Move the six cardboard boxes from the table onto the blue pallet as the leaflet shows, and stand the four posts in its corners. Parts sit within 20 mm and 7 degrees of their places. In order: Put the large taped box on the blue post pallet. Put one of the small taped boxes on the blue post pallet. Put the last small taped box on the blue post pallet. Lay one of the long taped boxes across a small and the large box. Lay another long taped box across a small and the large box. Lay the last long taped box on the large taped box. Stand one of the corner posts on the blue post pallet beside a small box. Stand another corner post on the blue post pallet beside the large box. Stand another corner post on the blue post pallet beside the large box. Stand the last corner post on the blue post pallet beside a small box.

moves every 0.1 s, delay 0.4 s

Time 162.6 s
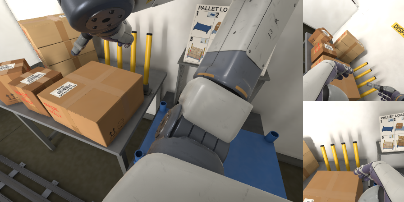C544 R469533334438568539554500584096t515488623i521606624m504606625r487607622l472604602e558496330 L455522272555513582583490446096t515512623i521394624m504394625r487393622l472396602e395568190 E432544

hold
E508500
E530501
E562502
E597503
E625504
E645505
E652505
E648505
E631504
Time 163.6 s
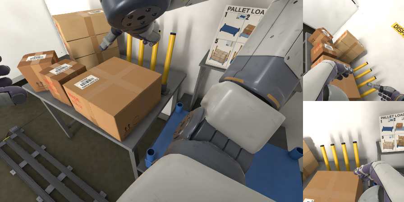C544 R499533339451568554574500568096t515488623i521606624m504606625r487607622l472604602e583496312 L468521283575513565566490426096t515512623i521394624m504394625r487393622l472396602e389568220 E447544

E603503
E567502
hold
hold
hold
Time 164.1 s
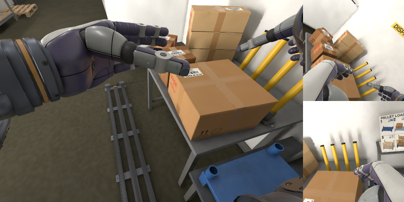C545 R577532312501568573600500499096t515488623i521606624m504606625r487607622l472604602e620495235 L516521292599513497498490401096t515512623i521394624m504394625r487393622l472396602e416568299 E490546

hold
hold
hold
hold
Lt509495502i500496498m500499500
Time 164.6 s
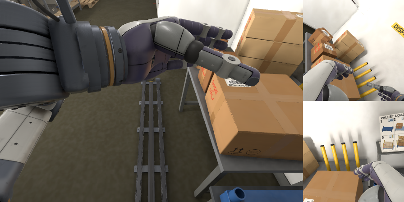C546 R590532298513568572598500482096t515488623i521606624m504606625r487607622l472604602e619495214 L527521288597513480481490402096t515512623i521394624m504394625r487393622l472396602e429568313 E500546

Lt540471500i501488494m500489498r500496499l500499499
Lt558440485i504472483m500473493r498485494l497496497
Lt545418464i505465474m500466486r497477489l493488491
Lt503416454i504473477m500473485r496475484l490483485
Lt481443466i502488488m501486489l491485485
Lt479472483i501495494m501490491r498490492
Lt489492496i501497496m500493493r499492493
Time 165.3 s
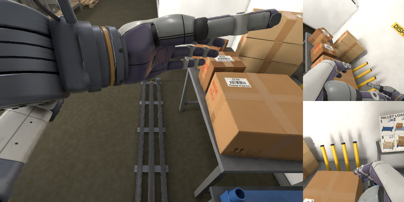C546 R590532298513568572598500482096t515488623i521606624m504606625r487607622l472604602e619495214 L527521288597513479481490402071t576454609i524370610m504366618r486378616l469393600e429568313 E500546

Lt495497499r499494494
Rt509505502i500504498m500501500 Lr500497496
Rt540529500i501512494m500511498r500505499l500501499
Rt558560485i504528483m500526493r498515494l497504497 Lt501501500
Rt545582464i505535474m500534486r497523488l493512491
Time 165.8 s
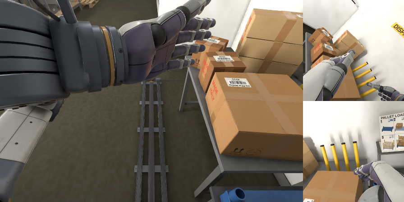C546 R590532298513568572598500482096t515488623i521606624m504606625r487607622l472604602e619495214 L527521288597513480481490402028t557397574i526360601m504348603r482357600l461380589e429568313 E500546

Rt503584454i504527477m501527485r496525484l490517485 Lt499500500
Rt482557466i502512487m501515489r497516489l491515485
Rt479528483m500510491r498512490
Rt490507497i501503496m500507493r499508492
Rt495503499
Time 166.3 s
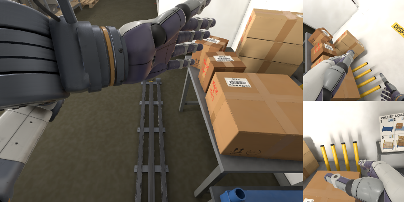C546 R590532298513569572598500482049t578576591i525638603m504642612r484631610l466614595e619495214 L527521288597513480481490402028t557397574i526360601m504347602r482355597l461380589e429568313 E500546

Rt497501500
L501501499498501500500
L502502498496502500500e498500500
L503504496493504500500e495499499
L503505495491505500500e493500499
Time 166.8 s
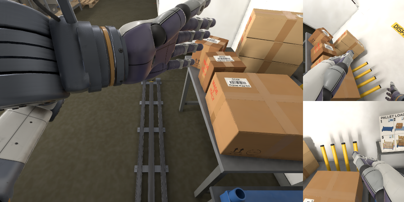C546 R590532298513568572598500482028t557603575i526640601m504653602r482644598l461620589e619495214 L527521288597513480481490402028t555396574i526359601m504347602r482355597l461380588e429568313 E500546

L503506493488507499500e493501497
L504506492485508499500e492503498
L504506491481509499500e490501497
L503506490478509499500e489501497
L502505489474509499500e487501497
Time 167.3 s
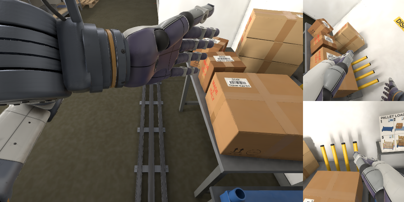C546 R590532298513568572598500482028t555604575i526640601m504653602r482645598l461620589e620495214 L529522286595509471474477406028t555396574i526359601m504347602r482355597l461379588e427568313 E500546

L501503489470510498500e485502496
L500500491467510498500e484501495
L498497492463510498500e483503495
L497493495459509497500e483500493
L495490499455509497500e481501492
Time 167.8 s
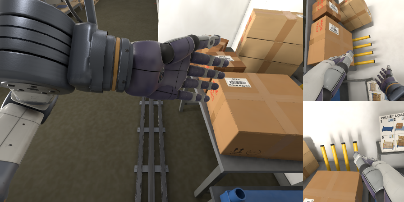C546 R590532298513569572598500482028t555604575i526640601m504653602r482645598l461620589e620495214 L530524281590494457461448424028t555396574i526359601m504347602r482355597l461379588e423568312 E500546

L494485505452508496500e481502492
L492482513448506496500e481502491
L491479522445505495500e480500490
L489479530443504495500e479500489
L487479541440503494500e480503489
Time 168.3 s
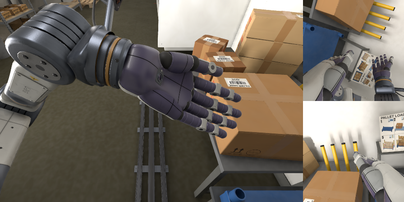C546 R590533298513568572598500482028t555604575i526640601m504653602r482645598l461620589e620495215 L528520278582459460449416482028t555396574i526359601m504347602r483355597l461379588e415569309 E500546

L485481551437501492500e481503488
L483487561436500491500e481502488
L479495570434498489500e479501486
L474503578432496487500
L468513581432494485500
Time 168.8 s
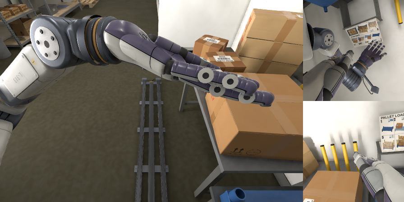C546 R590532298513568572598500482028t555604575i526640601m504653602r482645598l461620589e620495214 L522508298574436519442454568028t555396574i526359600m504347602r483355597l460379588e403569302 E500546

L462525583433492483500
L457535582435490481500
L451545580436487478500e483503484
L445554573437484477500e486503485
L440560563440481476500e485502484
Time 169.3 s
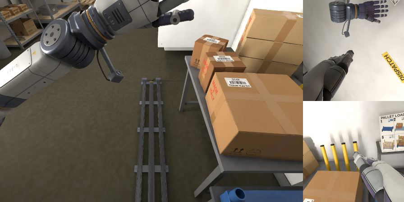C546 R590532298513568572598500482028t555604575i526640601m504653602r482645598l461620589e620495214 L507512339559482578439554558028t555396574i527359600m504347602r483355597l460379588e392568295 E500546

L436562552443478475500l500498498
L432561543445475474500
L431556532449474474500l500500499
L432549523453474473500l500499499e493505490
L433543513455474473500l500500499e494506491
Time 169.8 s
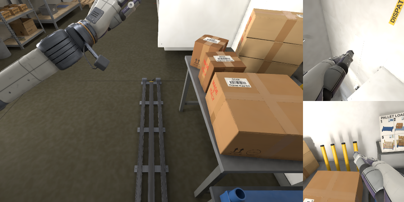C546 R590532298513568572598500482028t555604575i526640601m504653602r482645598l461620589e620495214 L478542373544550574472586458028t555396574i527359600m504347602r483355597l460378587e384569287 E500546

L440536503458476473500e496506493
L447530494461478474500e497505494
L455527487463481475500e498508494
L463521481465485477500e498507494
L470517477467488478500e498506495
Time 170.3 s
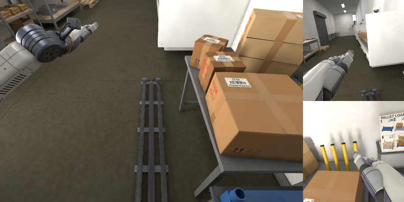C546 R590532298513569572598500482028t555604575i526640601m504653602r482645598l461620589e620495214 L445567382551576539533525409028t555396574i527359600m504347602r483355597l461378586e380571281 E500546

L476511475471491479500e498505495
L480507474473494480500e498505495
L483503474476496482500e498504495
L487501476479497485500e498502496
L489498478483498487500e499503497
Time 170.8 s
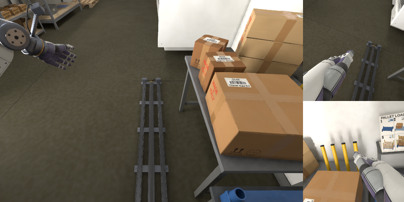C546 R590532298513569572598500482028t555604575i526640601m504653602r482645598l461620589e620495214 L429577373573567514551460424028t555396574i527359600m504347602r483355597l461378585e379574278 E500546

L490496481485500488500
L492497484488501490500
L494496487491501492500
L495497489493501494500
L497498493495500496500e501503500
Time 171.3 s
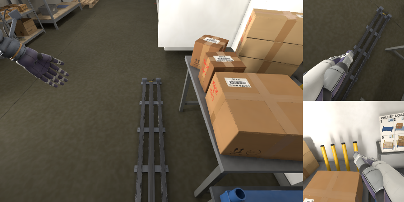C546 R590532298513568572598500482028t555604575i526640601m504653602r482645598l461620589e620495214 L422577359590543497537420452028t555396574i527359600m504347602r483355597l461378585e378576275 E500546

L498499497
hold
hold
hold
hold
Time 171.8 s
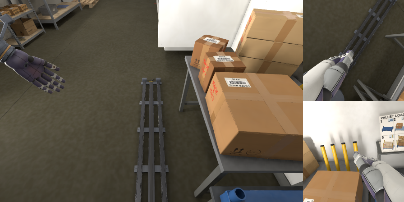C546 R590532298513568572598500482028t555604575i526640601m504653602r482645598l461620589e620495215 L420575354594534493528412461028t555396574i527359600m504347602r483355597l461378585e377577275 E500546

R499502501500500502500
R497505502501500506500
R495509503502500510500e505506500
R493512504503500515500e507509498
R490515505503500520500e509511499
R486517507503500525500e513515501
R481518507504501529500e514517501
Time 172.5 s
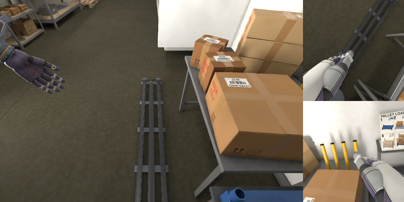C546 R589534298510569572598505482028t555604575i526640601m504653602r482645598l461620589e621497215 L420575354594534493528412461028t555396574i527359600m504347602r483355597l461378585e378577275 E500546

R476518508504503534500e515519502
R471517507503504539500e517523503
R467514507502505544500e519527504
R463509507501507548500e520530505
R459503506498509553500e519532508
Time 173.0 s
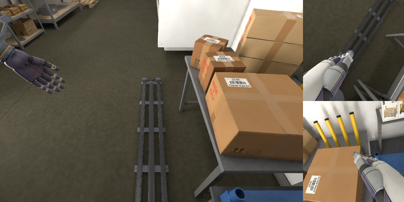C546 R581542302484562576588545482028t555604575i526640601m505653602r482645598l461620589e627504215 L420575354594534492528412461028t555396574i527359600m504347602r483355597l461378585e377577275 E500546

R457495506495510556500e519535510
R457486505491511560500e518538512 L500500500
R459477506486512563500e518540516
R464469506481511565500e516542519
R470463508476510567500
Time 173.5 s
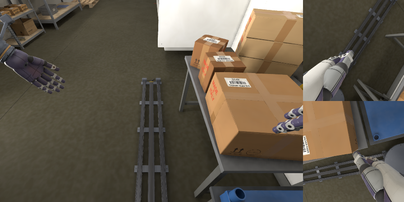C546 R562545305453534582524594475028t555604575i526640601m505653602r482645598l461620589e635518218 L420575354594534492528412461028t555396574i527359600m504347602r483355597l461378585e377577275 E500546

R477458510471509568500
R486455514467507568500 Li500498497
R495455518462505568500
R503459523459501567500
R509466529456498567500
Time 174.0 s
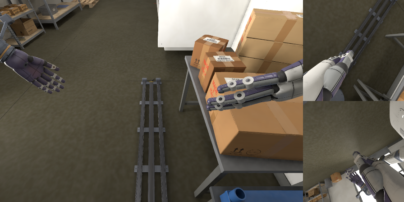C546 R545532308451506587433560457028t555604575i526640601m505653602r482645598l461620589e642533225 L420575354594534493529412461028t555396574i527359600m504347602r483355597l461378585e377577275 E500546

R513475536453496566500
R514487541452494562500e492537540
R512499544451493560500e489534540
R507511545451493557500e487532540
R501523545451493553500e484528540
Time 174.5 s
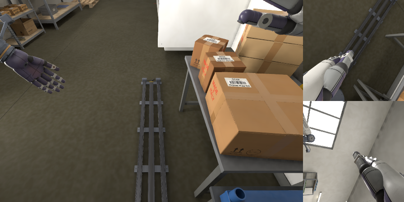C546 R543512318449510586431436467028t555604575i526640601m505653602r482645598l461620589e644553239 L420575354594534493529412461028t555396574i526359600m504347602r483355597l461378585e377577275 E500546

R494535543451494549500e481525540
R487544538451495545500e479521538
R479550532451496540500e478518537
R473554524453498534500e476514536
R469556516455500528500e477511534
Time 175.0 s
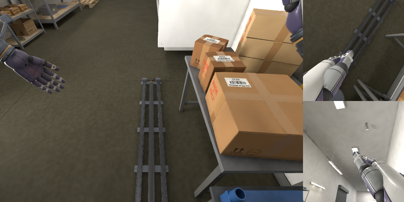C546 R547515340424513564528418549028t555604575i526640601m505653602r482645598l461620589e636571262 L420575354594534493529412461028t555396574i526359600m504347602r483355597l461378585e377577275 E500546

R467556507457501522500e476508532
R468554499460502517500e476506529
R469551493464503513500e477505526
R472547489467504508500e478503524
R475541486471504505500e479501522
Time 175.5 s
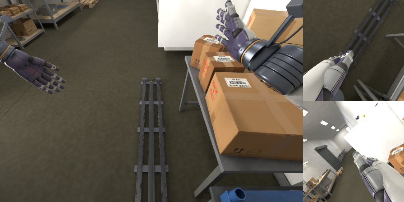C546 R534541353415509552553505585028t555604575i526640601m505653602r482645598l461620589e625579279 L420575354594534492529412461028t555396574i526359600m504347602r483355597l461378585e377577274 E500546

R479536484474504502500e482500519
R483531484478504500500e483500517
R487526484482504499500e484499514
R490520486486503498500e487499511
R493515489489502498500e490499508
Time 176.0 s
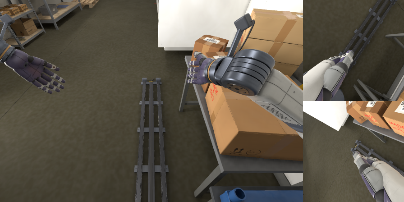C546 R520565348416523548551560562028t555604575i526640601m505653602r482645598l461620589e614581290 L420575354594534492529412461028t555396574i526359600m504347602r483355597l461378585e377577274 E500546

R495511492492501498500e493499506
R497506495496501499500
R499502498
hold
hold
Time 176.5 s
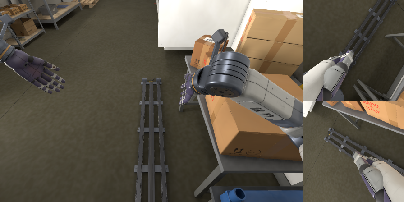C546 R515577341419537545556573540028t555604575i526640601m505653602r482645598l461620589e608581296 L420575354594534492528412461028t555396574i526359600m504347602r483355597l461378585e377577275 E500546

R500500500 B500500499
R500500500499500500500 B502500494
B504500487
R500500501500500500500 B507500479
B509500471
B512500463
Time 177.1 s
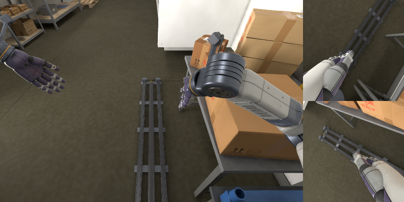C546 R514578340419539545556573538028t555604575i526640601m505653602r482645598l461620589e608580296 L420575354594534493528412461028t555396574i526359600m504347602r483355597l461378585e378577275 E500546

B514501456
B517502450
B519502444
B522503437
B524505432
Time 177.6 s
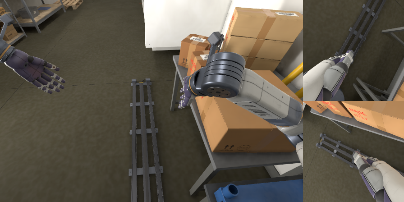C546 R514578340419539545556573538028t555604575i526640601m505653602r482645598l461620589e608580296 L420575354594534492528412461028t555396574i526359600m504347602r483355597l461378585e377577275 E500546

B526507428
B528508424
L500500500500500500500 B530510419
B530513417
B530516415
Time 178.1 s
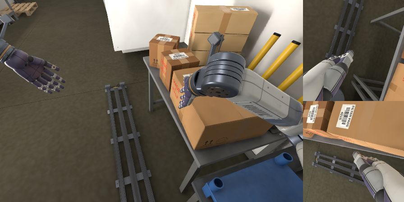C546 R514578340419539545556573538028t555604575i526640601m505653602r482645598l461620589e607580296 L420575354594534492528412461028t555396574i526359600m504347602r483355597l461378585e377577275 E500546

L499500499 B530517414
B529519413
R501500500 B528521412
B526523413
B525524414
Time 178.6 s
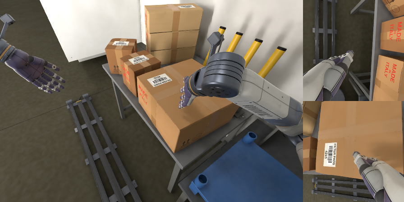C546 R514578340419539545556573538028t555604575i527640601m505653602r482645598l461620589e608580296 L420575354594534492528412461028t555396574i526359600m504347602r483355597l461378585e378577275 E500546

B523525415
B520525418
B517525422
B514524425
B512523430
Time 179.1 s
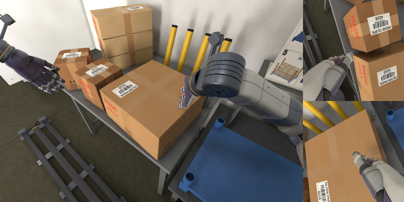C546 R514578340419539545556573538028t555604575i527640601m505653602r482645598l461620589e608580296 L420575354594534492528412461028t555396574i526359600m504347602r483355597l461378585e378577275 E500546

B510521435
B508520440
B506517446
B505515452
B504513459
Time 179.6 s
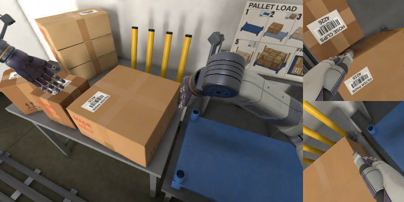C546 R514578340419539545556573538028t555604575i527640601m505653602r482645598l461620589e607580298 L420575354594534492528412461028t555396574i526359600m504347602r483355597l461378585e377577271 E500546

B502510467
B501508474
B501506482
B501503489
hold
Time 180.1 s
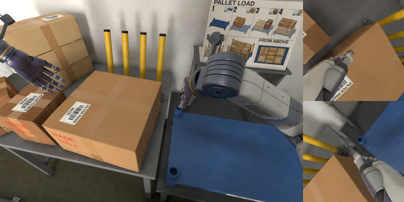C546 R514578340419539545556573538028t555604575i527640601m505653602r482645598l461620589e607580297 L420575354594534492528412461028t555396574i526359600m504347602r483355597l461378585e377577273 E500546

hold
hold
hold
hold
hold
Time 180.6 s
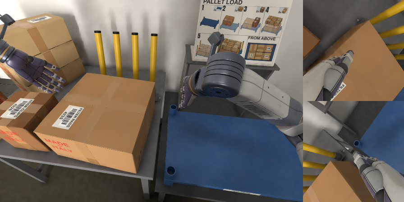C546 R514578340419539545556573538028t555604575i527640601m505653602r482645598l461620589e608580296 L420575354594534492528412461028t555396574i526359600m504347602r483355597l461378585e378577275 E500546

hold
hold
R489503502 L489502502
R479508504 L479506504
R478521504 L478514505
R485533503e486531494 L485522503
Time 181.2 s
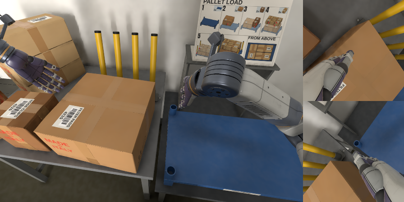C546 R514578340419539545556573538028t555604575i526640601m505653602r482645598l461620589e608580296 L420575354594534492528412461028t555396574i526359600m504347602r483355597l461378585e377577275 E500546

R494540501e488544483 L494526501
R499539500e489547477 L499525500
R501538500e491544474 L501524500
R500536500e490541473 L500523500
R500534500e488539471 L500522500
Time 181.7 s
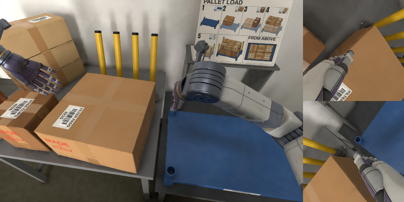C546 R507587341419539544557573538028t555604575i526640601m505653602r482645598l461620589e600591296 L412581355594534492528412461028t555396574i526359600m504347602r483355597l461378585e377578273 E500546

R500532500e487536470 L500521500
R500530500e488531472 L500520499
R500528500e490525474 L501518500
R500526500e491521476 L506513499
R500523500e495515480 L513508497
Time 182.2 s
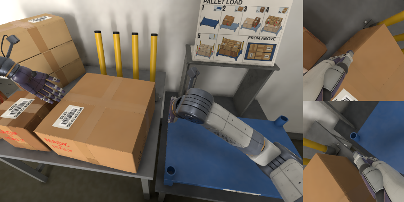C546 R507605341419539544556573538028t555604575i527640601m505653602r482645598l461620589e595612282 L412593355594534492528412461028t555396574i526358600m504347602r483355597l461378585e377582270 E500546

R500521499e499509486 L519504495
R500517499 L522501495
R501514500 L527501494
R502514500 L530501494i499503503
R501514500 L530501494m500503504
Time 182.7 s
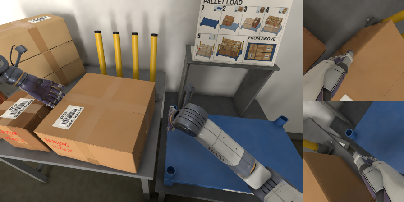C546 R507619341419539544556573538028t555604575i527640601m505653602r482645598l461620589e592621271 L415600355594534493529413461030t555396574i527357597m504346601r483355597l461378585e377585268 E500546

R501513500 L526501494i500501500r499502503
R500508500 L510503498i500500499m500503504
L495506502500501498500i500501499
R499501500 L492516506503501498500i500500498
R498500501 L497525507507499499500i500500498m500501501
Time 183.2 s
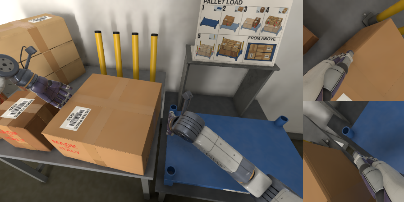C546 R507626341419539545556573538028t555604575i526640601m505653602r482645598l461620589e593623267 L426600352593536494531413461030t555396574i527356597m504345600r483354596l461378585e377587267 E500546

R497500501 L502530506508499501500i500499499m500499498r501499499
R497499501 L504529505508498501500i500499499
R497499501 L504529505508498502500
R497500501 L504530506508498502500i500499498m500499499
L504529506508498502500
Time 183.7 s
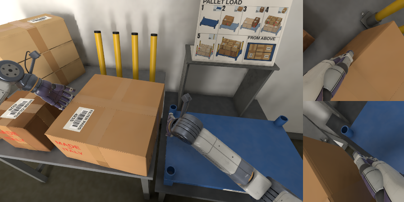C546 R506627341419539545556573538028t555604575i527640601m505653602r482645598l461620589e592623267 L425607354593536496530416455027t555396574i527359600m504348604r482356598l461378585e378591264 E500546

R497500501 L505527505508498501500
R491500502 L507521503506498501500i500499499
R483499503e486501510 L509514501504499501500i500499499
R480500504 L510507500
R480500505 L511504498i500498498
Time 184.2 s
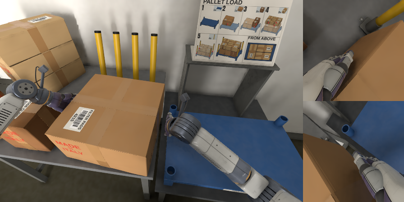C546 R505627342419539545556573538028t555604575i527640601m505653602r482645598l461620589e590623268 L428622357592538503534424445028t555396574i527360601m504346602r483355597l461378585e380597259 E500546

R482500504 L515501497500500500500t499500500i500499498
R485500504 L519501495i500499498
R489500502 L518501496t500500501i500499498
R490500501i501501498l500502497 L517501496i500499497
Lt500500501
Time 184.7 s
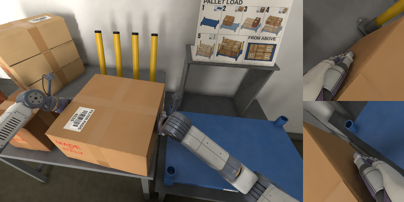C546 R497627344420539545557573538029t555604575i526642599m505653602r482645598l461620588e583624272 L431627358592539507536427442029t555396574i527357598m504347602r483355597l461378585e381599258 E500546

Ri501501497l499502497 Lt499501501i502499497
Ri501501497 Lt499501502i502499497m500501501
R490495500i501501497l499501497 L516498496t499501502i502500498r500501500
R490486500i501501497l499501497 L517488495500501501500t500500502i501500497l499500501
R489478499500495500500i501501497l499501496e494492515 L517480489500499501500i502498495r499501500
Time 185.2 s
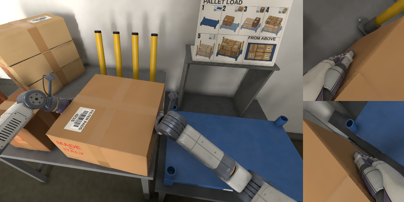C546 R496627344420539546557573537029t555604574i526643598m505653602r482645597l461622586e582624272 L431626358592538508536427442030t556396574i526356597m504346601r482354597l460377585e381600258 E500546

R489472497501491500500i501501496e497489519 L515474479501495501500t502501501i502498494m500501502
R489476494501488499500l500500497e500488517 L513479468501492502500t502501501i500501500r499500500l501503503
R489485493500486498500i501502496 L512488462501490503500i499499501m501502503l501503504
R488492493500484498500t504499501i500499502m500498503r500498503l500502498 L512495461501489503500t501501502i499499501r500502503l501502502
R487496494500484498500i499498504r500497504l500499503 L513497462500489503500t503502502i499501503m501503503r501501502e482475467
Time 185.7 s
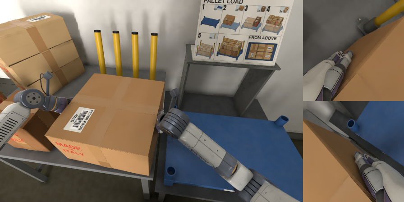C546 R496622343418538543555574539029t553605574i527644595m505655600r482646596l460624583e583622273 L432621354592537512537426445030t553395574i528355592m504345600r482354595l459376584e378597253 E500546

R487495493501486498500t505498501i499497506m500497504 L515496466500490502500t507503501i499503504m501504504l500501501
R486494493501488498500t503498501i499497505l501498504 L515495472501493502500t508504501m500503503
R486495493501492498500t504498502i500499502m500496504r501496505 L514496481501496502500m500502501l500501500
R485495494500495498500t504497502i500499501 L513495490t504502501m500502502r500502502l500501500
Rt503498502i500499500r501496504l501498502 Ll499501500
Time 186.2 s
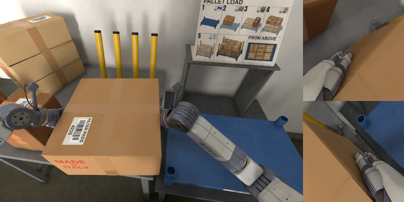C546 R496620341411537525545574550029t554605574i527645595m504655600r482647595l460624583e589619274 L431620339587538531548426454029t553395575i527355596m505346602r482354596l460377586e368586235 E500546

Rt506497501i499500500l500498502 L513495498t505502501m499503503l499501499
Rt506497501i499498502m499497504r500496504 Lm500502503l499501499
Rm500496504l500498503 Ll499501499 B500500499
R485494495501497499500t506497501 Lt505503501l500501498 B500499491
Rm500496504r500496505 Li501501501m500502502r500502502l499500497 B500498476
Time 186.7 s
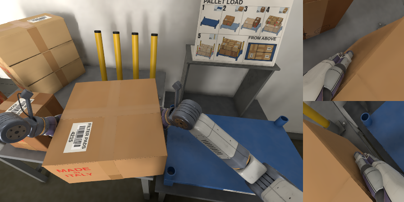C546 R496620341410538520543574552030t554605574i527644595m504654601r483646596l460623584e591619275 L431620335586538535551426456029t554395575i526356596m504346601r482355597l460377586e367582231 E500546

Rm500496505r500495505 Lt507504501m499501501r500502503 B499496458
Rt506496501i500498503 Lm499502502 B499495443
Li499502502m499503503l500501501 B500494434
Rl499499501 Lt506503501l501501502 B500494429
Rt505497501m499496505r499495506 Ll501500503 B500494431
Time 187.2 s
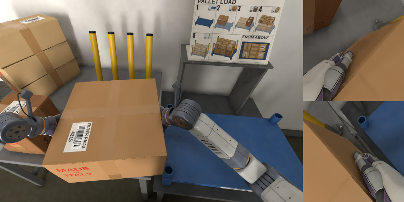C546 R497620341410538520543574552029t555604574i527644596m505654601r483646597l460623585e590619277 L432620335586537536550426456029t553395574i527356596m505346601r483354596l460377583e367582229 E500546

Rt507497501i499499501 Lm498503504r499503503 B500495439
Li499502503 B500496451
Rm499497503 Lt507503501l500501501 B501498467
Ri499498502 Lm498503503r498503504 B501499485
Rt506497502 Lt508504501
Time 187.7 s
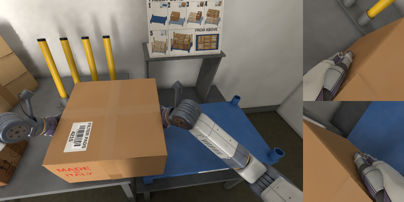C546 R497620341410538520543574552030t554604574i527644597m505654602r483645597l460624585e589619277 L431620335586537536551426456029t553395574i527356596m505346601r483354597l460376584e366582228 E500546

Rm499495505 Lt508504501i499502502r499503503
R485494493i500498503m500495505 Lm499504503r499505505
Ri501498502r501494506 Lm499504504r499504504l500501502
Rt504497501 Li500502502
Rt504498501l501498501 Ll500501501
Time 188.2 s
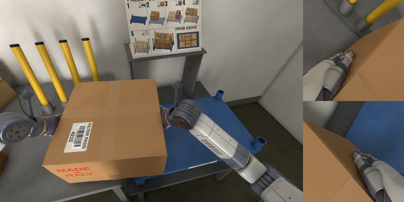C546 R497620341410538520543574552030t557603574i526644596m503654602r481645597l459623585e591619275 L431620335586537536551426456030t556396574i527356597m504346601r482354597l460376584e367582231 E500546

Rt504498501i501498502 Lt504503501m500504505
Rm500496505l501498502 Lr500504504
Rt503498501m501496505r501495506l500500501 Lt504502501l500501500
Rt504497501 Lm499504504
R489494497t503498502r502495506l501498502 L518494499
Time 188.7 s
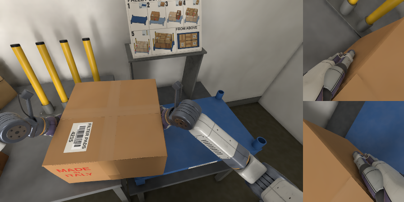C546 R497620341410538520543574552030t557603574i526643597m504653602r482645597l460622585e590619275 L431620335585538536551426456030t557397574i526357597m504347602r482355597l460377585e367582231 E500546

R499494501501496499500m501496504 L527494503500501501500t503502501
R511494507t503498501i500498503r501495505l500498502 L538494507500500501500l501500499
R522494513501495500500m500496504l500498502 L550495511500499501500t502502502i501501502l501500499
R528494516501494500500i500498502l500498503 L556494513500499501500m500503504l500500498
R531494517502494500500t503498501i500499502 L558494514500499501500t502501501l500499498
R531493517502494499500t502499501l500498502 L558494515i500503504l500499497
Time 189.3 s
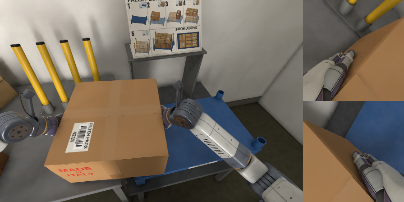C546 R499620342410539520543574552030t556603575i527643597m505653602r483645598l461622585e592618275 L433620336585538536551426456030t558397574i526357597m504347602r482355597l460377586e368584232 E500546

R530494516501495499500r500495505e519484503 L558494515501499501500t503502501i500504504m501503503r501503504l500498496
R531493517501495500500t503498501i500497503 L558494515501499501500t502502501i501501501l500498495
R530494517501495500500i500496504 L558494514500499501500l499497494
R531493518501495500500i500497503 L559494514500499501500r501503503l499497494
R530493517501495499500i500499501 L558494515t503501500i500501500l499498496e547516542
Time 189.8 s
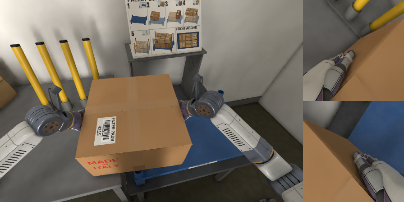C546 R520621353409539515540574554029t555604574i527644597m504653602r483645598l460622586e607610272 L455620343584538540553426459030t556396574i526357598m504347602r482355597l460377585e383606250 E500546

R530493517501495499500i500498501l500498502 L559494515501500501500t502501500i500501500l500500499e547512540
R530493518502494499500 L558494515501499502500t503501500i500501499e548508539
R529496517501494500500l500499502 L558496514500499502500i500501499l500500499
R528500517501495500500i500497503 L557500514500499501500i500501498l500501501
R522508514501495499500 L551509512t504502501r500503503l499500500
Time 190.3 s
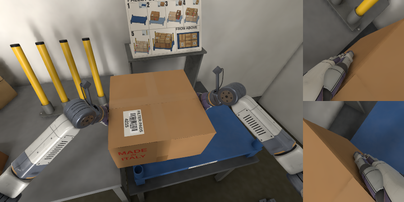C546 R542620363408539511538574555029t554604574i527644597m504653602r483645598l460622585e614604271 L477620351581538544555426462029t555396575i527357598m505347602r483355597l460375583e402616266 E500546

R512521509i500498503l499499501 L540521509501500501500i499502499
R500530504 L527530505i499500498l500500499e521506503
R490534499 L518534501i500500499l500500499e512506498
R486531498t505497501 L513531500i500500501
R484529496l500499501 L511528499i500500502r501503504l500500499
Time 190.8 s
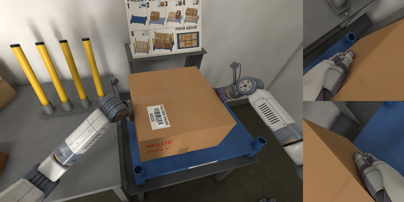C546 R562625373408539507535574557029t554604574i527643596m504654602r483645597l460623586e614601274 L498624359580538547557426464029t556396574i527358596m504347602r482355597l460377585e420621274 E500546

R485524497 L512523499i500499502l501500498
R485521497 L512520500i500501503l501500498
R485518497 L513516500i500500501m501502502l500499497
R485514497t506497501r499495506 L512513500t502501500l500499496e509500505
R485509497 L513510499r501503503l500498496
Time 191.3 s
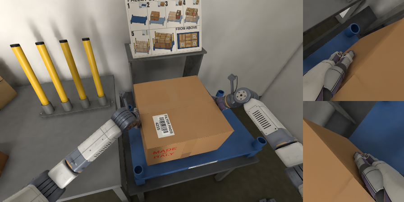C546 R564643374408539506535574558029t553604574i527644596m504654602r483645597l460623585e610606273 L500643359579538548557426464029t556396575i527357596m504347602r482355598l460377585e421624269 E500546

R484506497t502499501r502496505 Lt500501500
Rm502497504 L512505500t499500501l500501502
Rt499500501 Lt500501501
Rt497501501i501499501l500500499 Lt497499501
R486505497m502498502r502497503 L511503500t498500501
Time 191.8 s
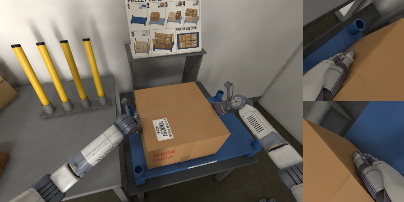C546 R565651375408539507536573558030t557603574i526643597m503652603r481644599l460622586e608608275 L501651361579539548558427464030t559397574i527356597m505347602r483355598l460376582e422625269 E500546

R494505499t495501501i501500501l500501499 L504503499t499500501r499502502
R505504502t496501501r503498503 L494503496t498500501
R516502504t496501500r503498502 L484501494t499500501
R525496504t498501500i500502498m501499501 L477495493t497499500m499499500r499500500
R523485496t501500500i500502497m499502498r499503496 L482485488t498499500m499498498r500498498
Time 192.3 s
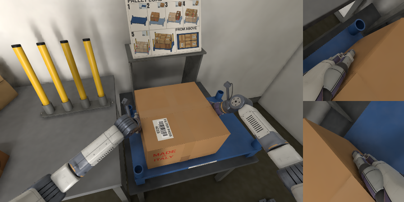C546 R565650375409540506536573558029t558603574i527643597m504653603r481644599l460622585e608608275 L501651360579539547558427463030t558397574i527357597m505347603r483356598l460377585e421625269 E500546

R514474488m499502497r498504495 L494475484e488496497
R507468482 L503468481m500498497e493496501
R505466480t501500500i500501498m499501499r499504496 L505466480m500497497r500499499e496497502
R505463479i500502497 L506464479e498498503
R505462478e524484481 L505462478m500498497e500497505
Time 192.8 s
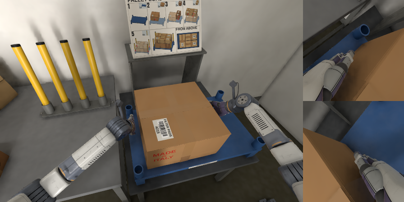C546 R573648375408539505534573559028t554604575i527643598m505652604r484641603l460623585e612605273 L494647355580539547557427463029t556396575i527357597m504348604r482356599l460377585e414624264 E500546

R506460476t499500500i500502497r500503496 L506460477e502497507
R506459476t501500500r500502498 L506458477m500501500e504497509
R503455476t500500499 L505455478500501500500m500501501e506495514
R496453477501500501500t501500500r499502498 L502452481500502500500e505492518
R485452482502502501500t499500500r499502497 L495452489501504500500e501488520
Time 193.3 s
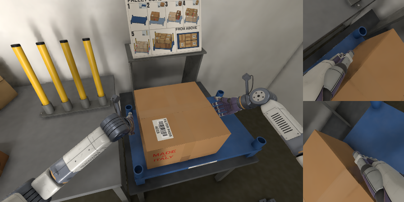C546 R576630365408540505535573559028t556604574i527641600m504653602r483644600l460623585e624599263 L496630345579539547558427463030t555396575i527357597m504346601r482355597l460377585e413623266 E500546

R474453489502504501500 L489453498502505499500e495485521
R463456496502505501500 L482457508503506499500e488482519
R456460501503506501500t501500500r500501498 L478460515503508499500e484479516
R453463504503506501500t501500500 L477463519503508499500e482479513
R453464505504506501500r500501498 L477464520504508499500
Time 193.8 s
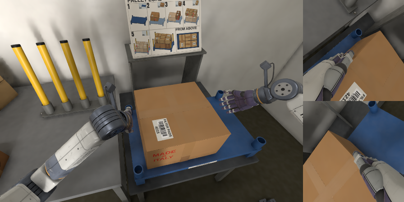C546 R573607354408539508536572559028t555604574i527641601m504653602r482645598l460623585e631590257 L496607336581538545556427461029t555396575i527357597m504347602r482355597l460377585e414619274 E500546

R453464505504506501500 L477464520504508499500
R453465504503506501500 L476464520504508499500
R453464505503506501500 L476464520503508499500
R453464505503506501500 L476465519503507499500
R453464505504507501500 L476464520504507500500
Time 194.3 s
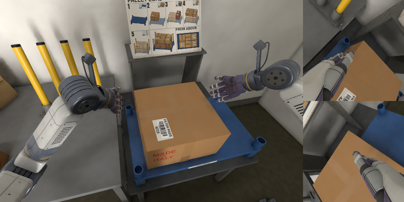C546 R551587355409537520541569559028t556604574i527641601m504653602r482643601l460623585e625590271 L486587343586535536550429450029t555396575i527357597m504347602r482355597l460377585e406608281 E500546

R453465504504507501500 L476465519504507500500
R452464504504506500500 L476464520504508499500
R452464504503506500500 L476464519503508499500
R453464504503506501500 L476464519503508499500
R453465504503507501500 L477464519504507499500
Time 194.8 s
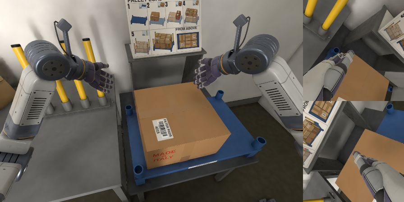C546 R528569358412534532547566558028t556604574i527641601m504653602r482642601l460623585e609587292 L474569353591532526542432440029t555396575i527357597m504347602r482355597l460377585e401597287 E500546

R453464505504507501500e453469529 L477464520504507499500
R452464504504507501500e453466525 L477464520504507499500
R454465504503506501500 L477466519503507499500
R456467504503506501500 L479467518503507499500
R463472503503505500500 L482472515503505500500
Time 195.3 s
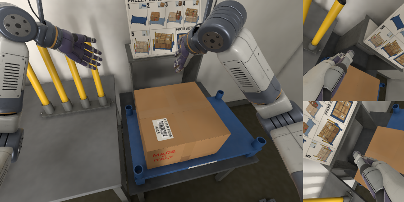C546 R504551360416532544553564556028t556604574i527641601m504653602r482642601l460623585e585575310 L462551362594530515532435431029t555396575i527357597m504347602r482355597l460377585e399585294 E500546

R472479502503504500500 L487478511502504500500
R485488501 L493488506501502500500
hold
hold
hold
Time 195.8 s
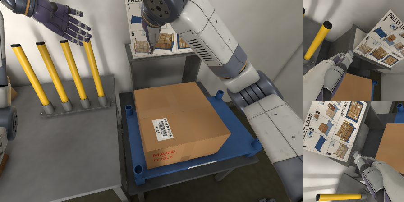C546 R483535362421529554558561554028t556604574i527641601m504653602r482642601l460623585e565561316 L452535370596528506522439424029t555396575i527357597m504347602r482355597l460377585e400572300 E500546

hold
B499502502
B498508507
B496517514
B494528523
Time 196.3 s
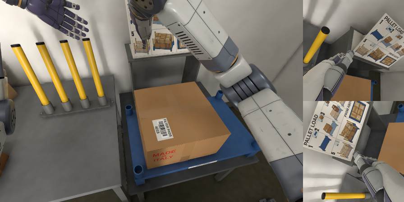C546 R481533363421528555559561554028t556604574i527641601m504653602r482642601l460623585e563560316 L451533371596528504521439424029t555396575i527357597m504347602r482355597l460377585e400571300 E500546

B492538531
B491547538
B491554543
B492561548
B494566552
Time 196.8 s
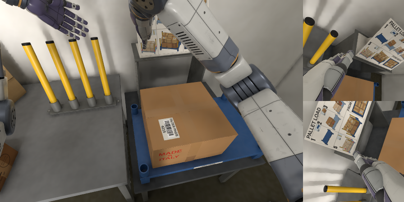C546 R481533363421527555558561554028t556604574i527641601m504653602r482642601l460623585e562560316 L451533371596528504522439424029t555396575i527357597m504347602r482355597l460377585e399571300 E500546

B496569554
B498571556
B501570555
B504568554
B506565552
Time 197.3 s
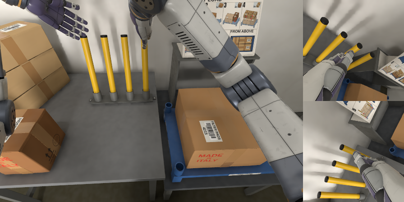C546 R481533363421528555559561554028t556604574i527641601m504653602r482642601l460623585e563560317 L451533371596528505522439424029t555396575i527357597m504347602r482355597l460377585e400571300 E500546

B508559548
B509552542
B509544536
B508535529
B507524521
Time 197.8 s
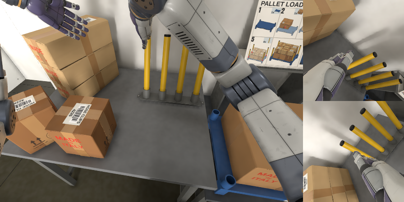C546 R481533363421528555559561554028t556604574i527641601m504653602r482642601l460623585e559560318 L451533371596528505521439424029t555396575i527357597m504347602r482355597l460377585e396571299 E500546

B504514512
hold
hold
hold
hold
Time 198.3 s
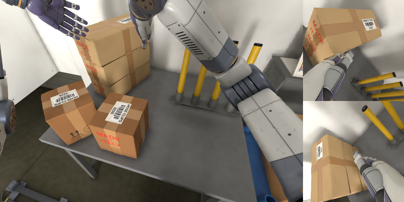C546 R481533363421528555559560554028t556604574i527641601m504653602r482642601l460623585e564560317 L451533371596528504521439424029t555396575i527357597m504347602r482355597l460377585e401571300 E500546

hold
hold
hold
hold
hold
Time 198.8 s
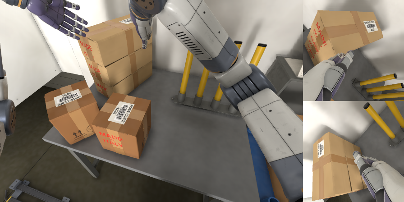C546 R481533363421528555559561554028t556604574i527641601m504653602r482642601l460623585e563560317 L451533371596528504521439424029t555396575i527357597m504347602r482355597l460377585e400571300 E500546

hold
R501509493 L501509493
R503519485 L503519485
R505531477 L505531477
R506536472 L506536472
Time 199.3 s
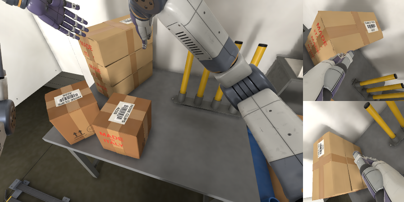C546 R481533363421528555559561554028t556604574i527641601m504653602r482642601l460623585e563560317 L451533371596528504521439424029t555396575i527357597m504347602r482355597l460377585e400571300 E500546

R507541469e515530493 L507542469
R507542468e514530491 L507543468
R507543468e514529490 L507542468
R507543468 L508542468
R507543468e509534486 L508543468
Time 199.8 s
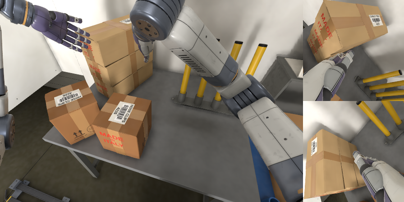C546 R483546353421527555559561554028t556604574i527641601m504653602r482642601l460623585e568572314 L453546362596528505522439424029t555396575i527357597m504347602r482355597l460377585e396586291 E500546

R507542468e504540482 L507542469500501500500
R507541469499501500500e502542479 L507541469
R506538471e502539478 L506538471
R505530477e503531480 L505531476
R504524483e501527482 L504524483
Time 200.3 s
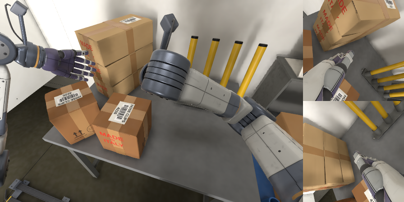C546 R487567337421527555559561554028t556604574i527641601m504653602r482642601l460623585e574588308 L457567346596528505522439424029t555396575i527357597m504347602r482355597l460377585e391603272 E500546

R502512491e500516489 L502512492
R500505497 L501505497
hold
hold
hold
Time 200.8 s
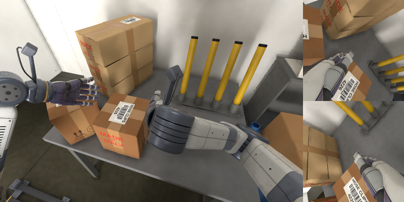C546 R490583325422528555559561553028t556604574i527641601m504653602r482642601l460623585e574604299 L459583334596528505521439423029t555396575i527357597m504347602r482355597l460377585e391612258 E500546

R501512500e503512490 L500511500
R501524500e505525478 L500524500
R500535500e507535466 L500535500
R500538500e507536460 L500538501
R500540499e507535456 L500540500
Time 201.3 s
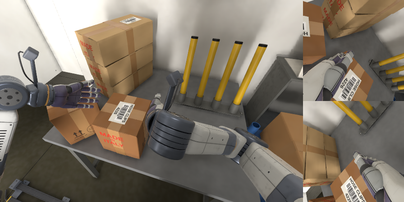C546 R490583325422528555559561553028t556604574i527641601m504653602r482642601l460623585e574605297 L459583333596528504521439423029t555396575i527357597m504347602r482355597l460377585e391612256 E500546

R501540500e505533454 L500540500
R501538500e503530453 L501537500
R500535500500500500500e500525455 L501535500
R497533500e497521460 L501533500
R493528502e492516468 L501529500
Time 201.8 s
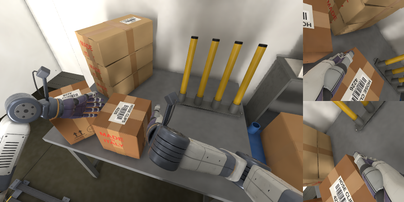C546 R490599325421528555559561553028t556604574i527641601m504653602r482642601l460623585e577619282 L459599334596528504521439423029t555396575i527357597m504347602r482355597l460377585e394618247 E500546

R486519504e482512479 L502518499
R480509506e476507492 L503508499
R478502506 L505502499
R480500506 L507501498
R482499506 L511500497
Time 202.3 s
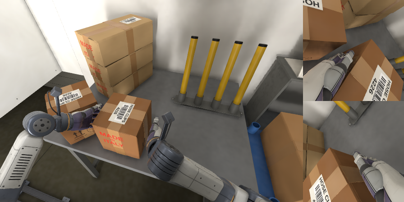C546 R488616325421528555559561553028t556604574i527641601m504653602r482642601l460623585e577631262 L460616334596528504521439423029t555396575i527357597m504347602r482355597l460377585e398622239 E500546

R482499505m500500499 L514500496
R485500504i500501499r500501499 L512500496i500501501
Rm501498502 L511500496r500502503
Ri501500500 Li500502503m500503504r501503503
Rt500499502m501498502r500499501 Lt501502502i500503504m501504505r500502502l500501502
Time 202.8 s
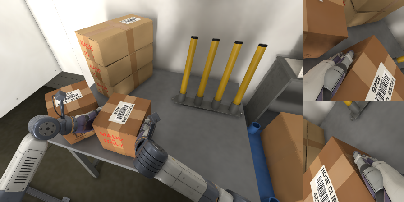C546 R479619328423530557561560552030t556604574i526644596m504655600r482646597l460623585e564633261 L462619333596529506523440423031t555396574i527355595m504345599r482353595l460377584e399624238 E500546

Rr500499501l500498502 Li500504504l500502502
R490494502t500499503i501498501r500498501 L511494496r500504505l500502502
R491484502m500498503r500498501l501498503e494496512 L511484497i500504504m500505505r500505505l500502502
R492472505501495501500t501498503i501497502m500497504r501498501l501498503e492493519 L512471500500502499500t503502503m500505506r500505506
R495462510502494501500t501498503i501498501m501497504r502499500e491489526 L513461504501500499500m501506507r501506506l500503503
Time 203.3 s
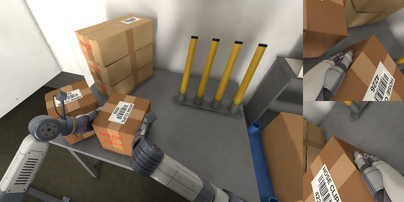C546 R479619329423529557561561551031t556605573i527646594m504656599r482647595l460624584e564633261 L462618333596529507524440424031t554395573i527354595m505344599r482353595l460376584e400624237 E500546

R497458516502492501500i502499500m501497505r502499499l501499501e492486530 L516458508501499499500m501507508r501505506l501503504
R498459521502490501500t502498502i502500498m501496505r502500498e495483532 L518460513501497499500t504503502i501504505r502506507
R499462524502489501500t500498502i502500498r502501496e499482532 L518462515501497498500t505503502m502507508r502505506
R499463525502489500500t502498502i503501497m501497503r501499499l501498502e500481531 L519463516501497498500t506503502i502505505m502507508r502506507
R499463524501489500500t503497502i503501496m501496505r500500501l501497503e500479531 L519463516501497498500i501505506
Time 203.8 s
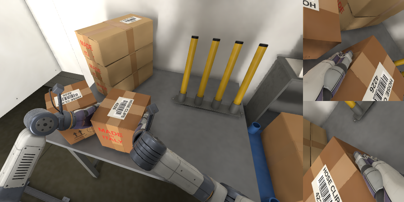C546 R480611330422529555560561552030t554605574i526645596m504654600r481646596l460623585e562631266 L463610334595529509526439425030t553395574i526355594m503344599r481353595l459376584e399622242 E500546

R499464522501489501500t504497502i503502496m500494507r499501501e502477531 L519464515502496499500t505503502m502508508r502506507
R498469519501490501500t505497502i501502494r499498504e510475531 L518469513502497499500t505503502i501505506r502506507
R496475515502491501500i499498502m500494507r499497505e515474530 L517474510502499498500t505503502
R494482509i498496506r500498502e513479521 L515482505502501498500t505503502
Rt505496502i498495508m501494507r500497504l501497504 Lr502505506l501501501
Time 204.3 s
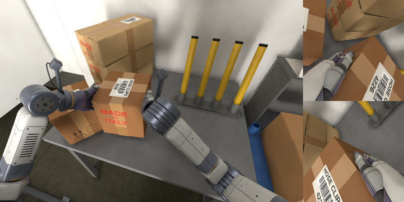C546 R483593342416529546553561558031t553605574i528646594m505656599r483647593l460624584e562622280 L466593344594529520534438429030t554396574i527356596m504345601r482354596l460377585e401618260 E500546

Rt506496502m501493508 Lt505503502m502507508r502505505
Ri499499502r500496505l501496505 L511496496t503503502i502505505
R490497497501496501500t507496503i499498502r500497504 Lt504503501l501502502
Ri499498503m502493508r500496505 Lt505503501m502508508r502506506
Rr500497503 Lt503502501 B499497499
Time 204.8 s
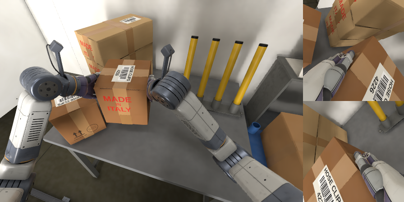C546 R485584349413529540549561562030t553605574i528645595m504655600r482647595l460624584e568613291 L468584350592530527540439432030t557397575i526356597m504346601r482354597l460377585e404615270 E500546

Ri499497503 Lr502507507 B498492499
Ri499498502r501498503 Lt501501501 B496486498
Ri499498503r502496504 Ll500502502 B494480497
Ri499497504 Lt500501501 B492474495
Ri499497503r501495504 Lr502507508 B490469494
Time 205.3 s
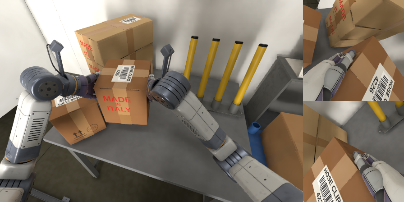C546 R485584349413530540550561562031t556604574i527645596m504655601r481646596l460623585e569613291 L468584350591530527540439432031t558397575i527356596m504346601r483355597l461377585e405615270 E500546

Ri499496504m503493507 Lt499501501i501506506m502509509l500502503 B489464493
Rt504497502i499497503r501495505 Lt501501502 B488459493
Rm503492507 Lt504502501 B487454492
Rm503491508 Lt502501501l500502502 B486449491
Ri500497504 Lt499501502 B484444491
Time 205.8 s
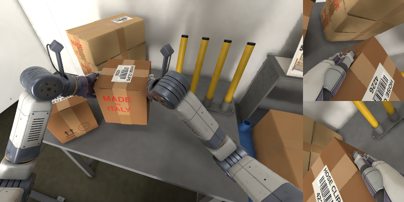C546 R485584349414530540550561562030t556604575i527644596m504654601r482645596l460623585e568613291 L468584350591530527541439432031t557397574i527356596m504346601r483355597l460377585e404615270 E500546

Rm502492508r501496505 Ll500501501 B484441490
Rm502493507 Li501506506l500502502 B484438489
Rm502493508r501496506 Lt499500501r502508508 B483435488
Li501506507 B483431488
Rr501496505l501497502 B483429488
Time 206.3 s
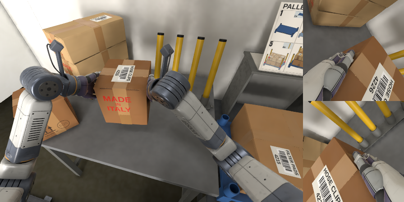C546 R485584349414530540550561562030t556604575i527644596m505653601r482645597l460623586e572613290 L468584350591530527541439432030t556397574i527357597m504347602r482355597l460377585e408614270 E500546

Rm501491509r501494506 Ll501501501 B483427488
Rr501494507 Lm503509509 B484425487
Rr500495505l501497503 Li502506506 B484424487
Rt503498501 B485425487
Ri499497503r500492508 B486424487
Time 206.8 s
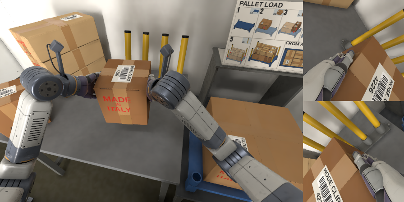C546 R485584349414530540550561562030t556604575i527644596m505654601r483645597l460622585e572613290 L468584350591531528541439432030t556396574i526356597m504347602r482355597l460378585e408615270 E500546

Rr500496503 B486424487
R490495497i499498501 Lr503508508 B487425488
Ri499497502r501497502 B489427488
Ri500497502r501497502 Lt499500501 B489429488
Rt503499501i500498502r501497502 Ll501501502 B490433488
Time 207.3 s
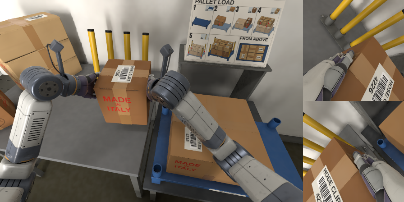C546 R486584349414531541551560562029t555604575i527643597m505653602r482644599l461621586e572612290 L468584350591531528541439432030t556396574i526357597m504347602r482355597l460377585e408614271 E500546

Ri500499501r501497501l500499502 B492435489
Rt503498501r501498500 Lt500501501m503509510 B492439490
Rt503498501i501499501m501492509r501496502l501498503 Ll500501501 B493441490
Rr500499500l501499502 Lt499501501 B494446491
Ri501499502r500501498 Lm502507508 B495451492
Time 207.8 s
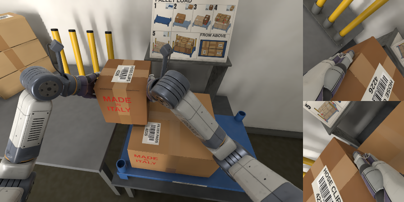C546 R485584349414531541551560562029t556604574i526643596m504653602r482645598l461621586e571612291 L468584350591531528541439432029t556396574i526357597m504347602r482355597l460377585e407614271 E500546

Rr500497503l500498502 Lt499500502 B496456492
Ri501498503m501491510l500499501 Lm502509509 B496460493
Rt503497502i500496505m501490511 Lt499500502m502508508 B497465494
Ri500495506r500497505l500498503 Lt502501501 B498471495
Rt503497503 Lm502507507r502507507 B498477496
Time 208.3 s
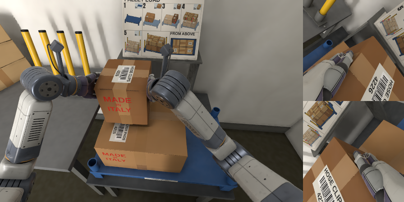C546 R485584349414530540550561562030t555604573i527645595m504655601r483646594l461624585e569613291 L468584350591530528541439432029t553396574i527357597m505346602r483355597l460377585e406615271 E500546

Rt506496502i501495506m501489511r500496505l500498502 B499484497
Rm501489511r500497504l500498503 L509496496t502502501m502508508 B500490499
Ri501495506r500497504l500497503 B499495499
Rt508496502m501491509r500497504l500498502 Lt503502501r501507508
Rt502498502i501496505r500496504l499500500 Lt502501501m502509508
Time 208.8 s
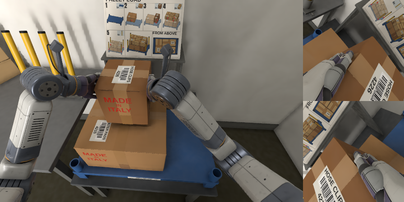C546 R485584349414530541550561562030t555604574i526644596m505655601r482646596l460624584e567613291 L468584350591530528541439432029t554395575i527357597m504346602r483355598l460377585e403615271 E500546

Ri501497504r500496504l500499501
Rt502498502i501496505m501490509l500497502 Lt503502501r501507507
Rt506497502i501495505r500496505l500497503 Lt505502501m502508509
Rt505497502i501496504r500495506l500498502 Li502506506r501506506
Rt500499502m501490510r501496505l500498502 Lt504502501m502510510r501507507
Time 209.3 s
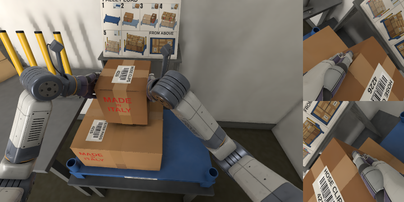C546 R485584349414530541550560562031t557603574i527644597m505654602r482645597l460623585e567613292 L468584350591530528541439432029t553395574i527357597m505347602r483355598l460377585e404615271 E500546

Rt497499502 Lt504502501m501509509
Ri501495504
Rt498499502l501498502 Ll500501500
R496496497t502498502 L518496496t503502501
R507496498i502494506l501498503e518498499 L530496497
R522496500t501499502i502495505e531498496 L546496498l500502502
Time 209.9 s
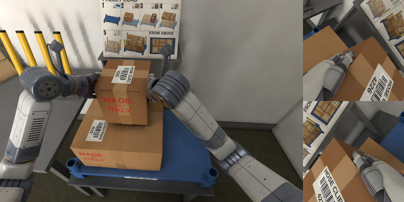C546 R485584349414531541551561561030t556603574i526644597m504653602r482645597l460622585e568612291 L468584350591530528541439432029t556396574i527357597m505347602r483355597l460377585e404615271 E500546

R535495501t500499502m501490510l501498502e539499490 L560496500l500502501
R543496501502494503500t499500501l501499501e542501484 L568496500501505497500
R545496500t498500501 L569496500t502502502l500501502
R545496500 L569496499r500507508l500500501
R545495501t498499502 L569496499l500501502
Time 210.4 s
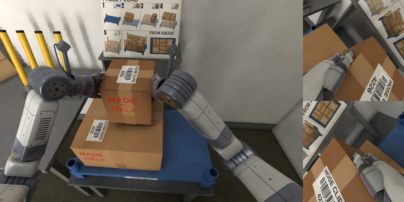C546 R494584350414531541551561561029t555604575i527643597m504653602r482645597l460622586e578612290 L477584351591531528541439432030t556396574i527356596m505346602r483355597l460378585e411615276 E500546

R545495501502494502500i501495506r502495505 L569495499r500508508l500502502e533490523
R545496501 L569495499501504497500e520479528
R544496501t500499502m502489511 L569495499r500507507l500502502e515472531
R544496501t501499502r503495505 L568496499r500507507e527478525
R544496501i502495506 L568496499m500509509e540486518
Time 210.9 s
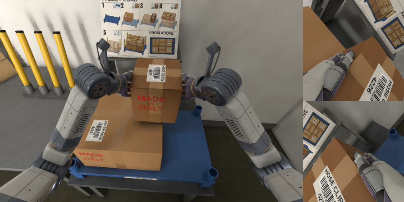C546 R519584352414530540550561562029t553604574i527643596m504654601r482646597l460623585e595611281 L501584353591531528542439432030t556396574i527357597m505346602r483355597l460377585e426615285 E500546

R544496501502494503500t499499502m503489512 L568496498e548491512
R543499501t498499502r503494507 L567498498i502505506e548492508
R541506501i502494507 L565504498502504497500e541490507
R531518500t500499502m503490510 L556516497e523488507
R516532499m503490511 L540530496i502505505e508497501
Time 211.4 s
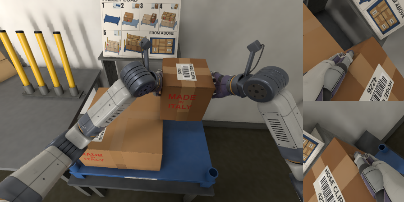C546 R547584354413531539550561562029t553604574i527644596m504654601r482645596l460623585e614607267 L530584355591531529542439433029t556396574i527357597m505347602r482355598l460378585e438605297 E500546

R500542499m503490510 L524540495i502504505e500510492
R490545498t499499502l500499502 L515544495e498519486
R487542498m503489511 L512541495i501505506l501501502e497519486
R487539497m503488512r502494506 L512538494i501508508m501508509e498517486
R487537497m503490510l499499501 L512536493i501505505l501501503e499515487
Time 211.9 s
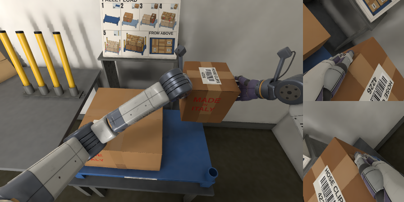C546 R569592355413531539549561563030t553605574i527644596m504654601r483645597l461623585e622605253 L552592357590531530543440432029t556396574i527357597m504347602r482355598l460378585e451601300 E500546

R487535498i502494506m503490509 L512534494i501508507l500500501e500513488
R486534498m503490509r501495505 L512533495i501505505m500507508e500512489
R486530499m503490508 L512530495i501504504e502510490
R486528498i502495504m503491507 L512527495m500507507r501506507
R487526498m503492506l500500499 L512525494m501508508
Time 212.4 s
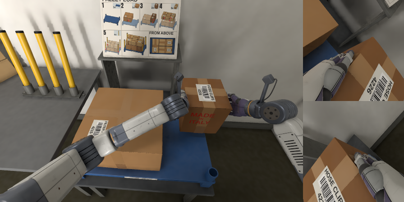C546 R571614355413531539549561562029t552604575i527643597m504653603r483644598l460622586e618613244 L553615357590531530543440432029t556396574i527357598m505347603r482355598l460377586e449610293 E500546

R487525498 L512523494m501507507
R487523499t501500500m503493506l500500499 L512521495r501505505
R487520499i502496505m503494506 L512517495i501503503r501506506l500499499e504503496
R487516499l501500498 L512514495m500506506r501505505e504501498
R487510499t499500501i502495506m502495506l501500498 L512508495m501506505l499498498
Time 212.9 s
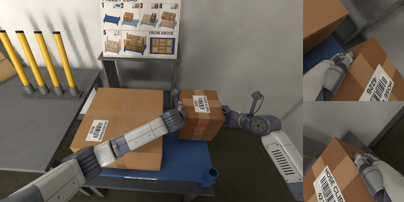C546 R571633355413531538549560563029t551604575i527643596m505653601r483645597l460622586e613618239 L553634357590531530543440432029t555396574i527357598m504347603r482356599l460377586e449617287 E500546

R487505499i502494507l500500498 L512503494m500506505
Rm501494507r501494507l499501497 Lt499501502i499502503m499505504
Rt498500502i500493507m501493508r500494507l499502496 Lm498504503r499505504
Rm501493508l498503495 Li498502502m498503502r498504504
R488501500t497500502m500492509r499495506l498503494 L511500496t499501501i497502502m498502500l500499498
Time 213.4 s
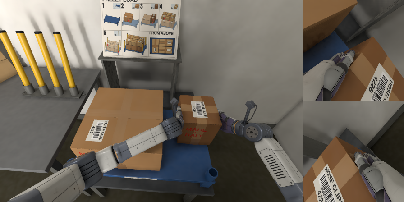C546 R571642355413531538549560563029t553605574i527644596m505654600r483645597l461622586e611620238 L553643357590531530543441432030t558397575i528358598m505347603r483356599l460376585e449618285 E500546

R497501500t498499502m500491509l499502497 L503500496m498501499r498505505
R506501499r499496505l500501499 L493498496t499501502m498501498r498504504
R509500499t501499501i499494506r499497503 L490489492t498500502m498501499l500499498
R506499499t504500499i498496504m499495505 L491477487t496498501m499499500r498503504l500499498e482499501
R503498500m498498502r500503496 L494467481t499498499i500499498m501499501r499501501e486497503
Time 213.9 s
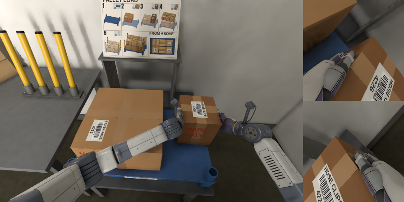C546 R571643356413531539550559564028t553605574i528643597m506653602r483645598l460623585e611620238 L554643357591531529542441431030t557397574i528357597m505347602r483356598l460377585e449619285 E500546

R500499500t502500499i499500500m498499501r500505493 L496461478i501498497r501497497e490497503
Rt501500499m498500501 L498457475t501500499r501496496e495497503
Ri500502499m498501500 L499455473t501500499r501497496e498497504
R498500500i500502498m498499501 L499457472e501497504
R497500500i500505495m498502498 L501462470e505498503
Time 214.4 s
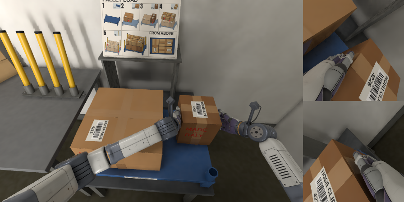C546 R575643355411529536546560565023t555604575i527637603m506647608r483639604l460624584e613619238 L550635351592528527539440430029t555396576i526359599m503347601r481359602l460378587e443619285 E500546

R493499501m499502497 L505474465502499501500e510502498
R487500501m499502498 L509486459503499501500e514507492
R479500501r500503496 L511499457504498501500e515511486
R470500501i500500499m500499501r500502497 L511509462504498501500e513512484
R462500502i501500500m500499501 L509522474503499501500e506512484
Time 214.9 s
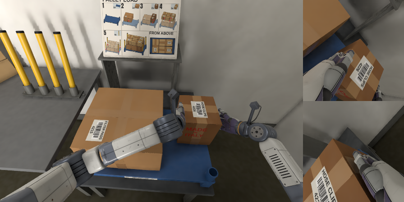C546 R574642355411528536545561565027t556604574i527642599m504650606r483642602l460624584e612619238 L550612336592528527539439430029t556396574i527357597m504347602r482356597l460378587e443618286 E500546

R458500502i500499501r499500499 L505533488e499511484
R460500502i500499502m500497503r499500498 L502537497501499501500e497515477
R465500502500500502500i500498502r499500498 L502535500e498515474
R478500501i500499501r499500498 L502532501e497511480
R491500500i500498501r499500498 L501529505e495506490
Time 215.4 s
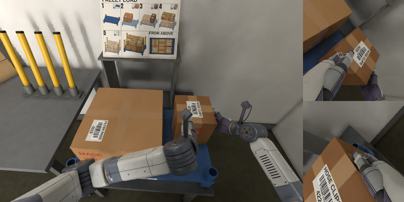C546 R562642356412529536547560565030t556604574i527645595m504655601r483645597l460624584e606623241 L555616319591529531542445428029t556396574i527357597m504347602r482356597l460378587e447623279 E500546

R500500500m501498503r499500497 L500524511
R503500500r499501496 L500518517
Ri500498502r499500497 L500510521
Ri500500501m501498501r500499502 L500504522
R501501500r501499503 L501501522e501493512
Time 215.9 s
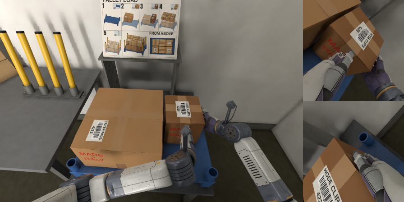C546 R552642356412529537547560565029t556604574i527643597m504653602r482645598l460624584e602626242 L556633320590529532543446428029t556396574i527357597m504347602r482356597l460378587e446628271 E500546

Ri500501499r501498504 L502501523i503499499e501492513
Rm500498502r500500501 L501501522i504499499e500493512
R501500500 L501500518e500495509
R504499499m499499502 L500499505i505499499e498498503
R507497498 L500498491i506499500e497502497
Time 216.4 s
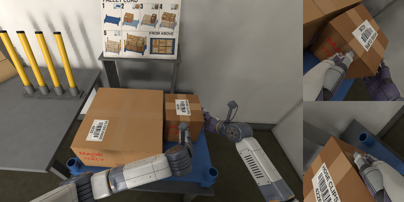C546 R553642357411528537546560565028t556604574i527643598m505652603r482645597l460624584e602626242 L556636328590529532544446428029t556396574i524358597m504347602r482356597l460378587e447627274 E500546

R507488493m499502498 L499494483i506499500e496503495
R504478487 L499489484i500500501
R501480488m500502498 L499489491i498499499
R500491494
hold
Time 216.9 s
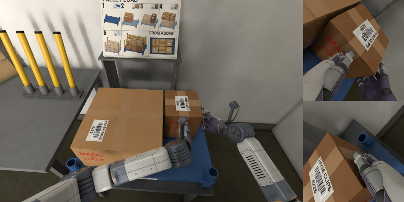C546 R554642356411528536546561565028t556604574i527643597m504651605r482645598l460624584e603625241 L556636332590529532544445428030t556396574i528356596m504347602r482356597l460378587e447625276 E500546

Li499499499
hold
R500493496 L500496498
R499480488 L500489496
R499467480 L500482493
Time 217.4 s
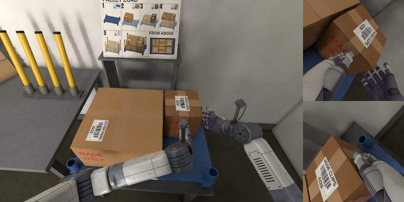C546 R556636352411528536546561565029t556604574i527643597m504653602r482645598l460624584e606623238 L556633328590529532543446428030t556396574i528355596m504347602r482356597l460378587e447626275 E500546

R498461476 L499479491e502498504
R496457476499499500500e516488495 L496476492e500496506
R492455479498499500500 L489473495498500500500e496495507
R488456485497499499500 L479471502496500500500e489494509
R481462494495499499500 L466471510494499500500e480492512
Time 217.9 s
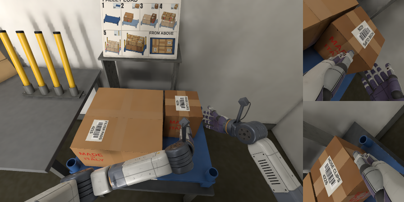C546 R555627347411528537546561565029t556604574i527643597m504653602r482645598l460624584e609621235 L556628326590529532543446428030t556396574i527355595m504347602r482356597l460378587e448625275 E500546

R476469504494499500500 L456471517493499500500e473489514
R475477511493499500500 L452474520492499500500e469488513
R475481514493498499500 L452475522492499500500e468486512
R475482514493498499500 L452475522492499500500e469484511
R475482513493499499500 L452476522492499500500e470483511
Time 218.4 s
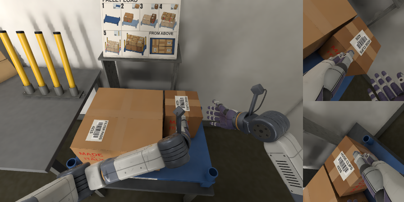C546 R551608339411530535546563562029t556604574i527643597m504653602r482645598l460624584e613618241 L548616326590531531544442431030t556396574i527355595m504347602r482356597l460378587e443623279 E500546

R475483513493499499500 L451476522491499500500e471483510
R475482514493499499500 L451476522491498500500e472482509
R474482514493499500500 L451475522492499501500e473480509
R474482513493499500500 L452476522492499501500e474480508
R475483513493499499500 L452476522492499500500e475479507
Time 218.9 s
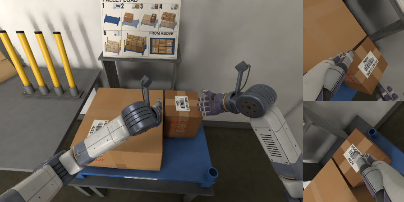C546 R537597345411536529546570554029t556604574i527643597m504653602r482645598l460624584e606614268 L521602337589535528545432442030t556396574i527355595m504347602r482356597l460378587e425614286 E500546

R476483514493499499500 L452476522492498500500
R476483514493499499500 L453477521492498500500
R478484512494499499500e486477528 L458479519493499501500
R482488509495500499500e495478521 L466483515494500501500
R489492506497500500500 L478489510496500500500
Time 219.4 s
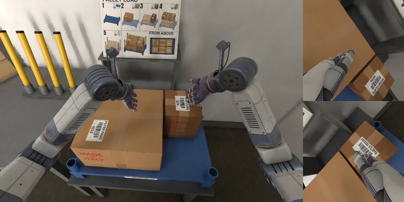C546 R525589351411539524546575547029t556604574i527643597m504653602r482645598l460624584e597609284 L499592347589539525547425452030t556396574i527355595m504347602r482356597l460378587e415606289 E500546

L490495504
hold
L501500500
hold
hold
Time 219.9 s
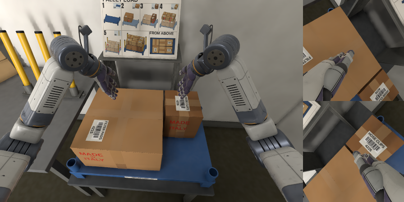C546 R516582356411543519546579540029t556604574i527643597m504653602r482645598l460624584e590599296 L480582355588542522547420462030t556396574i527355595m504347602r482356597l460378587e407597292 E500546

hold
L500500500 B500501501
B501504503
B501510506
B501516510
B502522513
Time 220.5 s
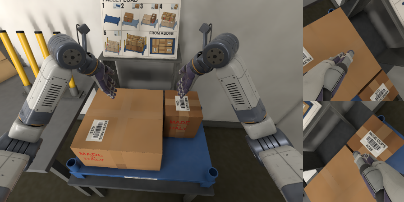C546 R515582356411542519546579540029t556604574i527643597m504653602r482645598l460624584e590599296 L480582355588542522547421462030t556396574i527355595m504347602r482356597l460378587e407597292 E500546

B502527517
B503533520
B504538524
B505543527
B507548530
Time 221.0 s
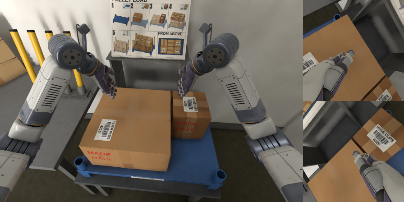C546 R515582356411542519546579540029t556604574i527643597m504653602r482645598l460624584e589599296 L480582355588542522548421462030t556396574i527355595m504347602r482356597l460378587e406597292 E500546

B509553532
B510557534
B512560537
B515564539
B518567541
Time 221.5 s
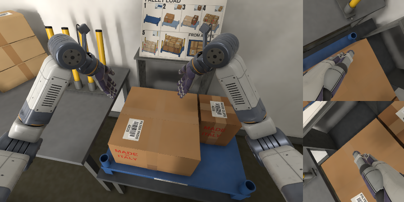C546 R515582356411542519546579540029t556604574i527643597m504653602r482645598l460624584e589599296 L479582355588542522548421462030t556396574i527355595m504347602r482356597l460378587e406597292 E500546

B520569542
B523570543
B526571544
B528570544
B530571545
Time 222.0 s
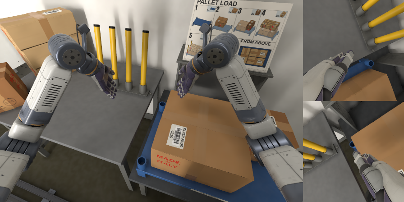C546 R515582356411542518546579540029t556604574i527643597m504653602r482645598l460624584e590599296 L480582355588542522547421462030t556396574i527355595m504347602r482356597l460378587e407597291 E500546

B533570545
B536569545
B537566545
B537563543
B539560542
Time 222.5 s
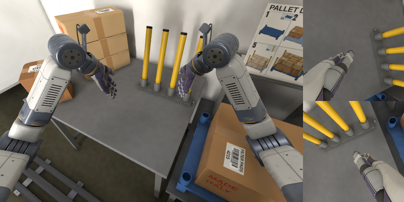C546 R515582356411542519546579540029t556604574i527643597m504653602r482645598l460624584e590599297 L480582356588542522547421462030t556396574i527355595m504347602r482356597l460378587e407597292 E500546

B540557541
B539553539
B537548536
B536544534
B535540532
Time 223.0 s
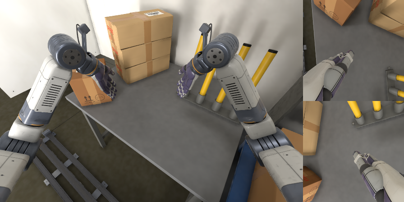C546 R515582356411542519546579540029t556604574i527643597m504653602r482645598l460624584e590599297 L480582356588542522547421462030t556396574i527355595m504347602r482356597l460378587e407597292 E500546

B532535529
B529531526
B527527524
B524523521
B520518517
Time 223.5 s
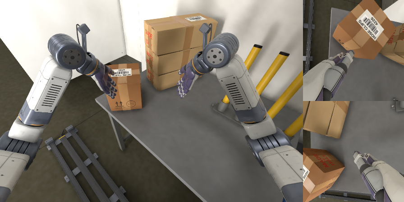C546 R516582356411543518546579540029t556604574i527643597m504653602r482645598l460624584e590599296 L480582355588542522547420462030t556396574i527355595m504347602r482356597l460378587e407597291 E500546

B516514513
B511510509
B507506506
hold
hold
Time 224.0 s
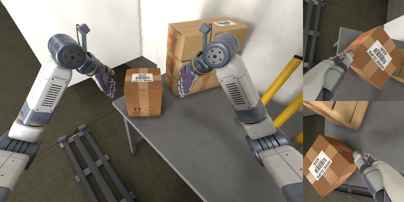C546 R516582356411543519546579540029t556604574i527643597m504653602r482645598l460624584e591599295 L480582355588542522547420462030t556396574i527355595m504347602r482356597l460378587e408597291 E500546

hold
R500510508 L500510508
R499521518 L499521518
R499530526 L499530526
R499533529 L499533529
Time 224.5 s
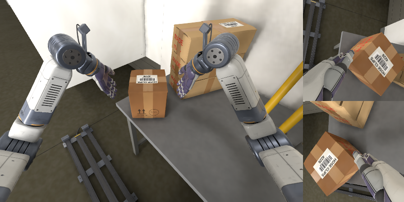C546 R515582356411542519546579540029t556604574i527643597m504653602r482645598l460624584e590599296 L480582355588542522547420462030t556396574i527355595m504347602r482356597l460378587e407597292 E500546

R500533529 L500534529
R500533529 L499533528
R499533528 L499533528
R499532527 L499532527
R500531527 L499531526
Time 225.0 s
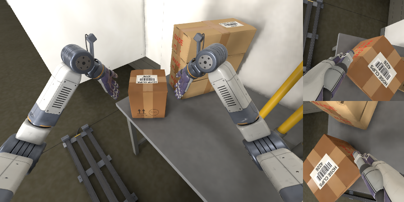C546 R515596368411542518546579540029t556604574i527643597m504653602r482645598l460624584e588602295 L479596367588542521547420462030t556396574i527355595m504347602r482356597l460378587e409601290 E500546

R500530527 L499530526
R499529526 L499530526
R499529525 L499529525500498501500
R499528524 L500528524
R498526522 L502526522
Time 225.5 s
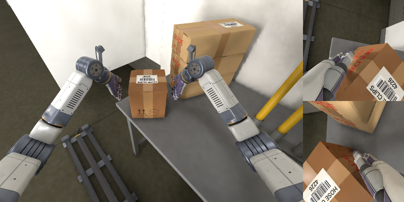C546 R515612382411542518546579540029t556604574i527643597m504653602r482645598l460624584e583604296 L479611381588542521547420462030t556396574i527355595m504347602r482356597l460378587e414603292 E500546

R493521518 L509521518
R487515513 L517515513
R483507507 L522507507
R482502502 L523502503
R482499499 L522499501e510497505
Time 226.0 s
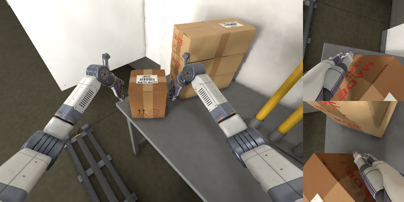C546 R514624392411542518546579540029t556604574i527643597m504653602r482645598l460624584e577603298 L479624392588543522548421463030t556396574i527355595m504347602r482356597l460378587e420603294 E500546

R483499499 L518500500
R488500499 L513500500t499500500l500500499
Ri500500501r500500499 Lt500500501l500499498
R489500499t500500501
Rr501500500
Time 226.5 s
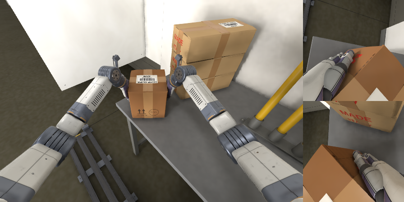C546 R507627395412543519547579540029t556604574i527643597m504653602r482645598l460624584e570602300 L489627395587543523549421463030t556396574i527355595m504347602r482356597l460378587e428602298 E500546

Rt499500502i500500499r501499501 Ll500499498
R489495497t499499502i500499500m501499501e498496503 L512494498l500499497
R488484496t498500502i500500499e499493505 L513483497500502500500l500499497
R486472490500500500500t495501502i500499501r500499502e502495503 L513471492501503500500l500499497
R484461480501502500500r500500501 L512460483501505500500t501501501r500499500l500500497
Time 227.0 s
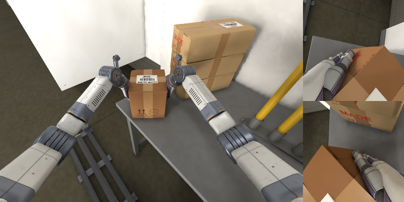C546 R506627396411542520546579539030t557604574i527644596m504654601r482645597l460624584e570602301 L489627395587543524549421463030t556396574i527355595m504347602r482355597l460378586e428602298 E500546

R483460469501503499500 L511460473501507501500l500499496
R483463462501504499500t498500501i500499502 L511463467501508501500r500501502
R483468461501504498500m500498502 L511468465500509501500t502502501r500501501l500501499
R483470460500504498500t502499501r499499501 L510470464500510501500m500501502l500502503
R483470460500504499500i500499501 L510469464501510502500t503502501m500502503l500501503
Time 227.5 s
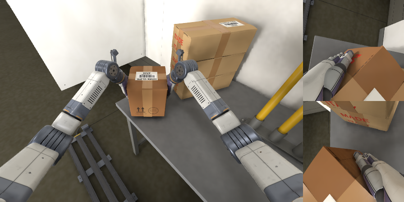C546 R506615389412541524547580537029t553605575i527644596m504654601r483646597l460624584e574602299 L489615389589541521547420462030t554395574i527355595m504346600r482353595l460377583e424601297 E500546

R483470459500505499500 L510470462501510502500t503501501r500502503
R483470460500505498500 L511470462501510502500r500503503
R483471461500504498500t504498500r500498502e492496505 L511471463500510501500t505502501r499502502l500501502
R483474466500503498500l500499501e491495507 L511474467500510501500
R485480474500502499500t506497500e490494507 L512480473501508502500t504503501m500503503r500503503l500501502
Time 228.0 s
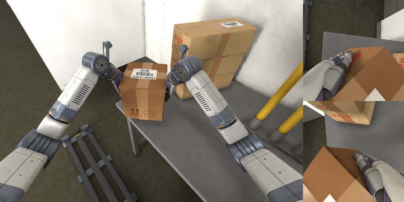C546 R504603373415541533551580531028t552605575i527644597m505654601r482646597l460624584e577606295 L487603375590541512542420457030t553395574i527355595m505345601r483353595l460377583e418602294 E500546

R486486483t508496500i499499501m499498503r499497503 L512486480501507502500t504503502r500504504
R487492491t509496500 Lt504503502m500502502l501501502
R487496496500498498500m499497503l500499501 Lm499503503l501502502
Rt510496501m498498503r498497504 Lr500504504
Rt510496501m498497503l500498502 Lr500504505l500502502
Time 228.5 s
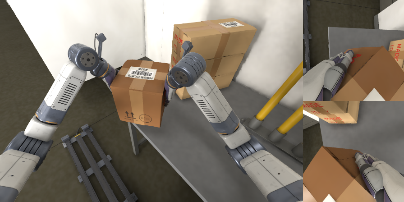C546 R503592358419541542554580526029t551605574i527644596m505654601r483646596l460624584e577607295 L486592361591541503538420453030t554396574i527355595m505346601r483355596l460377584e412600292 E500546

Ri499498502 Lm499503503l500501502
Rt504498501m499499501l500498502 Lr499504505 B498499495
Rt501499501m499497503l500498502 Lt505503501m499503504l500501501 B495496485
Lm499504505 B492493473
Lm499503504l500502502 B488490462
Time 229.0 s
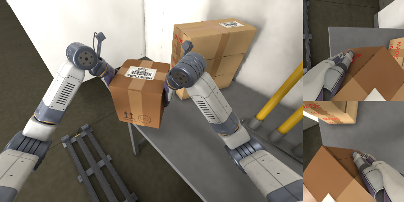C546 R503592357419541542554580526031t559603574i527644596m504654601r482646597l460623585e576607295 L486592360591541502537420453030t555396575i527355595m505346601r483355597l460377585e412600292 E500546

Rt500499502i500498502r499497503 Lt504502501l500501501 B485486452
Rm500497503l501498502 B482482443
Rt499499502i500498503 B480479436
Rt498500501i500499502m501497503r500497503l501498503 L516496493t505502501r499504504l499500500 B478476429
Rm501497504l501497503 B478472423
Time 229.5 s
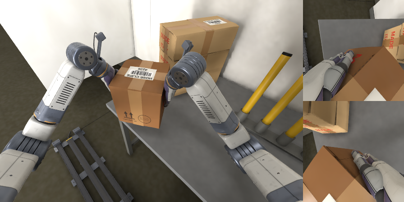C546 R503592357420542542555579526030t559603574i526643597m503653602r482645597l460623585e577607295 L486592360591542501538420453030t555396575i527355595m505347602r483355598l461378586e412600292 E500546

Rt499499501i501498502m501496504l501498503 Lm500502502 B479470419
R489497499t500499501i501499501m501497504l500498502 Lt504502501l501500499 B480468417
Rt500499501r500497503 Lt503502501l501501500 B481467417
Rt503499501 Lm500503503l501501499 B484466418
Rr500497504 Lt502502502m501503503l501500499 B487466420
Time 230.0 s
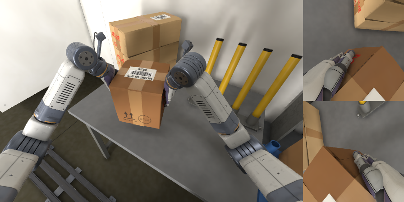C546 R503592357420542542555579526029t555604574i526643597m504653602r482645597l460622585e573607298 L486592360591542501537420453031t557396574i527355595m503346602r482355597l459377585e408600291 E500546

Rt502499501r500496504 Lt501502502l500499498 B489467425
Rt501499501m501497503r500497504 Ll500499497 B492469430
Rt502499501 Lt501501501l500498496 B495473437
Rt501499501r501497504 Ll499498495 B496477444
Rt502499501r501497503l501498503 Lm500503504l499497494 B497481455
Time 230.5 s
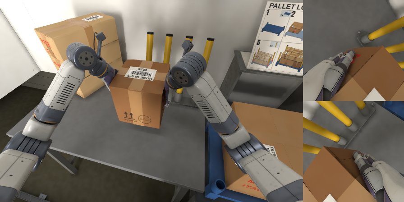C546 R503592357419542542555580526029t556604574i527644597m504653602r482645597l460623585e576607295 L486592360591542501538420453031t557397574i527355595m504347602r482355597l460377586e411600292 E500546

Rt502498501r501498502 Ll499497494 B499485465
Rt500499501i500498502l501498502 B500490475
Rt498500501r501497503l501499502 Ll500499499 B500494486
Rt495501501 Lt501501502l500500501
Rt498500501 Lr500505506
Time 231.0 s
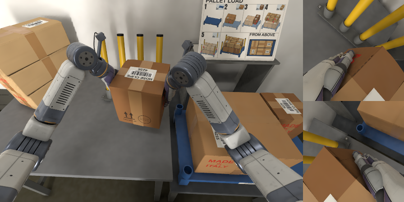C546 R503592357419542542554580526030t557604574i527644597m504653602r482645598l460623586e574607296 L486592360591542502538420453031t556396574i527355595m504346601r482355597l460375583e410600291 E500546

Rt502498501r501497503l500499501 Lt502502502m500503504r500505506l500501501
Rt503498501 Ll500502502
Rt504498501l500498502 Lt502502502m500503503
Ri499499501r500497504l499499501 Lm500504504
Rt505498500r500496504 Lt502502502m500503503
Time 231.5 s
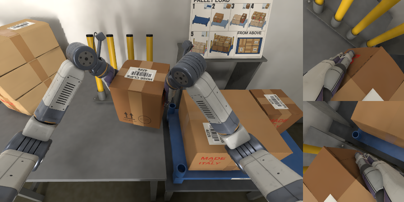C546 R503592357419542542555580526028t551605575i527643597m505653602r483645597l461623586e577607295 L486592360591541502537420453031t556396574i527355595m504346601r482354597l460375583e412600293 E500546

Rt506498500m499498503r500497504l499499500 Lm500504504l500501501
Rr499497503l499499500 Lt503502501r500504504
Rt507497501l499499500 Lm501503502
Rt507497501m499498502l498499499 Lt502502501m500503501
Rt507497501l498499499 Lt501501501 B500498495
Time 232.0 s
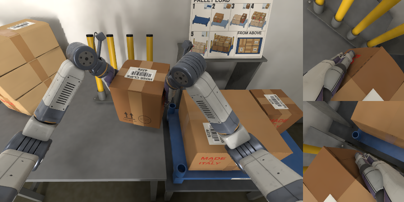C546 R503592357420542542555579526028t551605574i527643597m505653602r483645598l461623586e576607295 L486592360591542502538420453031t556397575i527355595m504347603r482355598l460377585e412600293 E500546

Rt507497501l498500498 Lm500501500 B500494485
Rt506497501m499498501l499501497 Lm500502501r499505505 B500489473
Rt506497501l499502496 Lm500501500 B500484462
Rr500498503l499502495 B501479452
Ri500500501l499502495 Lm500499499 B502475444
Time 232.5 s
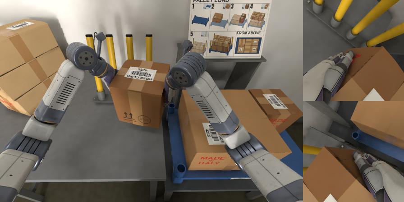C546 R503592357420542542555579526029t557604575i526643597m504653602r482644598l460622586e577607295 L486592360591542502537420453030t555396574i527355595m505346601r483355597l460377584e413600293 E500546

Rt504498501l499503493 Lm500503504r500505506l501501502 B503471436
Rt503498501r500498502l499503493 Lm500502504 B505468429
Rt503498501l500500499 Lm500501503r500506506 B507466423
Rt502499501l501497505 Lm500500501r500506506l500501501 B509465419
Ri500499501m499498503r499497504 Lm500502502 B512464417
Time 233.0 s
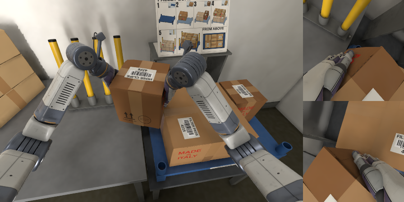C546 R503592357419541542554580526030t558603574i527644597m504653601r482645597l459625583e577607295 L486592360591541502537420453030t555396574i527355595m504346600r482354596l460377584e412600292 E500546

Rr499496504 B514465417
Rt501499501m500497504 Lm500502503 B515466418
Rt501499501i500499501r500496504 Lt502502501m500503503r500506506l501501502 B517468420
Ri500500499r500497503l501499502 Lm500503503 B518471424
Ri500499500 Ll501502502 B518474429
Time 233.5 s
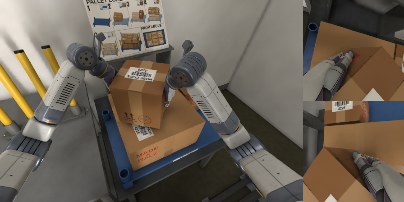C546 R503592357419541542554580526030t557603574i527644597m504654601r482645597l460623584e576607295 L486592360591541501537420453030t555396574i527355595m504346601r482355597l460377585e412600292 E500546

Rt501498501 Lm499503504r500506507l501504504 B517478437
Ri501500498 Lt502502501l500503503 B516481444
Rt501499501i500500498l501500500 Ll500501501 B513486454
Rt501499500i500500498l500499501 B511490463
Ri500501497r499497504l499500500 Lt505503502m498503503r499506506l499501501 B508493474
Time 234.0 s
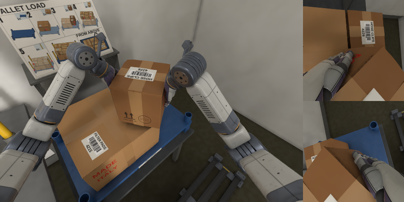C546 R503592357419542542555580526029t556604574i527643598m504653602r482645597l460623585e576607295 L486592360591542501538420453030t554396574i527355595m505346601r483355597l461377585e412600292 E500546

Ri500502496 Lt506503502l499501501 B504496486
Rt506497501i500502495m499498503 Lt507503501
Ri500503494r499497503l500500499
Rt509496501i500503493m498498502 Lt505502501m498502503r499505506
Rt507497501i500503494m499495505l500499501
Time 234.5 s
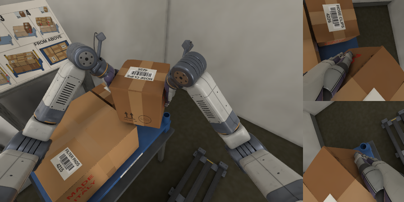C546 R503592357419542542555580526029t552605574i527643597m505653602r483645597l460624585e575607295 L486592360591542502538420453030t552396575i527355595m505347602r483355598l460377585e411600291 E500546

Rt507497501i500499500m498496504r498496504 Lt505502501r499505505
Rt507497501i500498504m498497503 Lt506503501m499501501r500507507
Rt505497501l500498502 Lm500502502r500506506
Rt503498501i500498503 Lt505503501m500501501r501505505
Rt501499501r499496505l500498503 Lm500502502
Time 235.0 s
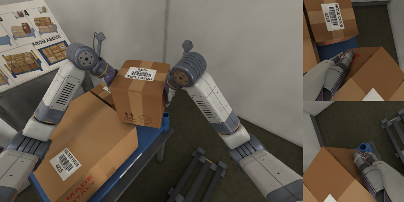C546 R503592357419542542555580526032t556603574i527647592m505654602r483646597l460624584e576607295 L486592360591542502538420453030t555396574i527355595m503346602r481355598l460377585e412600292 E500546

Rt503499501m500497504l500498503 Lt503502501m501502502
Rt502499501 Ll501501501
R490498500500501499500t501499501 L516498498501506501500m500503503
R493499502500506499500t502498501r500497504l501498502 L519499502501511501500
R495501504500511499500t501498501m501496503r501497503 L522499508501516501500t502502501l500501501
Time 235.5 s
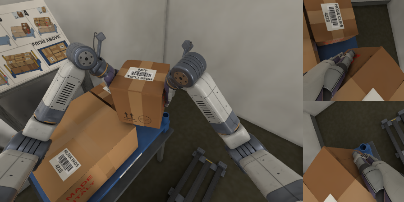C546 R503592357419542542555580526030t558603574i527644596m503654602r482645597l459623585e576607295 L486592360591542502538420453031t557397574i527355595m504346601r482355597l460377585e412600292 E500546

R497501506500515499500t500499501 L524500511501519501500
R497501507500516499500m501497503r500497503l501498501 L526501512501521500500
R498501508500517499500m501498502 L526502511501521500500t502502501
R497508508500516500500t501499501r500497502 L525508509501520501500m499503504l499501502
R496517508500515500500m501497503r500497502l500499502 L524516506501519501500t503502501
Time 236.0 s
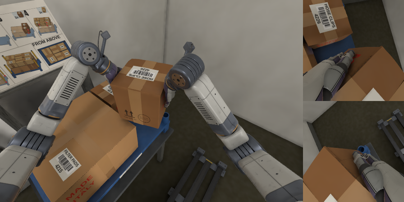C546 R505593359427542554558580517029t555603574i527644596m504652602r482644598l460622586e575608294 L489593365590542487530420448031t556396574i527355595m505346601r483355597l461377585e416597297 E500546

R493529506500510500500m500498502r500497502l500499501e494509493 L520529501501515501500t503501501
R491537503500505499500r500497501l500498502 L515537495l500504503
R490542501t502500500r499498500 L512542490501505500500l500504504
R489541500500500500500m500498503r499499499l500499502 L510541488t503502502m500503503l500502501
R489539500r500499500 L510539488l501500500
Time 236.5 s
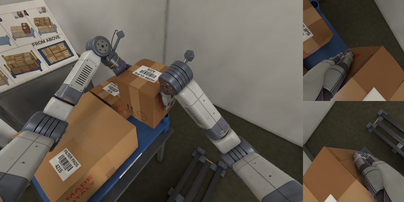C546 R508600362444542571560580500029t555604575i527644596m505652602r483644598l461622585e571611292 L494600372583542463514420441031t555396574i527355595m505346601r483355597l460377585e425591304 E500546

R490538501m501496504r500500499 L510538488r501505505l501500500
R490536501m501497504r500501499 L511535488t504503501m501503503
R490533501m501497504r500498503 L511533489r502505505
R490531501r500499502e491510488 L511530489t503503502m501504504
R490529502500499499500m501497503r500499502 L511529489t503502502m500504504r500505506
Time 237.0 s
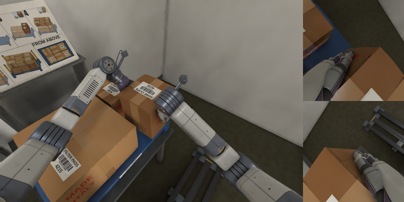C546 R507622360446542573560580499030t557604574i527644596m504654602r482645595l460623584e573620282 L493622371582541461512420441030t556396574i527355595m503346601r481355598l460378585e425600299 E500546

R490528502m501497504r500502499l500498502 L510527489t505503502r500506506
R490526502m501497503r500501500 L511526490t503502501m499504505r500506506
R490523503r501498502 L511524490t504503501m500505505
R491521503t499500500r501498502 L512522491t503502501m500504505
R491517504l500498502 L512518491t505503501m499504505r500506507
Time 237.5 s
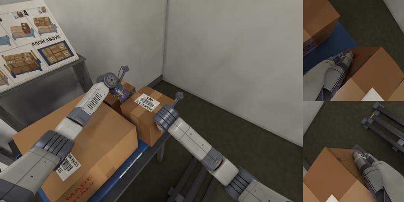C546 R506639359446542573561580500030t557604574i527644596m504654602r482646596l460623585e573626273 L492639369582541461512420441030t555396574i527355595m505346601r483355597l460377585e427605295 E500546

R491514504m501498501r500499501e489503498 L513515491
R491507504m501498501r500500501l500498502 L513508492t505503502
Rt499500501m501498501r500499501l500498503 L513505491t506504502
Rt501499501m501498500r500500501l500499502 L512503491r500505505l499500500
Rt499500501 Lt504503501
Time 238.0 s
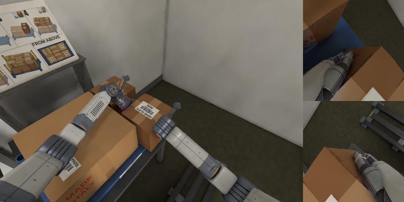C546 R506650359446542573561579499029t555604574i527644596m504653603r483645597l460622585e572628269 L492650369582542461513420441031t556396574i527355595m504347602r483356598l460378585e429608293 E500546

Rm501498499 Lt502501501m500503503r500504504l500499499
R494501501r500500499l501499501 L509500494t499500501
R502501496m500499500r500501499l501500501 L502499501t498499501r499503504
R507501493t498500501m500503497e501505488 L495492504501502499500t497499501
R507500495t497501501m500500501r500499501e497506487 L492480501t496499500m501502502r500503503
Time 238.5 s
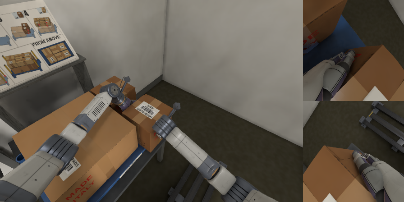C546 R506651359446543572561579499029t557603574i527644596m505652602r483645597l460622586e572628269 L492651369581543461513420441032t558398574i527355595m504347603r483356599l460377585e429608294 E500546

R504499497t499501500m499501501l500501498e495505490 L490466496t497499500m501500500r501501501
Rl499502497 L490459491t500499500m500498497r501498497
Rt501500500m499500501 L490455490m500497497r500496495e478493498
L491452489t501500500e479490500
Rt501499500 L491451489t501500500
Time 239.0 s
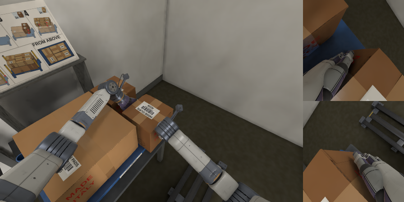C546 R508651357445542572561579500029t555604575i527644596m505653601r483645597l461621588e572630265 L490646370581542460512421440029t554396574i527355595m504350605r482359603l460377585e428606295 E500546

Rt497501500 L491454490
R499500501 L492458490t501500500
R495500504t496502500 L494463490t499500500
R489500509t501500500 L495468489t501500500
R483500514 L496475488t499500500
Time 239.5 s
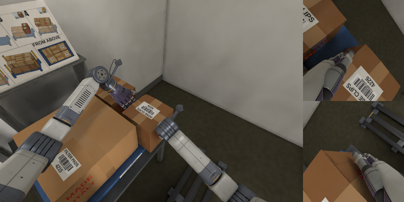C546 R508651357445542572561579500030t557603574i527644596m504653602r483645598l460621588e572631264 L485623364581543460512421440031t556396574i527355595m504347602r482355598l460377585e418603294 E500546

R479500517t499500500l500501498 L498482488t500499500
R476499519t502499500 L499489490
R477499518500499500500l499501498 L499493492
R480499517 L499494493t501500500
R482499515l498502497e485492515 L499494494
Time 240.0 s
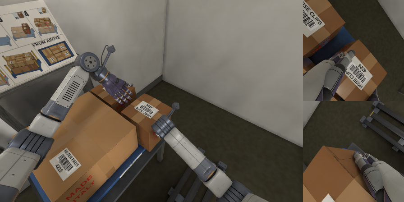C546 R503652362446542572561579500029t554605574i527644596m504653602r483645598l461622587e566630268 L483606358581543460512421440031t557397574i527355595m504347602r482355597l460377585e412599294 E500546

R483499514e486492514 L500495494
Rl498502496 L500497495t499500500
R501498499l499501496 Lt498499500
R511491494
R514479497l500501498 Lt499500500
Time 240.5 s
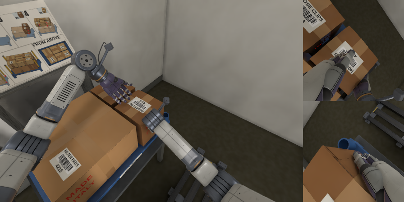C546 R494651369445542572561579500029t556604574i527644596m504653602r483645598l460622586e558626275 L483602355581543460512421440031t558397574i527355595m504347602r482355597l460377585e410599293 E500546

R511468503l500500501e507494510
R508462508t499500500e505491515 Lt499500500
R508459510l501499502e503489517
R508458510e500488518
R508456510e500486519 L500499500
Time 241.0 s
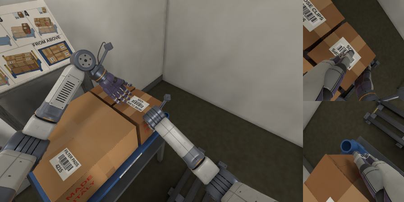C546 R497644368445542572561579500030t556604574i527644596m504653602r483645598l459624583e560626276 L483602354581542460511421440031t556396574i527355595m504347602r482355597l460377585e410600293 E500546

R508453511e499484521 L499498501
R507450512502498500500e499482522 L497494503501499500500
R506448512503497499500e500480523 L495488507503497499500
R503447511505495498500e501478523 L492478511505495497500
R500446511508493497500e501477522 L487468516507494496500
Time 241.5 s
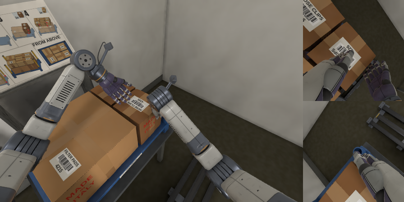C546 R502622373445542572561579500030t555604574i527644596m504653602r483645598l460623585e561619285 L483602354581542459511421440030t555396574i527355595m504347602r482355597l460377585e410599293 E500546

R497446511510491497500e502478520 L484460520509492495500
R495447510511489497500e503478519 L482455524510491495500
R494448510511489496500e504477518 L481453524511490495500
R494449510512489496500e504476517 L480453525511490495500
R494448510512489496500e503475517 L481453525511490494500
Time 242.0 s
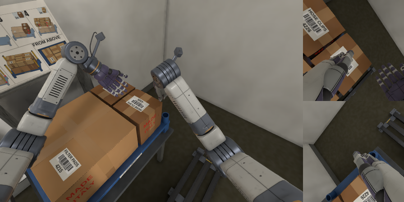C546 R502595379439537570563576514030t555604574i527644596m504653602r483645598l460623585e561608296 L478590361586542471513426434030t555396574i527355595m504347602r482355597l460377585e408595294 E500546

R494449509512489496500e503475516 L481453525510490494500
R494449510511489496500e503474515 L482453524511490494500
R494449510512488496500e504472515 L482453525511490494500
R494449510512488497500e511465516 L482453525511490494500
R494449510512489497500e514463515 L482454525510490495500
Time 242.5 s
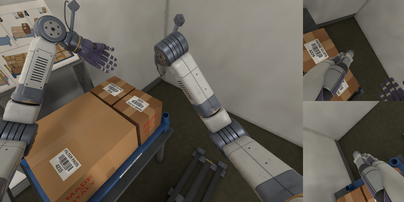C546 R499569384429528564563566541030t555604574i527644596m504653602r483645598l460623585e562596305 L469566374593537493519438424030t555396574i527355595m504347602r482355597l460377585e406587298 E500546

R494449510511489496500e517459513 L482454524511490495500
R494451509511489496500e513460511 L482455524511490494500
R495455508510490497500e514462508 L484459521510491495500
R496464506508492498500e511470505 L488468517507493496500
R498477505505495499500e505480503 L492480511504495497500
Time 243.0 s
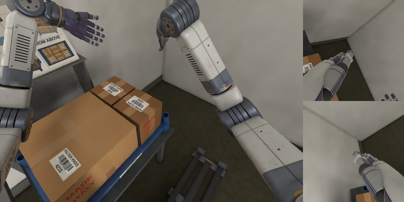C546 R496545388419522555557553563030t555604574i527644596m504653602r483645598l460623585e566583311 L460544386595529513526449418030t555396574i527355595m504347602r482355597l460377585e406579302 E500546

R499489502 L496490506
R499498501501500500500 L499498502501499499500
L500500500
hold
hold
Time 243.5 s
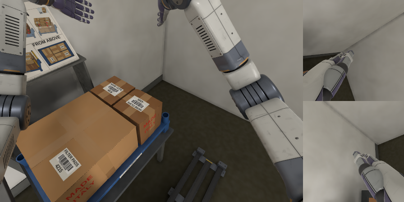C546 R493528391413519546549542576030t555604574i527644596m504653602r483645598l460623585e571566315 L454528395594519527533458415030t555396574i527355595m504347602r482355597l460377585e408571305 E500546

B499501501
B496504502
B492507503
B488510505
B485512506
B481515508
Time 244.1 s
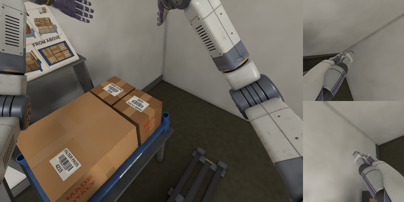C546 R493528391413518546550541576030t555604574i527644596m504653602r483645598l460623585e571566315 L454528395594519528533459415030t555396574i527355595m504347602r482355597l460377585e407571304 E500546

B478518509
B475522510
B473524512
B470527513
B467530514
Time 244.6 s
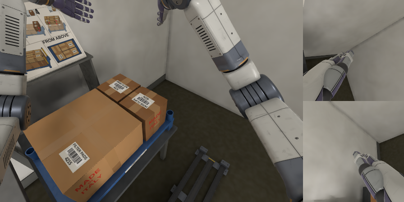C546 R493528391413518546550541576030t555604574i527644596m504653602r483645598l460623585e569566314 L454528395594519528533459415030t555396574i527355595m504347602r482355597l460377585e406571303 E500546

B464533515
B462536517
B460538518
B458541519
B456544520
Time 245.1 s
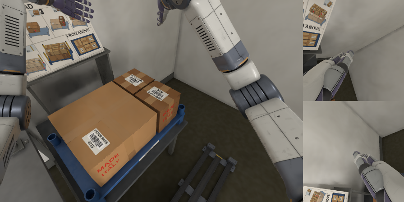C546 R493528391413518546550541576030t555604574i527644596m504653602r483645598l460623585e569566313 L454528395594519528533459415030t555396574i527355595m504347602r482355597l460377585e406571302 E500546

B455547520
B455549521
B453552522
B452554523
B452557523
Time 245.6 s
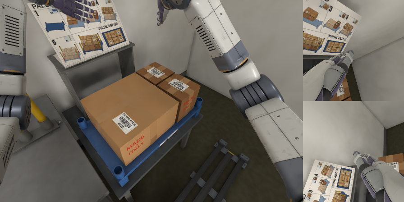C546 R493528391413518546550541576030t555604574i527644596m504653602r483645598l460623585e568566313 L454528395594519528533459415030t555396574i527355595m504347602r482355597l460377585e405571302 E500546

B452559523
B452560523
B452562524
B453563525
B455564525
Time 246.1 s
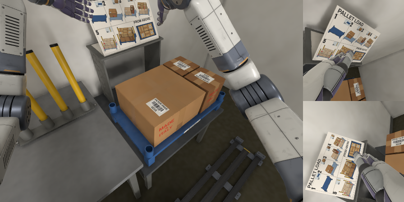C546 R493528391413518546550541576030t555604574i527644596m504653602r483645598l460623585e567566313 L454528395594519528533459415030t555396574i527355595m504347602r482355597l460377585e404571302 E500546

B455565525
B457565524
B458567524
B460566524
B461565524
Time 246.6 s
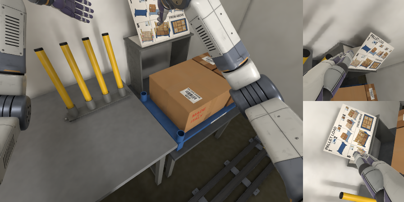C546 R493528391413518546550541576030t555604574i527644596m504653602r483645598l460623585e571566315 L454527395594519528533459415030t555396574i527355595m504347602r482355597l460377585e408571305 E500546

B463565523
B466564522
B468563522
B469562522
B471560521
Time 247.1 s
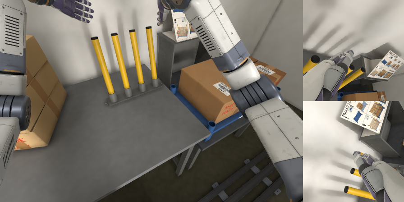C546 R493528391413519546550541576030t555604574i527644596m504653602r483645598l460623585e567566314 L454528395594518528533459415030t555396574i527355595m504347602r482355597l460377585e404571302 E500546

B474557520
B476555519
B478552518
B479550517
B482546516
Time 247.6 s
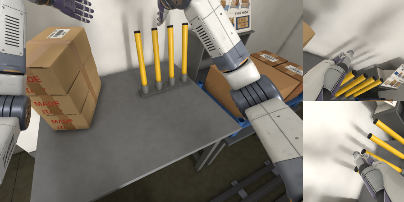C546 R493528391413519546550541576030t555604574i527644596m504653602r483645598l460623585e568566314 L454528395594518528533459415030t555396574i527355595m504347602r482355597l460377585e405571303 E500546

B484543515
B485539513
B487536512
B490532511
B491527509
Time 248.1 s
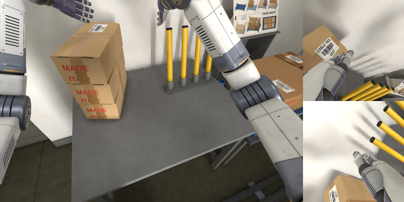C546 R493528391413518546550541576030t555604574i527644596m504653602r483645598l460623585e569566315 L454527395594518528533459415030t555396574i527355595m504347602r482355597l460377585e406571304 E500546

B492523508
B494520507
B495516505
B496511503
B498506502
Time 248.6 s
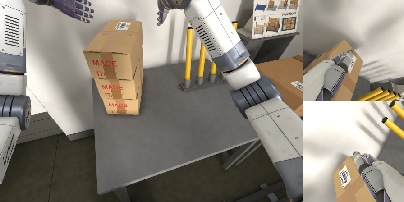C546 R493528391413519546550541576030t555604574i527644596m504653602r483645598l460623585e570566315 L454528395594518528533459415030t555396574i527355595m504347602r482355597l460377585e407571304 E500546

hold
hold
hold
hold
hold
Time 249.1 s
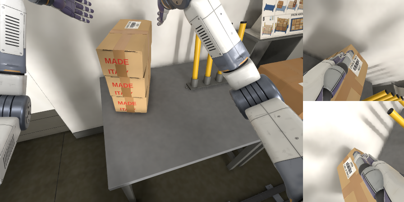C546 R493528391413519546550541576030t555604574i527644596m504653602r483645598l460623585e572566315 L454528395594518528533459415030t555396574i527355595m504347602r482355597l460377585e409571305 E500546

R499511505 L499511504
R500522510 L500522510
R500533515 L500533516
R500536517 L500536518
R499538517 L500538517
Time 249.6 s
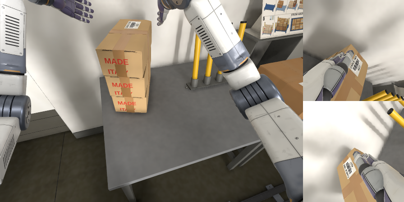C546 R493528391413518546550541576030t555604574i527644596m504653602r483645598l460623585e571567315 L454528395594518528533459415030t555396574i527355595m504347602r482355597l460377585e408571305 E500546

R500537517e502517495 L499537516
R499535516 L499535515
R500534516500500500500 L499535515
R499534515 L500534515
R500533515 L500534515
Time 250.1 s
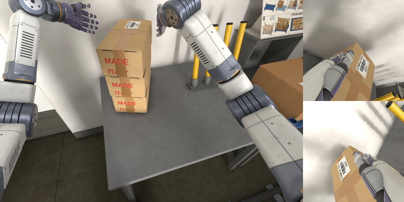C546 R493544399413519546549541576030t555604574i527644596m504653602r483645598l460623585e571576313 L454544403594518527533459415030t555396574i527355595m504347602r482355597l460377585e411579304 E500546

R500533514 L500532514500499500500
R499531514e497508497 L501531513
R496529513 L504528512
R492524512500500500500 L508525510
R484516508 L515516506
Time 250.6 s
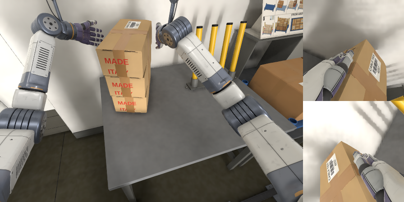C546 R492561407413519546549541577030t555604574i527644596m504653602r483645598l460623585e570583310 L453562410594518527533459415030t555396574i527355595m504347602r482355597l460377585e414585303 E500546

R478506505 L521507501
R477500503 L522500498
R480499502 L521500497
R482500501 L519499498
R482500501 L516500499
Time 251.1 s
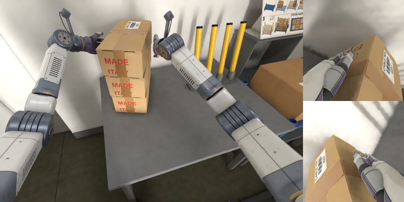C546 R488574412413519545549541577030t555604574i527644596m504653602r483645598l460623585e564585310 L458573415594518528533459415030t555396574i527355595m504347602r482355597l460377585e419588303 E500546

R484499500i499498503m501498503 L513501499t499500501i500501502m500501502
R485499499m501497504r500497503 L512501499m500502502l500501501
Ri499497503 Lm500502502r501503504l500502502
Rt500499502i500498502r500497504 Lt500501502
Ri500497503 Lm500505505r501504505
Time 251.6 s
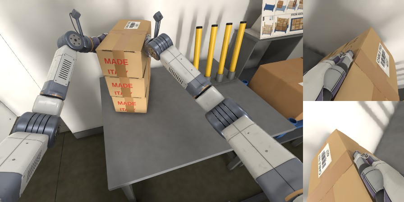C546 R482574414414520548551541575031t555604573i527645594m504655599r483647595l460624584e558584311 L464573415593519530535459416031t555395573i527354594m504344599r482353595l460376584e420589304 E500546

R486493496i499496504r500496505l500498502 L512494497t501501502i501502502
R486481494t500499502m501496504r500496504e497489504 L513482494t501502503r501505505l500502503
R484473482t500499502e503491503 L512474482i501503503r501505506
R483471462i500496505m501495505r500496505l500498502 L511473463i501505505m502504505r502505506e484509489
R483478445t501499502 L510480447m502504506
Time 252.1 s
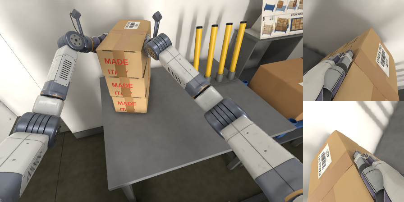C546 R481574414415519548552541575031t555604573i527645595m504655600r482647595l460624584e558584311 L464573415593519530536459416031t555395573i527354594m504344599r482353595l460376584e421589304 E500546

R482486439i501496505r501495506l500498503 L510488441t503502502m502505506r502506507l501502502
R482493440t502498502m502495506r502496505 L510493441i500505504m502506507
R482495441r502496504l501498503e505516492 L510496442t503502502i500505505l501502503
R482495440t503498501i502496505m502495506e503513493 L510495440t503502502
R482494439l501497503e500511494 L510495439t503503502r502506506
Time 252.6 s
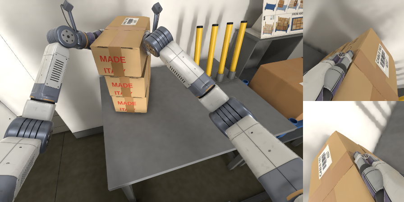C546 R480565400415519549552542574030t554604574i525644596m503654600r481646596l459623584e563587310 L463565400593519532537458417030t554395574i527356595m504345600r482354596l459377585e411595296 E500546

R482494438m501494506r502494506e496511494 L510495439t502502502i500505506m502506506l502505505
R482495441t503498501i501497504e494509496 L510496441t503502502i499504505r502506506l502502502
R483496447m501494507e491508496 L511496447t503502501m502506506l501504503
R484496457r501494507e490506497 L512497457i499505505l501501501
R485496471t502499501i501496504e492502499 L513497471t503502501i499504505r502505506
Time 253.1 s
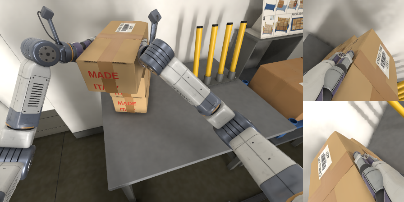C546 R478564372415519549553542574030t555604574i527644596m505654601r482646596l460623585e567595305 L461563373592519533538458418030t555396575i528357596m504346601r482355597l460377586e400603281 E500546

R486498485 L514498484l501502502
R486498494t503498501 L514499493m502506507l500502502
Ri501496504 Li498504505
Ri501495504
Rt502498502 L515498496501506499500l500503503
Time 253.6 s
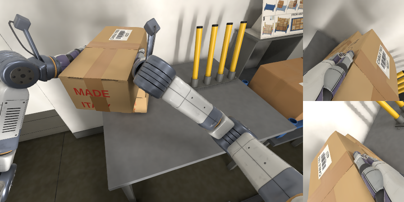C546 R477562353415520550553542574030t555604574i527644596m505654601r482645597l460623585e565597304 L460562354592520533538458417030t555396575i528357597m505346601r483354597l461377585e394606272 E500546

Rt501498502i501495505 L515498496i498503504 B501497499
Ri500495505r501493507 Li498503503 B502493497
R488498497501495501500t501499502 Lr501506506l500503504 B504488495
Rt504498501i500495506m500493507 Li498504504 B505483494
Rt502499501i500495505 Li498505505m501507507r501506506 B506478492
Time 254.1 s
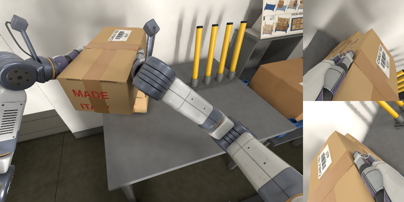C546 R477563352415520550553542574030t555604574i527643596m505654601r482645597l460623585e565597304 L460562353593520532538458417030t555396574i527356597m505346601r483354597l461377585e394606272 E500546

Rt502498501i501495506r502493507 Li498504503l499502502 B508474490
Lm501507507r501506506 B511469488
Rr502493508 Li499503503 B512464487
Ri500496505 L516499497t503502500i499503502 B513460485
Li499503502 B515457483
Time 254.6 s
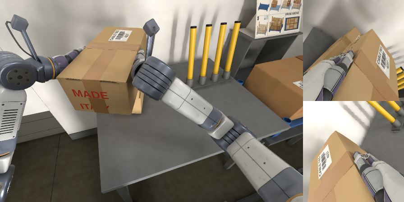C546 R477562352416520550554542573029t555604574i527643596m504654601r482645597l460623585e567597304 L460562353592520532538458417030t555396575i526357597m504347602r483355597l460378586e396606273 E500546

Rm500493507 Lt503501500i500502501r501506507 B518452481
Lt507503500i500502500m502506507 B519449480
Rt502499501 Li500501499 B521446479
Rt501499501 Lt505503501i500500498 B524442478
Rt500499501m500493508l499498502 Lt506503501i500500498r501507507 B526440477
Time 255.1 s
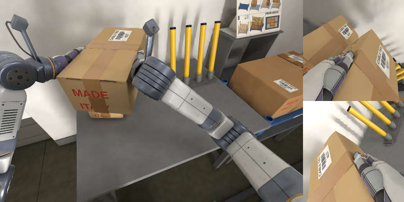C546 R477562352416520550554542573029t554604574i527644597m505653602r482645597l460623585e568597305 L460562353592520532538459417030t554396574i526357597m504347602r482355597l460378586e397606274 E500546

Rt499500501i500496504 Li500499497m502506507 B528438476
Rt499500501 Li500501502 B530436475
Rt499500501l500499501 Lt504503501i500498500m501506506 B531435475
Lt503502502i500499501m501507507 B534433474
Rm501493507 Li500501503m501506506 B537433473
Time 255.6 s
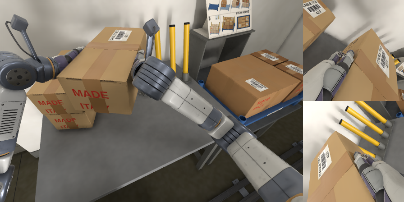C546 R477563352416520550553542574029t553604574i527644597m504653602r482645597l460622585e569597305 L460562353593520532537458417031t557397574i527356594m505346601r483354597l460377585e398606274 E500546

Rr503493507 Lt502502502m501508508r500508508 B538432472
Lt497500502m502509509r501508509 B539432472
Rl501499502 Lt497500502i500501501 B541434473
Lt496500502i500502502 B542435473
Ri501495505 Lt496500502i501501501 B543436473
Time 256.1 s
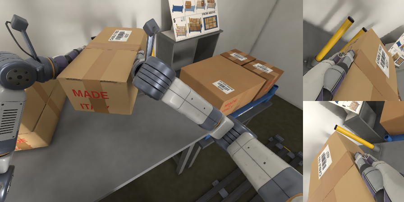C546 R477563352416520550553542574028t552605574i526644597m504654602r482645597l460623585e570597306 L460562353593520532537458417031t557397574i527355595m504346601r482354596l460377585e398606275 E500546

Rm502492508l501498502 Lt496500502m503509509l501502503 B544438473
Rl501497503 Lt495499501i501502501r503508508 B544440473
Ri501495506r504492508l501498502 Li501501500 B545441474
Li501502501m503509509l501503504 B544444475
Li501501500l502504504 B544446476
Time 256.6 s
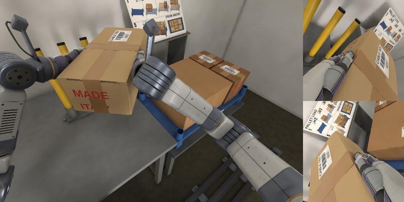C546 R477563352416520550553542573029t552605574i526644596m504654601r482645597l460623585e569597306 L460562353593520532538458417030t554396574i526356596m504346601r481355597l459377585e397606275 E500546

Li501502501m503509510r503508508 B543450476
Ri501495505m502492509 Li502501499 B542453477
Li502501499l501501501 B540456479
Li502499497m504509509r503508508 B538460480
Li502499497m504508508l501501501 B536463481
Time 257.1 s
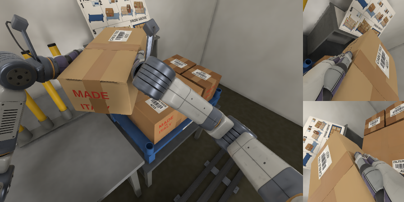C546 R477563352416520550554542573029t552605574i527644597m504654601r482645597l460623585e568597306 L460562353593520532538458417029t551395574i526356597m504347602r482355597l460378586e396606275 E500546

Rm501493508 Li502498495r503508508l501501501 B534466483
Li502498495m503509509 B531470485
Rm501494507 Li502497493 B529473486
Rm501492508r503492509 Lr504508508 B525477487
Li499500499 B522480489
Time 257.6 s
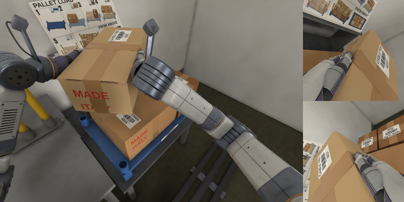C546 R477563352416520550554542573029t552605574i527643597m505654602r483645597l460623585e567597305 L460562353593520532538458417029t551395574i527356596m504346602r482355597l460377585e396606274 E500546

Rm501493507 Li499502503 B518484491
Ri501495506r502493508 Li499502504m503510510r503509509 B514487493
Rm501492508r502493507 Li499503504 B510491495
Rl500498502 Li499502503 B507495497
Ri501496505r502492508 Lm503511510l500502502
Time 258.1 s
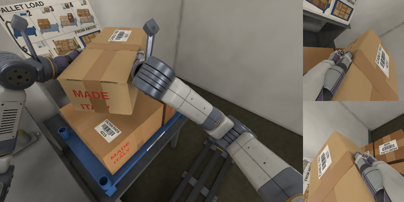C546 R477563352416520550553542574028t552605574i527643597m504654602r483645597l460623585e566597304 L460562353593520532537458417030t551395574i528353591m504346601r482355597l460377585e395606272 E500546

Ri501495505
Ri501493506r502492508 Lr504509510
Ri501493507 Li500501502m504511511l501502503
Ri501495505m501492508 Lm504512512
Rt499500500r502492508 Li499502503r504509509
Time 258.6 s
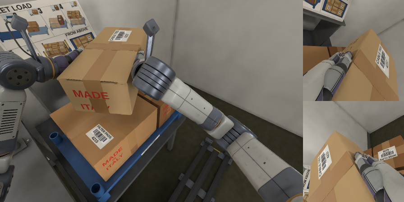C546 R477563352416520550553542574029t552605574i527644597m504654602r483645597l460623585e565597304 L460562353593520532538458417029t551395574i527356595m504346601r482355597l460377585e394606271 E500546

Li499501501r503508508l500502502
Lm503511511
Rl500499502 Lr504509509
Li500502502
Li500503503
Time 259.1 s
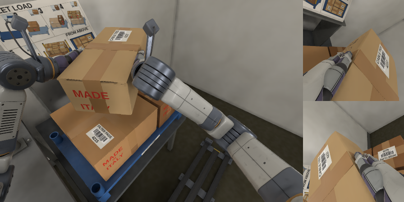C546 R477563352416521550554542573028t551605574i527643597m504653602r482645597l460623585e565597304 L460562353593520532538458417029t551395574i527356596m504347602r482355597l460377586e394606271 E500546

R489501497501496501500l500499501 L516502499501507499500
R492508500501499501500 L518509503501510499500
R495516503502502502500 L521517508501513498500m503511511
R497523507502505502500 L524525512501515498500l501501501
R499526509501507502500e500514491 L525528515501517498500i499503503
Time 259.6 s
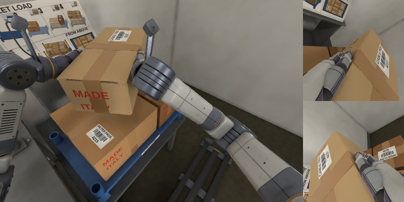C546 R477563352416521550554542573028t550605574i527643597m504653602r483645597l460623585e565597304 L460562353593520532538458417028t551395574i527356596m504347602r482355597l460377585e394606271 E500546

R499528509501508501500e499513491 L526529515500518498500
R499528510502508501500m501492508l500499500e498512491 L527529515500518498500i499503504
R499528511502508502500l500499499e497513490 L527529515501518498500
R499528512502508502500e497512491 L528529515501517498500l500501501
R499528513502508502500i500496505l500500498 L528529515500517498500
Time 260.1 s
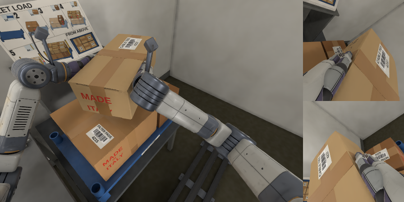C546 R482575357426521564566541563028t550605574i527643597m504653602r483645598l460623586e566603300 L465575361597521514522458412028t551395574i527356596m504347602r483355598l461378586e398609273 E500546

R500528514501508502500l500501497 L529529514500518498500r503509508
R500527515501508502500l500501496 L529529514500518498500
R501527516502508501500l499502496e494506494 L529529514500518498500
R501527517502508501500i501496504l499502494e492507494 L529528514500518498500i500504504r503510509
R499527515502506501500i501497504l499500500e488512488 L527528510501516498500r503510510
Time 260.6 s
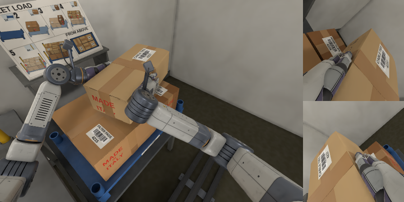C546 R487591363441521578578541547028t550605574i527643597m504653602r482645598l460623586e564610295 L472590371598520493503458409028t550395574i527356596m504346602r483355597l460378585e406610280 E500546

R496528511502503501500l500500501e489515485 L523528504500513498500t499500500
R494524507502500501500i500496504l501498504 L519524498500510498500i500504505
R493519505i500493507 L516519494r503509510
R492511504i500494506 L514512492
R491504504i500496504 L513505491r503509509l500501502
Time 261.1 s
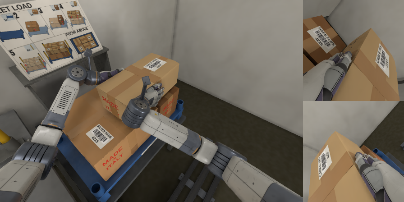C546 R492606369457521588585541532028t550605574i527644597m504653602r482645597l459624582e560616288 L478606379595520475485458410028t550394574i526356596m504346602r483356597l460378586e417607289 E500546

L513501491i500504504m503512512r502508508
Ll499501501
Rr501492508 Li499504504r501509509l499501502
R492498504m500492509 L512500492m502511511
R497498499r500493508 L504500498r501508508l499500500
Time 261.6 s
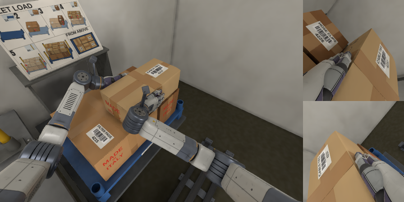C546 R493612370459520589586541531028t551605574i527643597m505653602r483645598l460623585e559618286 L479612381594521474484459410028t549394574i527356597m505347602r484355598l461377586e419608290 E500546

R503498493501495502500 L496500503l499501501
R507498488501492502500m500493507 L492495503t501500501r500508507l500500499
R509497485501488501500t502500500i499498502m500493507r500494506e533502493 L491489499t504501500i499500501m501510509
R510496485501485500500t503499500i500502498m500494506r500495504e537500493 L492485495t506501500i500497497r500504504
R510497485500485500500t504499500i500503497m500496504r500499500e535503488 L493483493m500506505l500499499
R510498485500484500500i500503497m500498501r500505495e531507481 L494482492i500500499m500504503r499500500
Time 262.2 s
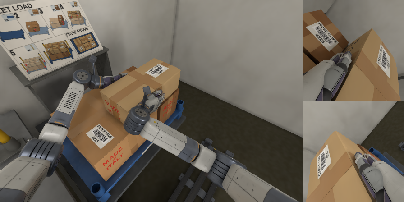C546 R494612368456520588585541533026t551605574i527641599m505651605r483642601l460623585e563619284 L477612382594520472482459411024t549395574i527360600m506351607r484360602l460378587e419606292 E500546

R511498485500484500500m500503497r499508492e529508478 L494481491t501501500i500501500m500502502r499497497
R512497484500483500500m500507493e531506477 L494481490t501500500i501497496m500501501r499495495
R512497483500482500500m500508492e532503478 L493480490t500500499m500501500r500494494
R511496484500481500500e533498481 L492479490t499500500m499500500r500495495
R509497485500480499500r500501499e536490488 L492479490
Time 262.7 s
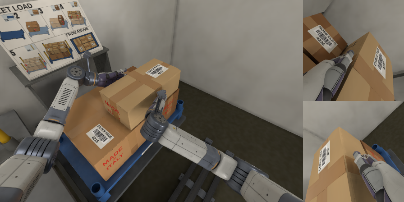C546 R498611360436520574574541553025t556604574i527643597m505644611r483640602l460623585e579621278 L473605380593519470480459411024t556396574i526360601m505355610r483363605l460377585e416604291 E500546

R506497487500480499500e538482496 L492478490i500497496m500499499
R504497489499481499500 L492479491t501500500m501498498
R503497491499482500500 L492480491m501497497
R503497492500482500500 L492482492m500495495
R503498492500483500500 L493482492
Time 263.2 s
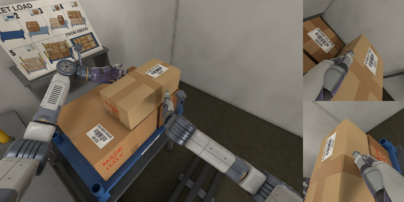C546 R502610352416521550554541574029t556604574i527643597m505653602r482645598l460623585e596619270 L469595375593519469479458411025t555396574i527360601m504352608r483355598l460377585e411603289 E500546

R502498493500485499500 L493483492
R499498496499487499500 L493481491
R495498501499489499500 L493480489
R487499509500493500500 L494481488
R480499517m500501499e485497521 L496484487
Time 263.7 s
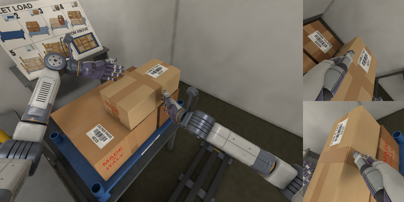C546 R503608346405521523530541586029t556604574i527643597m505653602r482645597l460623585e610607272 L466585370593519469479459411028t556396574i526360601m505347602r483355598l460377585e406602288 E500546

R474500520500498500500e477501523 L498489490
R473500522m501499501e475501523 L498493493500500500500
R473501522i502498502e474502521 L499495495
R473500522i503498502 L500495494
R473500521i503497503m501499501 L499496494
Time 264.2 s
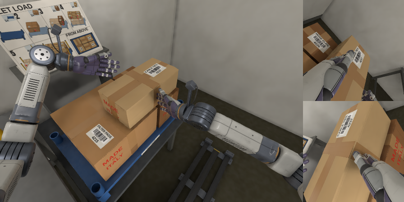C546 R497608349403522511519541589031t556604574i525645595m504655601r482645597l460623585e607603281 L463576365593519469479459411028t556396574i526360601m505346602r483355598l460377585e402600287 E500546

R473500520m501499501 L499496495
R475500519i503497503m501498501 L499496495
R478500517i502497504 L500496496
R485500510m501499501
R492500504m501498502 L499499499
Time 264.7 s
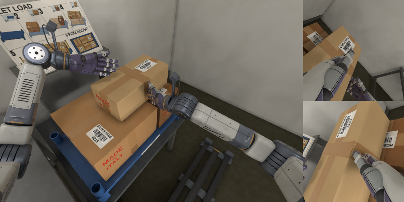C546 R486608359403523510519542589030t556604574i526645595m504654601r482645597l460623585e594604290 L463574361593519469479459411028t556396574i526360601m505346602r483355598l460377585e401600285 E500546

Ri502497503 L499500500
Ri502497503m500498503
hold
R497499496
R495499488m500501500
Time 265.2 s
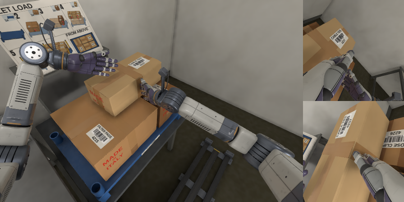C546 R479608365403523510519542589029t556604574i527644597m505652602r482645597l460623585e589604293 L463572360593519469479459411028t556396574i526360601m505346602r483355598l460377585e400600285 E500546

R490500487m500501499e498503499
R484500495i501500500
R481500506i499502498m500502497
R480501513m500502498
R481501517i499500500m500502497
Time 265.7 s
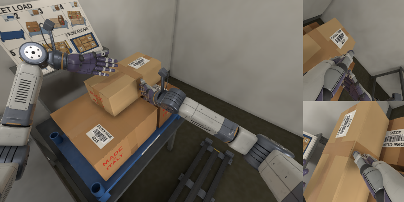C546 R478607362403522510519542589028t556604574i528641599m505653603r482645597l460623585e588605292 L463572360593519469479459411028t556396574i526360601m505346602r483355598l460377585e401600285 E500546

R482501518
R483501517m501502497
R484501515500498501500i501499501
R486501514
R487501514i502499501
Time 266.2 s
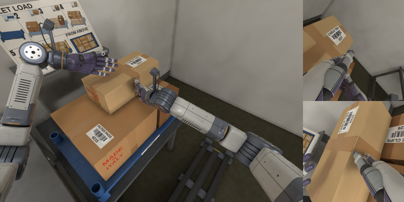C546 R470607366403523510519541589029t556604574i526644596m503652604r482645597l460623585e579605297 L463572360593519469479459411028t556396574i526360601m505346602r483355598l460377585e400600285 E500546

R492500508m501503495
R503500498m501503495
R512493489m501504493e517498497
R517483487m501505493e521495498
R517469488500500500500i499500500m500503497e520489502 L500498501500499500500
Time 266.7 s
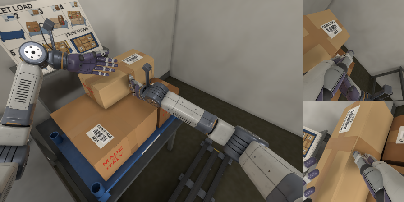C546 R464607372403522510519542589029t556604574i526644596m504652604r482645597l460623585e573603300 L463572360593519469479459411028t556396574i526360601m505346602r483355598l460377585e400600285 E500546

R517463490499501500500e517487504 L498498503499498500500
R516458496497503500500m499502498e513482508 L494494509497495501500
R516458505494506500500m499500500 L491490516494490503500
R515460513491508500500 L488485521492486504500
R515462517490509500500m500500499 L487484524491484504500
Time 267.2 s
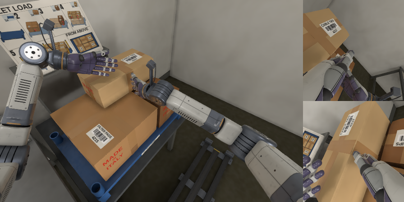C546 R470599368403522510518542589030t556604574i527643597m505655601r482645597l460623585e581599300 L463572360594519470480459411028t556396574i526360601m505346602r483355598l460377585e400600285 E500546

R514465518490509499500 L487483524491484504500
R513465518491509499500e494472515 L487483524490484504500
R513465518491509500500m500501498e493469515 L487483524491484504500
R513465518491509500500m500501498 L487484524491484504500
R514466518491509500500m500502497 L487484524491484504500
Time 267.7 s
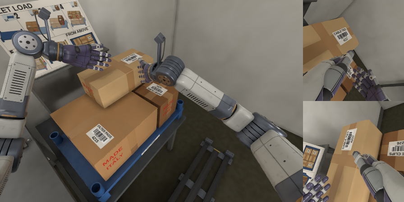C546 R478579372405524519529553580029t556604574i526643597m504653602r482645597l460623585e581588306 L458566370597521487500448415028t556396574i526360601m505346602r483355598l460377585e398592289 E500546

R513466517491509499500m500503497 L488484524491484504500
R511471515492508499500 L490485521492486503500
R508477512494507499500m500503496 L492488516494489503500
R505486507496504500500 L495493509497493502500
Rm501500500 L498497504
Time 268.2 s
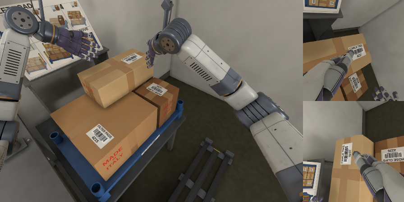C546 R485562382409528529541564565028t556604574i526643597m504651605r482645597l460623585e577574312 L451558383596527510526435428028t556396574i526360601m505346602r483355598l460377585e399580297 E500546

Rm500499501
hold
hold
B499500500
B496503502
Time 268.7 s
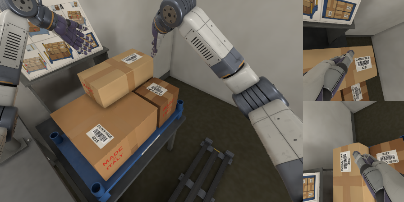C546 R488554386411531534546569556030t556604574i526643597m504655601r482645597l460623585e574567314 L448554389593531520537432437028t556396574i526360601m505346602r483355598l460377585e400574299 E500546

B493506504
B488510506
B484513507
B480517509
B477521511
B474524513
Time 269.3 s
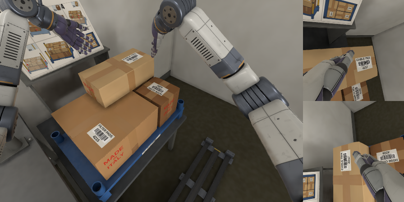C546 R488554386411531534546569556029t556604574i526643597m504653602r482645597l460623585e573568313 L448554389593532520537432437028t556396574i526360601m505346602r483355598l460377585e399574298 E500546

B470527515
R499499499 B467530517
B464534518
B462537520
B459540521
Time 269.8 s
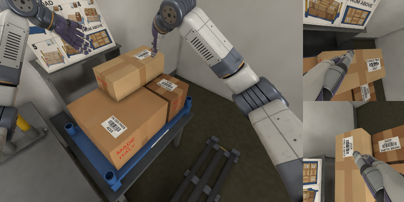C546 R488554386411531534546569556029t556604574i526643597m504653602r482645597l460623585e572568313 L448554389593532520537432437028t556396574i526360601m505346602r483355598l460377585e398574297 E500546

B457544523
B456547523
B454550525
B454552525
B453555526
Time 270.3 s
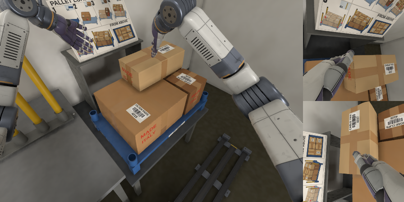C546 R488554386411531534546569556029t556604574i526643597m504653602r482645597l460623585e571568312 L448554389593531520537432437028t556396574i526360601m505346602r483355598l460377585e397574296 E500546

B453557527
B453560528
B454561528
B453564528
L500500500 B455564528
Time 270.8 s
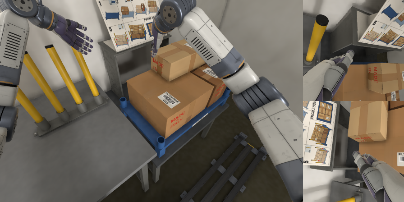C546 R488554386411531534546569557029t556604574i526643597m504653602r482645597l460623585e570568312 L448554389593531520537432437028t556396574i526360601m505346602r483355598l460377585e396574296 E500546

B457565528
B459565528
B460565527
B462565527
B464565527
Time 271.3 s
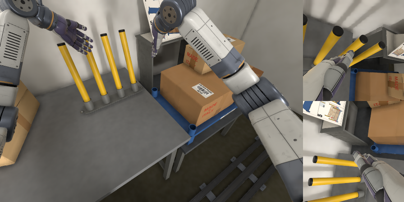C546 R488554386411531534546569557029t556604574i526643597m504653602r482645597l460623585e570568313 L448554389593531520537432437028t556396574i526360601m505346602r483355598l460377585e396574296 E500546

B467563526
B469561525
B471559524
B474557523
B477554522
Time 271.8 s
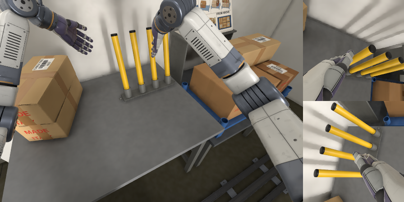C546 R488554386411531534546569557029t556604574i526643597m504653602r482645597l460623585e570568314 L448554389593531520537432437028t556396574i526360601m505346602r483355598l460377585e397574297 E500546

B479551520
B481548519
B483543517
B485540516
B487536514
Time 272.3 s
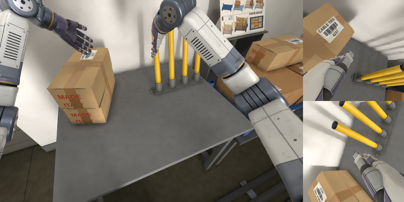C546 R488554386411531534546569557029t556604574i526643597m504653602r482645597l460623585e571568314 L448554389593531520537432437028t556396574i526360601m505346602r483355598l460377585e397574298 E500546

B489531512
B491527511
B494522509
B495517507
B496512504
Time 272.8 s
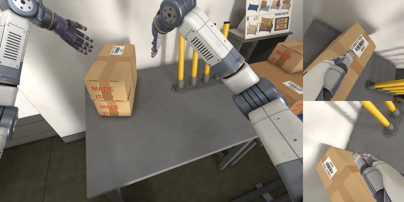C546 R488554386411531534546569557029t556604574i526643597m504653602r482645597l460623585e575568314 L448554389593531520537432437028t556396574i526360601m505346602r483355598l460377585e401574300 E500546

B497507503
hold
hold
hold
hold
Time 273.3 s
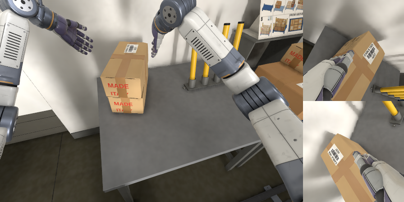C546 R488554386411531534546569557029t556604574i526643597m504653602r482645597l460623585e574568314 L448554389593531520537432437028t556396574i526360601m505346602r483355598l460377585e401574299 E500546

hold
hold
hold
hold
R500502500 L500502500
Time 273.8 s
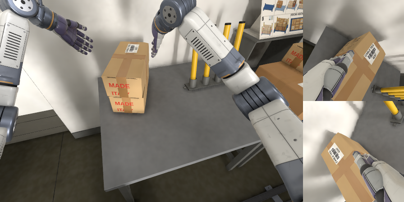C546 R488554386411531534546569557029t556604574i526643597m504653602r482645597l460623585e574568314 L448554389593531520537432437028t556396574i526360601m505346602r483355598l460377585e400574299 E500546

R500507500e500507500 L500507500e500507500
R500516500e500516500 L500516500e500516500
R500524501e500523500 L500524500e500523500
R500527501e501526499 L500527501e500526499
R500526500e501525499 L500526501e500524499
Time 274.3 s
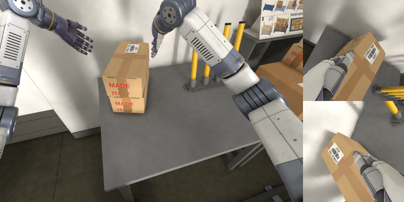C546 R488554386411531534546569557029t556604574i526643597m504653602r482645597l460623585e574568314 L448554389593531520537432437028t556396574i526360601m505346602r483355598l460377585e400574299 E500546

R500520499e500521500 L500520500e500521500
R500511500e499514501 L500511499e500514502
hold
R500500500
hold
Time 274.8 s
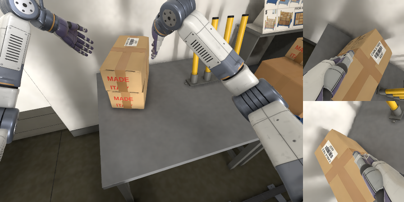C546 R488556386411531534546569557029t556604574i526643597m504653602r482645597l460623585e574569314 L448556389593531520537432437028t556396574i526360601m505346602r483355598l460377585e400575299 E500546

hold
hold
R500511506 L501511506
R501521512 L501521512
R502530518 L502531518
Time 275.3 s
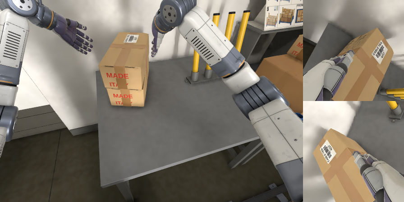C546 R488553386411531534546569557029t556604574i526643597m504653602r482645597l460623585e574567314 L448553389593531520537432437028t556396574i526360601m505346602r483355598l460377585e400574300 E500546

R502533521 L502533521
R502535521 L502534521
R502533519 L502533520
R502531518e497509498 L502532519
R502531518 L502532519
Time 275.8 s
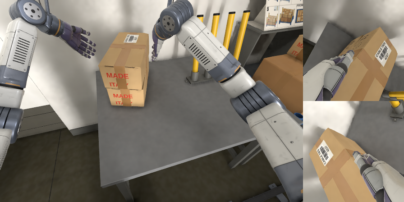C546 R489562391411531534546569557029t556604574i526643597m504653602r482645597l460623585e574571314 L448562394593531520537432437028t556396574i526360601m505346602r483355598l460377585e402577300 E500546

R502530518 L501530518
R501530518 L502530517
R497527516500501500500 L506527515
R492523514 L511523513
R485513510 L517513507
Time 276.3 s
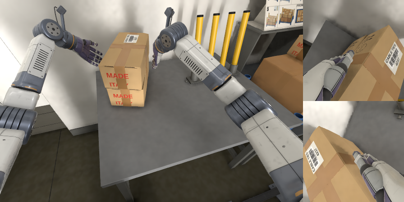C546 R489580402411531533546569557029t556604574i526643597m504653602r482645597l460623585e571578312 L449580405593531520537432437028t556396574i526360601m505346602r483355598l460377585e409581302 E500546

R479506505 L521506502
R478500502 L522501498
R480500501 L520500498
R482500501 L518499499
R483500501 L518500499
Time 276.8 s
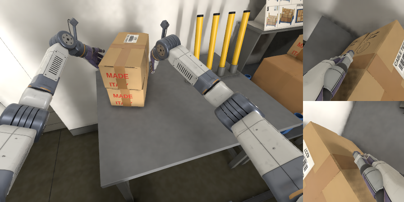C546 R484589408411531534546569556029t556604574i526643597m504653602r482645597l460623585e563579312 L456589410593531520537432437028t556396574i526360601m505346602r483355598l460377585e415582304 E500546

R485500500l500499501 L515500499i501500499
Rm500497503 Lm500502502r500501501
Rm501497504l500499502 Li500504503
Rt500499502i501497503m501496504r500497503 Lt500501502m500503503r500502503
Ri501497504m500496505 Li501502501r500503503l500501502
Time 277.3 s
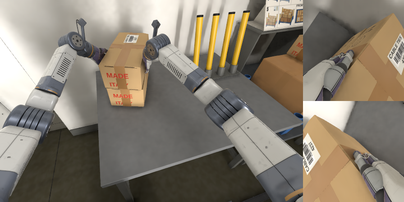C546 R478590409413533536549568555030t555605573i526645595m504656599r482647595l460624584e556577314 L461589410592533523540432438031t556396573i526355595m505344600r483353595l460377584e417584305 E500546

R488493497r501496504e497494502 L512494498t499501502i501504503m500503504r500504504
R487482495t501498502m501496505l500499501 L513482496i501502500m500504504
R485470486i501496504m501495505 L512471486t500501502i501504502
R484462470t501498502 L511462471t500501503i502502500m500505505e485499494
R483462456i501496505m501495506l500498502 L510463457t501502503i502502499m501504504e478505488
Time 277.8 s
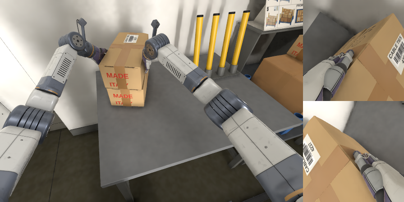C546 R479589409413534537549568554030t555605574i527645595m504655600r482646595l460624584e557576314 L461589410591533523540432438031t555395573i526355595m504345600r482354596l460376584e417584305 E500546

R483468449t502498502r501496505 L510469451i501502501m501504505r501504505l502501501e477511483
R482473448m501494507l501497504 L510476449t501502503m502504505e478512482
R482475447 L509477448t503503504i500501503m502505507r502505506
R482474446r501495506l501496504 L509476447m502505506
R483474445i501496505m501494507r501495507l500497503e503500500 L510476446i500502503m503506507l501502502
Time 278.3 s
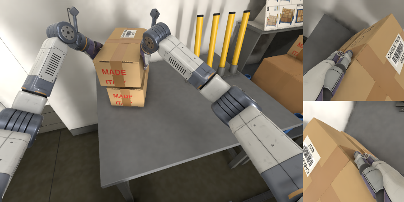C546 R477577398413533537549568554030t554604574i527645596m504655600r482646595l460624583e561575314 L461577399591533524541432439029t553394573i528356593m503345599r481354595l459376584e410584302 E500546

R483474445m501493507l500496504e501497501 L510477446t504504504i500502503r503506507
R483475446t503498503i501495505r501495505e498497501 L510478447m503507507l500503502
R483476446i501493507r501495506e494495502 L509478447t504504504i499502504m503507508
R483476447i501494506l501496504 L510478448r502507507l500502502
R483478452i502497503r502494506l501496504 L510480453m502507508r502507508l499500501
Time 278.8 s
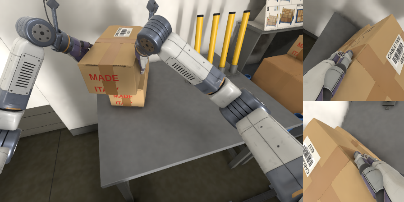C546 R475566371414534538550568553030t554604574i527644596m504654601r482646596l460624584e568576313 L459565372591534524541432440030t554395574i528356594m504345600r482354596l461377584e396587290 E500546

R484482462m502494507r502496505l501496505 L511484463t504504503i498503504m502508508
R485488475r502495505l501497504 L512490475r502507508l499502503
R487493487r502496504 Lt505504503i498504505l500504504
Ri501496504r502496504 L514498494t504504504m501508509r501507508
Rr502495504 Lt503503504l499504504
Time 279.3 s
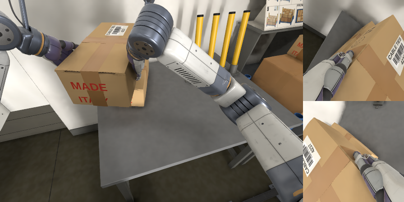C546 R474556349414534538550568553029t555604574i527644597m504653602r482645597l460622585e566573314 L457556350591534525542432440030t554396574i528355595m505345600r483354596l460376584e387586283 E500546

Rt503498502r502494505 Lt504504504m501508509
Lt505504503i498503504r501506506
Rr502496504 Lt505505504m502509509l500504504 B501497498
Rt503497503 Lt506504503i498503503r501507507 B503493496
Ri502495505 Lt505504503i498504504r502508508 B504487492
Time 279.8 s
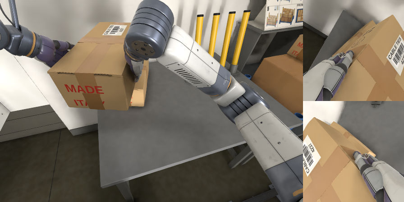C546 R473555347414534537550568553029t555604574i527644596m504654601r482645596l460623585e565572314 L456555347591534524542432440030t554396575i527356596m504346601r482354597l460377585e386585282 E500546

Rr501496504 Lt505504503l500503504 B505481489
Ri501495506m502492507r501496505l502496505 Lt505504503i499504504 B508475485
Ri501494506 B510470483
Ri501495506m502492508 Lt505503502i499503502 B512465479
Rm502491509r501494507 Lt505503502i499503502m502508508l500502502 B514460477
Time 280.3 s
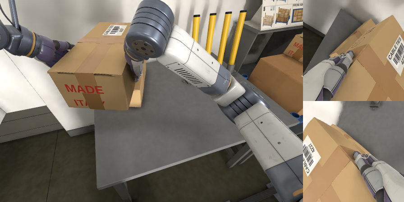C546 R474555347414535537550568553030t556604574i527644596m504654601r483645596l460623585e566572314 L456555347591534524542432439030t554396575i526356597m504347602r482355598l460378586e387585282 E500546

Rl501495505 Lt506504502i499503502 B516456474
Rr501493508 Li499502501 B518452471
Rm502491509l501496504 Li499502500 B521448468
Rm502491509 Lt505503502i499501499 B524444467
Lt504503502i499500498r501507507l500502502 B527441465
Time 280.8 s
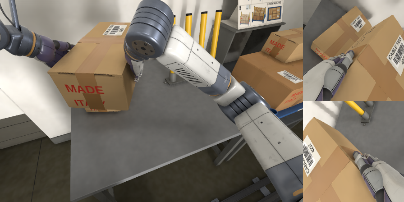C546 R474555347414535537551568553029t556604574i527644597m504653601r483645597l460623585e565572314 L456555347591534525542432440030t556396575i527357597m504347602r482356598l460378586e387585282 E500546

Rm502491510 Lt504503502i499500498 B530440464
Li500499497 B533438462
Rm502492509r500493507l501497503 Lt504503503i500502502 B535436460
Rm502492508 Li500499500r500508509 B538434459
Rt503497502 Li501498500m501510510 B541435459
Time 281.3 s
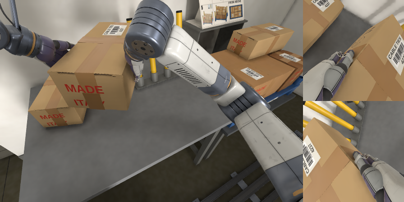C546 R473555347414535537551568553029t556604575i527643597m505653602r483645598l460622586e565572314 L457555347591535524542432439030t556396574i526356594m505346601r483355596l460377585e386585282 E500546

Rm502493508 Lt503504504i501501503 B544436459
Rr500494507 Lm502510511 B545438459
Rt502498502i500495504m501493507 Li500502503r501509509 B547439459
Rm501489511 Lt503504504 B548442459
Rt503498502m501490510r500494506 Lt502503504 B549443459
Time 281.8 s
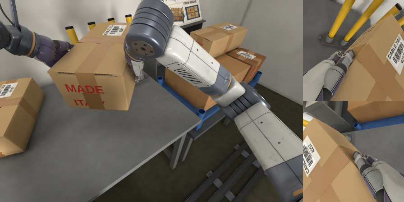C546 R473555347414535537551568553029t555604574i527643597m505654602r483645597l460623585e565572314 L456555347591535524542432440031t556396573i527355594m504346601r482354597l460377585e386585282 E500546

Rt502498502m501492507r500495506 Li499502503 B548447461
Ri500496504r500494506 Lm502510510 B549450463
Rt503497502r500493507 Li500501502 B548454464
Rt504497502i500497504r500492508 B546457465
Rt505497502m501491509r500493507 B544461467
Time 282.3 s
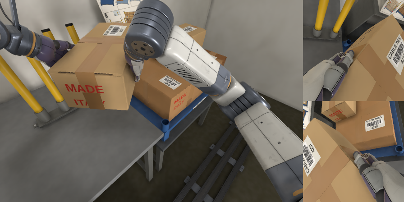C546 R473555347414535537551568553029t555604574i527643597m504653602r482645597l460623585e565572314 L456555347591535524542432440031t556396574i527355596m504346601r482355597l460377585e386585281 E500546

Rt507496502i500496505 Li500502502m502510510 B543465470
Ri500495506l500496504 B540469472
Li500502501r502508509 B536473475
Rl500496505 Li500503502m503510510 B532477477
Rt506496502i499495505m501491510 Li500502501 B528480481
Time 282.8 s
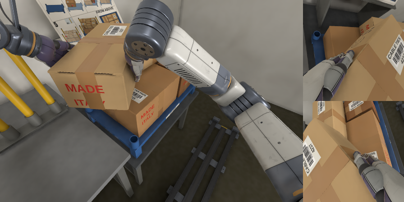C546 R473555347414535537551568553029t555604574i527643597m504653601r482645597l460623585e565572314 L456555347591535524542432440030t556396574i527356596m504346602r482355597l460378586e386585282 E500546

Li500503502r502509509 B524484484
Rm501492509l500496504 Li500502500l500501501 B520487487
Rt507496502l500497504 Li500502501 B514490490
Li501500498m503510509r502508508 B510494493
Rm501493508l500497503 Li501502500r502507507
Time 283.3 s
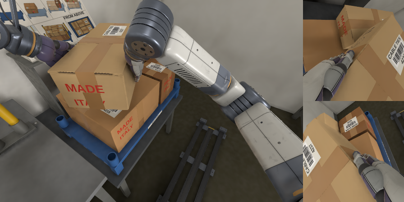C546 R473555347414535538551568553030t556603574i527643597m504653602r482645597l460623585e564572313 L456555347590535524542432440030t556396575i527356597m504347602r482355598l460378586e385585280 E500546

Rt505497502i499496505m501493507l500496504 Li500502500
Rt504497502m501491509 Lm503511510
Rt501498502m501490509l500497503 Li500501501m503511511r502508508l501501501
Ri500497504m502493507 Li500501502m503512511
Rt503497502l501498502 Lt501503504r502509508
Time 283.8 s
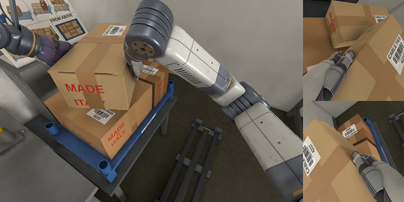C546 R473555347414535537551568553030t558603574i527643597m504653602r482645597l460622586e565572314 L456555347591535524542432440030t556396574i527357594m504346601r482355597l460377585e387585281 E500546

Li500501503m503512512l500502502
Ri500496504l501498501 Lr502509509l500502503
Ri500497503l500498501 Lt500503504r502508508
Rt503497503l500498501 Li499502503l500501502
Rt496500503i500497502m502493506l500499500 Lr502508509
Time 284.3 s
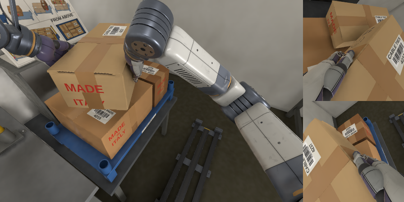C546 R473555347414535537551568553030t556603574i527643598m504653602r482644598l460622586e565572314 L456555347591535524542432440030t556396574i527356595m504347601r482355597l460377585e386585282 E500546

R489497498502496504500t501498503l500500499 L516499499501506496500t500502504l500501501
R494497504502498504500t499499503l500500498 L520498506501509496500t502503503i499503503m503512512
R500497511502501504500t498499503i500497504r501494506l500501497 L526498514501512496500t500502503i499503504r501509509
R506498519502504504500i500497503m502494507l500502496 L532498523501514496500
R510498523502506503500t497499503i501496504r502494507l501502495 L536499529501515497500t502503503
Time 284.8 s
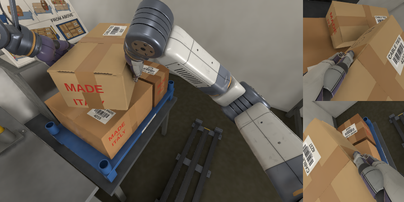C546 R473555347414535537551568553029t555604574i526643597m504653602r482644598l460622586e565572314 L456555347591535524542432440030t555396575i527356596m505346601r483355597l460377585e386585282 E500546

R512498526502507503500i501496505l501502495 L538498531501516497500t502503503
R512498526502507503500i501497504m503492508l500501497 L538497531502517496500
R511498526502507503500i501495506m503492509l500499502 L538497530502517496500t503503503
R511498527503507503500i501495505r503493507e505497500 L538497531501517496500t504503502
R511498529503507503500 L539496530501516497500
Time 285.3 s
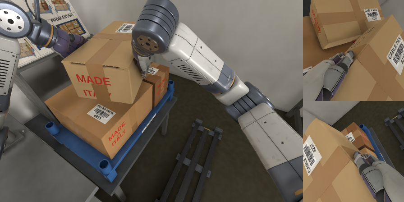C546 R481555356419535548557568547030t554604574i526644596m504654601r481646596l460624583e568572314 L464555359593535512534432436030t555396575i527356597m505347602r482356598l460377585e393584290 E500546

R512499529503507502500i502495505m503491509r503493508l500499502 L540497530501516497500t504503502
R512500529503507502500r503492508 L539498529501516496500t505503502l500500499
R510505528503506502500i502495506 L537504527500515496500r501508508
R506518524503504503500l500499502 L533517520500513497500t504503502
R501532517503502503500r503493508 L528530512500511497500t502502502m502511512
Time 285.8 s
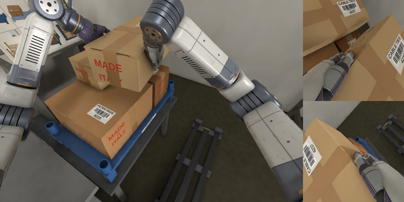C546 R493555371431535564565568533029t554604574i526644596m504654601r482646597l460624584e572570314 L477556378593535491519432430030t555397575i527356597m505347602r483356598l460377586e411575305 E500546

R496540509r503492509l500498502e502534490 L521539502t501502502
R491541504t498499502l500497503e501536488 L516540496t500502502m502511511
R489539501e498537487 L513538492t499501502i499504504m502515514
R489536501t500499502l500499501e496536486 L513535491t501501502r501507508
R490532501e497531486 L514532492t496500503m502512512
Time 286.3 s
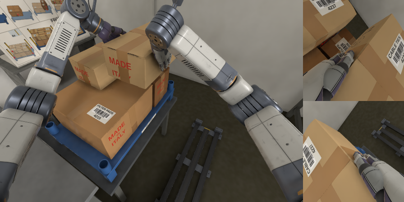C546 R501567381440535572569568524029t554604575i527643597m504653602r482645597l460624585e573577312 L485567389592535479510431428030t555397574i527356596m505346602r483355598l460377585e423573310 E500546

R490529501i501496504e500524488 L514529492t500501502m502512511
R490526501t498500501r503492508l499498502e502518490 L514526492t499501502r501506507
R489523501e501516491 L513523492t499501502m503512511
R489518501e496518490 L513519493i500504505m503511511r502506507
R490513501e493519489 L514514492r502508508
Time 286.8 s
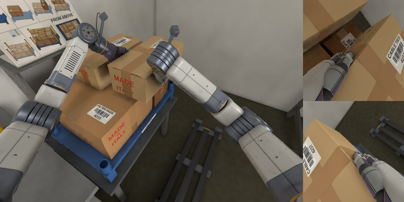C546 R501586381440535572569568524029t554604575i527643597m505653602r482645597l460623584e573592306 L486586389592535480510432428029t553396574i526356596m504346602r482355598l460377585e422584306 E500546

R490506501e493513493 L514507492r502507507
Rl500498502 Li500505505m502512511
Rm500493508 Li500504505r501506506
R490499503t499500502 Li500505505r501507506
L513500493t499501502
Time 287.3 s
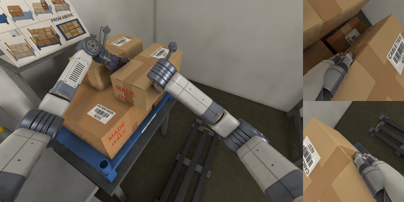C546 R501596381440535572569567525029t553604574i528643597m506653602r483645597l460623585e573599302 L486595389592535480510432427030t553396574i527356596m505346602r483355598l460377585e422588304 E500546

R495499500t497500502i499497504m500494507r501493507l500498502 L507500497i499505505
R501499496e506509492 L499500502t499501502r500508508
R506499495t496500501i499497503m499493507l500498502e506513489 L492493502t500501501m501511511r500509508
R509499497t500500499i499496503l500500501e505513489 L488484498t499499500r500507506
R508499501t503500499r500496504l500502499e502510492 L487473491t502499499i499499500m500506506r500504503
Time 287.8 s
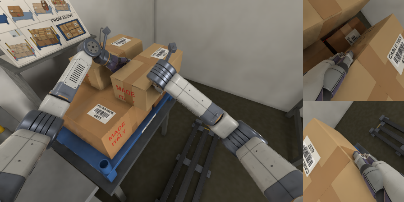C546 R501596381440535572570567525029t555604575i527643598m505653603r483644598l460622585e573600302 L485596390592535480509433426029t554396575i527357597m505347602r483356598l460377585e422589304 E500546

R506499504t504500499i500503497m499496503r500497503l500502498e499508495 L487466484500502498500t501499499i500497496m500503503r500500501
R505500507i500504496e497506496 L487461480t502500499i500497496r500495497
R505500509i500504496m500499501r499501499e496505497 L487458478t501500499m499501500r500494495
R505500509m501500500r499503497l500499500e497502498 L487457479m499499499r499494494
R505500508501500500500t501500500m501501499r499503497l500499500 L488462480
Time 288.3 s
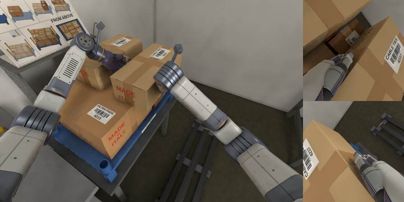C546 R504596380437532571567569528024t555604575i527640601m504647609r484638604l460623586e574604298 L480587388592532476505432427025t555396575i526358599m505354610r483364605l460377585e418585305 E500546

R501500509m501502498r500504495l500502497 L489466482i501497496m500501501
R494500511t499500500m501503497r500504496l499504495 L491470483m500495495r500499499
R485500512m500503497r500503497 L494476484m500493493
R479500514t500500499m500503497 L496482486
R475500515t501500500m500501498 L498488489
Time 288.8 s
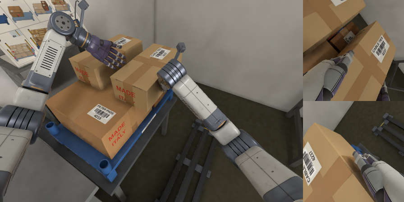C546 R507596385437532571567568529027t556604575i527643597m504648607r483642601l461619590e572605298 L474568377592532476505432427025t555396574i526359601m505354609r482356598l460377585e411581303 E500546

R475500515500499501500l500501498 L499492492
R477500513l499501498 L500494493
R479500512501499501500i500499501l499501497e486492507 L500494493
R480500511501499501500t501500500m500501500l499501497 L499494494
R482500510r500498502l500501497 L499495495
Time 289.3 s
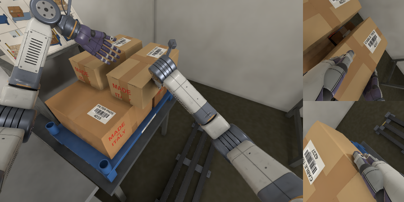C546 R498596391438533571568568528030t556604574i527644596m504654600r483646596l460622586e563602301 L472559370592532476504432427028t556396574i527359601m505347602r482355598l460377585e408579302 E500546

R492500504t499500500i500498502m500499502l500501496 L499497497
R504498496i500498503m500498503
R511489493501499501500m500499501l500500498
R510476494i500500501m500499501l500500501
R505465497i500500499r500501499l500501501e502484509
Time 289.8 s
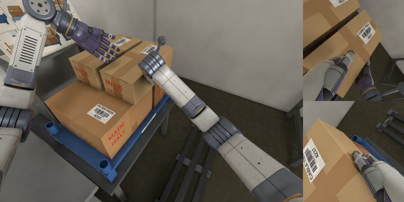C546 R490595396437533571567568529031t556604574i527644596m504655600r483645597l460623585e557598304 L472556367592532476504432427028t556396574i527359601m505347602r482355598l460377585e407579302 E500546

R501460499m500499500l500500502e498478512
R499457500e496476513
R499455498500498500500i500499500m500499500e494476513 L499500501500499500500
R497454492500495500500i500503496m500504495l500501499e496477511 L494500503500495500500
R493456485500490500500e499479509 L488500506500489500500
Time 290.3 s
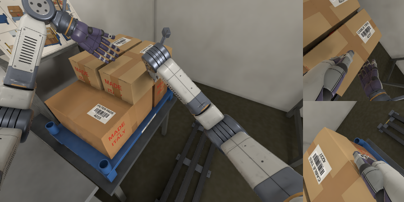C546 R494583393436531570566569530027t555604574i526642600m504651606r483645597l460624584e560594306 L472556367592531475504432427028t556396574i527359601m505347602r482355598l460377585e407579302 E500546

R489465478500486500500 L483501509500485500500
R487478474500483500500 L481501511500483500500
R486488474500482500500m500504495 L480501512500482500500
R487492475500482500500i500499500e509499500 L480501512500481500500
R489493478500484500500i501502497e514494502 L484501510500484500500
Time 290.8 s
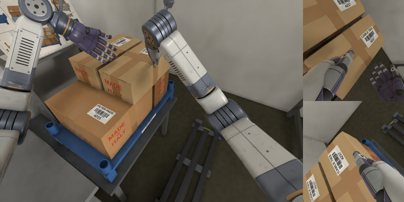C546 R491561388428531562562569538026t555604574i526641600m504650607r483645597l460624584e558584311 L468556370594531487513432428028t556396574i527359601m505347602r482355598l460377585e404580300 E500546

R492494483500488500500e513493502 L488501507500488500500
R495497490500493500500m500499500e507496501 L493501504500493500500
R498499496500497500500i500504495
Rm500504495
hold
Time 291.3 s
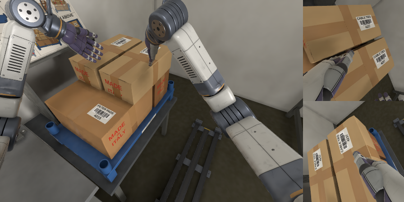C546 R485557376415531542551568552026t555604574i526639602m504651606r483645597l460624584e562583311 L460556376594531512531432434028t556396574i527359601m505347602r482355598l460377585e400581296 E500546

hold
Ri500499500
Ri500503496
Rm500499500
Rm500503496
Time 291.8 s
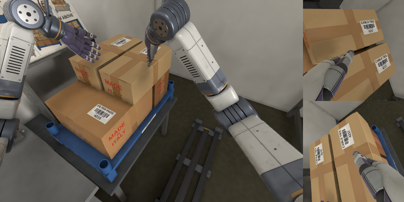C546 R484557374413531538548568554026t555604574i526641600m504650606r483645597l460624584e564582312 L458557377594531516534432436028t556396574i527359601m505347602r482355598l460377585e399581295 E500546

Ri501503496 B497502503
Ri500499500 B492505506
Ri501503496 B486508511
B481511515
Rm500499500 B476515519
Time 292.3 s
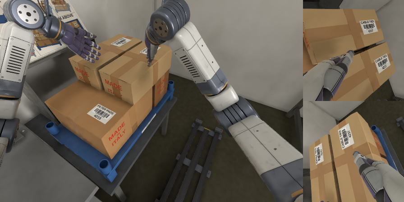C546 R484557374413531538549569554026t555604574i526641600m504649607r483645597l460624584e564582311 L458557377594531516534432436028t556396574i527359601m505347602r482355598l460377585e399581296 E500546

R499500499i500503496m500503496 B472519523
Ri500499500 B467522526
Ri500503496 B463525530
B459529533
L500499499 B456534537
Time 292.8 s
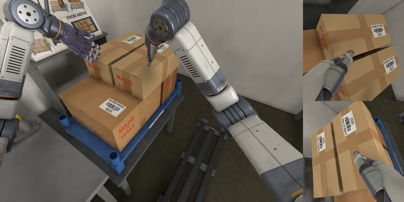C546 R484557374413531538548569554025t555604574i527641600m504648608r483645597l460624584e563582311 L458557377594531516534432436028t556396574i527359601m505347602r482355598l460377585e398581295 E500546

B454538539
Ri500499500 B452540541
Ri500503496 B450544543
B449549546
B449552546
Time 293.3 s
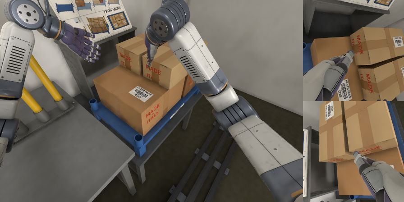C546 R484557374413531538548569554026t555604574i526641600m504650606r483645597l460624584e563582311 L458557377594531516534432436028t556396574i527359601m505347602r482355598l460377585e399581295 E500546

B449555548
B450558548
Ri500499500 B453559549
B455561548
Ri501503496 B457561548
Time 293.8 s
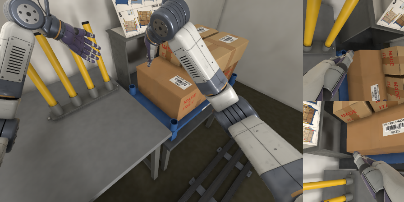C546 R484557374413531538549569554026t555604574i526641600m504650606r483645597l460624584e563582311 L458557377594531516534432436028t556396574i527359601m505347602r482355598l460377585e399581295 E500546

B459563548
B464563547
B467561545
B469560543
Ri500503496 B473557541
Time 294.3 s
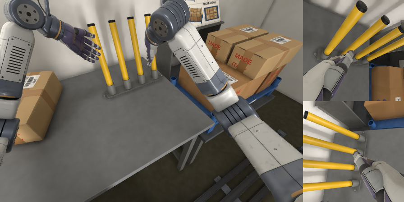C546 R484557374413531538549569554026t555604574i526640602m504650606r483645597l460624584e563582312 L458557377594531516534432436028t556396574i527359601m505347602r482355598l460377585e399581296 E500546

B477554539
B481551536
B484546532
B486541529
B489536526
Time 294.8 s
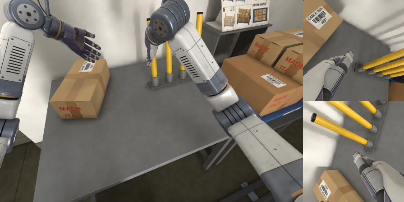C546 R484557374413531538549568554026t555604574i526640601m504650606r483645597l460624584e564582312 L458557377594531516534432435028t556396574i527359601m505347602r482355598l460377585e399581296 E500546

B491532523
B493526518
B495520514
B497514510
B498508506
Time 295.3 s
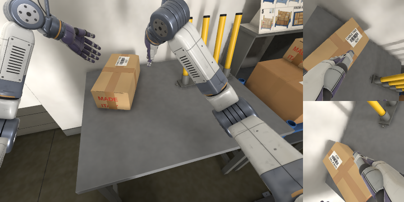C546 R484557374413531538549568554026t555604574i526640601m504650606r483645597l460624584e566582312 L458557377594531516534432435028t556396574i527359601m505347602r482355598l460377585e401581297 E500546

hold
hold
hold
hold
hold
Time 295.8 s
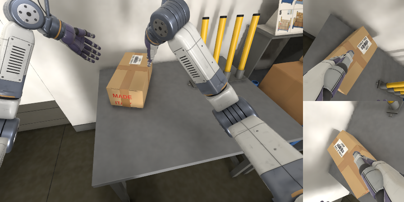C546 R484557374413532538549568554026t555604574i526640601m504650606r483645597l460624584e564582312 L458557377594531516534432436028t556396574i527359601m505347602r482355598l460377585e399581296 E500546

R499512505 L498512505
R499526510 L498526511
R498539516 L498539516
R497543518 L497543519
R497546519e502519491 L497546519
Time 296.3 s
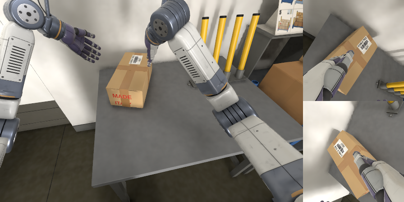C546 R484558374413531538549568555026t555604574i526640601m504650606r483645597l460624584e564583311 L458558377594531516534432435028t556396574i527359601m505347602r482355598l460377585e399582296 E500546

R497546518500501500500e502517491 L498546519
R499545520 L499545520500500500500
R500544521 L499545522
R502543522 L500544523
R502541522 L502542523
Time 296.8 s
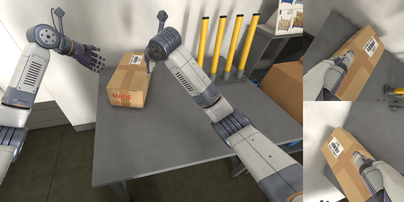C546 R482577382413532538548569554026t555604574i526640601m504650606r483645597l460624584e564591308 L457577385594531516534432435028t556396574i527359601m505347602r482355598l460377585e401588293 E500546

R503539522 L503538522
R503537522m500499500e496503499 L503537521
R503536521m500503496 L502536521
R503534521 L503534521
R503532520 L503532520
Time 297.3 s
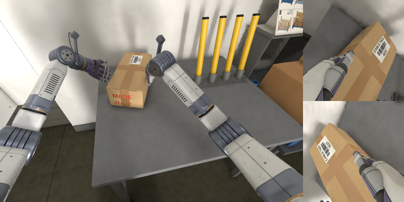C546 R483600394413531538549569554026t555604574i526641601m504650606r483645597l460624584e563599303 L457600397594531515533431435028t556396574i527359601m505347602r482355598l460377585e409595295 E500546

R502530518i500499500 L504531518
R495523514i500503496 L508524514
R488516511 L514516508
R483507507e485487507 L517507502
R481502503i501503496m500502497e489486507 L518503499
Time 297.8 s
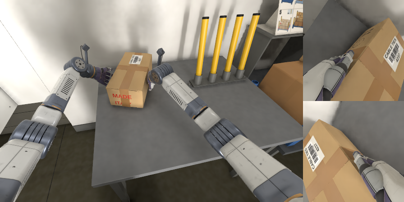C546 R484616403413531538549569554026t555604574i526640601m504650607r483645597l460624584e560599303 L458616406594531515533431435028t556396574i527359601m505347602r482355598l460377585e416594299 E500546

R483500502m500501499e492490505 L515502499i500499499m499500500
Rt499500500m500497503e494496502 Ll500501501
Ri501497503m500497503r500498502 L511501499i500501500l500501501
R489500499t499500502i501499500m500498501r500498503 Lt500501502r500503503
Ri501497502 Li500502501m500502503
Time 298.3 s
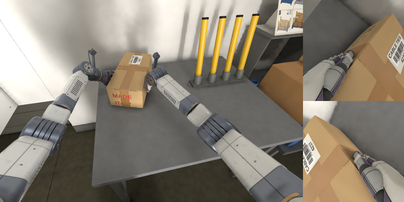C546 R480622408415534541552567553030t555604574i526645596m504655601r482646596l460624584e553595306 L463622410593533518536433436031t555396573i527355595m505344600r482353595l460377584e422594302 E500546

R489493498t499499503i501499499m500498502r500497504 L511495497t500501503m500503503r500504504l500501502
R488482496t499499503i501496502m500498501 L512483495i500502501
R487470486i502499499 L514471486t500502503i500502501r500503504
R488461470i502499498r501496504l500499501 L516462470i501502500m500505505l500501502e479509485
R489462455i502497501m501498503 L517463455i502501500e472515477
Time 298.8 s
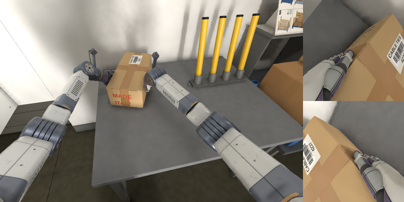C546 R480621408415534541552568552030t556605573i526645595m504655599r482647596l460625583e553594306 L463621410593533518537433436031t555395573i527355595m504344600r482354595l460377584e422594301 E500546

R490468448i501498501m501497504 L517469448t503503503i502500498r502505506
R490474447t502497503i501499500r503495506e520515490 L516475447i502503501
R490475447i500499501m501497504l500498502e518512490 L516476446i501502502m501505505r502506506
R490475446t503497504e514510491 L517475445t503503504i500501502m501504505r502506507
R490474445i499499502m501496505r503494507l500497503e511509492 L517474444t504503504l501502502
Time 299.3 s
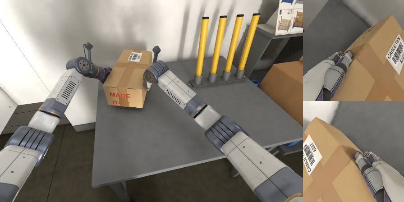C546 R481609397415533541552568551029t554605573i528644593m504655599r481647595l460625583e560597305 L464609398592533519538432437030t553395573i526355594m503345599r481353595l459376584e413598295 E500546

R490475445i499499503l500496504 L517476444t505504504i499501502m502506507r503506507
R490475446t504496504m501496505r503493507 L517476444m502505506
R490475446i499499503m501496506r503493508 L517477444t505504503i500502502m502506507
R490475446t505496504m501495506r504493508l500498503e501503498 L518477444t505504503i500502503r503507508l501503503
R491476446i499498503m501495507e499501499 L518477445t505504504
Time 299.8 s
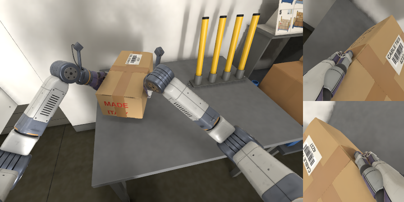C546 R482598369416534542552568551029t554605574i528644594m504655600r481646595l460624584e572604298 L466598371592533520538432438030t554395574i527356595m503345600r481354596l460376584e398603279 E500546

R491477447501494502500l500497504e496501500 L518478445501505497500m502507508r503508508
R490479453t504495505i499498503m501495506r504493508e491501500 L517480451i499502504r503507507l501503504
R489483461t505495504r503492508e490501501 L516484459t505505504r503507508
R488488474502495503500i499498504m501494506e492501501 L515489472t504504504r503508508
Rm501495505 L515495484i499501502m501507508
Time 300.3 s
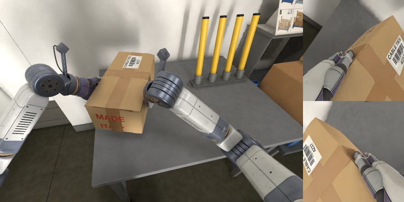C546 R484588344416534541553568551030t555605574i527644595m504655601r482646596l460623585e573606297 L467587346592534520539432438030t556396574i527356596m504346601r482354596l460377584e389603269 E500546

Rt504496504m500494506 Li498502502l500504504
Ri499497504m500496505 Lt503504504i498503504m501507507r503508508
Ri499496504m500494506 Lr503508509
R487496496i499495505m500496504 Li499502502m501507507 B500499500
Rt504496504i499494506m500496503 Lt504504503l500503503 B501496499
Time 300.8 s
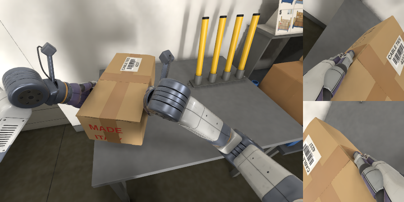C546 R485584334416535541553568551030t555604574i527644596m505654602r483645597l460623586e571605297 L468583335592534520539432438030t556396574i527356596m505346601r482355597l461377585e386601266 E500546

Ri499498502m500495504l500498502 Li499502501 B502491499
Rt504496503l500498501 B503485498
Ri499498501 Lt506504503i499503503l500503504 B505478497
Ri499494506m500496504 Li499504504 B507470496
Rt503497503i499498501l500497503 Lt505504503m501507508 B508464496
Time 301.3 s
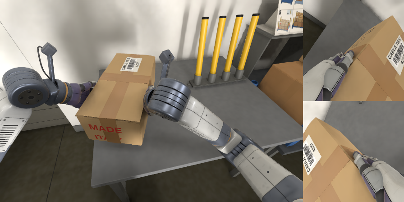C546 R485584334416535541553568551030t556604575i527643597m504653601r483645597l460622586e571605298 L468583336592534520539432438030t555396574i527356596m504346602r482355597l460377585e386601266 E500546

Rt504497503i499498501r502493508 Lt504504503i500503503 B509459495
Ri499494505m500497504 Li500502503l499502502 B510453494
Ri500497501 Lt503503504m501507507 B512448493
Rt504496503i500498500 Lt505504503 B514444493
Ri500497501m500494506r502493507 Lt503503504i500503504r502509508 B515440492
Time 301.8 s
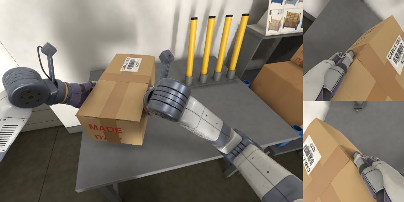C546 R485584334416535541553568551030t555604575i527644597m504653601r483645597l460622585e569605297 L468583335592535520539432438030t556396574i526357596m504346602r483355597l460377585e384601265 E500546

Ri500499499 Lt503504504m501508507 B515436492
Rt503496504i501501497m500494507l499498503 Li500504504l500503503 B517432492
Rt504496504i500498502m500493507r502492508 Li500503503r503509509 B518430491
Rt505496504i500501500 Lm501507507r503508509 B519428491
Ri500502500m500493508l499498502 Lt503503503m501506507 B520427491
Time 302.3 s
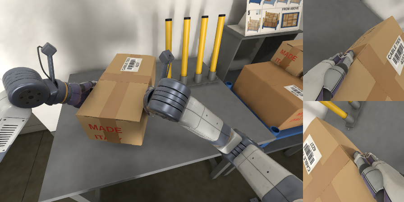C546 R485584333416535541553568551029t555604574i526644594m504654601r482645597l460622585e571605297 L468583335592534520539432438030t556396574i526356597m504347602r482355597l460377585e386601265 E500546

Rt504496504i500499503m500495507r502492509 Li500503504r502509509 B521427491
Rt504495504m500494507 Lm501507508 B521427490
Ri500499501m501492508 Lm501508509l499503503 B521427490
Rt504495505i500499502 B521429491
Rt508494504 Li501504504 B522430491
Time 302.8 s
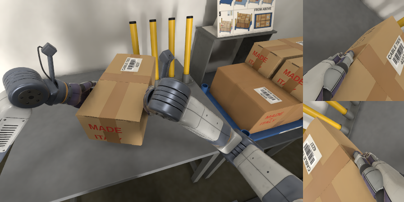C546 R485583334416535541553568551030t555604574i527645594m504655600r482646596l460623585e571605297 L468583335592534520539432438030t555396575i526356596m504346601r482355597l460377585e386601266 E500546

Rm500492508r502492508 B521432491
Rt506495504i500498503m500492509l500498503 Li501504503 B521435492
Lt502503503m501507507 B521439492
Rt504495504i499497503r501491509 Lr503508509l500502502 B519443493
Rt503496505i499496505m499492509l500496504 Lt501502503i500504504 B517447493
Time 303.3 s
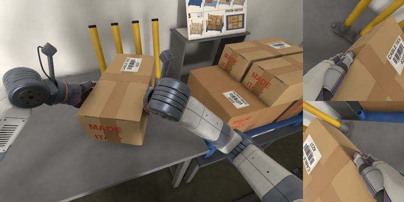C546 R485584333416535541553568551031t556603574i527645595m505654601r483645597l460623585e571605297 L468583335592535520539432438030t555396575i527357597m504347602r482356598l460378585e386601265 E500546

Ri499497503l500496504 B517452494
Rt502497504i499498502 Lt500502503r502508508 B516458494
Rt499498504m499492508l500499501 Lm501508508r503509509 B513464495
Rt498498503i500494505 Li501504505 B511469496
Rt497499503i500498501 Lt499501503r503508508 B509475497
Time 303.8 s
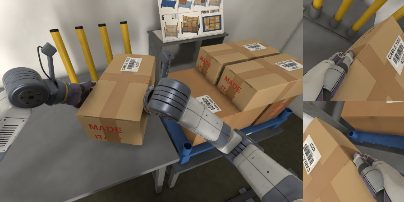C546 R485583334416535541553568551030t555603575i527644597m505654602r483645597l460622586e571605298 L468583336592535520539432438029t555396574i526357596m504346602r482355597l460377585e385601266 E500546

Ri501498500 Lt499501503 B507481498
Rt499498503 Lt497501503i501503504l500503503 B505487498
Rt499499503i501496502r503492508 Lt499502503 B502493499
Ri501499500m501492508 Lm502508508
Ri501501499 Lt497501503l500502503
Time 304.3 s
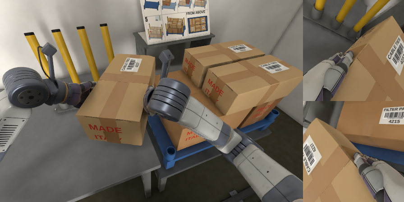C546 R485584334416535541553568551029t553604575i526644597m504653602r482645598l459623586e569605297 L468583335591535520540432438029t554396575i526357597m504347602r482355597l460377585e384601265 E500546

Rt497499503i501501499l501499501 Li502503503r504509509
Rt496499504i501497504m502492508 Lt496501503l501503504
Ri500498504m502491509l502498502 Lm503508509l501503503
Rt496499504i500500501 Lt497501503i502504504l501502503
Rt497498504i500499502m503491509r504491510
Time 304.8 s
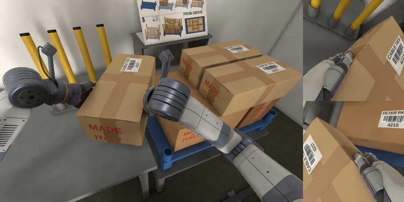C546 R485583334416535541553568551029t553605574i527644594m503654601r481645597l459623585e571605298 L468583336592535520539432438029t552395574i526356597m504346602r482355597l460377585e386601266 E500546

Rt498498504i500497503 Lm503508508
Rt497498504i500497504m503491510 Lr504509509l501505506
Rt496499504i500497504r504492509l501498503 Ll501503503
R491497498 L518498495501504496500l501506506
R500498503502492504500m503490510r504493508 L526499498501501496500r504509509l501502502
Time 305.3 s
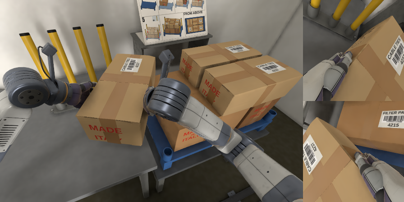C546 R485583334416535541553568551029t552605574i527644595m504654601r482645597l460623585e571605297 L468583335592535520539432438029t551395574i527356596m504346602r482355597l460377585e386601266 E500546

R511500508501489504500t497499504m503491509r504491509 L536500502502499496500t498500502i502504504
R523502513501486504500l500498502 L547501506502496496500i502504504l501501501
R530502516502484504500t498498503m503490510r504492508 L554502508501494496500l500501500
R533502517502483504500t497499503e549498479 L558501509501492495500t499501502i502504505l501501500
R533501517501483504500t499498503r504492508 L558501510502492495500t500501501l501501500
R532501517501483504500i499497503r503491508 L558501511502492496500r504508508l501501499
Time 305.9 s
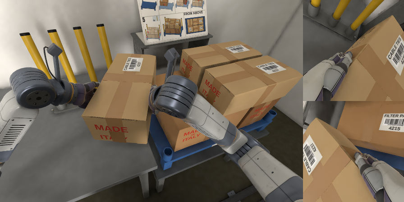C546 R491584336414535536550568554029t552605575i527644596m504654602r482645597l461623585e581606295 L474584337590535525543433440028t551395575i527357597m504347602r483356598l460378586e392603272 E500546

R531502517501483504500 L557501512502492496500t498501502i501504504
R530502517501483504500 L557502512502492496500t497500502r503508508l501503501
R530501517501483504500t498499502i499496504r503491509 L557502513503492496500l500501500
R529501517501483504500r503490510 L556501513503492496500l500500499e552499517
R526503515501484504500t498500502 L553503513503493496500t498501502i501503504m502507507r503507507l500501500e547497513
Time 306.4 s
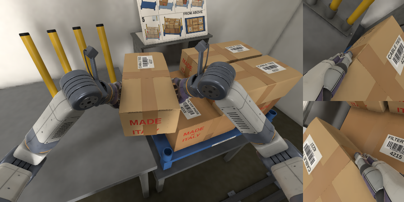C546 R512586347408535517538568563029t552605575i527644596m504654602r483645597l461622586e603602285 L495586344583536542554432450028t552395574i528357597m505347602r483356598l461377585e415607288 E500546

R516509509501487504500t498500502 L542509510503496497500l499500500
R504515502500490504500i499496505m503489510l500499501 L530514506503499497500l500500501
R494516497t500498502i499495505r503491510 L518516502t498500502i500502503r502507508
R488513494t501498502 L512513500i500503503l500501502
R486507493m503489511 L510507500r502508508
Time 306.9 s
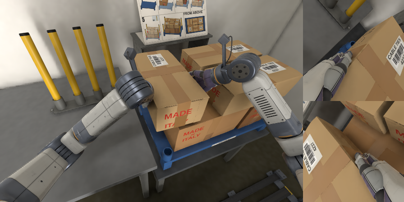C546 R532589357406535499524568569029t551605575i527644596m504654601r483645597l460622586e612598281 L516589352573535558563432462028t551395574i527356597m505347602r483355597l461378584e438607296 E500546

Rt500499502i499496505m502488512r502492509 Lt500502502
Rr501491509l499500500 Lt500502502m500507507r501507507l499502503
Rt498500501r501489511 Lr501507507
Ri498495506m502489511r501488511
Rr501489509 Lt500501502i498502502
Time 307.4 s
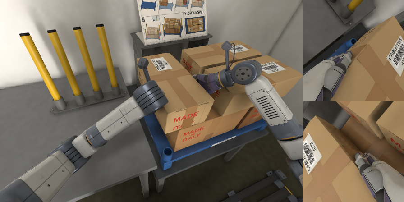C546 R535595359406535496522567571028t551605575i527644596m505653601r484645598l461622586e612600279 L519596353571535561564433463028t552395574i528357597m505347602r483355598l461378584e439610294 E500546

Rm501489511r501490509 Li498502501r500506506l500501501
Rr501492507 Li498502501m499506506
R491500495i499495505r501492508 L507499499t500501501i498502500r500506506
R500500499 L499499497i498501499r500506506
R508496499r501491508 L492500496t501501501i498500498m499505506e484504494
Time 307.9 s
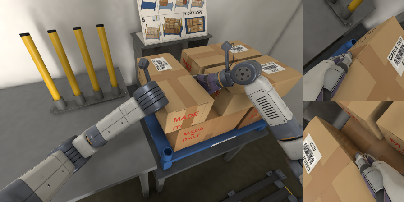C546 R535595359407535497523567571028t550605574i527644597m505653602r483644598l460622586e612600279 L519596353571535561565434463028t550395575i528357598m506348603r484356598l460378586e439610294 E500546

R511486494t504499500m501491509 L489499498t501500500i499502500m499505506r499505505l499500500e483503495
R511474488t506499499i499500501 L490499501t504500499i500501501m499503504r499504504l500499499e487501496
R509465481i500503497m500497503r500498502 L493499505t503499499m499501501r499501501e492500498
R508460477i501503496m500499501r499500500 L495500508t503500499m500497497r500495496e495499500
R508458475m500500499r499502499 L495500510i501500501m500496495r500494494e496498501
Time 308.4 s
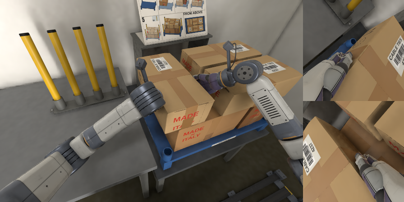C546 R538594359406533494520568571024t549605576i526640601m505648608r484639603l460622586e613599278 L517595352573533559563433461027t551396576i526358597m505350606r483359601l460379586e435610292 E500546

R509457476i501502498m500501499r499503498 L495500510t499500500m500496495e497498501
R508460477m500501499r500505495 L496500508t501500500i500499500r500500499e497498501
R507465479m499503497r500506494 L501500508t501500500i500498499m500498498r500501500e502497502
R506469480m499505495 L510500509r500497496e509496505
R505475482m499505495 L519500509e517496507
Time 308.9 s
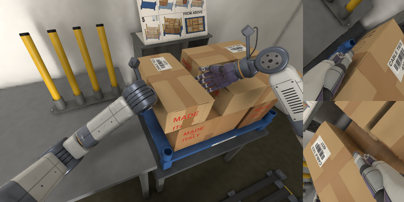C546 R543576350406532493518569571026t555604575i527643597m505647609r483638604l460622586e620591277 L514595356575532559561432460027t555396574i526359598m504349605r482357600l460378585e432610292 E500546

R503482485 L525500509t501501500r500496495e521495508
R501488488 L527500510t501500500i500499499r500503502e522495507
R501491490 L527500510t499500500i500501500r499499498e521495506
R501493491 L524500509t499500500i500501500e518496505
R500493492 L521500507
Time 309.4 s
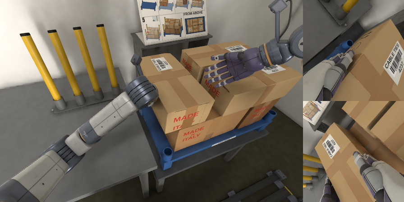C546 R546560340406532492517569571029t555604575i527644597m504653603r483644598l460622586e624585277 L518595360574532559561432460030t556396574i527356597m504346601r483355598l460378585e437608295 E500546

R500495494 L513500504500501499500i500500501r499499497
L498499499i500500501r499499497
L487493498m501500500r499500497
L486482502m500501500r499500498
L490470506r500500499e497485511
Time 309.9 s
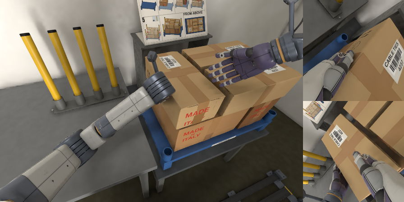C546 R546556335406532492517569571029t555604575i527644597m504653602r483644598l460622586e625583276 L528595364574532559562432460030t555396574i527356596m504346601r483355598l460378585e446606298 E500546

L494463509r500500501e502479515
R501500501 L495460511e504476517
L495458513r500500501e507474517
R501501506502502498500 L490460514501500502500e502473516
R503503515505506495500 L481467516502501506500
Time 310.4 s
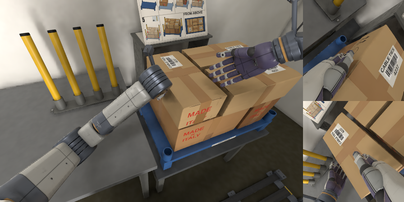C546 R546556334405532492517569571029t555604575i527644597m504653602r483644598l460622586e625583276 L524587365575532558561432459029t555396574i527357597m504347602r482355597l460378585e444601301 E500546

R506504524507509492500 L473483517503501510500
R507506529508511490500 L469502515503501513500
R507506532509512488500 L467518512504501514500r500500499
R507507533510513488500 L467524510504501514500
R507507533510513488500 L468526509504500514500e470504493
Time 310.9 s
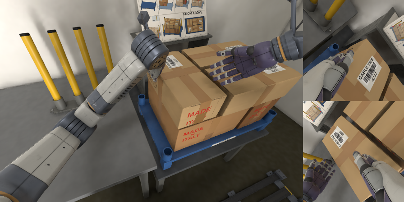C546 R547557338407536498523565573029t555604575i527644597m504653602r483644598l460622586e625582277 L518568372574535558564436458030t555396574i527357597m504347602r482355598l460378585e442589308 E500546

R507507532510513489500 L469526509504500514500
R507507532510513489500 L469526509504501514500
R507507532510513489500 L468526510503501514500r500500501
R507508532509512489500 L468525510503501514500
R506508532509512489500 L469525509504500514500
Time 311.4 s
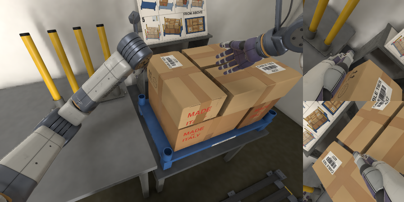C546 R551560354416550521547548574029t555604575i527644597m504653602r483644598l460622586e623580281 L503577377565546560575453454030t555396574i527357597m504347602r482355597l460378585e431590306 E500546

R505507528509511490500 L473523508504500512500e478501491
R504506522507509492500 L479518506503500509500r500500499
R503504514505506495500 L486511504501500506500
R501501507 L494505501500500503500r500500499
R501500502
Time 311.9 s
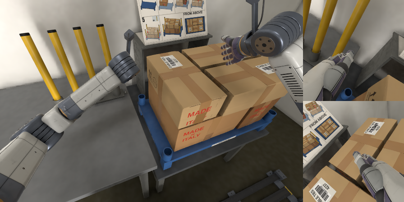C546 R555564372436560548571523567029t555604575i527644597m504653602r483644598l460622586e617580288 L485591383552558563584478450030t555396574i527357597m504347602r482355598l460378585e417593300 E500546

R501500500
hold
hold
Lt509506503i500504504m500501502r500501501
Lt522530519i499514514m501511511r501516513l500506506
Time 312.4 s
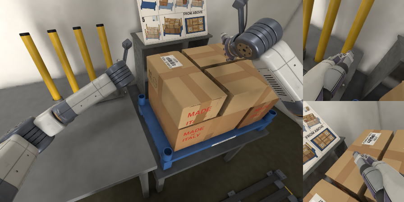C546 R556565378443561555576514563029t555604575i527644597m504653602r483644598l460622586e616580289 L480595384548561564585485450030t555396574i527357597m504347601r482355597l460378585e414592299 E500546

Lt516559537i498526521m502527519r504568521l505536519
Lt483582544i498526518m502539519r507597489l514572504
Lt445584531i498523513m501530512r506577454l517571470
Lt446557512m500518504r504532451l507541457
Lt470530499l506509475
Lt488511497l503501494
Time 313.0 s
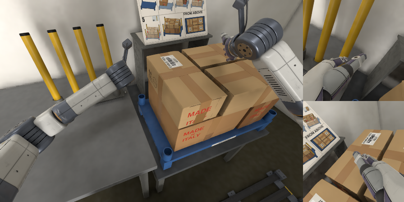C546 R556565378443561555576514563029t555604575i527644597m504653602r483644598l460622586e616580289 L480595384548560564585485450052t577439602i525377615m506368618r485405619l465403602e414592299 E500546

Lt494504499m500501500l502500496
Rt509494503i499496504m500498501r500500501
Rt523470518i499486514m501488510r500484513l501494505
Rt516441536i498477519m502472518r503432521l505465518
Rt483418544i498470520m502466518r507403488l514429505
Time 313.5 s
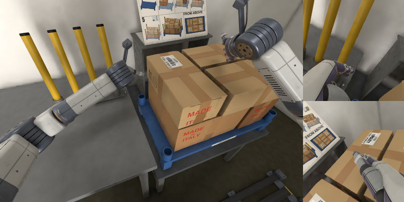C546 R556565378443561555576514563029t555604575i527644597m504653602r483644598l460622586e616580289 L480595384548560564585485450096t519512623i524395624m506393625r490460566l478462563e414592299 E500546

Rt445416531m501471512r507423453l517429471
Rt449447514i499486507m500481505r505468451l508458460
Rt470470499l507490474
Rt489488497m500496500r500500493l503500490
Rt492494498l502500495
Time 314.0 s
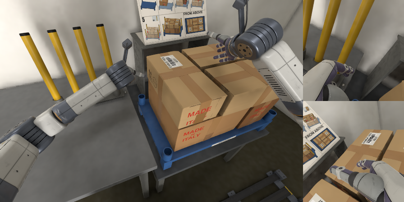C546 R556565378443561555576514563071t563531619i525615620m506620623r487554604l472563599e616580289 L480595384548560564585485450096t515512623i524395625m506393625r490460566l479461560e414592299 E500546

hold
B498506505
B494517514
B489531525
L495500499 B484543535
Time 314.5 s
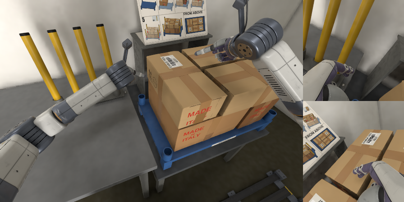C546 R556565378443561555576514563096t517488623i524605624m506606625r490540566l479539561e616580289 L480595384548560564585485450096t515512623i524395625m506393625r490460566l479461560e414592299 E500546

B482553543
B482560547
B484562548
B486560547
B489555544
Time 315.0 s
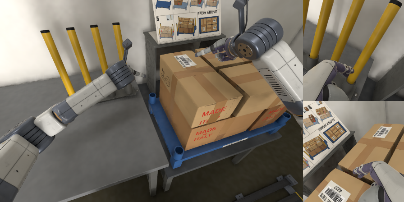C546 R556566378442560555576515563096t515488623i524605624m506606625r490540566l479539560e611580290 L480595384548561564585485450096t515512623i523395625m506393625r490460566l479461560e409592296 E500546

B492547537
B495537529
B498523518
L504500500500500501500
hold
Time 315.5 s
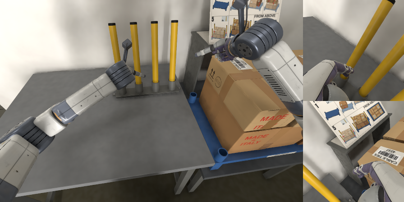C546 R557565378443561555576514563096t515488623i524605624m506606625r490540566l479539560e613580290 L481595384548560564585485450096t515512623i523395625m506393625r490460566l479461559e411592298 E500546

L504499500
R501500500500500500500
hold
hold
hold
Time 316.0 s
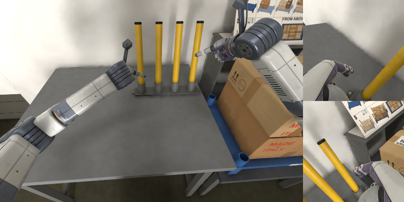C546 R557565378443561555576514563096t515488623i524605624m506606625r490540566l479539560e616580289 L481595384548561563585485449096t515512623i523395625m506393625r490460566l479461559e414592299 E500546

hold
hold
hold
R503507509t500506501i500491501m500493500 L499500506t500491501i500508501m500508500
R507515519t500511501i500486501m500488500 L499500512t500486501i500512501m500513500
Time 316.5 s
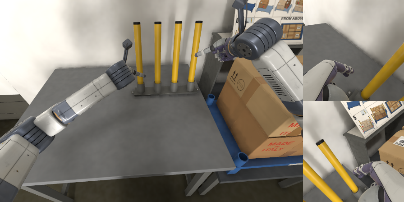C546 R556565378443561555576514563096t515488623i524605624m506606625r490540566l479539560e615580289 L480595384548561564585486450096t515512623i523395625m506393625r490460566l479461559e414592299 E500546

R510524529t500513501i500487500m500488500 L498500519t500486501i500510500m500512500
R511528534t500512500i500489500m500488500 L497501523i500505498m500512500
R511530536t500512500i500489500m500488500 L496500524i500507499m500512500
R512528536t500506500i500495500m500489500 L497500523t499497498i500511500m500511500
R512527535t500505500i500496500m500495500 L497500522t499491499i500505500m500505500e506492507
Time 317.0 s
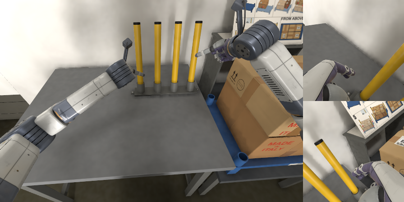C546 R558569383443561555576514563083t515497624i524593626m506597625r490540566l479539560e614582290 L480595387548561563585485450083t515503624i523406627m506404625r490460566l479461559e415592300 E500546

R512527534t500501500i500499500m500500499e490503507 L497500522t500495500i500505500m500502500
R511527533t500508500i500495500m500497499r500500499l500501499e489501509 L497499522t500495500
R510525532t500503500i500499500m500498500r499500500 L498500521t500495500i500503500m500503500r500500499
R506523531t500508500i500496500m500495500r500500499l500500499 L500500521t500498500i501500500m500501500r500499500
R502521530t500499500i500501500m500500501r500500501l500500501 L503501522r500500501
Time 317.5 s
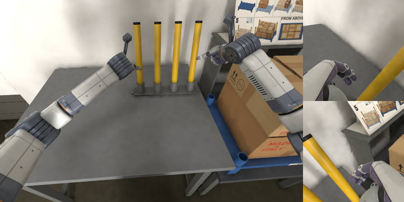C546 R564583400443561555576515563057t515510624i524582626m506582625r490540566l479539560e609586292 L478595399548561563585485450058t515491624i523417625m506418625r490460566l479461559e419588303 E500546

R494516528i500502500 L509503523r500500501
R487510524m500502500 L513504523500500500500
R483505520 L514504520
R485504515 L512504516
R491501509r500500499 L507502509
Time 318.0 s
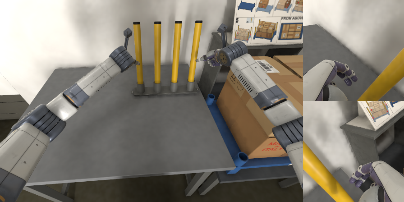C546 R567594415443561555576515563047t515516624i524578626m506579625r490540566l479539559e603586297 L478595409548561563585485450052t515487624i524419625m506420625r490460566l479461559e423586306 E500546

hold
R500500500 L500500500
Rt500505500i500495500m500495500 Lt500495500i500505500m500505500
L500500500
Rt500505500i500495500m500495500 Lt500495500i499505500m500505500
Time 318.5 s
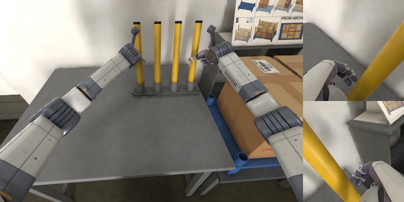C546 R561598424443561555576514563053t515513624i524581626m506581625r490540566l479539560e593584303 L484597418548561563585485449053t515487624i524419625m506419625r490460567l479461559e434583310 E500546

Rt500504500i500495500m500495500 Lt500496500i500505500m500505500
Rt500504500i500494500m500495500 Lt500496500i500505500m500505500
Rt500504500i500494500m500495500 Lt500496500i500505500m500505500
Rt500504500i500494500m500495500 Lt500496500i500505500m500505500
Rt500504500i500494500m500495500 Lt500496500i500505500m501505500
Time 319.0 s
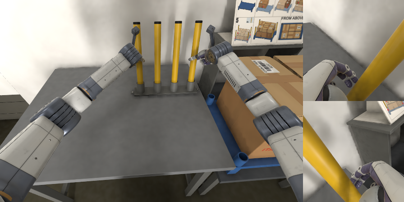C546 R561598424443561555576514563043t515518624i524576626m506576625r490540566l479539560e593584303 L484597418548561563585485450044t515483624i524424625m506424625r490460567l479461559e434583310 E500546

Rt500501500i500497500m500495500 Lt500501500i500505500m501505500
Rt500508498i499496499m500497499l500500499 Lt500494499i499504499m500503499r500500499
Rt502524493i498489496m500491496r500501498l500500497 Lt502477494i498510497m499509496r500500497l500499498
Rt504538485i498482493m499484492r500500497l501500497 Lt503463486i498515494m499514493l501500497
R500498499t504539484i498480493m499482492r500500497 L500498500t504460483i498519493m499517492r500500497l501500497
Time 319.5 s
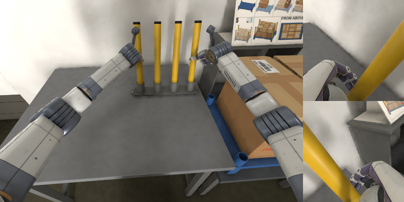C546 R561598424443561555576514563030t515522625i524568626m506568626r490540566l479539560e593584303 L484597418548561563585485450031t515478625i524432626m506432626r490460567l479461559e434583310 E500546

R500491499502500500500t504539484i497479493m499481492r500500497l501501498 L500491499502500500500i498520493m499518492r500500497l501499497
R500482499503501501500r500500497l501500498 L500482500503500500500r500500497l501500498e496492502
R500472502r500500497l500500498 L500471502503500500500t505462484r500500497l500500498
R500464504502500500500r500500497l500500498 L499465504i497521493r500500497l500500498
R500460507 L499461506501500500500
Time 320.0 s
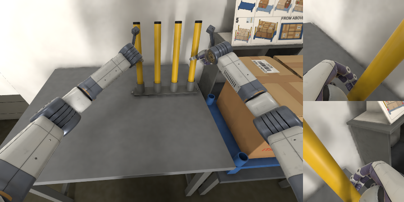C546 R561597424443561555576514563026t515525624i524566625m506567625r490540563l479539557e593584303 L484597418548561563585485450027t515475624i524433625m506434625r490460563l479461556e434583310 E500546

R500458507t506539483r500501497l500501498e495475511 L497459508r500499498l500499498
R502457502501499500500e501476507 L493459503502501500500
R507456494503498500500 L483461496503503500500
R513458486505497500500r499501499l500501499 L471468488505505500500r499499498l500499499
R516460482506496500500 L461474484506506500500e454503488
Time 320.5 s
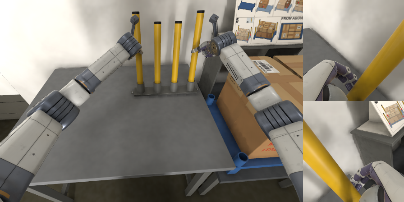C546 R561585426443559557577513563026t514525624i523566625m505567625r490540559l479540554e592579306 L484585420548559565585487449027t515475624i524433625m505434625r490460559l479460553e434577312 E500546

R519464480506496500500 L456480483507507500500e450506484
R519464480507495501500r500502499l500500499 L456480483507507500500r500498499l500499500e452505481
R520464480507495501500 L456479483507507500500e455504479
R520463479507495501500 L455478482507508500500e456502477
R520463479507495500500 L454479483508508500500e457500475
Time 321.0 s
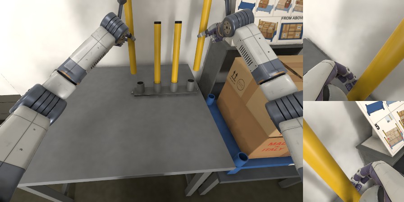C546 R565565423441556558574509566026t514525624i523566625m505567625r490542557l478542552e597572305 L474568418551556565582490444026t514475624i524433625m505434625r490459556l478459551e424572311 E500546

R520462479508494501500 L453479483508508500500
R520462479508494501500 L453479483507508500500
R521462479507495501500 L454478482507508499500
R522461478507495500500 L452478482508508499500
R521460478508495500500 L452478481508508500500
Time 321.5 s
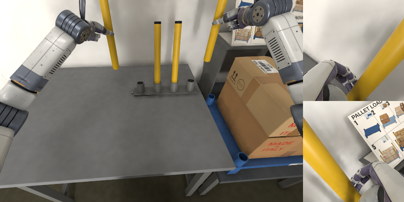C546 R576546412435548559568501573026t514525624i523566625m505567625r490543556l478542551e610569298 L450557409560547565573499432026t514475624i524433625m505434625r490457556l478458551e397574297 E500546

R521460478508495500500e515489488 L451477482508507500500e471489470
R520463479507495501500e513488490 L454478483507507500500
R517469483506495501500 L462482486506506500500
R513477487504496501500 L472486489505505500500
R507488493502498500500 L485493494
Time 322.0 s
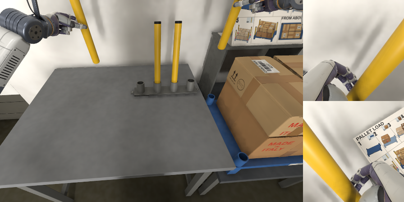C546 R586526402429539559561491579026t514525624i523566625m505567625r490543556l478542551e618565292 L426547400569539561563508423026t514475624i524433625m505434625r490457556l478458551e381571282 E500546

R503495497501500500500
hold
R500499499
hold
hold
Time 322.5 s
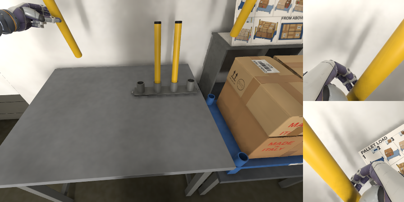C546 R592515396426535557556486582026t514525624i523566625m505567625r490543556l478542551e620562290 L412540395574534558557515419026t514475624i524433625m505434625r490457556l478458551e376568276 E500546

Lt507462484i497521492
R500498498 L501498498
hold
hold
hold
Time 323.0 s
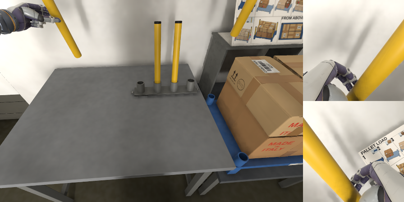C546 R592515396426535557556486581026t514525624i523566625m505567625r490543556l478542551e620562290 L412540395574534558557515419026t514475624i524433625m505434625r490457556l478458551e376569276 E500546

R500498498 B500498500
B500494500
R501498498 B501488501
B502482501
B502476501
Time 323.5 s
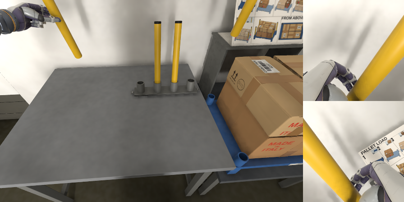C546 R592515396426535557556486581026t514525624i523566625m505567625r490543556l478542551e621562290 L412540395574534558557515419026t515475624i523433625m505434625r490457556l478458551e376569275 E500546

B502469501
L501497498 B502463502
B502458502
B503453502
B504447502
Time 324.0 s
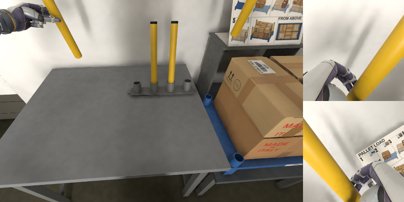C546 R592515396426535557556486581026t514525624i523566625m505567625r490543556l478542551e621562290 L412540395574534558557514419026t515475624i523433625m505434625r490457556l478458551e376568275 E500546

B504443503
B504440503
B504435503
B503432503
B503429504
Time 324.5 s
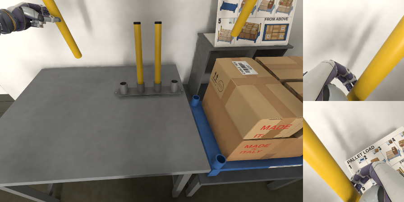C546 R592515396426535558556486581026t514525624i523566625m505567625r490543556l478542551e621562290 L412540395574534558557514419026t515475624i523433625m505434625r490457556l478458551e376568276 E500546

B504427504
B504426503
B504424503
B503423504
B503423504
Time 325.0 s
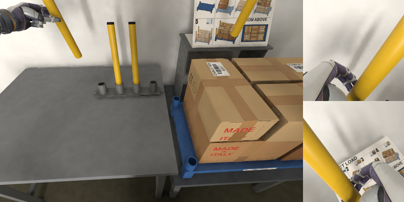C546 R592515396426535557556486581026t514525624i523566625m505567625r490543556l478542551e621562290 L412540395574534558557514419026t515475624i523433625m505434625r490457556l478458551e376568276 E500546

B503423504
B503424504
B502425504
B502427503
B502429503
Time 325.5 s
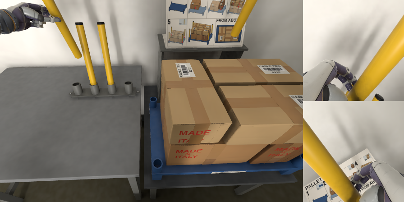C546 R592515396426534557556486581026t514525624i523566625m505567625r490543556l478542551e624562290 L412540395574534558557515419026t515475624i523433625m505434625r490457556l478458551e380568276 E500546

Lt505462484m500517493 B502434503
B502437503
B501441503
B501445503
B501449502
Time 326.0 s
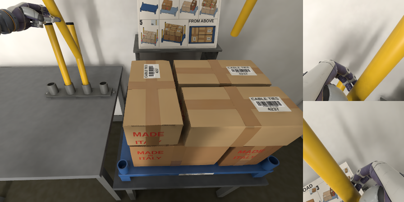C546 R592515396426534557556486581026t514525624i523566625m505567625r490543556l478542551e623562290 L412540395574534558557515419026t515475624i523433625m505434625r490457556l478458551e379568276 E500546

B500455502
B500460502
B501465502
B501471501
B500478501
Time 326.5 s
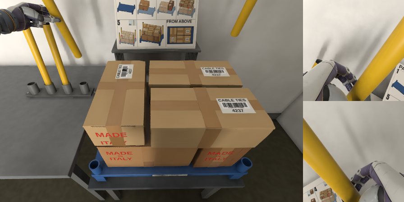C546 R592515396426534557556486581026t514525624i523566625m505567625r490543556l478542551e622562290 L412540395574534558557515419026t514475624i523433625m505434625r490457556l478458551e378568275 E500546

B500484501
B500491501
hold
hold
hold
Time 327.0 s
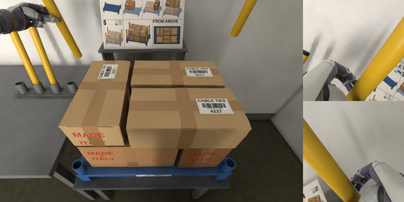C546 R592515396426534557556486581026t514525624i523566625m505567625r490543556l478542551e620562290 L412540395574534558557515419026t514475624i523433625m505434625r490457556l478458551e376568275 E500546

hold
hold
hold
hold
hold
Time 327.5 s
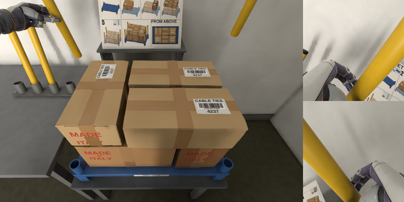C546 R592515396426535557556486581026t514525624i523566625m505567625r490543556l478542551e621562290 L412540395574534558557514419026t514475624i523433625m505434625r490457556l478458551e376568275 E500546

R499511498 L500508498
R498526498 L501519498
R497543499 L502531499
R496551500 L503536499
R496557500 L502540499
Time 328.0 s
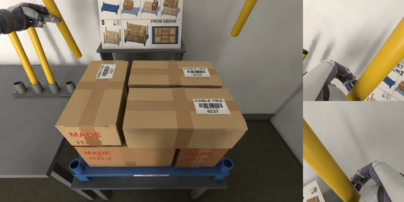C546 R592515396426535557556486581026t514525624i523566625m505567625r490543556l478542551e620562290 L412540395574534558557514419026t514475624i523433625m505434625r490457556l478458551e376568275 E500546

R496556499 L502541498
R495557498e506525479 L503542498
R495556498 L503541498
R496557499 L503540499
R496557499 L502541499e501512494
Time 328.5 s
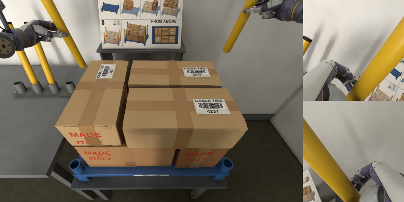C546 R590539396426535558556486581026t514525624i523566625m505567625r490543556l478542551e624577281 L413557395574534558557515419026t514475624i523433625m505434625r490457556l478458551e375576270 E500546

R495558499 L502542499e502512494
R495558499 L502542498e503513495
R495557499 L503541498e505515496
R496556499 L503541499e506515497
R496554499 L503540499e506514499
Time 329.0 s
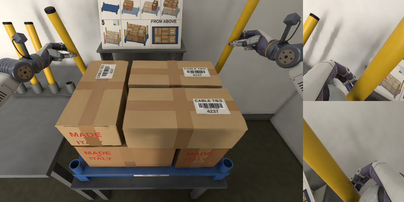C546 R588568396426534558556486581026t514525624i523566625m505567625r490543556l478542551e624589272 L415579395574534558557515419026t514475624i523433625m505434625r490457556l478458551e375582267 E500546

R496553499 L502539499e506512499
R497544499 L502531499500499500500e505509500
R498531499 L501522499e504506500
R499516499 L500510498e502504500
L500503498e500501500
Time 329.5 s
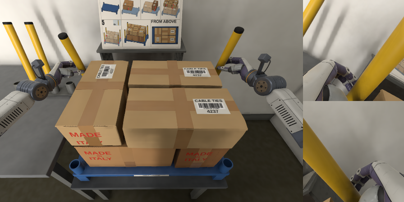C546 R585597396426534557556486581026t514525624i523566625m505567625r490543556l478542551e621599267 L416600394574534558557515419026t514475624i523433625m505434625r490457556l478458551e378590266 E500546

hold
hold
hold
hold
hold
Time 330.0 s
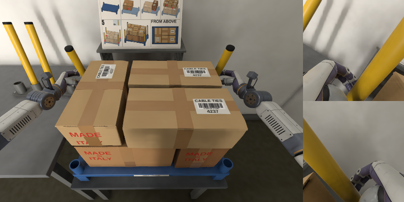C546 R584609396426534557556486581026t514525624i523566625m505567625r490543556l478542551e620600267 L417609394573534559558514420026t514475624i523433625m505434625r490457556l478458551e379591266 E500546

L499497499
hold
Ri498478492
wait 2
R501500499 L500500499
R501502499 L500502498
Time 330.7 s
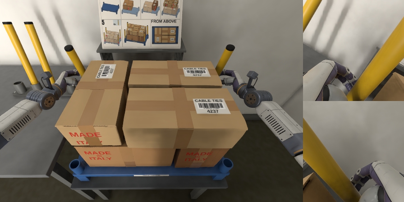C546 R584609396426535557556486581026t514525624i524566625m505567625r490543556l478542551e620600267 L416608394573534559558514420026t514475624i523433625m505434625r490457556l478458551e379591266 E500546

R501503498 L501504497
R501503498 L501504497
R501504498 L501504497
R501503497 L500503496
R500501495 L500502494
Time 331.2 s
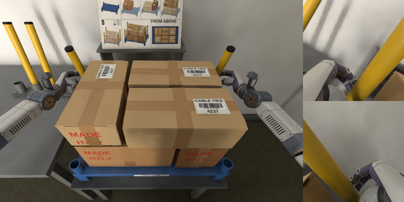C546 R585610396426535557556486581026t514525624i525566625m505567625r490543556l478542551e620600267 L416610394573534559558514420026t514475624i523433625m505434625r490457556l478458551e379592265 E500546

R500500494 L500500493
R500500494 L500500494
R500502497 L500501497
R500503499 L500503499
R500504500 L500504500
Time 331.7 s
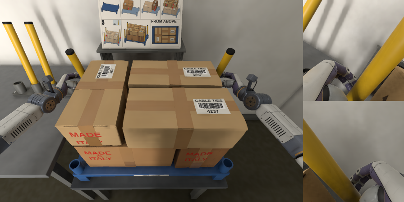C546 R585612395426535557556486581026t514525624i525566625m505567625r490543556l478542551e620601266 L417612392573534559558514420026t514475624i523433625m505434625r490457556l478458551e379593264 E500546

L500503500
R500500499t507539483
hold
R500499499
hold
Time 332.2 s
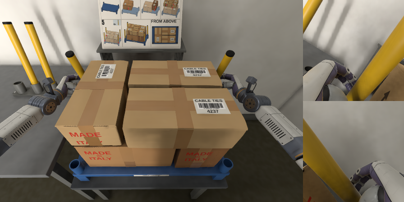C546 R585614394426535557556486581026t514525624i525566625m505567625r490543556l478542551e621601265 L417614392573534559558514420026t514475624i523433625m505434625r490457556l478458551e379594263 E500546

R500499500499499500500 L500498500
R500499504497500500500 L500499504497500500500
R501500509495500500500 L500500509494500499500
R500501513493500500500 L500500513492500499500
R501501514492500500500 L500501515492500500500e505490518
R500504514491501500500t507539483i496478491 L501503516492500501500e508493519
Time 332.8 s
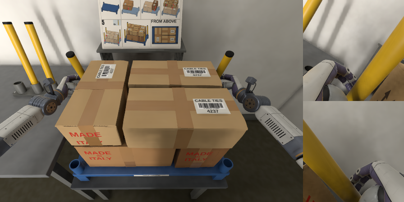C546 R585614395426536557556487582026t515525624i525566625m505567625r490543556l478542551e621600266 L417614392573535558558513420026t514475624i523433625m505434625r490457556l478458551e380593264 E500546

R500508513491501500500 L501508514492500500500e509496518
R500515508 L500515509495499500500e507499513
R500520503 L500520503
R501521499 L499520499t507462484i498522491
R501517499t505529490i497484494m500487495 L499516499500500500500t505472491i499516495m501512496
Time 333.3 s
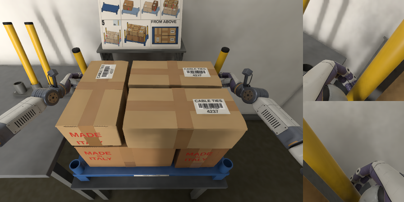C546 R585617401426543552556498582026t515525624i524566625m505567625r490543556l478542551e617599274 L417617400573543553558502418026t514475624i523433625m505434625r490457556l478458551e382588273 E500546

R500509499t501509498i499495499m500496499 L500510499t501492498i500505499m500504499
Rt500499500i500501500m500501500 Lt499501500i500499500m500499500
Rt500497500i501503500m500503500 Lt499503500i499497500m499497500
Rt500495500i500505500m500505500 Lt500505500i499495500m500495500
Rt501487500i500515500m500516500r500499502l500499501 Lt501513500i500485500m500485500r500501502l500500503
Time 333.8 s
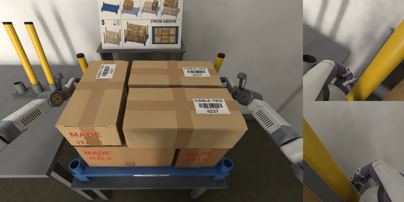C546 R585626402426544551557500582027t515524624i524566625m505567625r490543556l478542551e614601275 L417626401573544552558500419028t515476624i523433626m505433625r490457556l478458551e384590275 E500546

Rt500490500i500512500m501512500r500498506l501498505 L500501500t501510500i501489500m501488500r500502506l501502505
R500501500t500495500m501506500r500498504l501499504 Lt501505500m501493500r500501504l501503506
Ri500501500r500498506l501499503 Li501500500r500501506l500501503
Rt500501500r500499505l500499504 Lt500499500r500501505l500500502
R502500498 L498499498t500499500r500502503l500500502
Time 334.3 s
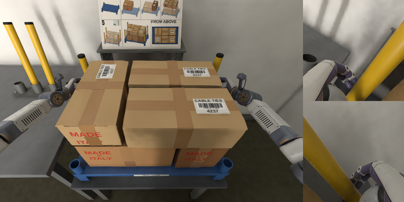C546 R585626403426544551557500582053t515512624i524580626m505581625r490542558l478540553e614601276 L417626401573544553558500419053t514488624i523419626m505420625r490458559l478459554e384590276 E500546

R510497493r500500502l500500503 L490497493r500500502l501501502
R519492487r500500501 L481492486r500500501
R524483483 L476484483
R522475484 L479475484
R512463490 L489464490
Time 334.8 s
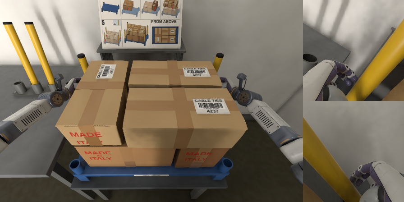C546 R586626401426544551557500582054t515512624i524581626m506581625r490540565l478539559e615600274 L416625400573544552558500419053t515487624i524419626m506419625r490460565l478461559e383589274 E500546

R501456497499500500500 L499455497500499500500
R496450501 L504450501
R496450501 L504449501499499500500
R496448500 L504448500e494481501
R496447500 L504447500
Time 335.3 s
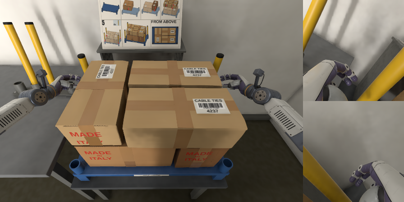C546 R594611396426544551557500582054t515512624i524581626m506581625r490540566l478539559e624594269 L408611394573544553559500419053t515487624i524419626m506419625r490460566l479461559e375582268 E500546

R496447500 L504448501500500500500
R496447501499500500500 L504448501
R496447501 L504447501499499500500
R496446501 L504446501
R496445500e499478515 L504445501
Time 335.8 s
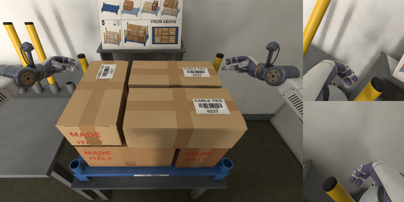C546 R592586396426544551557500582054t515512624i524581626m506581625r490540566l478539559e626586272 L410585394572544553560500420053t515487624i524419626m506419625r490460566l479461559e373573268 E500546

R496445500500501500500 L504446501
R496445501 L504445501500499500500e504479513
R495445501 L505444501e506479515
R495445501499500500500 L505445501499499500500
R491444501 L509444501499499500500
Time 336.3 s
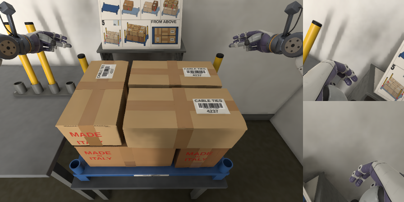C546 R590559396427545551558501582054t515512624i524581626m506581625r490540566l478539559e626576279 L412559395571545554561499420053t515487624i524419626m506419625r490460566l479461559e374566273 E500546

R481448502498501499500 L518448503498497500500
R469456503497502499500 L530456506497494500500
R456471504496504499500 L544471509496492500500
R448485506495504499500e476481523 L553485511495490501500e529479530
R442495507495504498500e473484523 L559495512495489501500e532481529
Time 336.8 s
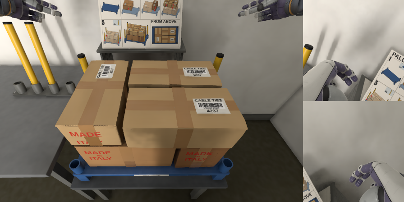C546 R585531397427546551558502581054t515512624i524581626m506581625r490540566l478539559e620563290 L416530395570546555563497422053t515487624i524419626m506419625r490460566l479461559e379555283 E500546

R442498507495504498500e470485523 L559498512495489501500
R440499506495505499500 L560499512494489500500
R440499506495505499500 L559499512494489500500
R441501506494504499500 L559501512494489501500
R442504506494504498500 L558504512494489501500
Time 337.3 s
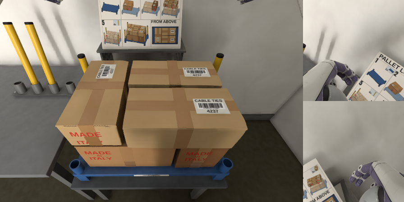C546 R560523399432552551563507577054t515512624i524581626m506581625r490540566l478539559e607554302 L441522401560551562575492434053t515487624i524419626m506419625r490460566l479461559e394545298 E500546

R446512506495504498500e462490515 L555512511495490501500e552487518
R452520505496504499500e468498511 L549520509496491500500
R465523503497503499500e478504507 L535523507497494500500
R477521502e486506505 L523520505498496500500
R489512501499501500500 L510513502
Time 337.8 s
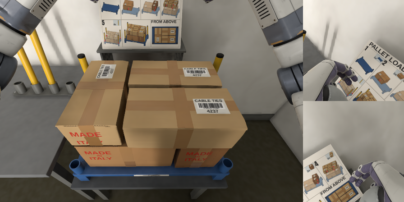C546 R531525402437559551569512571054t515512624i524581626m506581625r490540566l478539559e587548312 L470525407548558566586487450053t515487624i524419626m506419625r490460566l479461559e420537311 E500546

R495504500 L504505500
hold
hold
hold
hold
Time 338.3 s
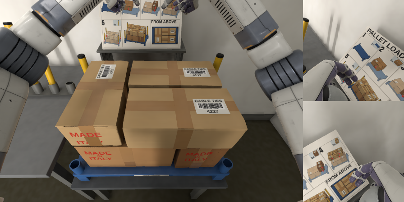C546 R521533403439560551572514568054t515512624i524581626m506581625r490540566l478539559e580549314 L481533409543560567589485456053t515487624i524419626m506419625r490460566l479461559e430538313 E500546

hold
R501500501 L500500501
R501501501
L500501501
hold
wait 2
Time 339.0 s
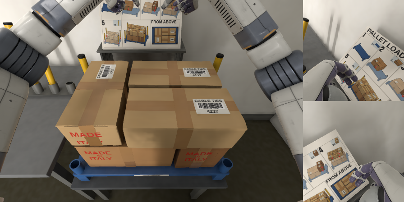C546 R521533403439560551572514568054t515512624i524581626m506581625r490540566l478539559e580550314 L481533410543560567589485456053t515487624i524419626m506419625r490460566l479461559e430538313 E500546

B500502500
B500506499
B500513498
B500519498
B500526498
B500532497
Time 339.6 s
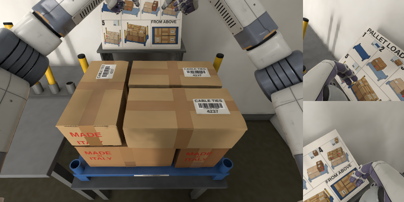C546 R521533403439560551572514568054t515512624i524581626m506581625r490540566l478539559e580550314 L481533410543560567589485456053t515487624i524419626m506419625r490460566l479461559e430538313 E500546

B499538495
B499543495
B499549495
B499554494
B499558493
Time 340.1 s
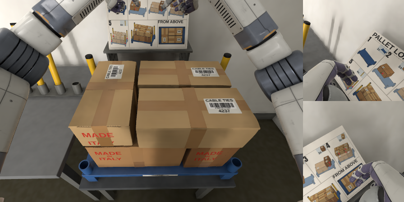C546 R521533403439560551572514568054t515512624i524581626m506581625r490540566l478539559e580550314 L481533409543560567589485456053t515487624i524419626m506419625r490460566l479461559e430538313 E500546

B498562493
B497566493
B497570492
B497572492
B497574492
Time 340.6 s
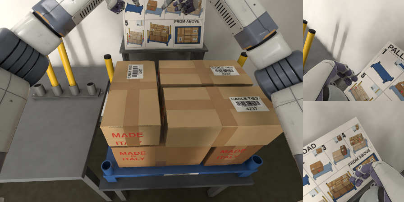C546 R521533403439560551572514568054t515512624i524581626m506581625r490540566l478539559e580550314 L481533409543560567589485456053t515487624i524419626m506419625r490460566l479461559e430538313 E500546

B496575492
B495576492
B495577491
B494577491
B493576491
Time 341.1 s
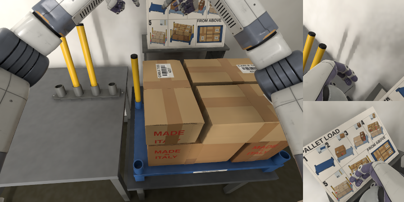C546 R521533403439560551572514568054t515512624i524581626m506581625r490540566l478539559e581550314 L481533409543560567589485456053t515487624i524419626m506419625r490460566l479461559e430538313 E500546

B494574492
B494573492
B493571492
B492567493
B493564493
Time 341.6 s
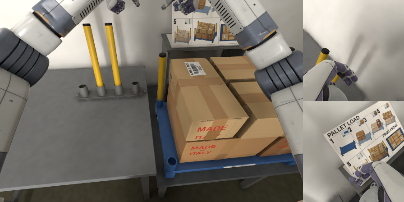C546 R521533403439560551572514568054t515512624i524581626m506581625r490540566l478539559e581550314 L481533410543560567589485456053t515487624i524419626m506419625r490460566l479461559e430538314 E500546

B493561493
B493556494
B494550495
B494545495
B494540495
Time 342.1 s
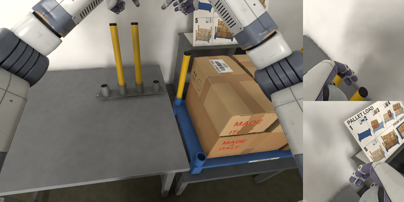C546 R521533403439560551572514568054t515512624i524581626m506581625r490540566l478539559e584550315 L481533410543560567589485456053t515487624i524419626m506419625r490460566l479461559e433538314 E500546

B495535496
B496529497
B497522498
B498516498
B499509499
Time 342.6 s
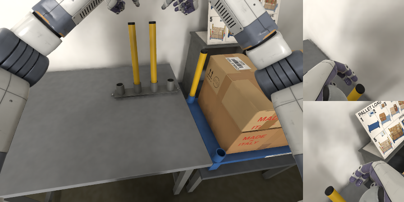C546 R521533403439560551572514568054t515512624i524581626m506581625r490540566l478539559e581550314 L481533410543560567589485456053t515487624i524419626m506419625r490460566l479461559e430538314 E500546

hold
hold
hold
hold
hold
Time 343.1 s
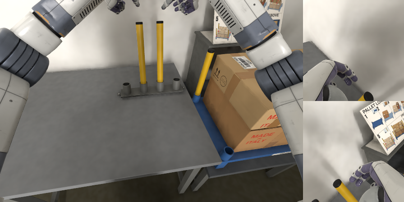C546 R521533403439560551572514568054t515512624i524581626m506581625r490540566l478539559e581550314 L481533410543560567589485456053t515487624i524419626m506419625r490460566l479461559e430538313 E500546

hold
Le502507501
L501500500e507516503
Le513523505
Le516525505
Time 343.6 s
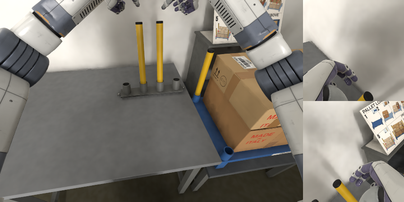C546 R521533403439560551572514568054t515512624i524581626m506581625r490540566l478539559e581550314 L481533410543560567589485456053t515487624i524419626m506419625r490460566l479461559e430538313 E500546

Le518525504
L500500500e518522503
Le519520503
Re500499500 Le522519501
Le524518501
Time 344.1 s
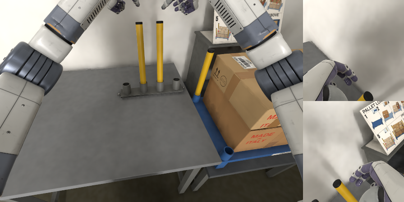C546 R521533403439560551572514568054t515512624i524581626m506581625r490540566l478539559e581550314 L481533409544560567588485456053t515487624i524419626m506419625r490460566l479461559e436548315 E500546

Le521514500
hold
hold
hold
hold
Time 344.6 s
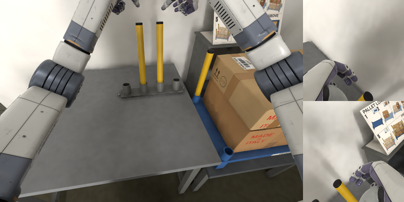C546 R521534403439560551572514568054t515512624i524581626m506581625r490540566l478539559e580550314 L481533409544560567588485456053t515487624i524419626m506419625r490460566l479461559e445556316 E500546

Re496506501 L500500500
Re490512503
Re484518504 Le500500500
Re480519504
Re479519503
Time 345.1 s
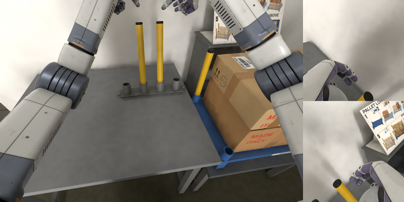C546 R521533403439560551572514568054t515512624i524581626m506581625r490540566l478539559e580551314 L481533410543560567589485456053t515487624i524419626m506419625r490460566l479461559e447558316 E500546

Re479518502
Re483514501
hold
hold
hold
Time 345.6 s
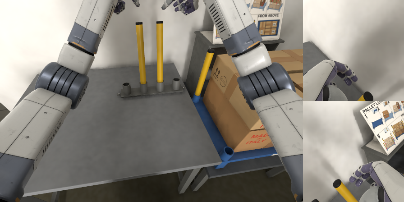C546 R521533403439560551571514568054t515512624i524581626m506581625r490540566l478539559e571559316 L481533410543560567589485456053t515487624i524419626m506419625r490460566l479461559e447558316 E500546

R502512502 L501512500
R503525505 L501526500
R503540509 L501541501
R502547511 L501548501
R501551510 L500551500
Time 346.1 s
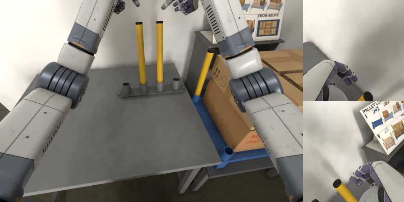C546 R521533403439560551572514568054t515512624i524581626m506581625r490540566l478539559e568561316 L481533409543560567589485456053t515487624i524419626m506419625r490460566l479461559e447558316 E500546

R501551510e507529491 L501550500e491534492
R502548509 L501548500
R502547509 L501548500
R501547509 L501547500
R502546509 L500546500
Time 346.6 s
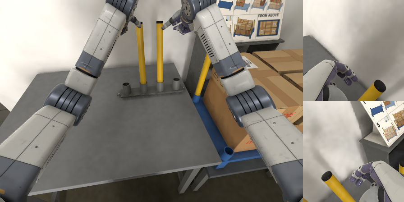C546 R522557408439560551572514568054t515512624i524581626m506581625r490540566l478539559e571576313 L481557409543560567589485456053t515487624i524419626m506419625r490460566l479461559e444576313 E500546

R502544509 L500544500e494522490
R501542508 L501543500
R499540509 L502540502
R496537511e495508497 L504537505499500500500
R490528515 L509528513
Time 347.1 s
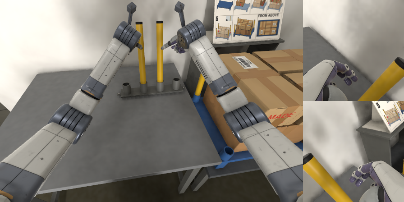C546 R523580413439560551572514568054t515512624i524581626m506581625r490540566l478539559e572588308 L482580410543560567589485456053t515487624i524419626m506419625r490460566l479461559e441590307 E500546

R483517517500500500500 L513517519
R481508516 L514508520
R483504514 L511505517
R490502508 L507501511
hold
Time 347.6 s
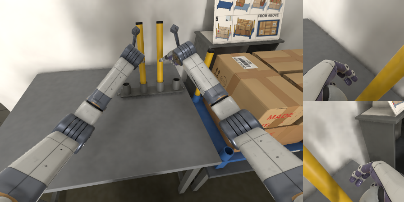C546 R519596419439560551571515568054t515512624i524581626m506581625r490540566l478539559e568591307 L485596414543560567589485456053t515487624i524419626m506419625r490460566l479461559e444594305 E500546

hold
Rt500505500i500495500m500495500 Lt500495500i500505500m500505500
hold
Rt500505500i500495500m500495500 Lt500495500i500506500m500505500
Rt500504500i500494500m500495500 Lt500496500i500506500m500505500
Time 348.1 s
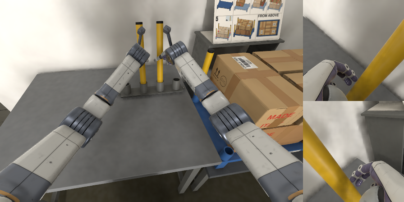C546 R514598423439560551571514568054t515512624i524581626m506581625r490540566l478539559e562588309 L488597419543560567589485456053t515487624i524419626m506419625r490460566l479461559e449590307 E500546

Rt500504500i500494500m500495500 Lt500496500i500507500m500505500
Rt500504500i500494500m500495500 Lt500496500i500507500m500505500
Rt500504500i500494500m500495500 Lt500496500i500507499m500505500
Rt500504500i500499500m501495500 Lt500496500i500504499m501505500
Rt500505500m501495500 Lt500501500i500501500m501505500
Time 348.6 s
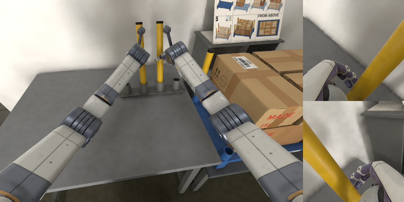C546 R515598423439560551572514568038t515519624i524572626m506573625r490540566l478539559e562588309 L488598419543560567589485456037t515480624i524429626m506427625r490460566l479461559e449591307 E500546

Rt500501500i499497500m500499500 L500500500m500505500
Rt501516496i498489497m499493497r500500499l501500499 Lt500491499i499505499m499503499
Rt503530490i498482495m499486494r500500497l501500497 Lt502473493i498512496m499509496r500500498l500500498
Rt504540483i497479492m499481491 Lt504461485i497518493m499515492r500500497
Rr500500497l501500497 Lt504460483i497520492m499518491r500500497l501500497
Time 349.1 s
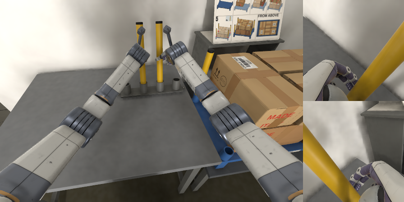C546 R515598423439560551572514568031t515522625i524569626m507568626r490540566l478539559e562588309 L488598419543560567589485456032t515480625i524433626m507434626r490460566l479461559e449591307 E500546

Rt504539483i497478492m499481492r500500497 Lt504460483i498522492m500519491r500500497
Rl501501498 Lm500519492r500500497l501499498
R500500500r500500497l500500498 Lr500500497l500499498
Lr500500497l500500498
Rr500501497l500500498 Lr500499497l500500498
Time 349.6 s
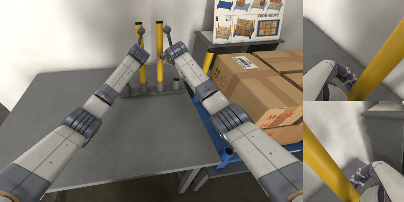C546 R515598423439560551572514568027t515525624i523567625m505567625r490540562l479539555e562588309 L488598419543560567589485456027t515475624i524434625m506434625r490460562l479461556e449591307 E500546

hold
Lr500499498l500499498
R500499500r500501499l500501499 L500498500501500501500
R500491499501500500500 L500490499502499501500
R500481499503500501500 L500481500503499501500r499499499l500499499
R500470502r499501499l500501499 L500470502503500500500
R499462505 L499464504
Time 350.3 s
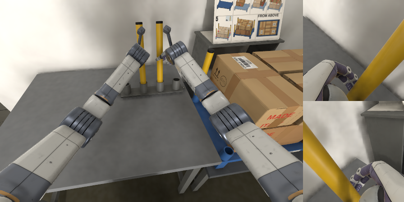C546 R515598423439561551572514568027t515525624i523567626m505567625r490541557l479540552e562588309 L488598419543561567589485456027t516476624i525434625m506434625r490459557l479459552e449591307 E500546

R498458507 L498459506t504461483r500498499e502475511
R500456506501500500500 L496457506501500501500e501473511
R507459496502499500500 L491462496502501501500e491487505
R515465483502498500500 L485472484503503500500e480505499
R524473471503498500500 L477485472503505500500e467521492
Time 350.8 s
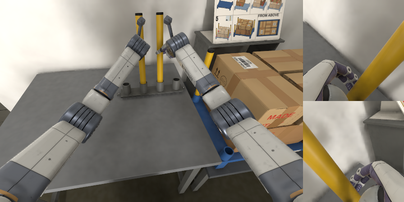C546 R514584425438559553571513569027t514525624i523567626m505567625r490542556l478541551e561581312 L488584421543559569589486456027t515476624i526434625m506433625r490458556l478458551e450584310 E500546

R528479464503497500500e540519488 L472493466504506500500t508461483m499520491e459527487
R531484461504496500500e543520485 L470499463504506500500e453527482
R532484460504496501500e542518483 L469499462504507500500e453524480
R532484460504496501500e539516482 L470499461503507500500e455522477
R532483460504496501500e538513481 L469499461504507500500
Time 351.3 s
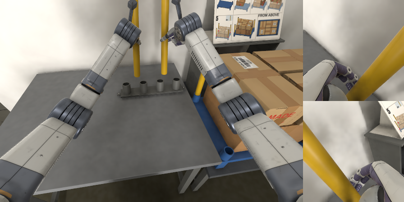C546 R522569416437557553570511571026t514525624i523567626m505567625r490542556l478541551e571582311 L479573413546556569587489451027t513476624i526435625m507433625r490457555l478458551e439587308 E500546

R531483461504496500500 L469499461504507500500
R532484460503496500500 L468500461504507500500
R532484459503496500500 L468499461504507500500
R534483459504496501500 L468499461504507500500
R534483459504496501500 L468499461504507500500e458506461
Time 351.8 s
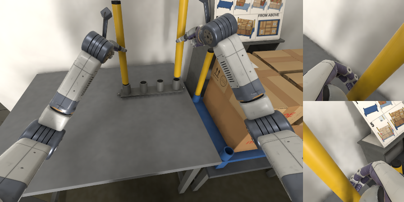C546 R538561397433553553565506576026t513525624i523567626m505567625r490542556l478541551e591589301 L464573394553552567580493441027t514476624i526435625m507433625r490457555l478458551e417598297 E500546

R533483459504495501500 L468499460504507500500e457502457
R533483459504495500500 L467499460504507500500t508460483i495521492e457500453
R534483458504496500500 L467499460504507500500e459497449
R534483458504496501500 L467499460504507500500e461492445
R535483458504496501500 L466499460504507500500e462487439
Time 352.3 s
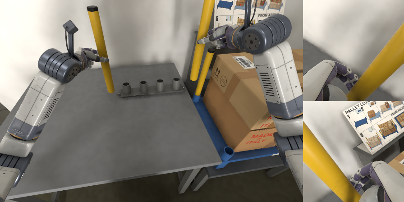C546 R554553378430549552560502580026t513525624i523567626m505567625r490542556l478541551e608592289 L449573375561548563573498432027t514476624i526435625m507433625r490457555l478458551e396603278 E500546

R534483458504496500500 L467499460504507500500
R535482458504496500500t508539483i498477492m501480491 L467499460504507500500
R535482458504496501500 L468499459504507501500
R535482457504496501500 L467499459504507501500e495498437
R535483457503496501500 L466499459504507500500
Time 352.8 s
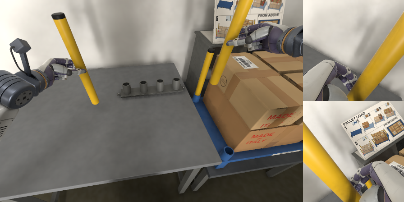C546 R571545357426545550554496584026t513525624i523567626m505567625r490542556l478541551e623592272 L433573355568544559564503424027t517476624i524434625m506435625r490457555l478458551e377599249 E500546

R536483457504495500500 L464500459504507500500
R536482457504495500500 L465500459504507500500
R536482457504496501500 L465500459504507500500t504460482m499517492
R536482457504496501500 L465500459504507500500
R535483459504496501500t509540483 L466501460504507500500
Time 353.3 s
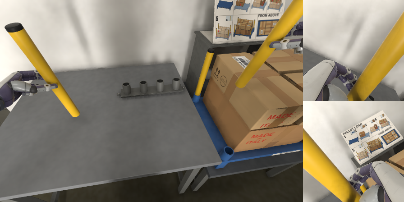C546 R588537336422541548548491587026t514525624i526566626m508567625r490542556l478541551e629594256 L417572334575540553554509417027t517476624i524434625m506435625r490457555l478458551e376598219 E500546

R529486466503496500500 L472501467503506500500
R522490475502497500500 L479501476502505499500
R512494486 L488500487501503499500
hold
L499500499500501500500
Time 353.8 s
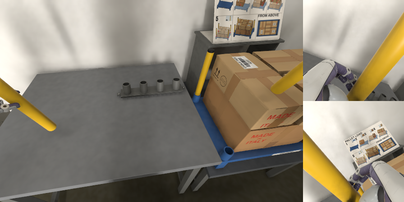C546 R604529316419537545543485589026t514525624i526566626m508567625r490542556l478541551e629596253 L401572315580538547545516412027t517476624i524434625m506435625r490457555l478458551e386606204 E500546

hold
Rt509540482 Lt504460482
B500498500
B501494501
B502488501
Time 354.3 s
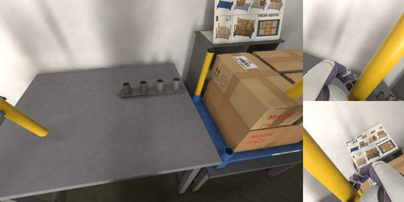C546 R607527312418537544541484590026t515525624i526566626m508567625r490542556l478541551e630595252 L398572311581537545542516411027t517476624i524434625m506435625r490457555l478458551e388608203 E500546

B503482502
B503475503
Rm497482492 B504469504
B506463504
Lt504460483 B506457505
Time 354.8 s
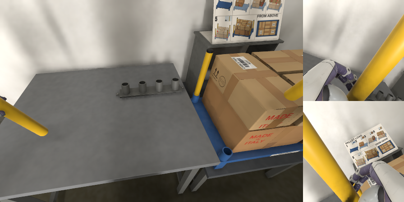C546 R607527313418537544541484590026t518524625i526566626m508566625r490542556l478541551e630595252 L398573311581537545542516411027t516476624i524434625m506435625r490457555l478458551e388608203 E500546

Rt505540482i495477491m500484493 B506452505
B507447506
B508443506
Rt503540482m500485494 B508439507
B508435507
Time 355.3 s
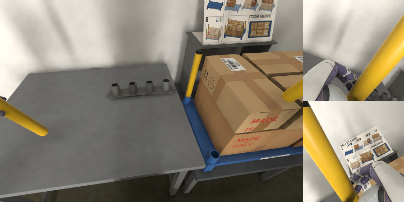C546 R607527313418537544541484590026t519524625i525566626m505564624r490542556l478541551e630595252 L398573311581537545542516411027t515476624i524435625m506434625r490457555l478458551e388608203 E500546

B508432508
B508429508
B507426509
Rt503540482 B507424509
B507424509
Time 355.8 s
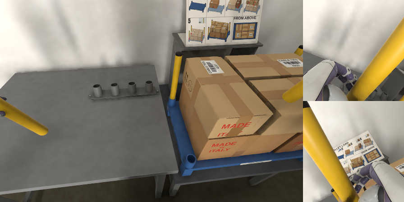C546 R607527313418537544541484590026t518524624i524567626m505564624r490542556l478541551e630595252 L398573311581537545542516411027t515476624i524435625m506434625r490457555l478458551e388608203 E500546

B507423508
Rt503540482 B506424508
B506425508
B505425509
B504427509
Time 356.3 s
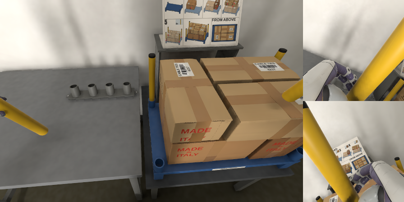C546 R607527313418537544541484590026t517525624i524567626m505565625r490542556l478541551e630595252 L398573311581537545542516411027t515476624i524435625m506434625r490457555l478458551e388608203 E500546

B504430508
B504431508
B503435507
B502439507
B501444506
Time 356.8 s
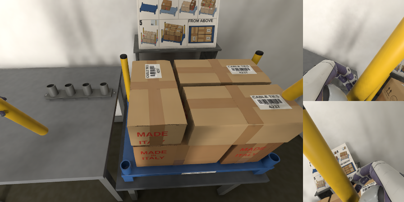C546 R607527313418537544541484590026t516525624i524566626m505565625r490542556l478541551e630595252 L398572311581537545542516411027t515476624i524435625m506434625r490457555l478458551e388608203 E500546

B501447506
Rt504540483 B502453505
B501459505
B500465504
B500470503
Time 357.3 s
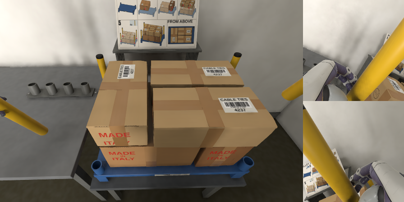C546 R607527313418537544541484590026t515525624i524566626m505565625r490542556l478541551e630595252 L398572311581537545542516411027t515476624i524435625m506434625r490457555l478458551e388608203 E500546

B500476503
B500482502
B501489501
hold
hold
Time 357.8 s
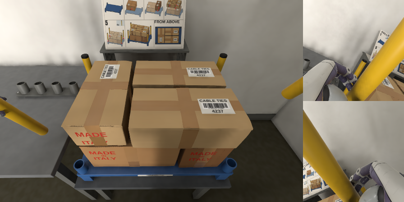C546 R607527313418537544541484590026t514525624i524566626m505566625r490542556l478541551e630595252 L398572311581537545542516411027t515476624i524435625m506434625r490457555l478458551e388608203 E500546

hold
hold
hold
hold
hold
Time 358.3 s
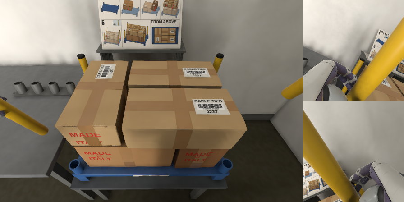C546 R607527313418537544541484590026t514525624i524566626m505566625r490542556l478541551e630595252 L398573311581537545542516411027t515476624i524435625m506434625r490457555l478458551e388608203 E500546

hold
R497510497 L502504497
R494523494 L505509496
R491537492 L509516494
R489544490 L510519492
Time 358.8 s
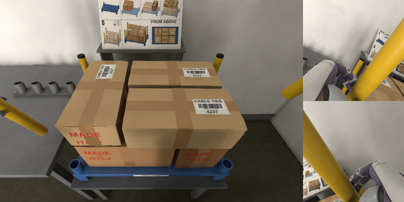C546 R607527313418537544541484590026t514525624i524566626m505566625r490542556l478541551e630595252 L398573311581537545542516411027t515476624i524435625m506434625r490457555l478458551e388608203 E500546

R487549489 L511522491
R487550488 L511522491
R487551488 L512522492
R487551489e455537471 L511522491
R486551489e455532462 L511522491
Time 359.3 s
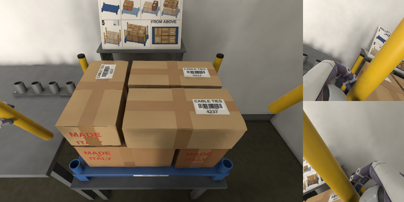C546 R603543309418537545542484590026t514525624i524566626m505566625r490542556l478541551e621608251 L401579309581537545542516411027t515476624i524435625m506434625r490457555l478458551e393611200 E500546

R487550489 L511522491
R487550488 L511522491
R487551489500499500500e448517463 L511522492
R486551489e451511456 L511522492
R487550489 L512521491
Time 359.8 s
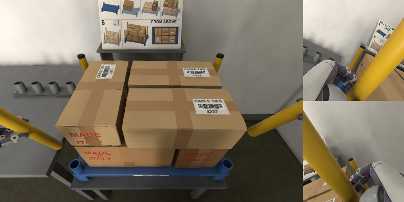C546 R596572303418537545542484589026t514525624i524566626m505566625r490542556l478541551e593631235 L408592305581537545542516411027t515476624i524435625m506434625r490457555l478458551e406617193 E500546

R488548489 L511521491
R488546490e458499472 L511520493
R490538492t507539483i496476491m501482492e472495468 L508517494
R493528493e485493470 L506511495
R497513496e495495482 L503505497
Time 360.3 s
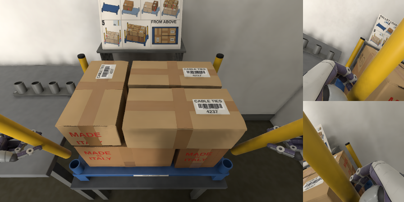C546 R590595299418537544541484590026t514525624i524566626m505566625r490542556l478541551e573636220 L413603301581537545542516411027t515476624i524435625m506434625r490457555l478458551e415620189 E500546

R499505498
hold
hold
hold
hold
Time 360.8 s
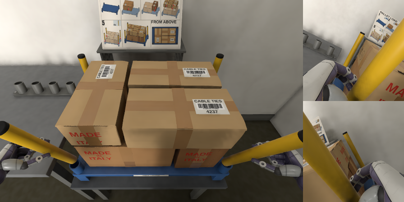C546 R586610296418537544541484590026t515525624i523566626m506566625r490542556l478541551e559634206 L417609299581537545542516411027t515476624i524435625m506434625r490457555l478458551e423621186 E500546

hold
hold
R500498499
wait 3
R501500500 L500499499
R503500501 L501500498
R505500502 L502501497
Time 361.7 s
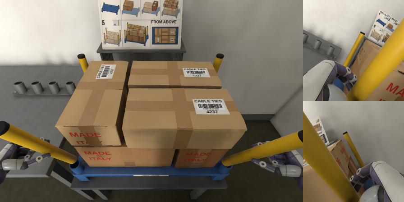C546 R586610295418537544541484590026t515525624i523566626m506566625r490542556l478541551e560634206 L416609299581537545542516411027t515476624i524435625m506434625r490457555l478458551e423621186 E500546

R506500502 L503501496
R506500502 L503500496
R506501502 L502501497
R504502501 L501502498e501498494
R501504499 L500504498e499496494
R500505498 L500505498e498495494
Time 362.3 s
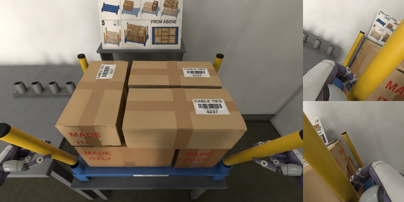C546 R588610296418537544541484590026t515525624i523566626m506566625r490542556l478541551e562634207 L418610298581537545542516411027t515476624i524435625m506434625r490457555l478458551e424620184 E500546

R500504496 L500505497e499495493
R500503495e499498492 L500503495e499495492
R500502494e501497489 L500501494e500494492
R500501495e503496488 L500501495e500495493
R500501497e504496489 L500501497
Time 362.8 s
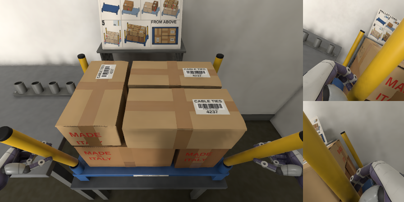C546 R589612296418537544541484590026t515525624i523566626m506566625r490542556l478541551e561634207 L418612297581537545542516411027t515476624i524435625m506434625r490457555l478458551e424619182 E500546

R500503499e504497490 L500503499
R500505500e504497490 L499505500
Re503497493 L500504500
R500501500
hold
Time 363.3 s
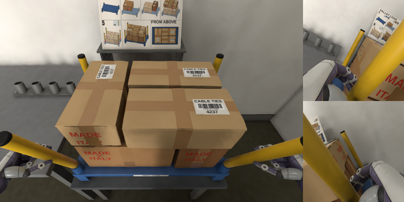C546 R589614295418537544541484590026t515525624i523566626m507566625r490542556l478541551e562632201 L418613295581537545542516411027t514476624i524435625m506434625r490457555l478458551e424617180 E500546

hold
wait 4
R499500505497500500500e508499497 L499500504497499500500
R497500511494500500500e515498495 L499501509494499500500
R495501515492501500500e523495493 L500501513492500500500
R494502517492501500500e527493491 L500502514492500499500
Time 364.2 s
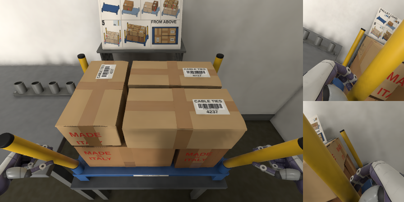C546 R589615295418537544541484590026t515525624i523566626m507566625r490542556l478541551e563632200 L418615295581537545542516411027t514476624i524435625m506434625r490457555l478458551e425617180 E500546

R494505517491500500500e531491492 L500504515491499500500
R495508517492500500500e531490494 L500508514492499500500
R497514511494500500500e522490491 L500514509495500500500
R499520504e513490487 L499521503497500500500t506460482
R500521500e508491486 L499521500
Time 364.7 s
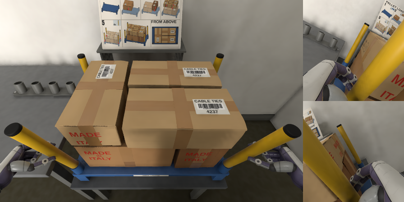C546 R587616300418541541541492591026t515525624i523566626m507566625r490542556l478541551e571630197 L418616300581541542542507410027t514476624i524435625m506434625r490457555l478458551e417616182 E500546

R500519499t505531489i498482494m499487495e503495490 L500518499t505469489i497516495m500514495
R500511500t502511498i499494499m500495499e499499495 L501511500t501489498i499505499m500505499
R500504500t500499500i500501500m500501500e498500498 L500504500t500501500i500499500m500499500
Rt499497500i500503500m500503500 L499502499500500500500t499503500i500497500m500497500
Rt499496500i500505500m500505500 Lt499504499i500496499m500495499
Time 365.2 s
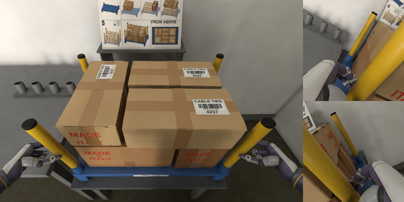C546 R586625305418545537541500591026t515525624i523566626m506566625r490542556l478541551e582625192 L418625304581544538543500410027t514476624i524434625m506434625r490457555l478458551e414617185 E500546

Rt499487499i500515499m500516500r500500503l500500503 L500501500t500513499i500485499m500485499r500502504l500501504
Rt500489499i500512499m500514500r500499504l500499503 Lt500510500i500487500m500488500l500501503
Rt500494500m500507500r500498507l501498505 Lt501505500i500493500r500502507l501502506
Rt500500501i500501500l500499503 Lm500499501r500501504l500500503
Rt500502500r500501503l500500502 Lr500500504l500500503
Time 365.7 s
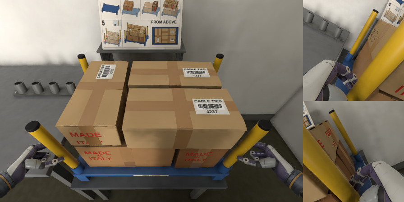C546 R586627305418544537541500591036t515520625i523571626m506571625r490542556l478541551e582625192 L418627304581544539543500410036t514481624i524429625m506429625r490457556l478458551e415617185 E500546

R502499499i500499500r500500502l500500502 L498499499r500500502
R509497495r500500502 L491497496t500499501r500500502l500500502
R518495491l501500502 L482495491r500500502l501500501
R527491488 L473492487
R532488486 L468488485l501501501
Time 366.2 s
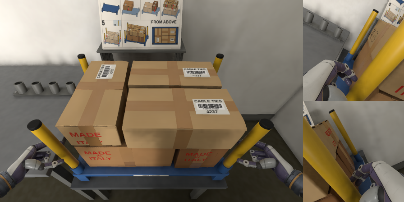C546 R586627305418544537541500591054t515512624i523581625m506581625r490541564l478540556e582625192 L418627304581544539543500410054t515488624i524419625m506419626r490459564l478460557e415617185 E500546

R534482485l500499501 L467482484
R534477484 L467477484
R533473485 L467473485
R531474485 L468473485
R527477488 L473477488
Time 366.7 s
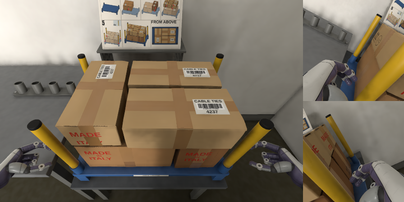C546 R597623300418544537541500591053t515513624i523581625m506581625r490541566l479540559e588621190 L406623298581544539543500410053t515487625i524419625m506419626r490459566l479461559e411613183 E500546

R519484491 L481484491
R511491495 L490491495
L496497498
hold
hold
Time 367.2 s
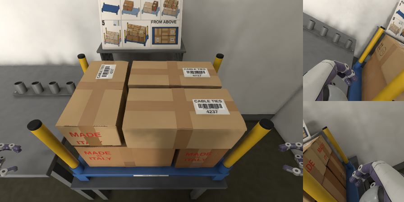C546 R612611293418545537541500591053t515513624i523581625m506581625r490541566l478539559e597616189 L391611291581544539543500410053t515487625i524419625m506419626r490459566l479461559e405608182 E500546

hold
hold
hold
R500501501
hold
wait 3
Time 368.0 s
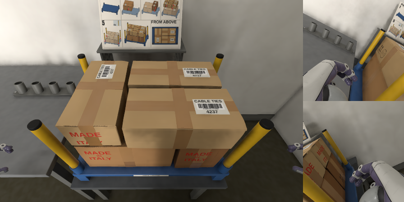C546 R614609292418544537541500591053t515513624i523581625m506581625r490541566l478539559e598615189 L390609290581544539543500410053t515487625i524419625m506419626r490459566l479461559e404608182 E500546

hold
hold
hold
hold
hold
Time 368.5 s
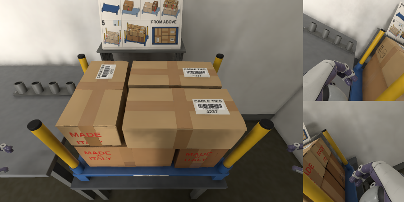C546 R614610292418544537541500591053t515513624i523581625m506581625r490541566l478539559e598616189 L390609290581544539543500410053t515487625i524419625m506419626r490459566l479461559e404608182 E500546

hold
hold
hold
hold
hold
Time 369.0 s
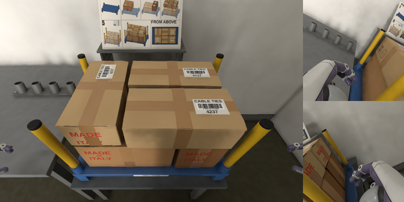C546 R614610292418544537541500591053t515513624i523581625m506581625r490541566l478539559e598616189 L390609290581544539543500410053t515487625i524419625m506419626r490459566l479461559e404608182 E500546

done
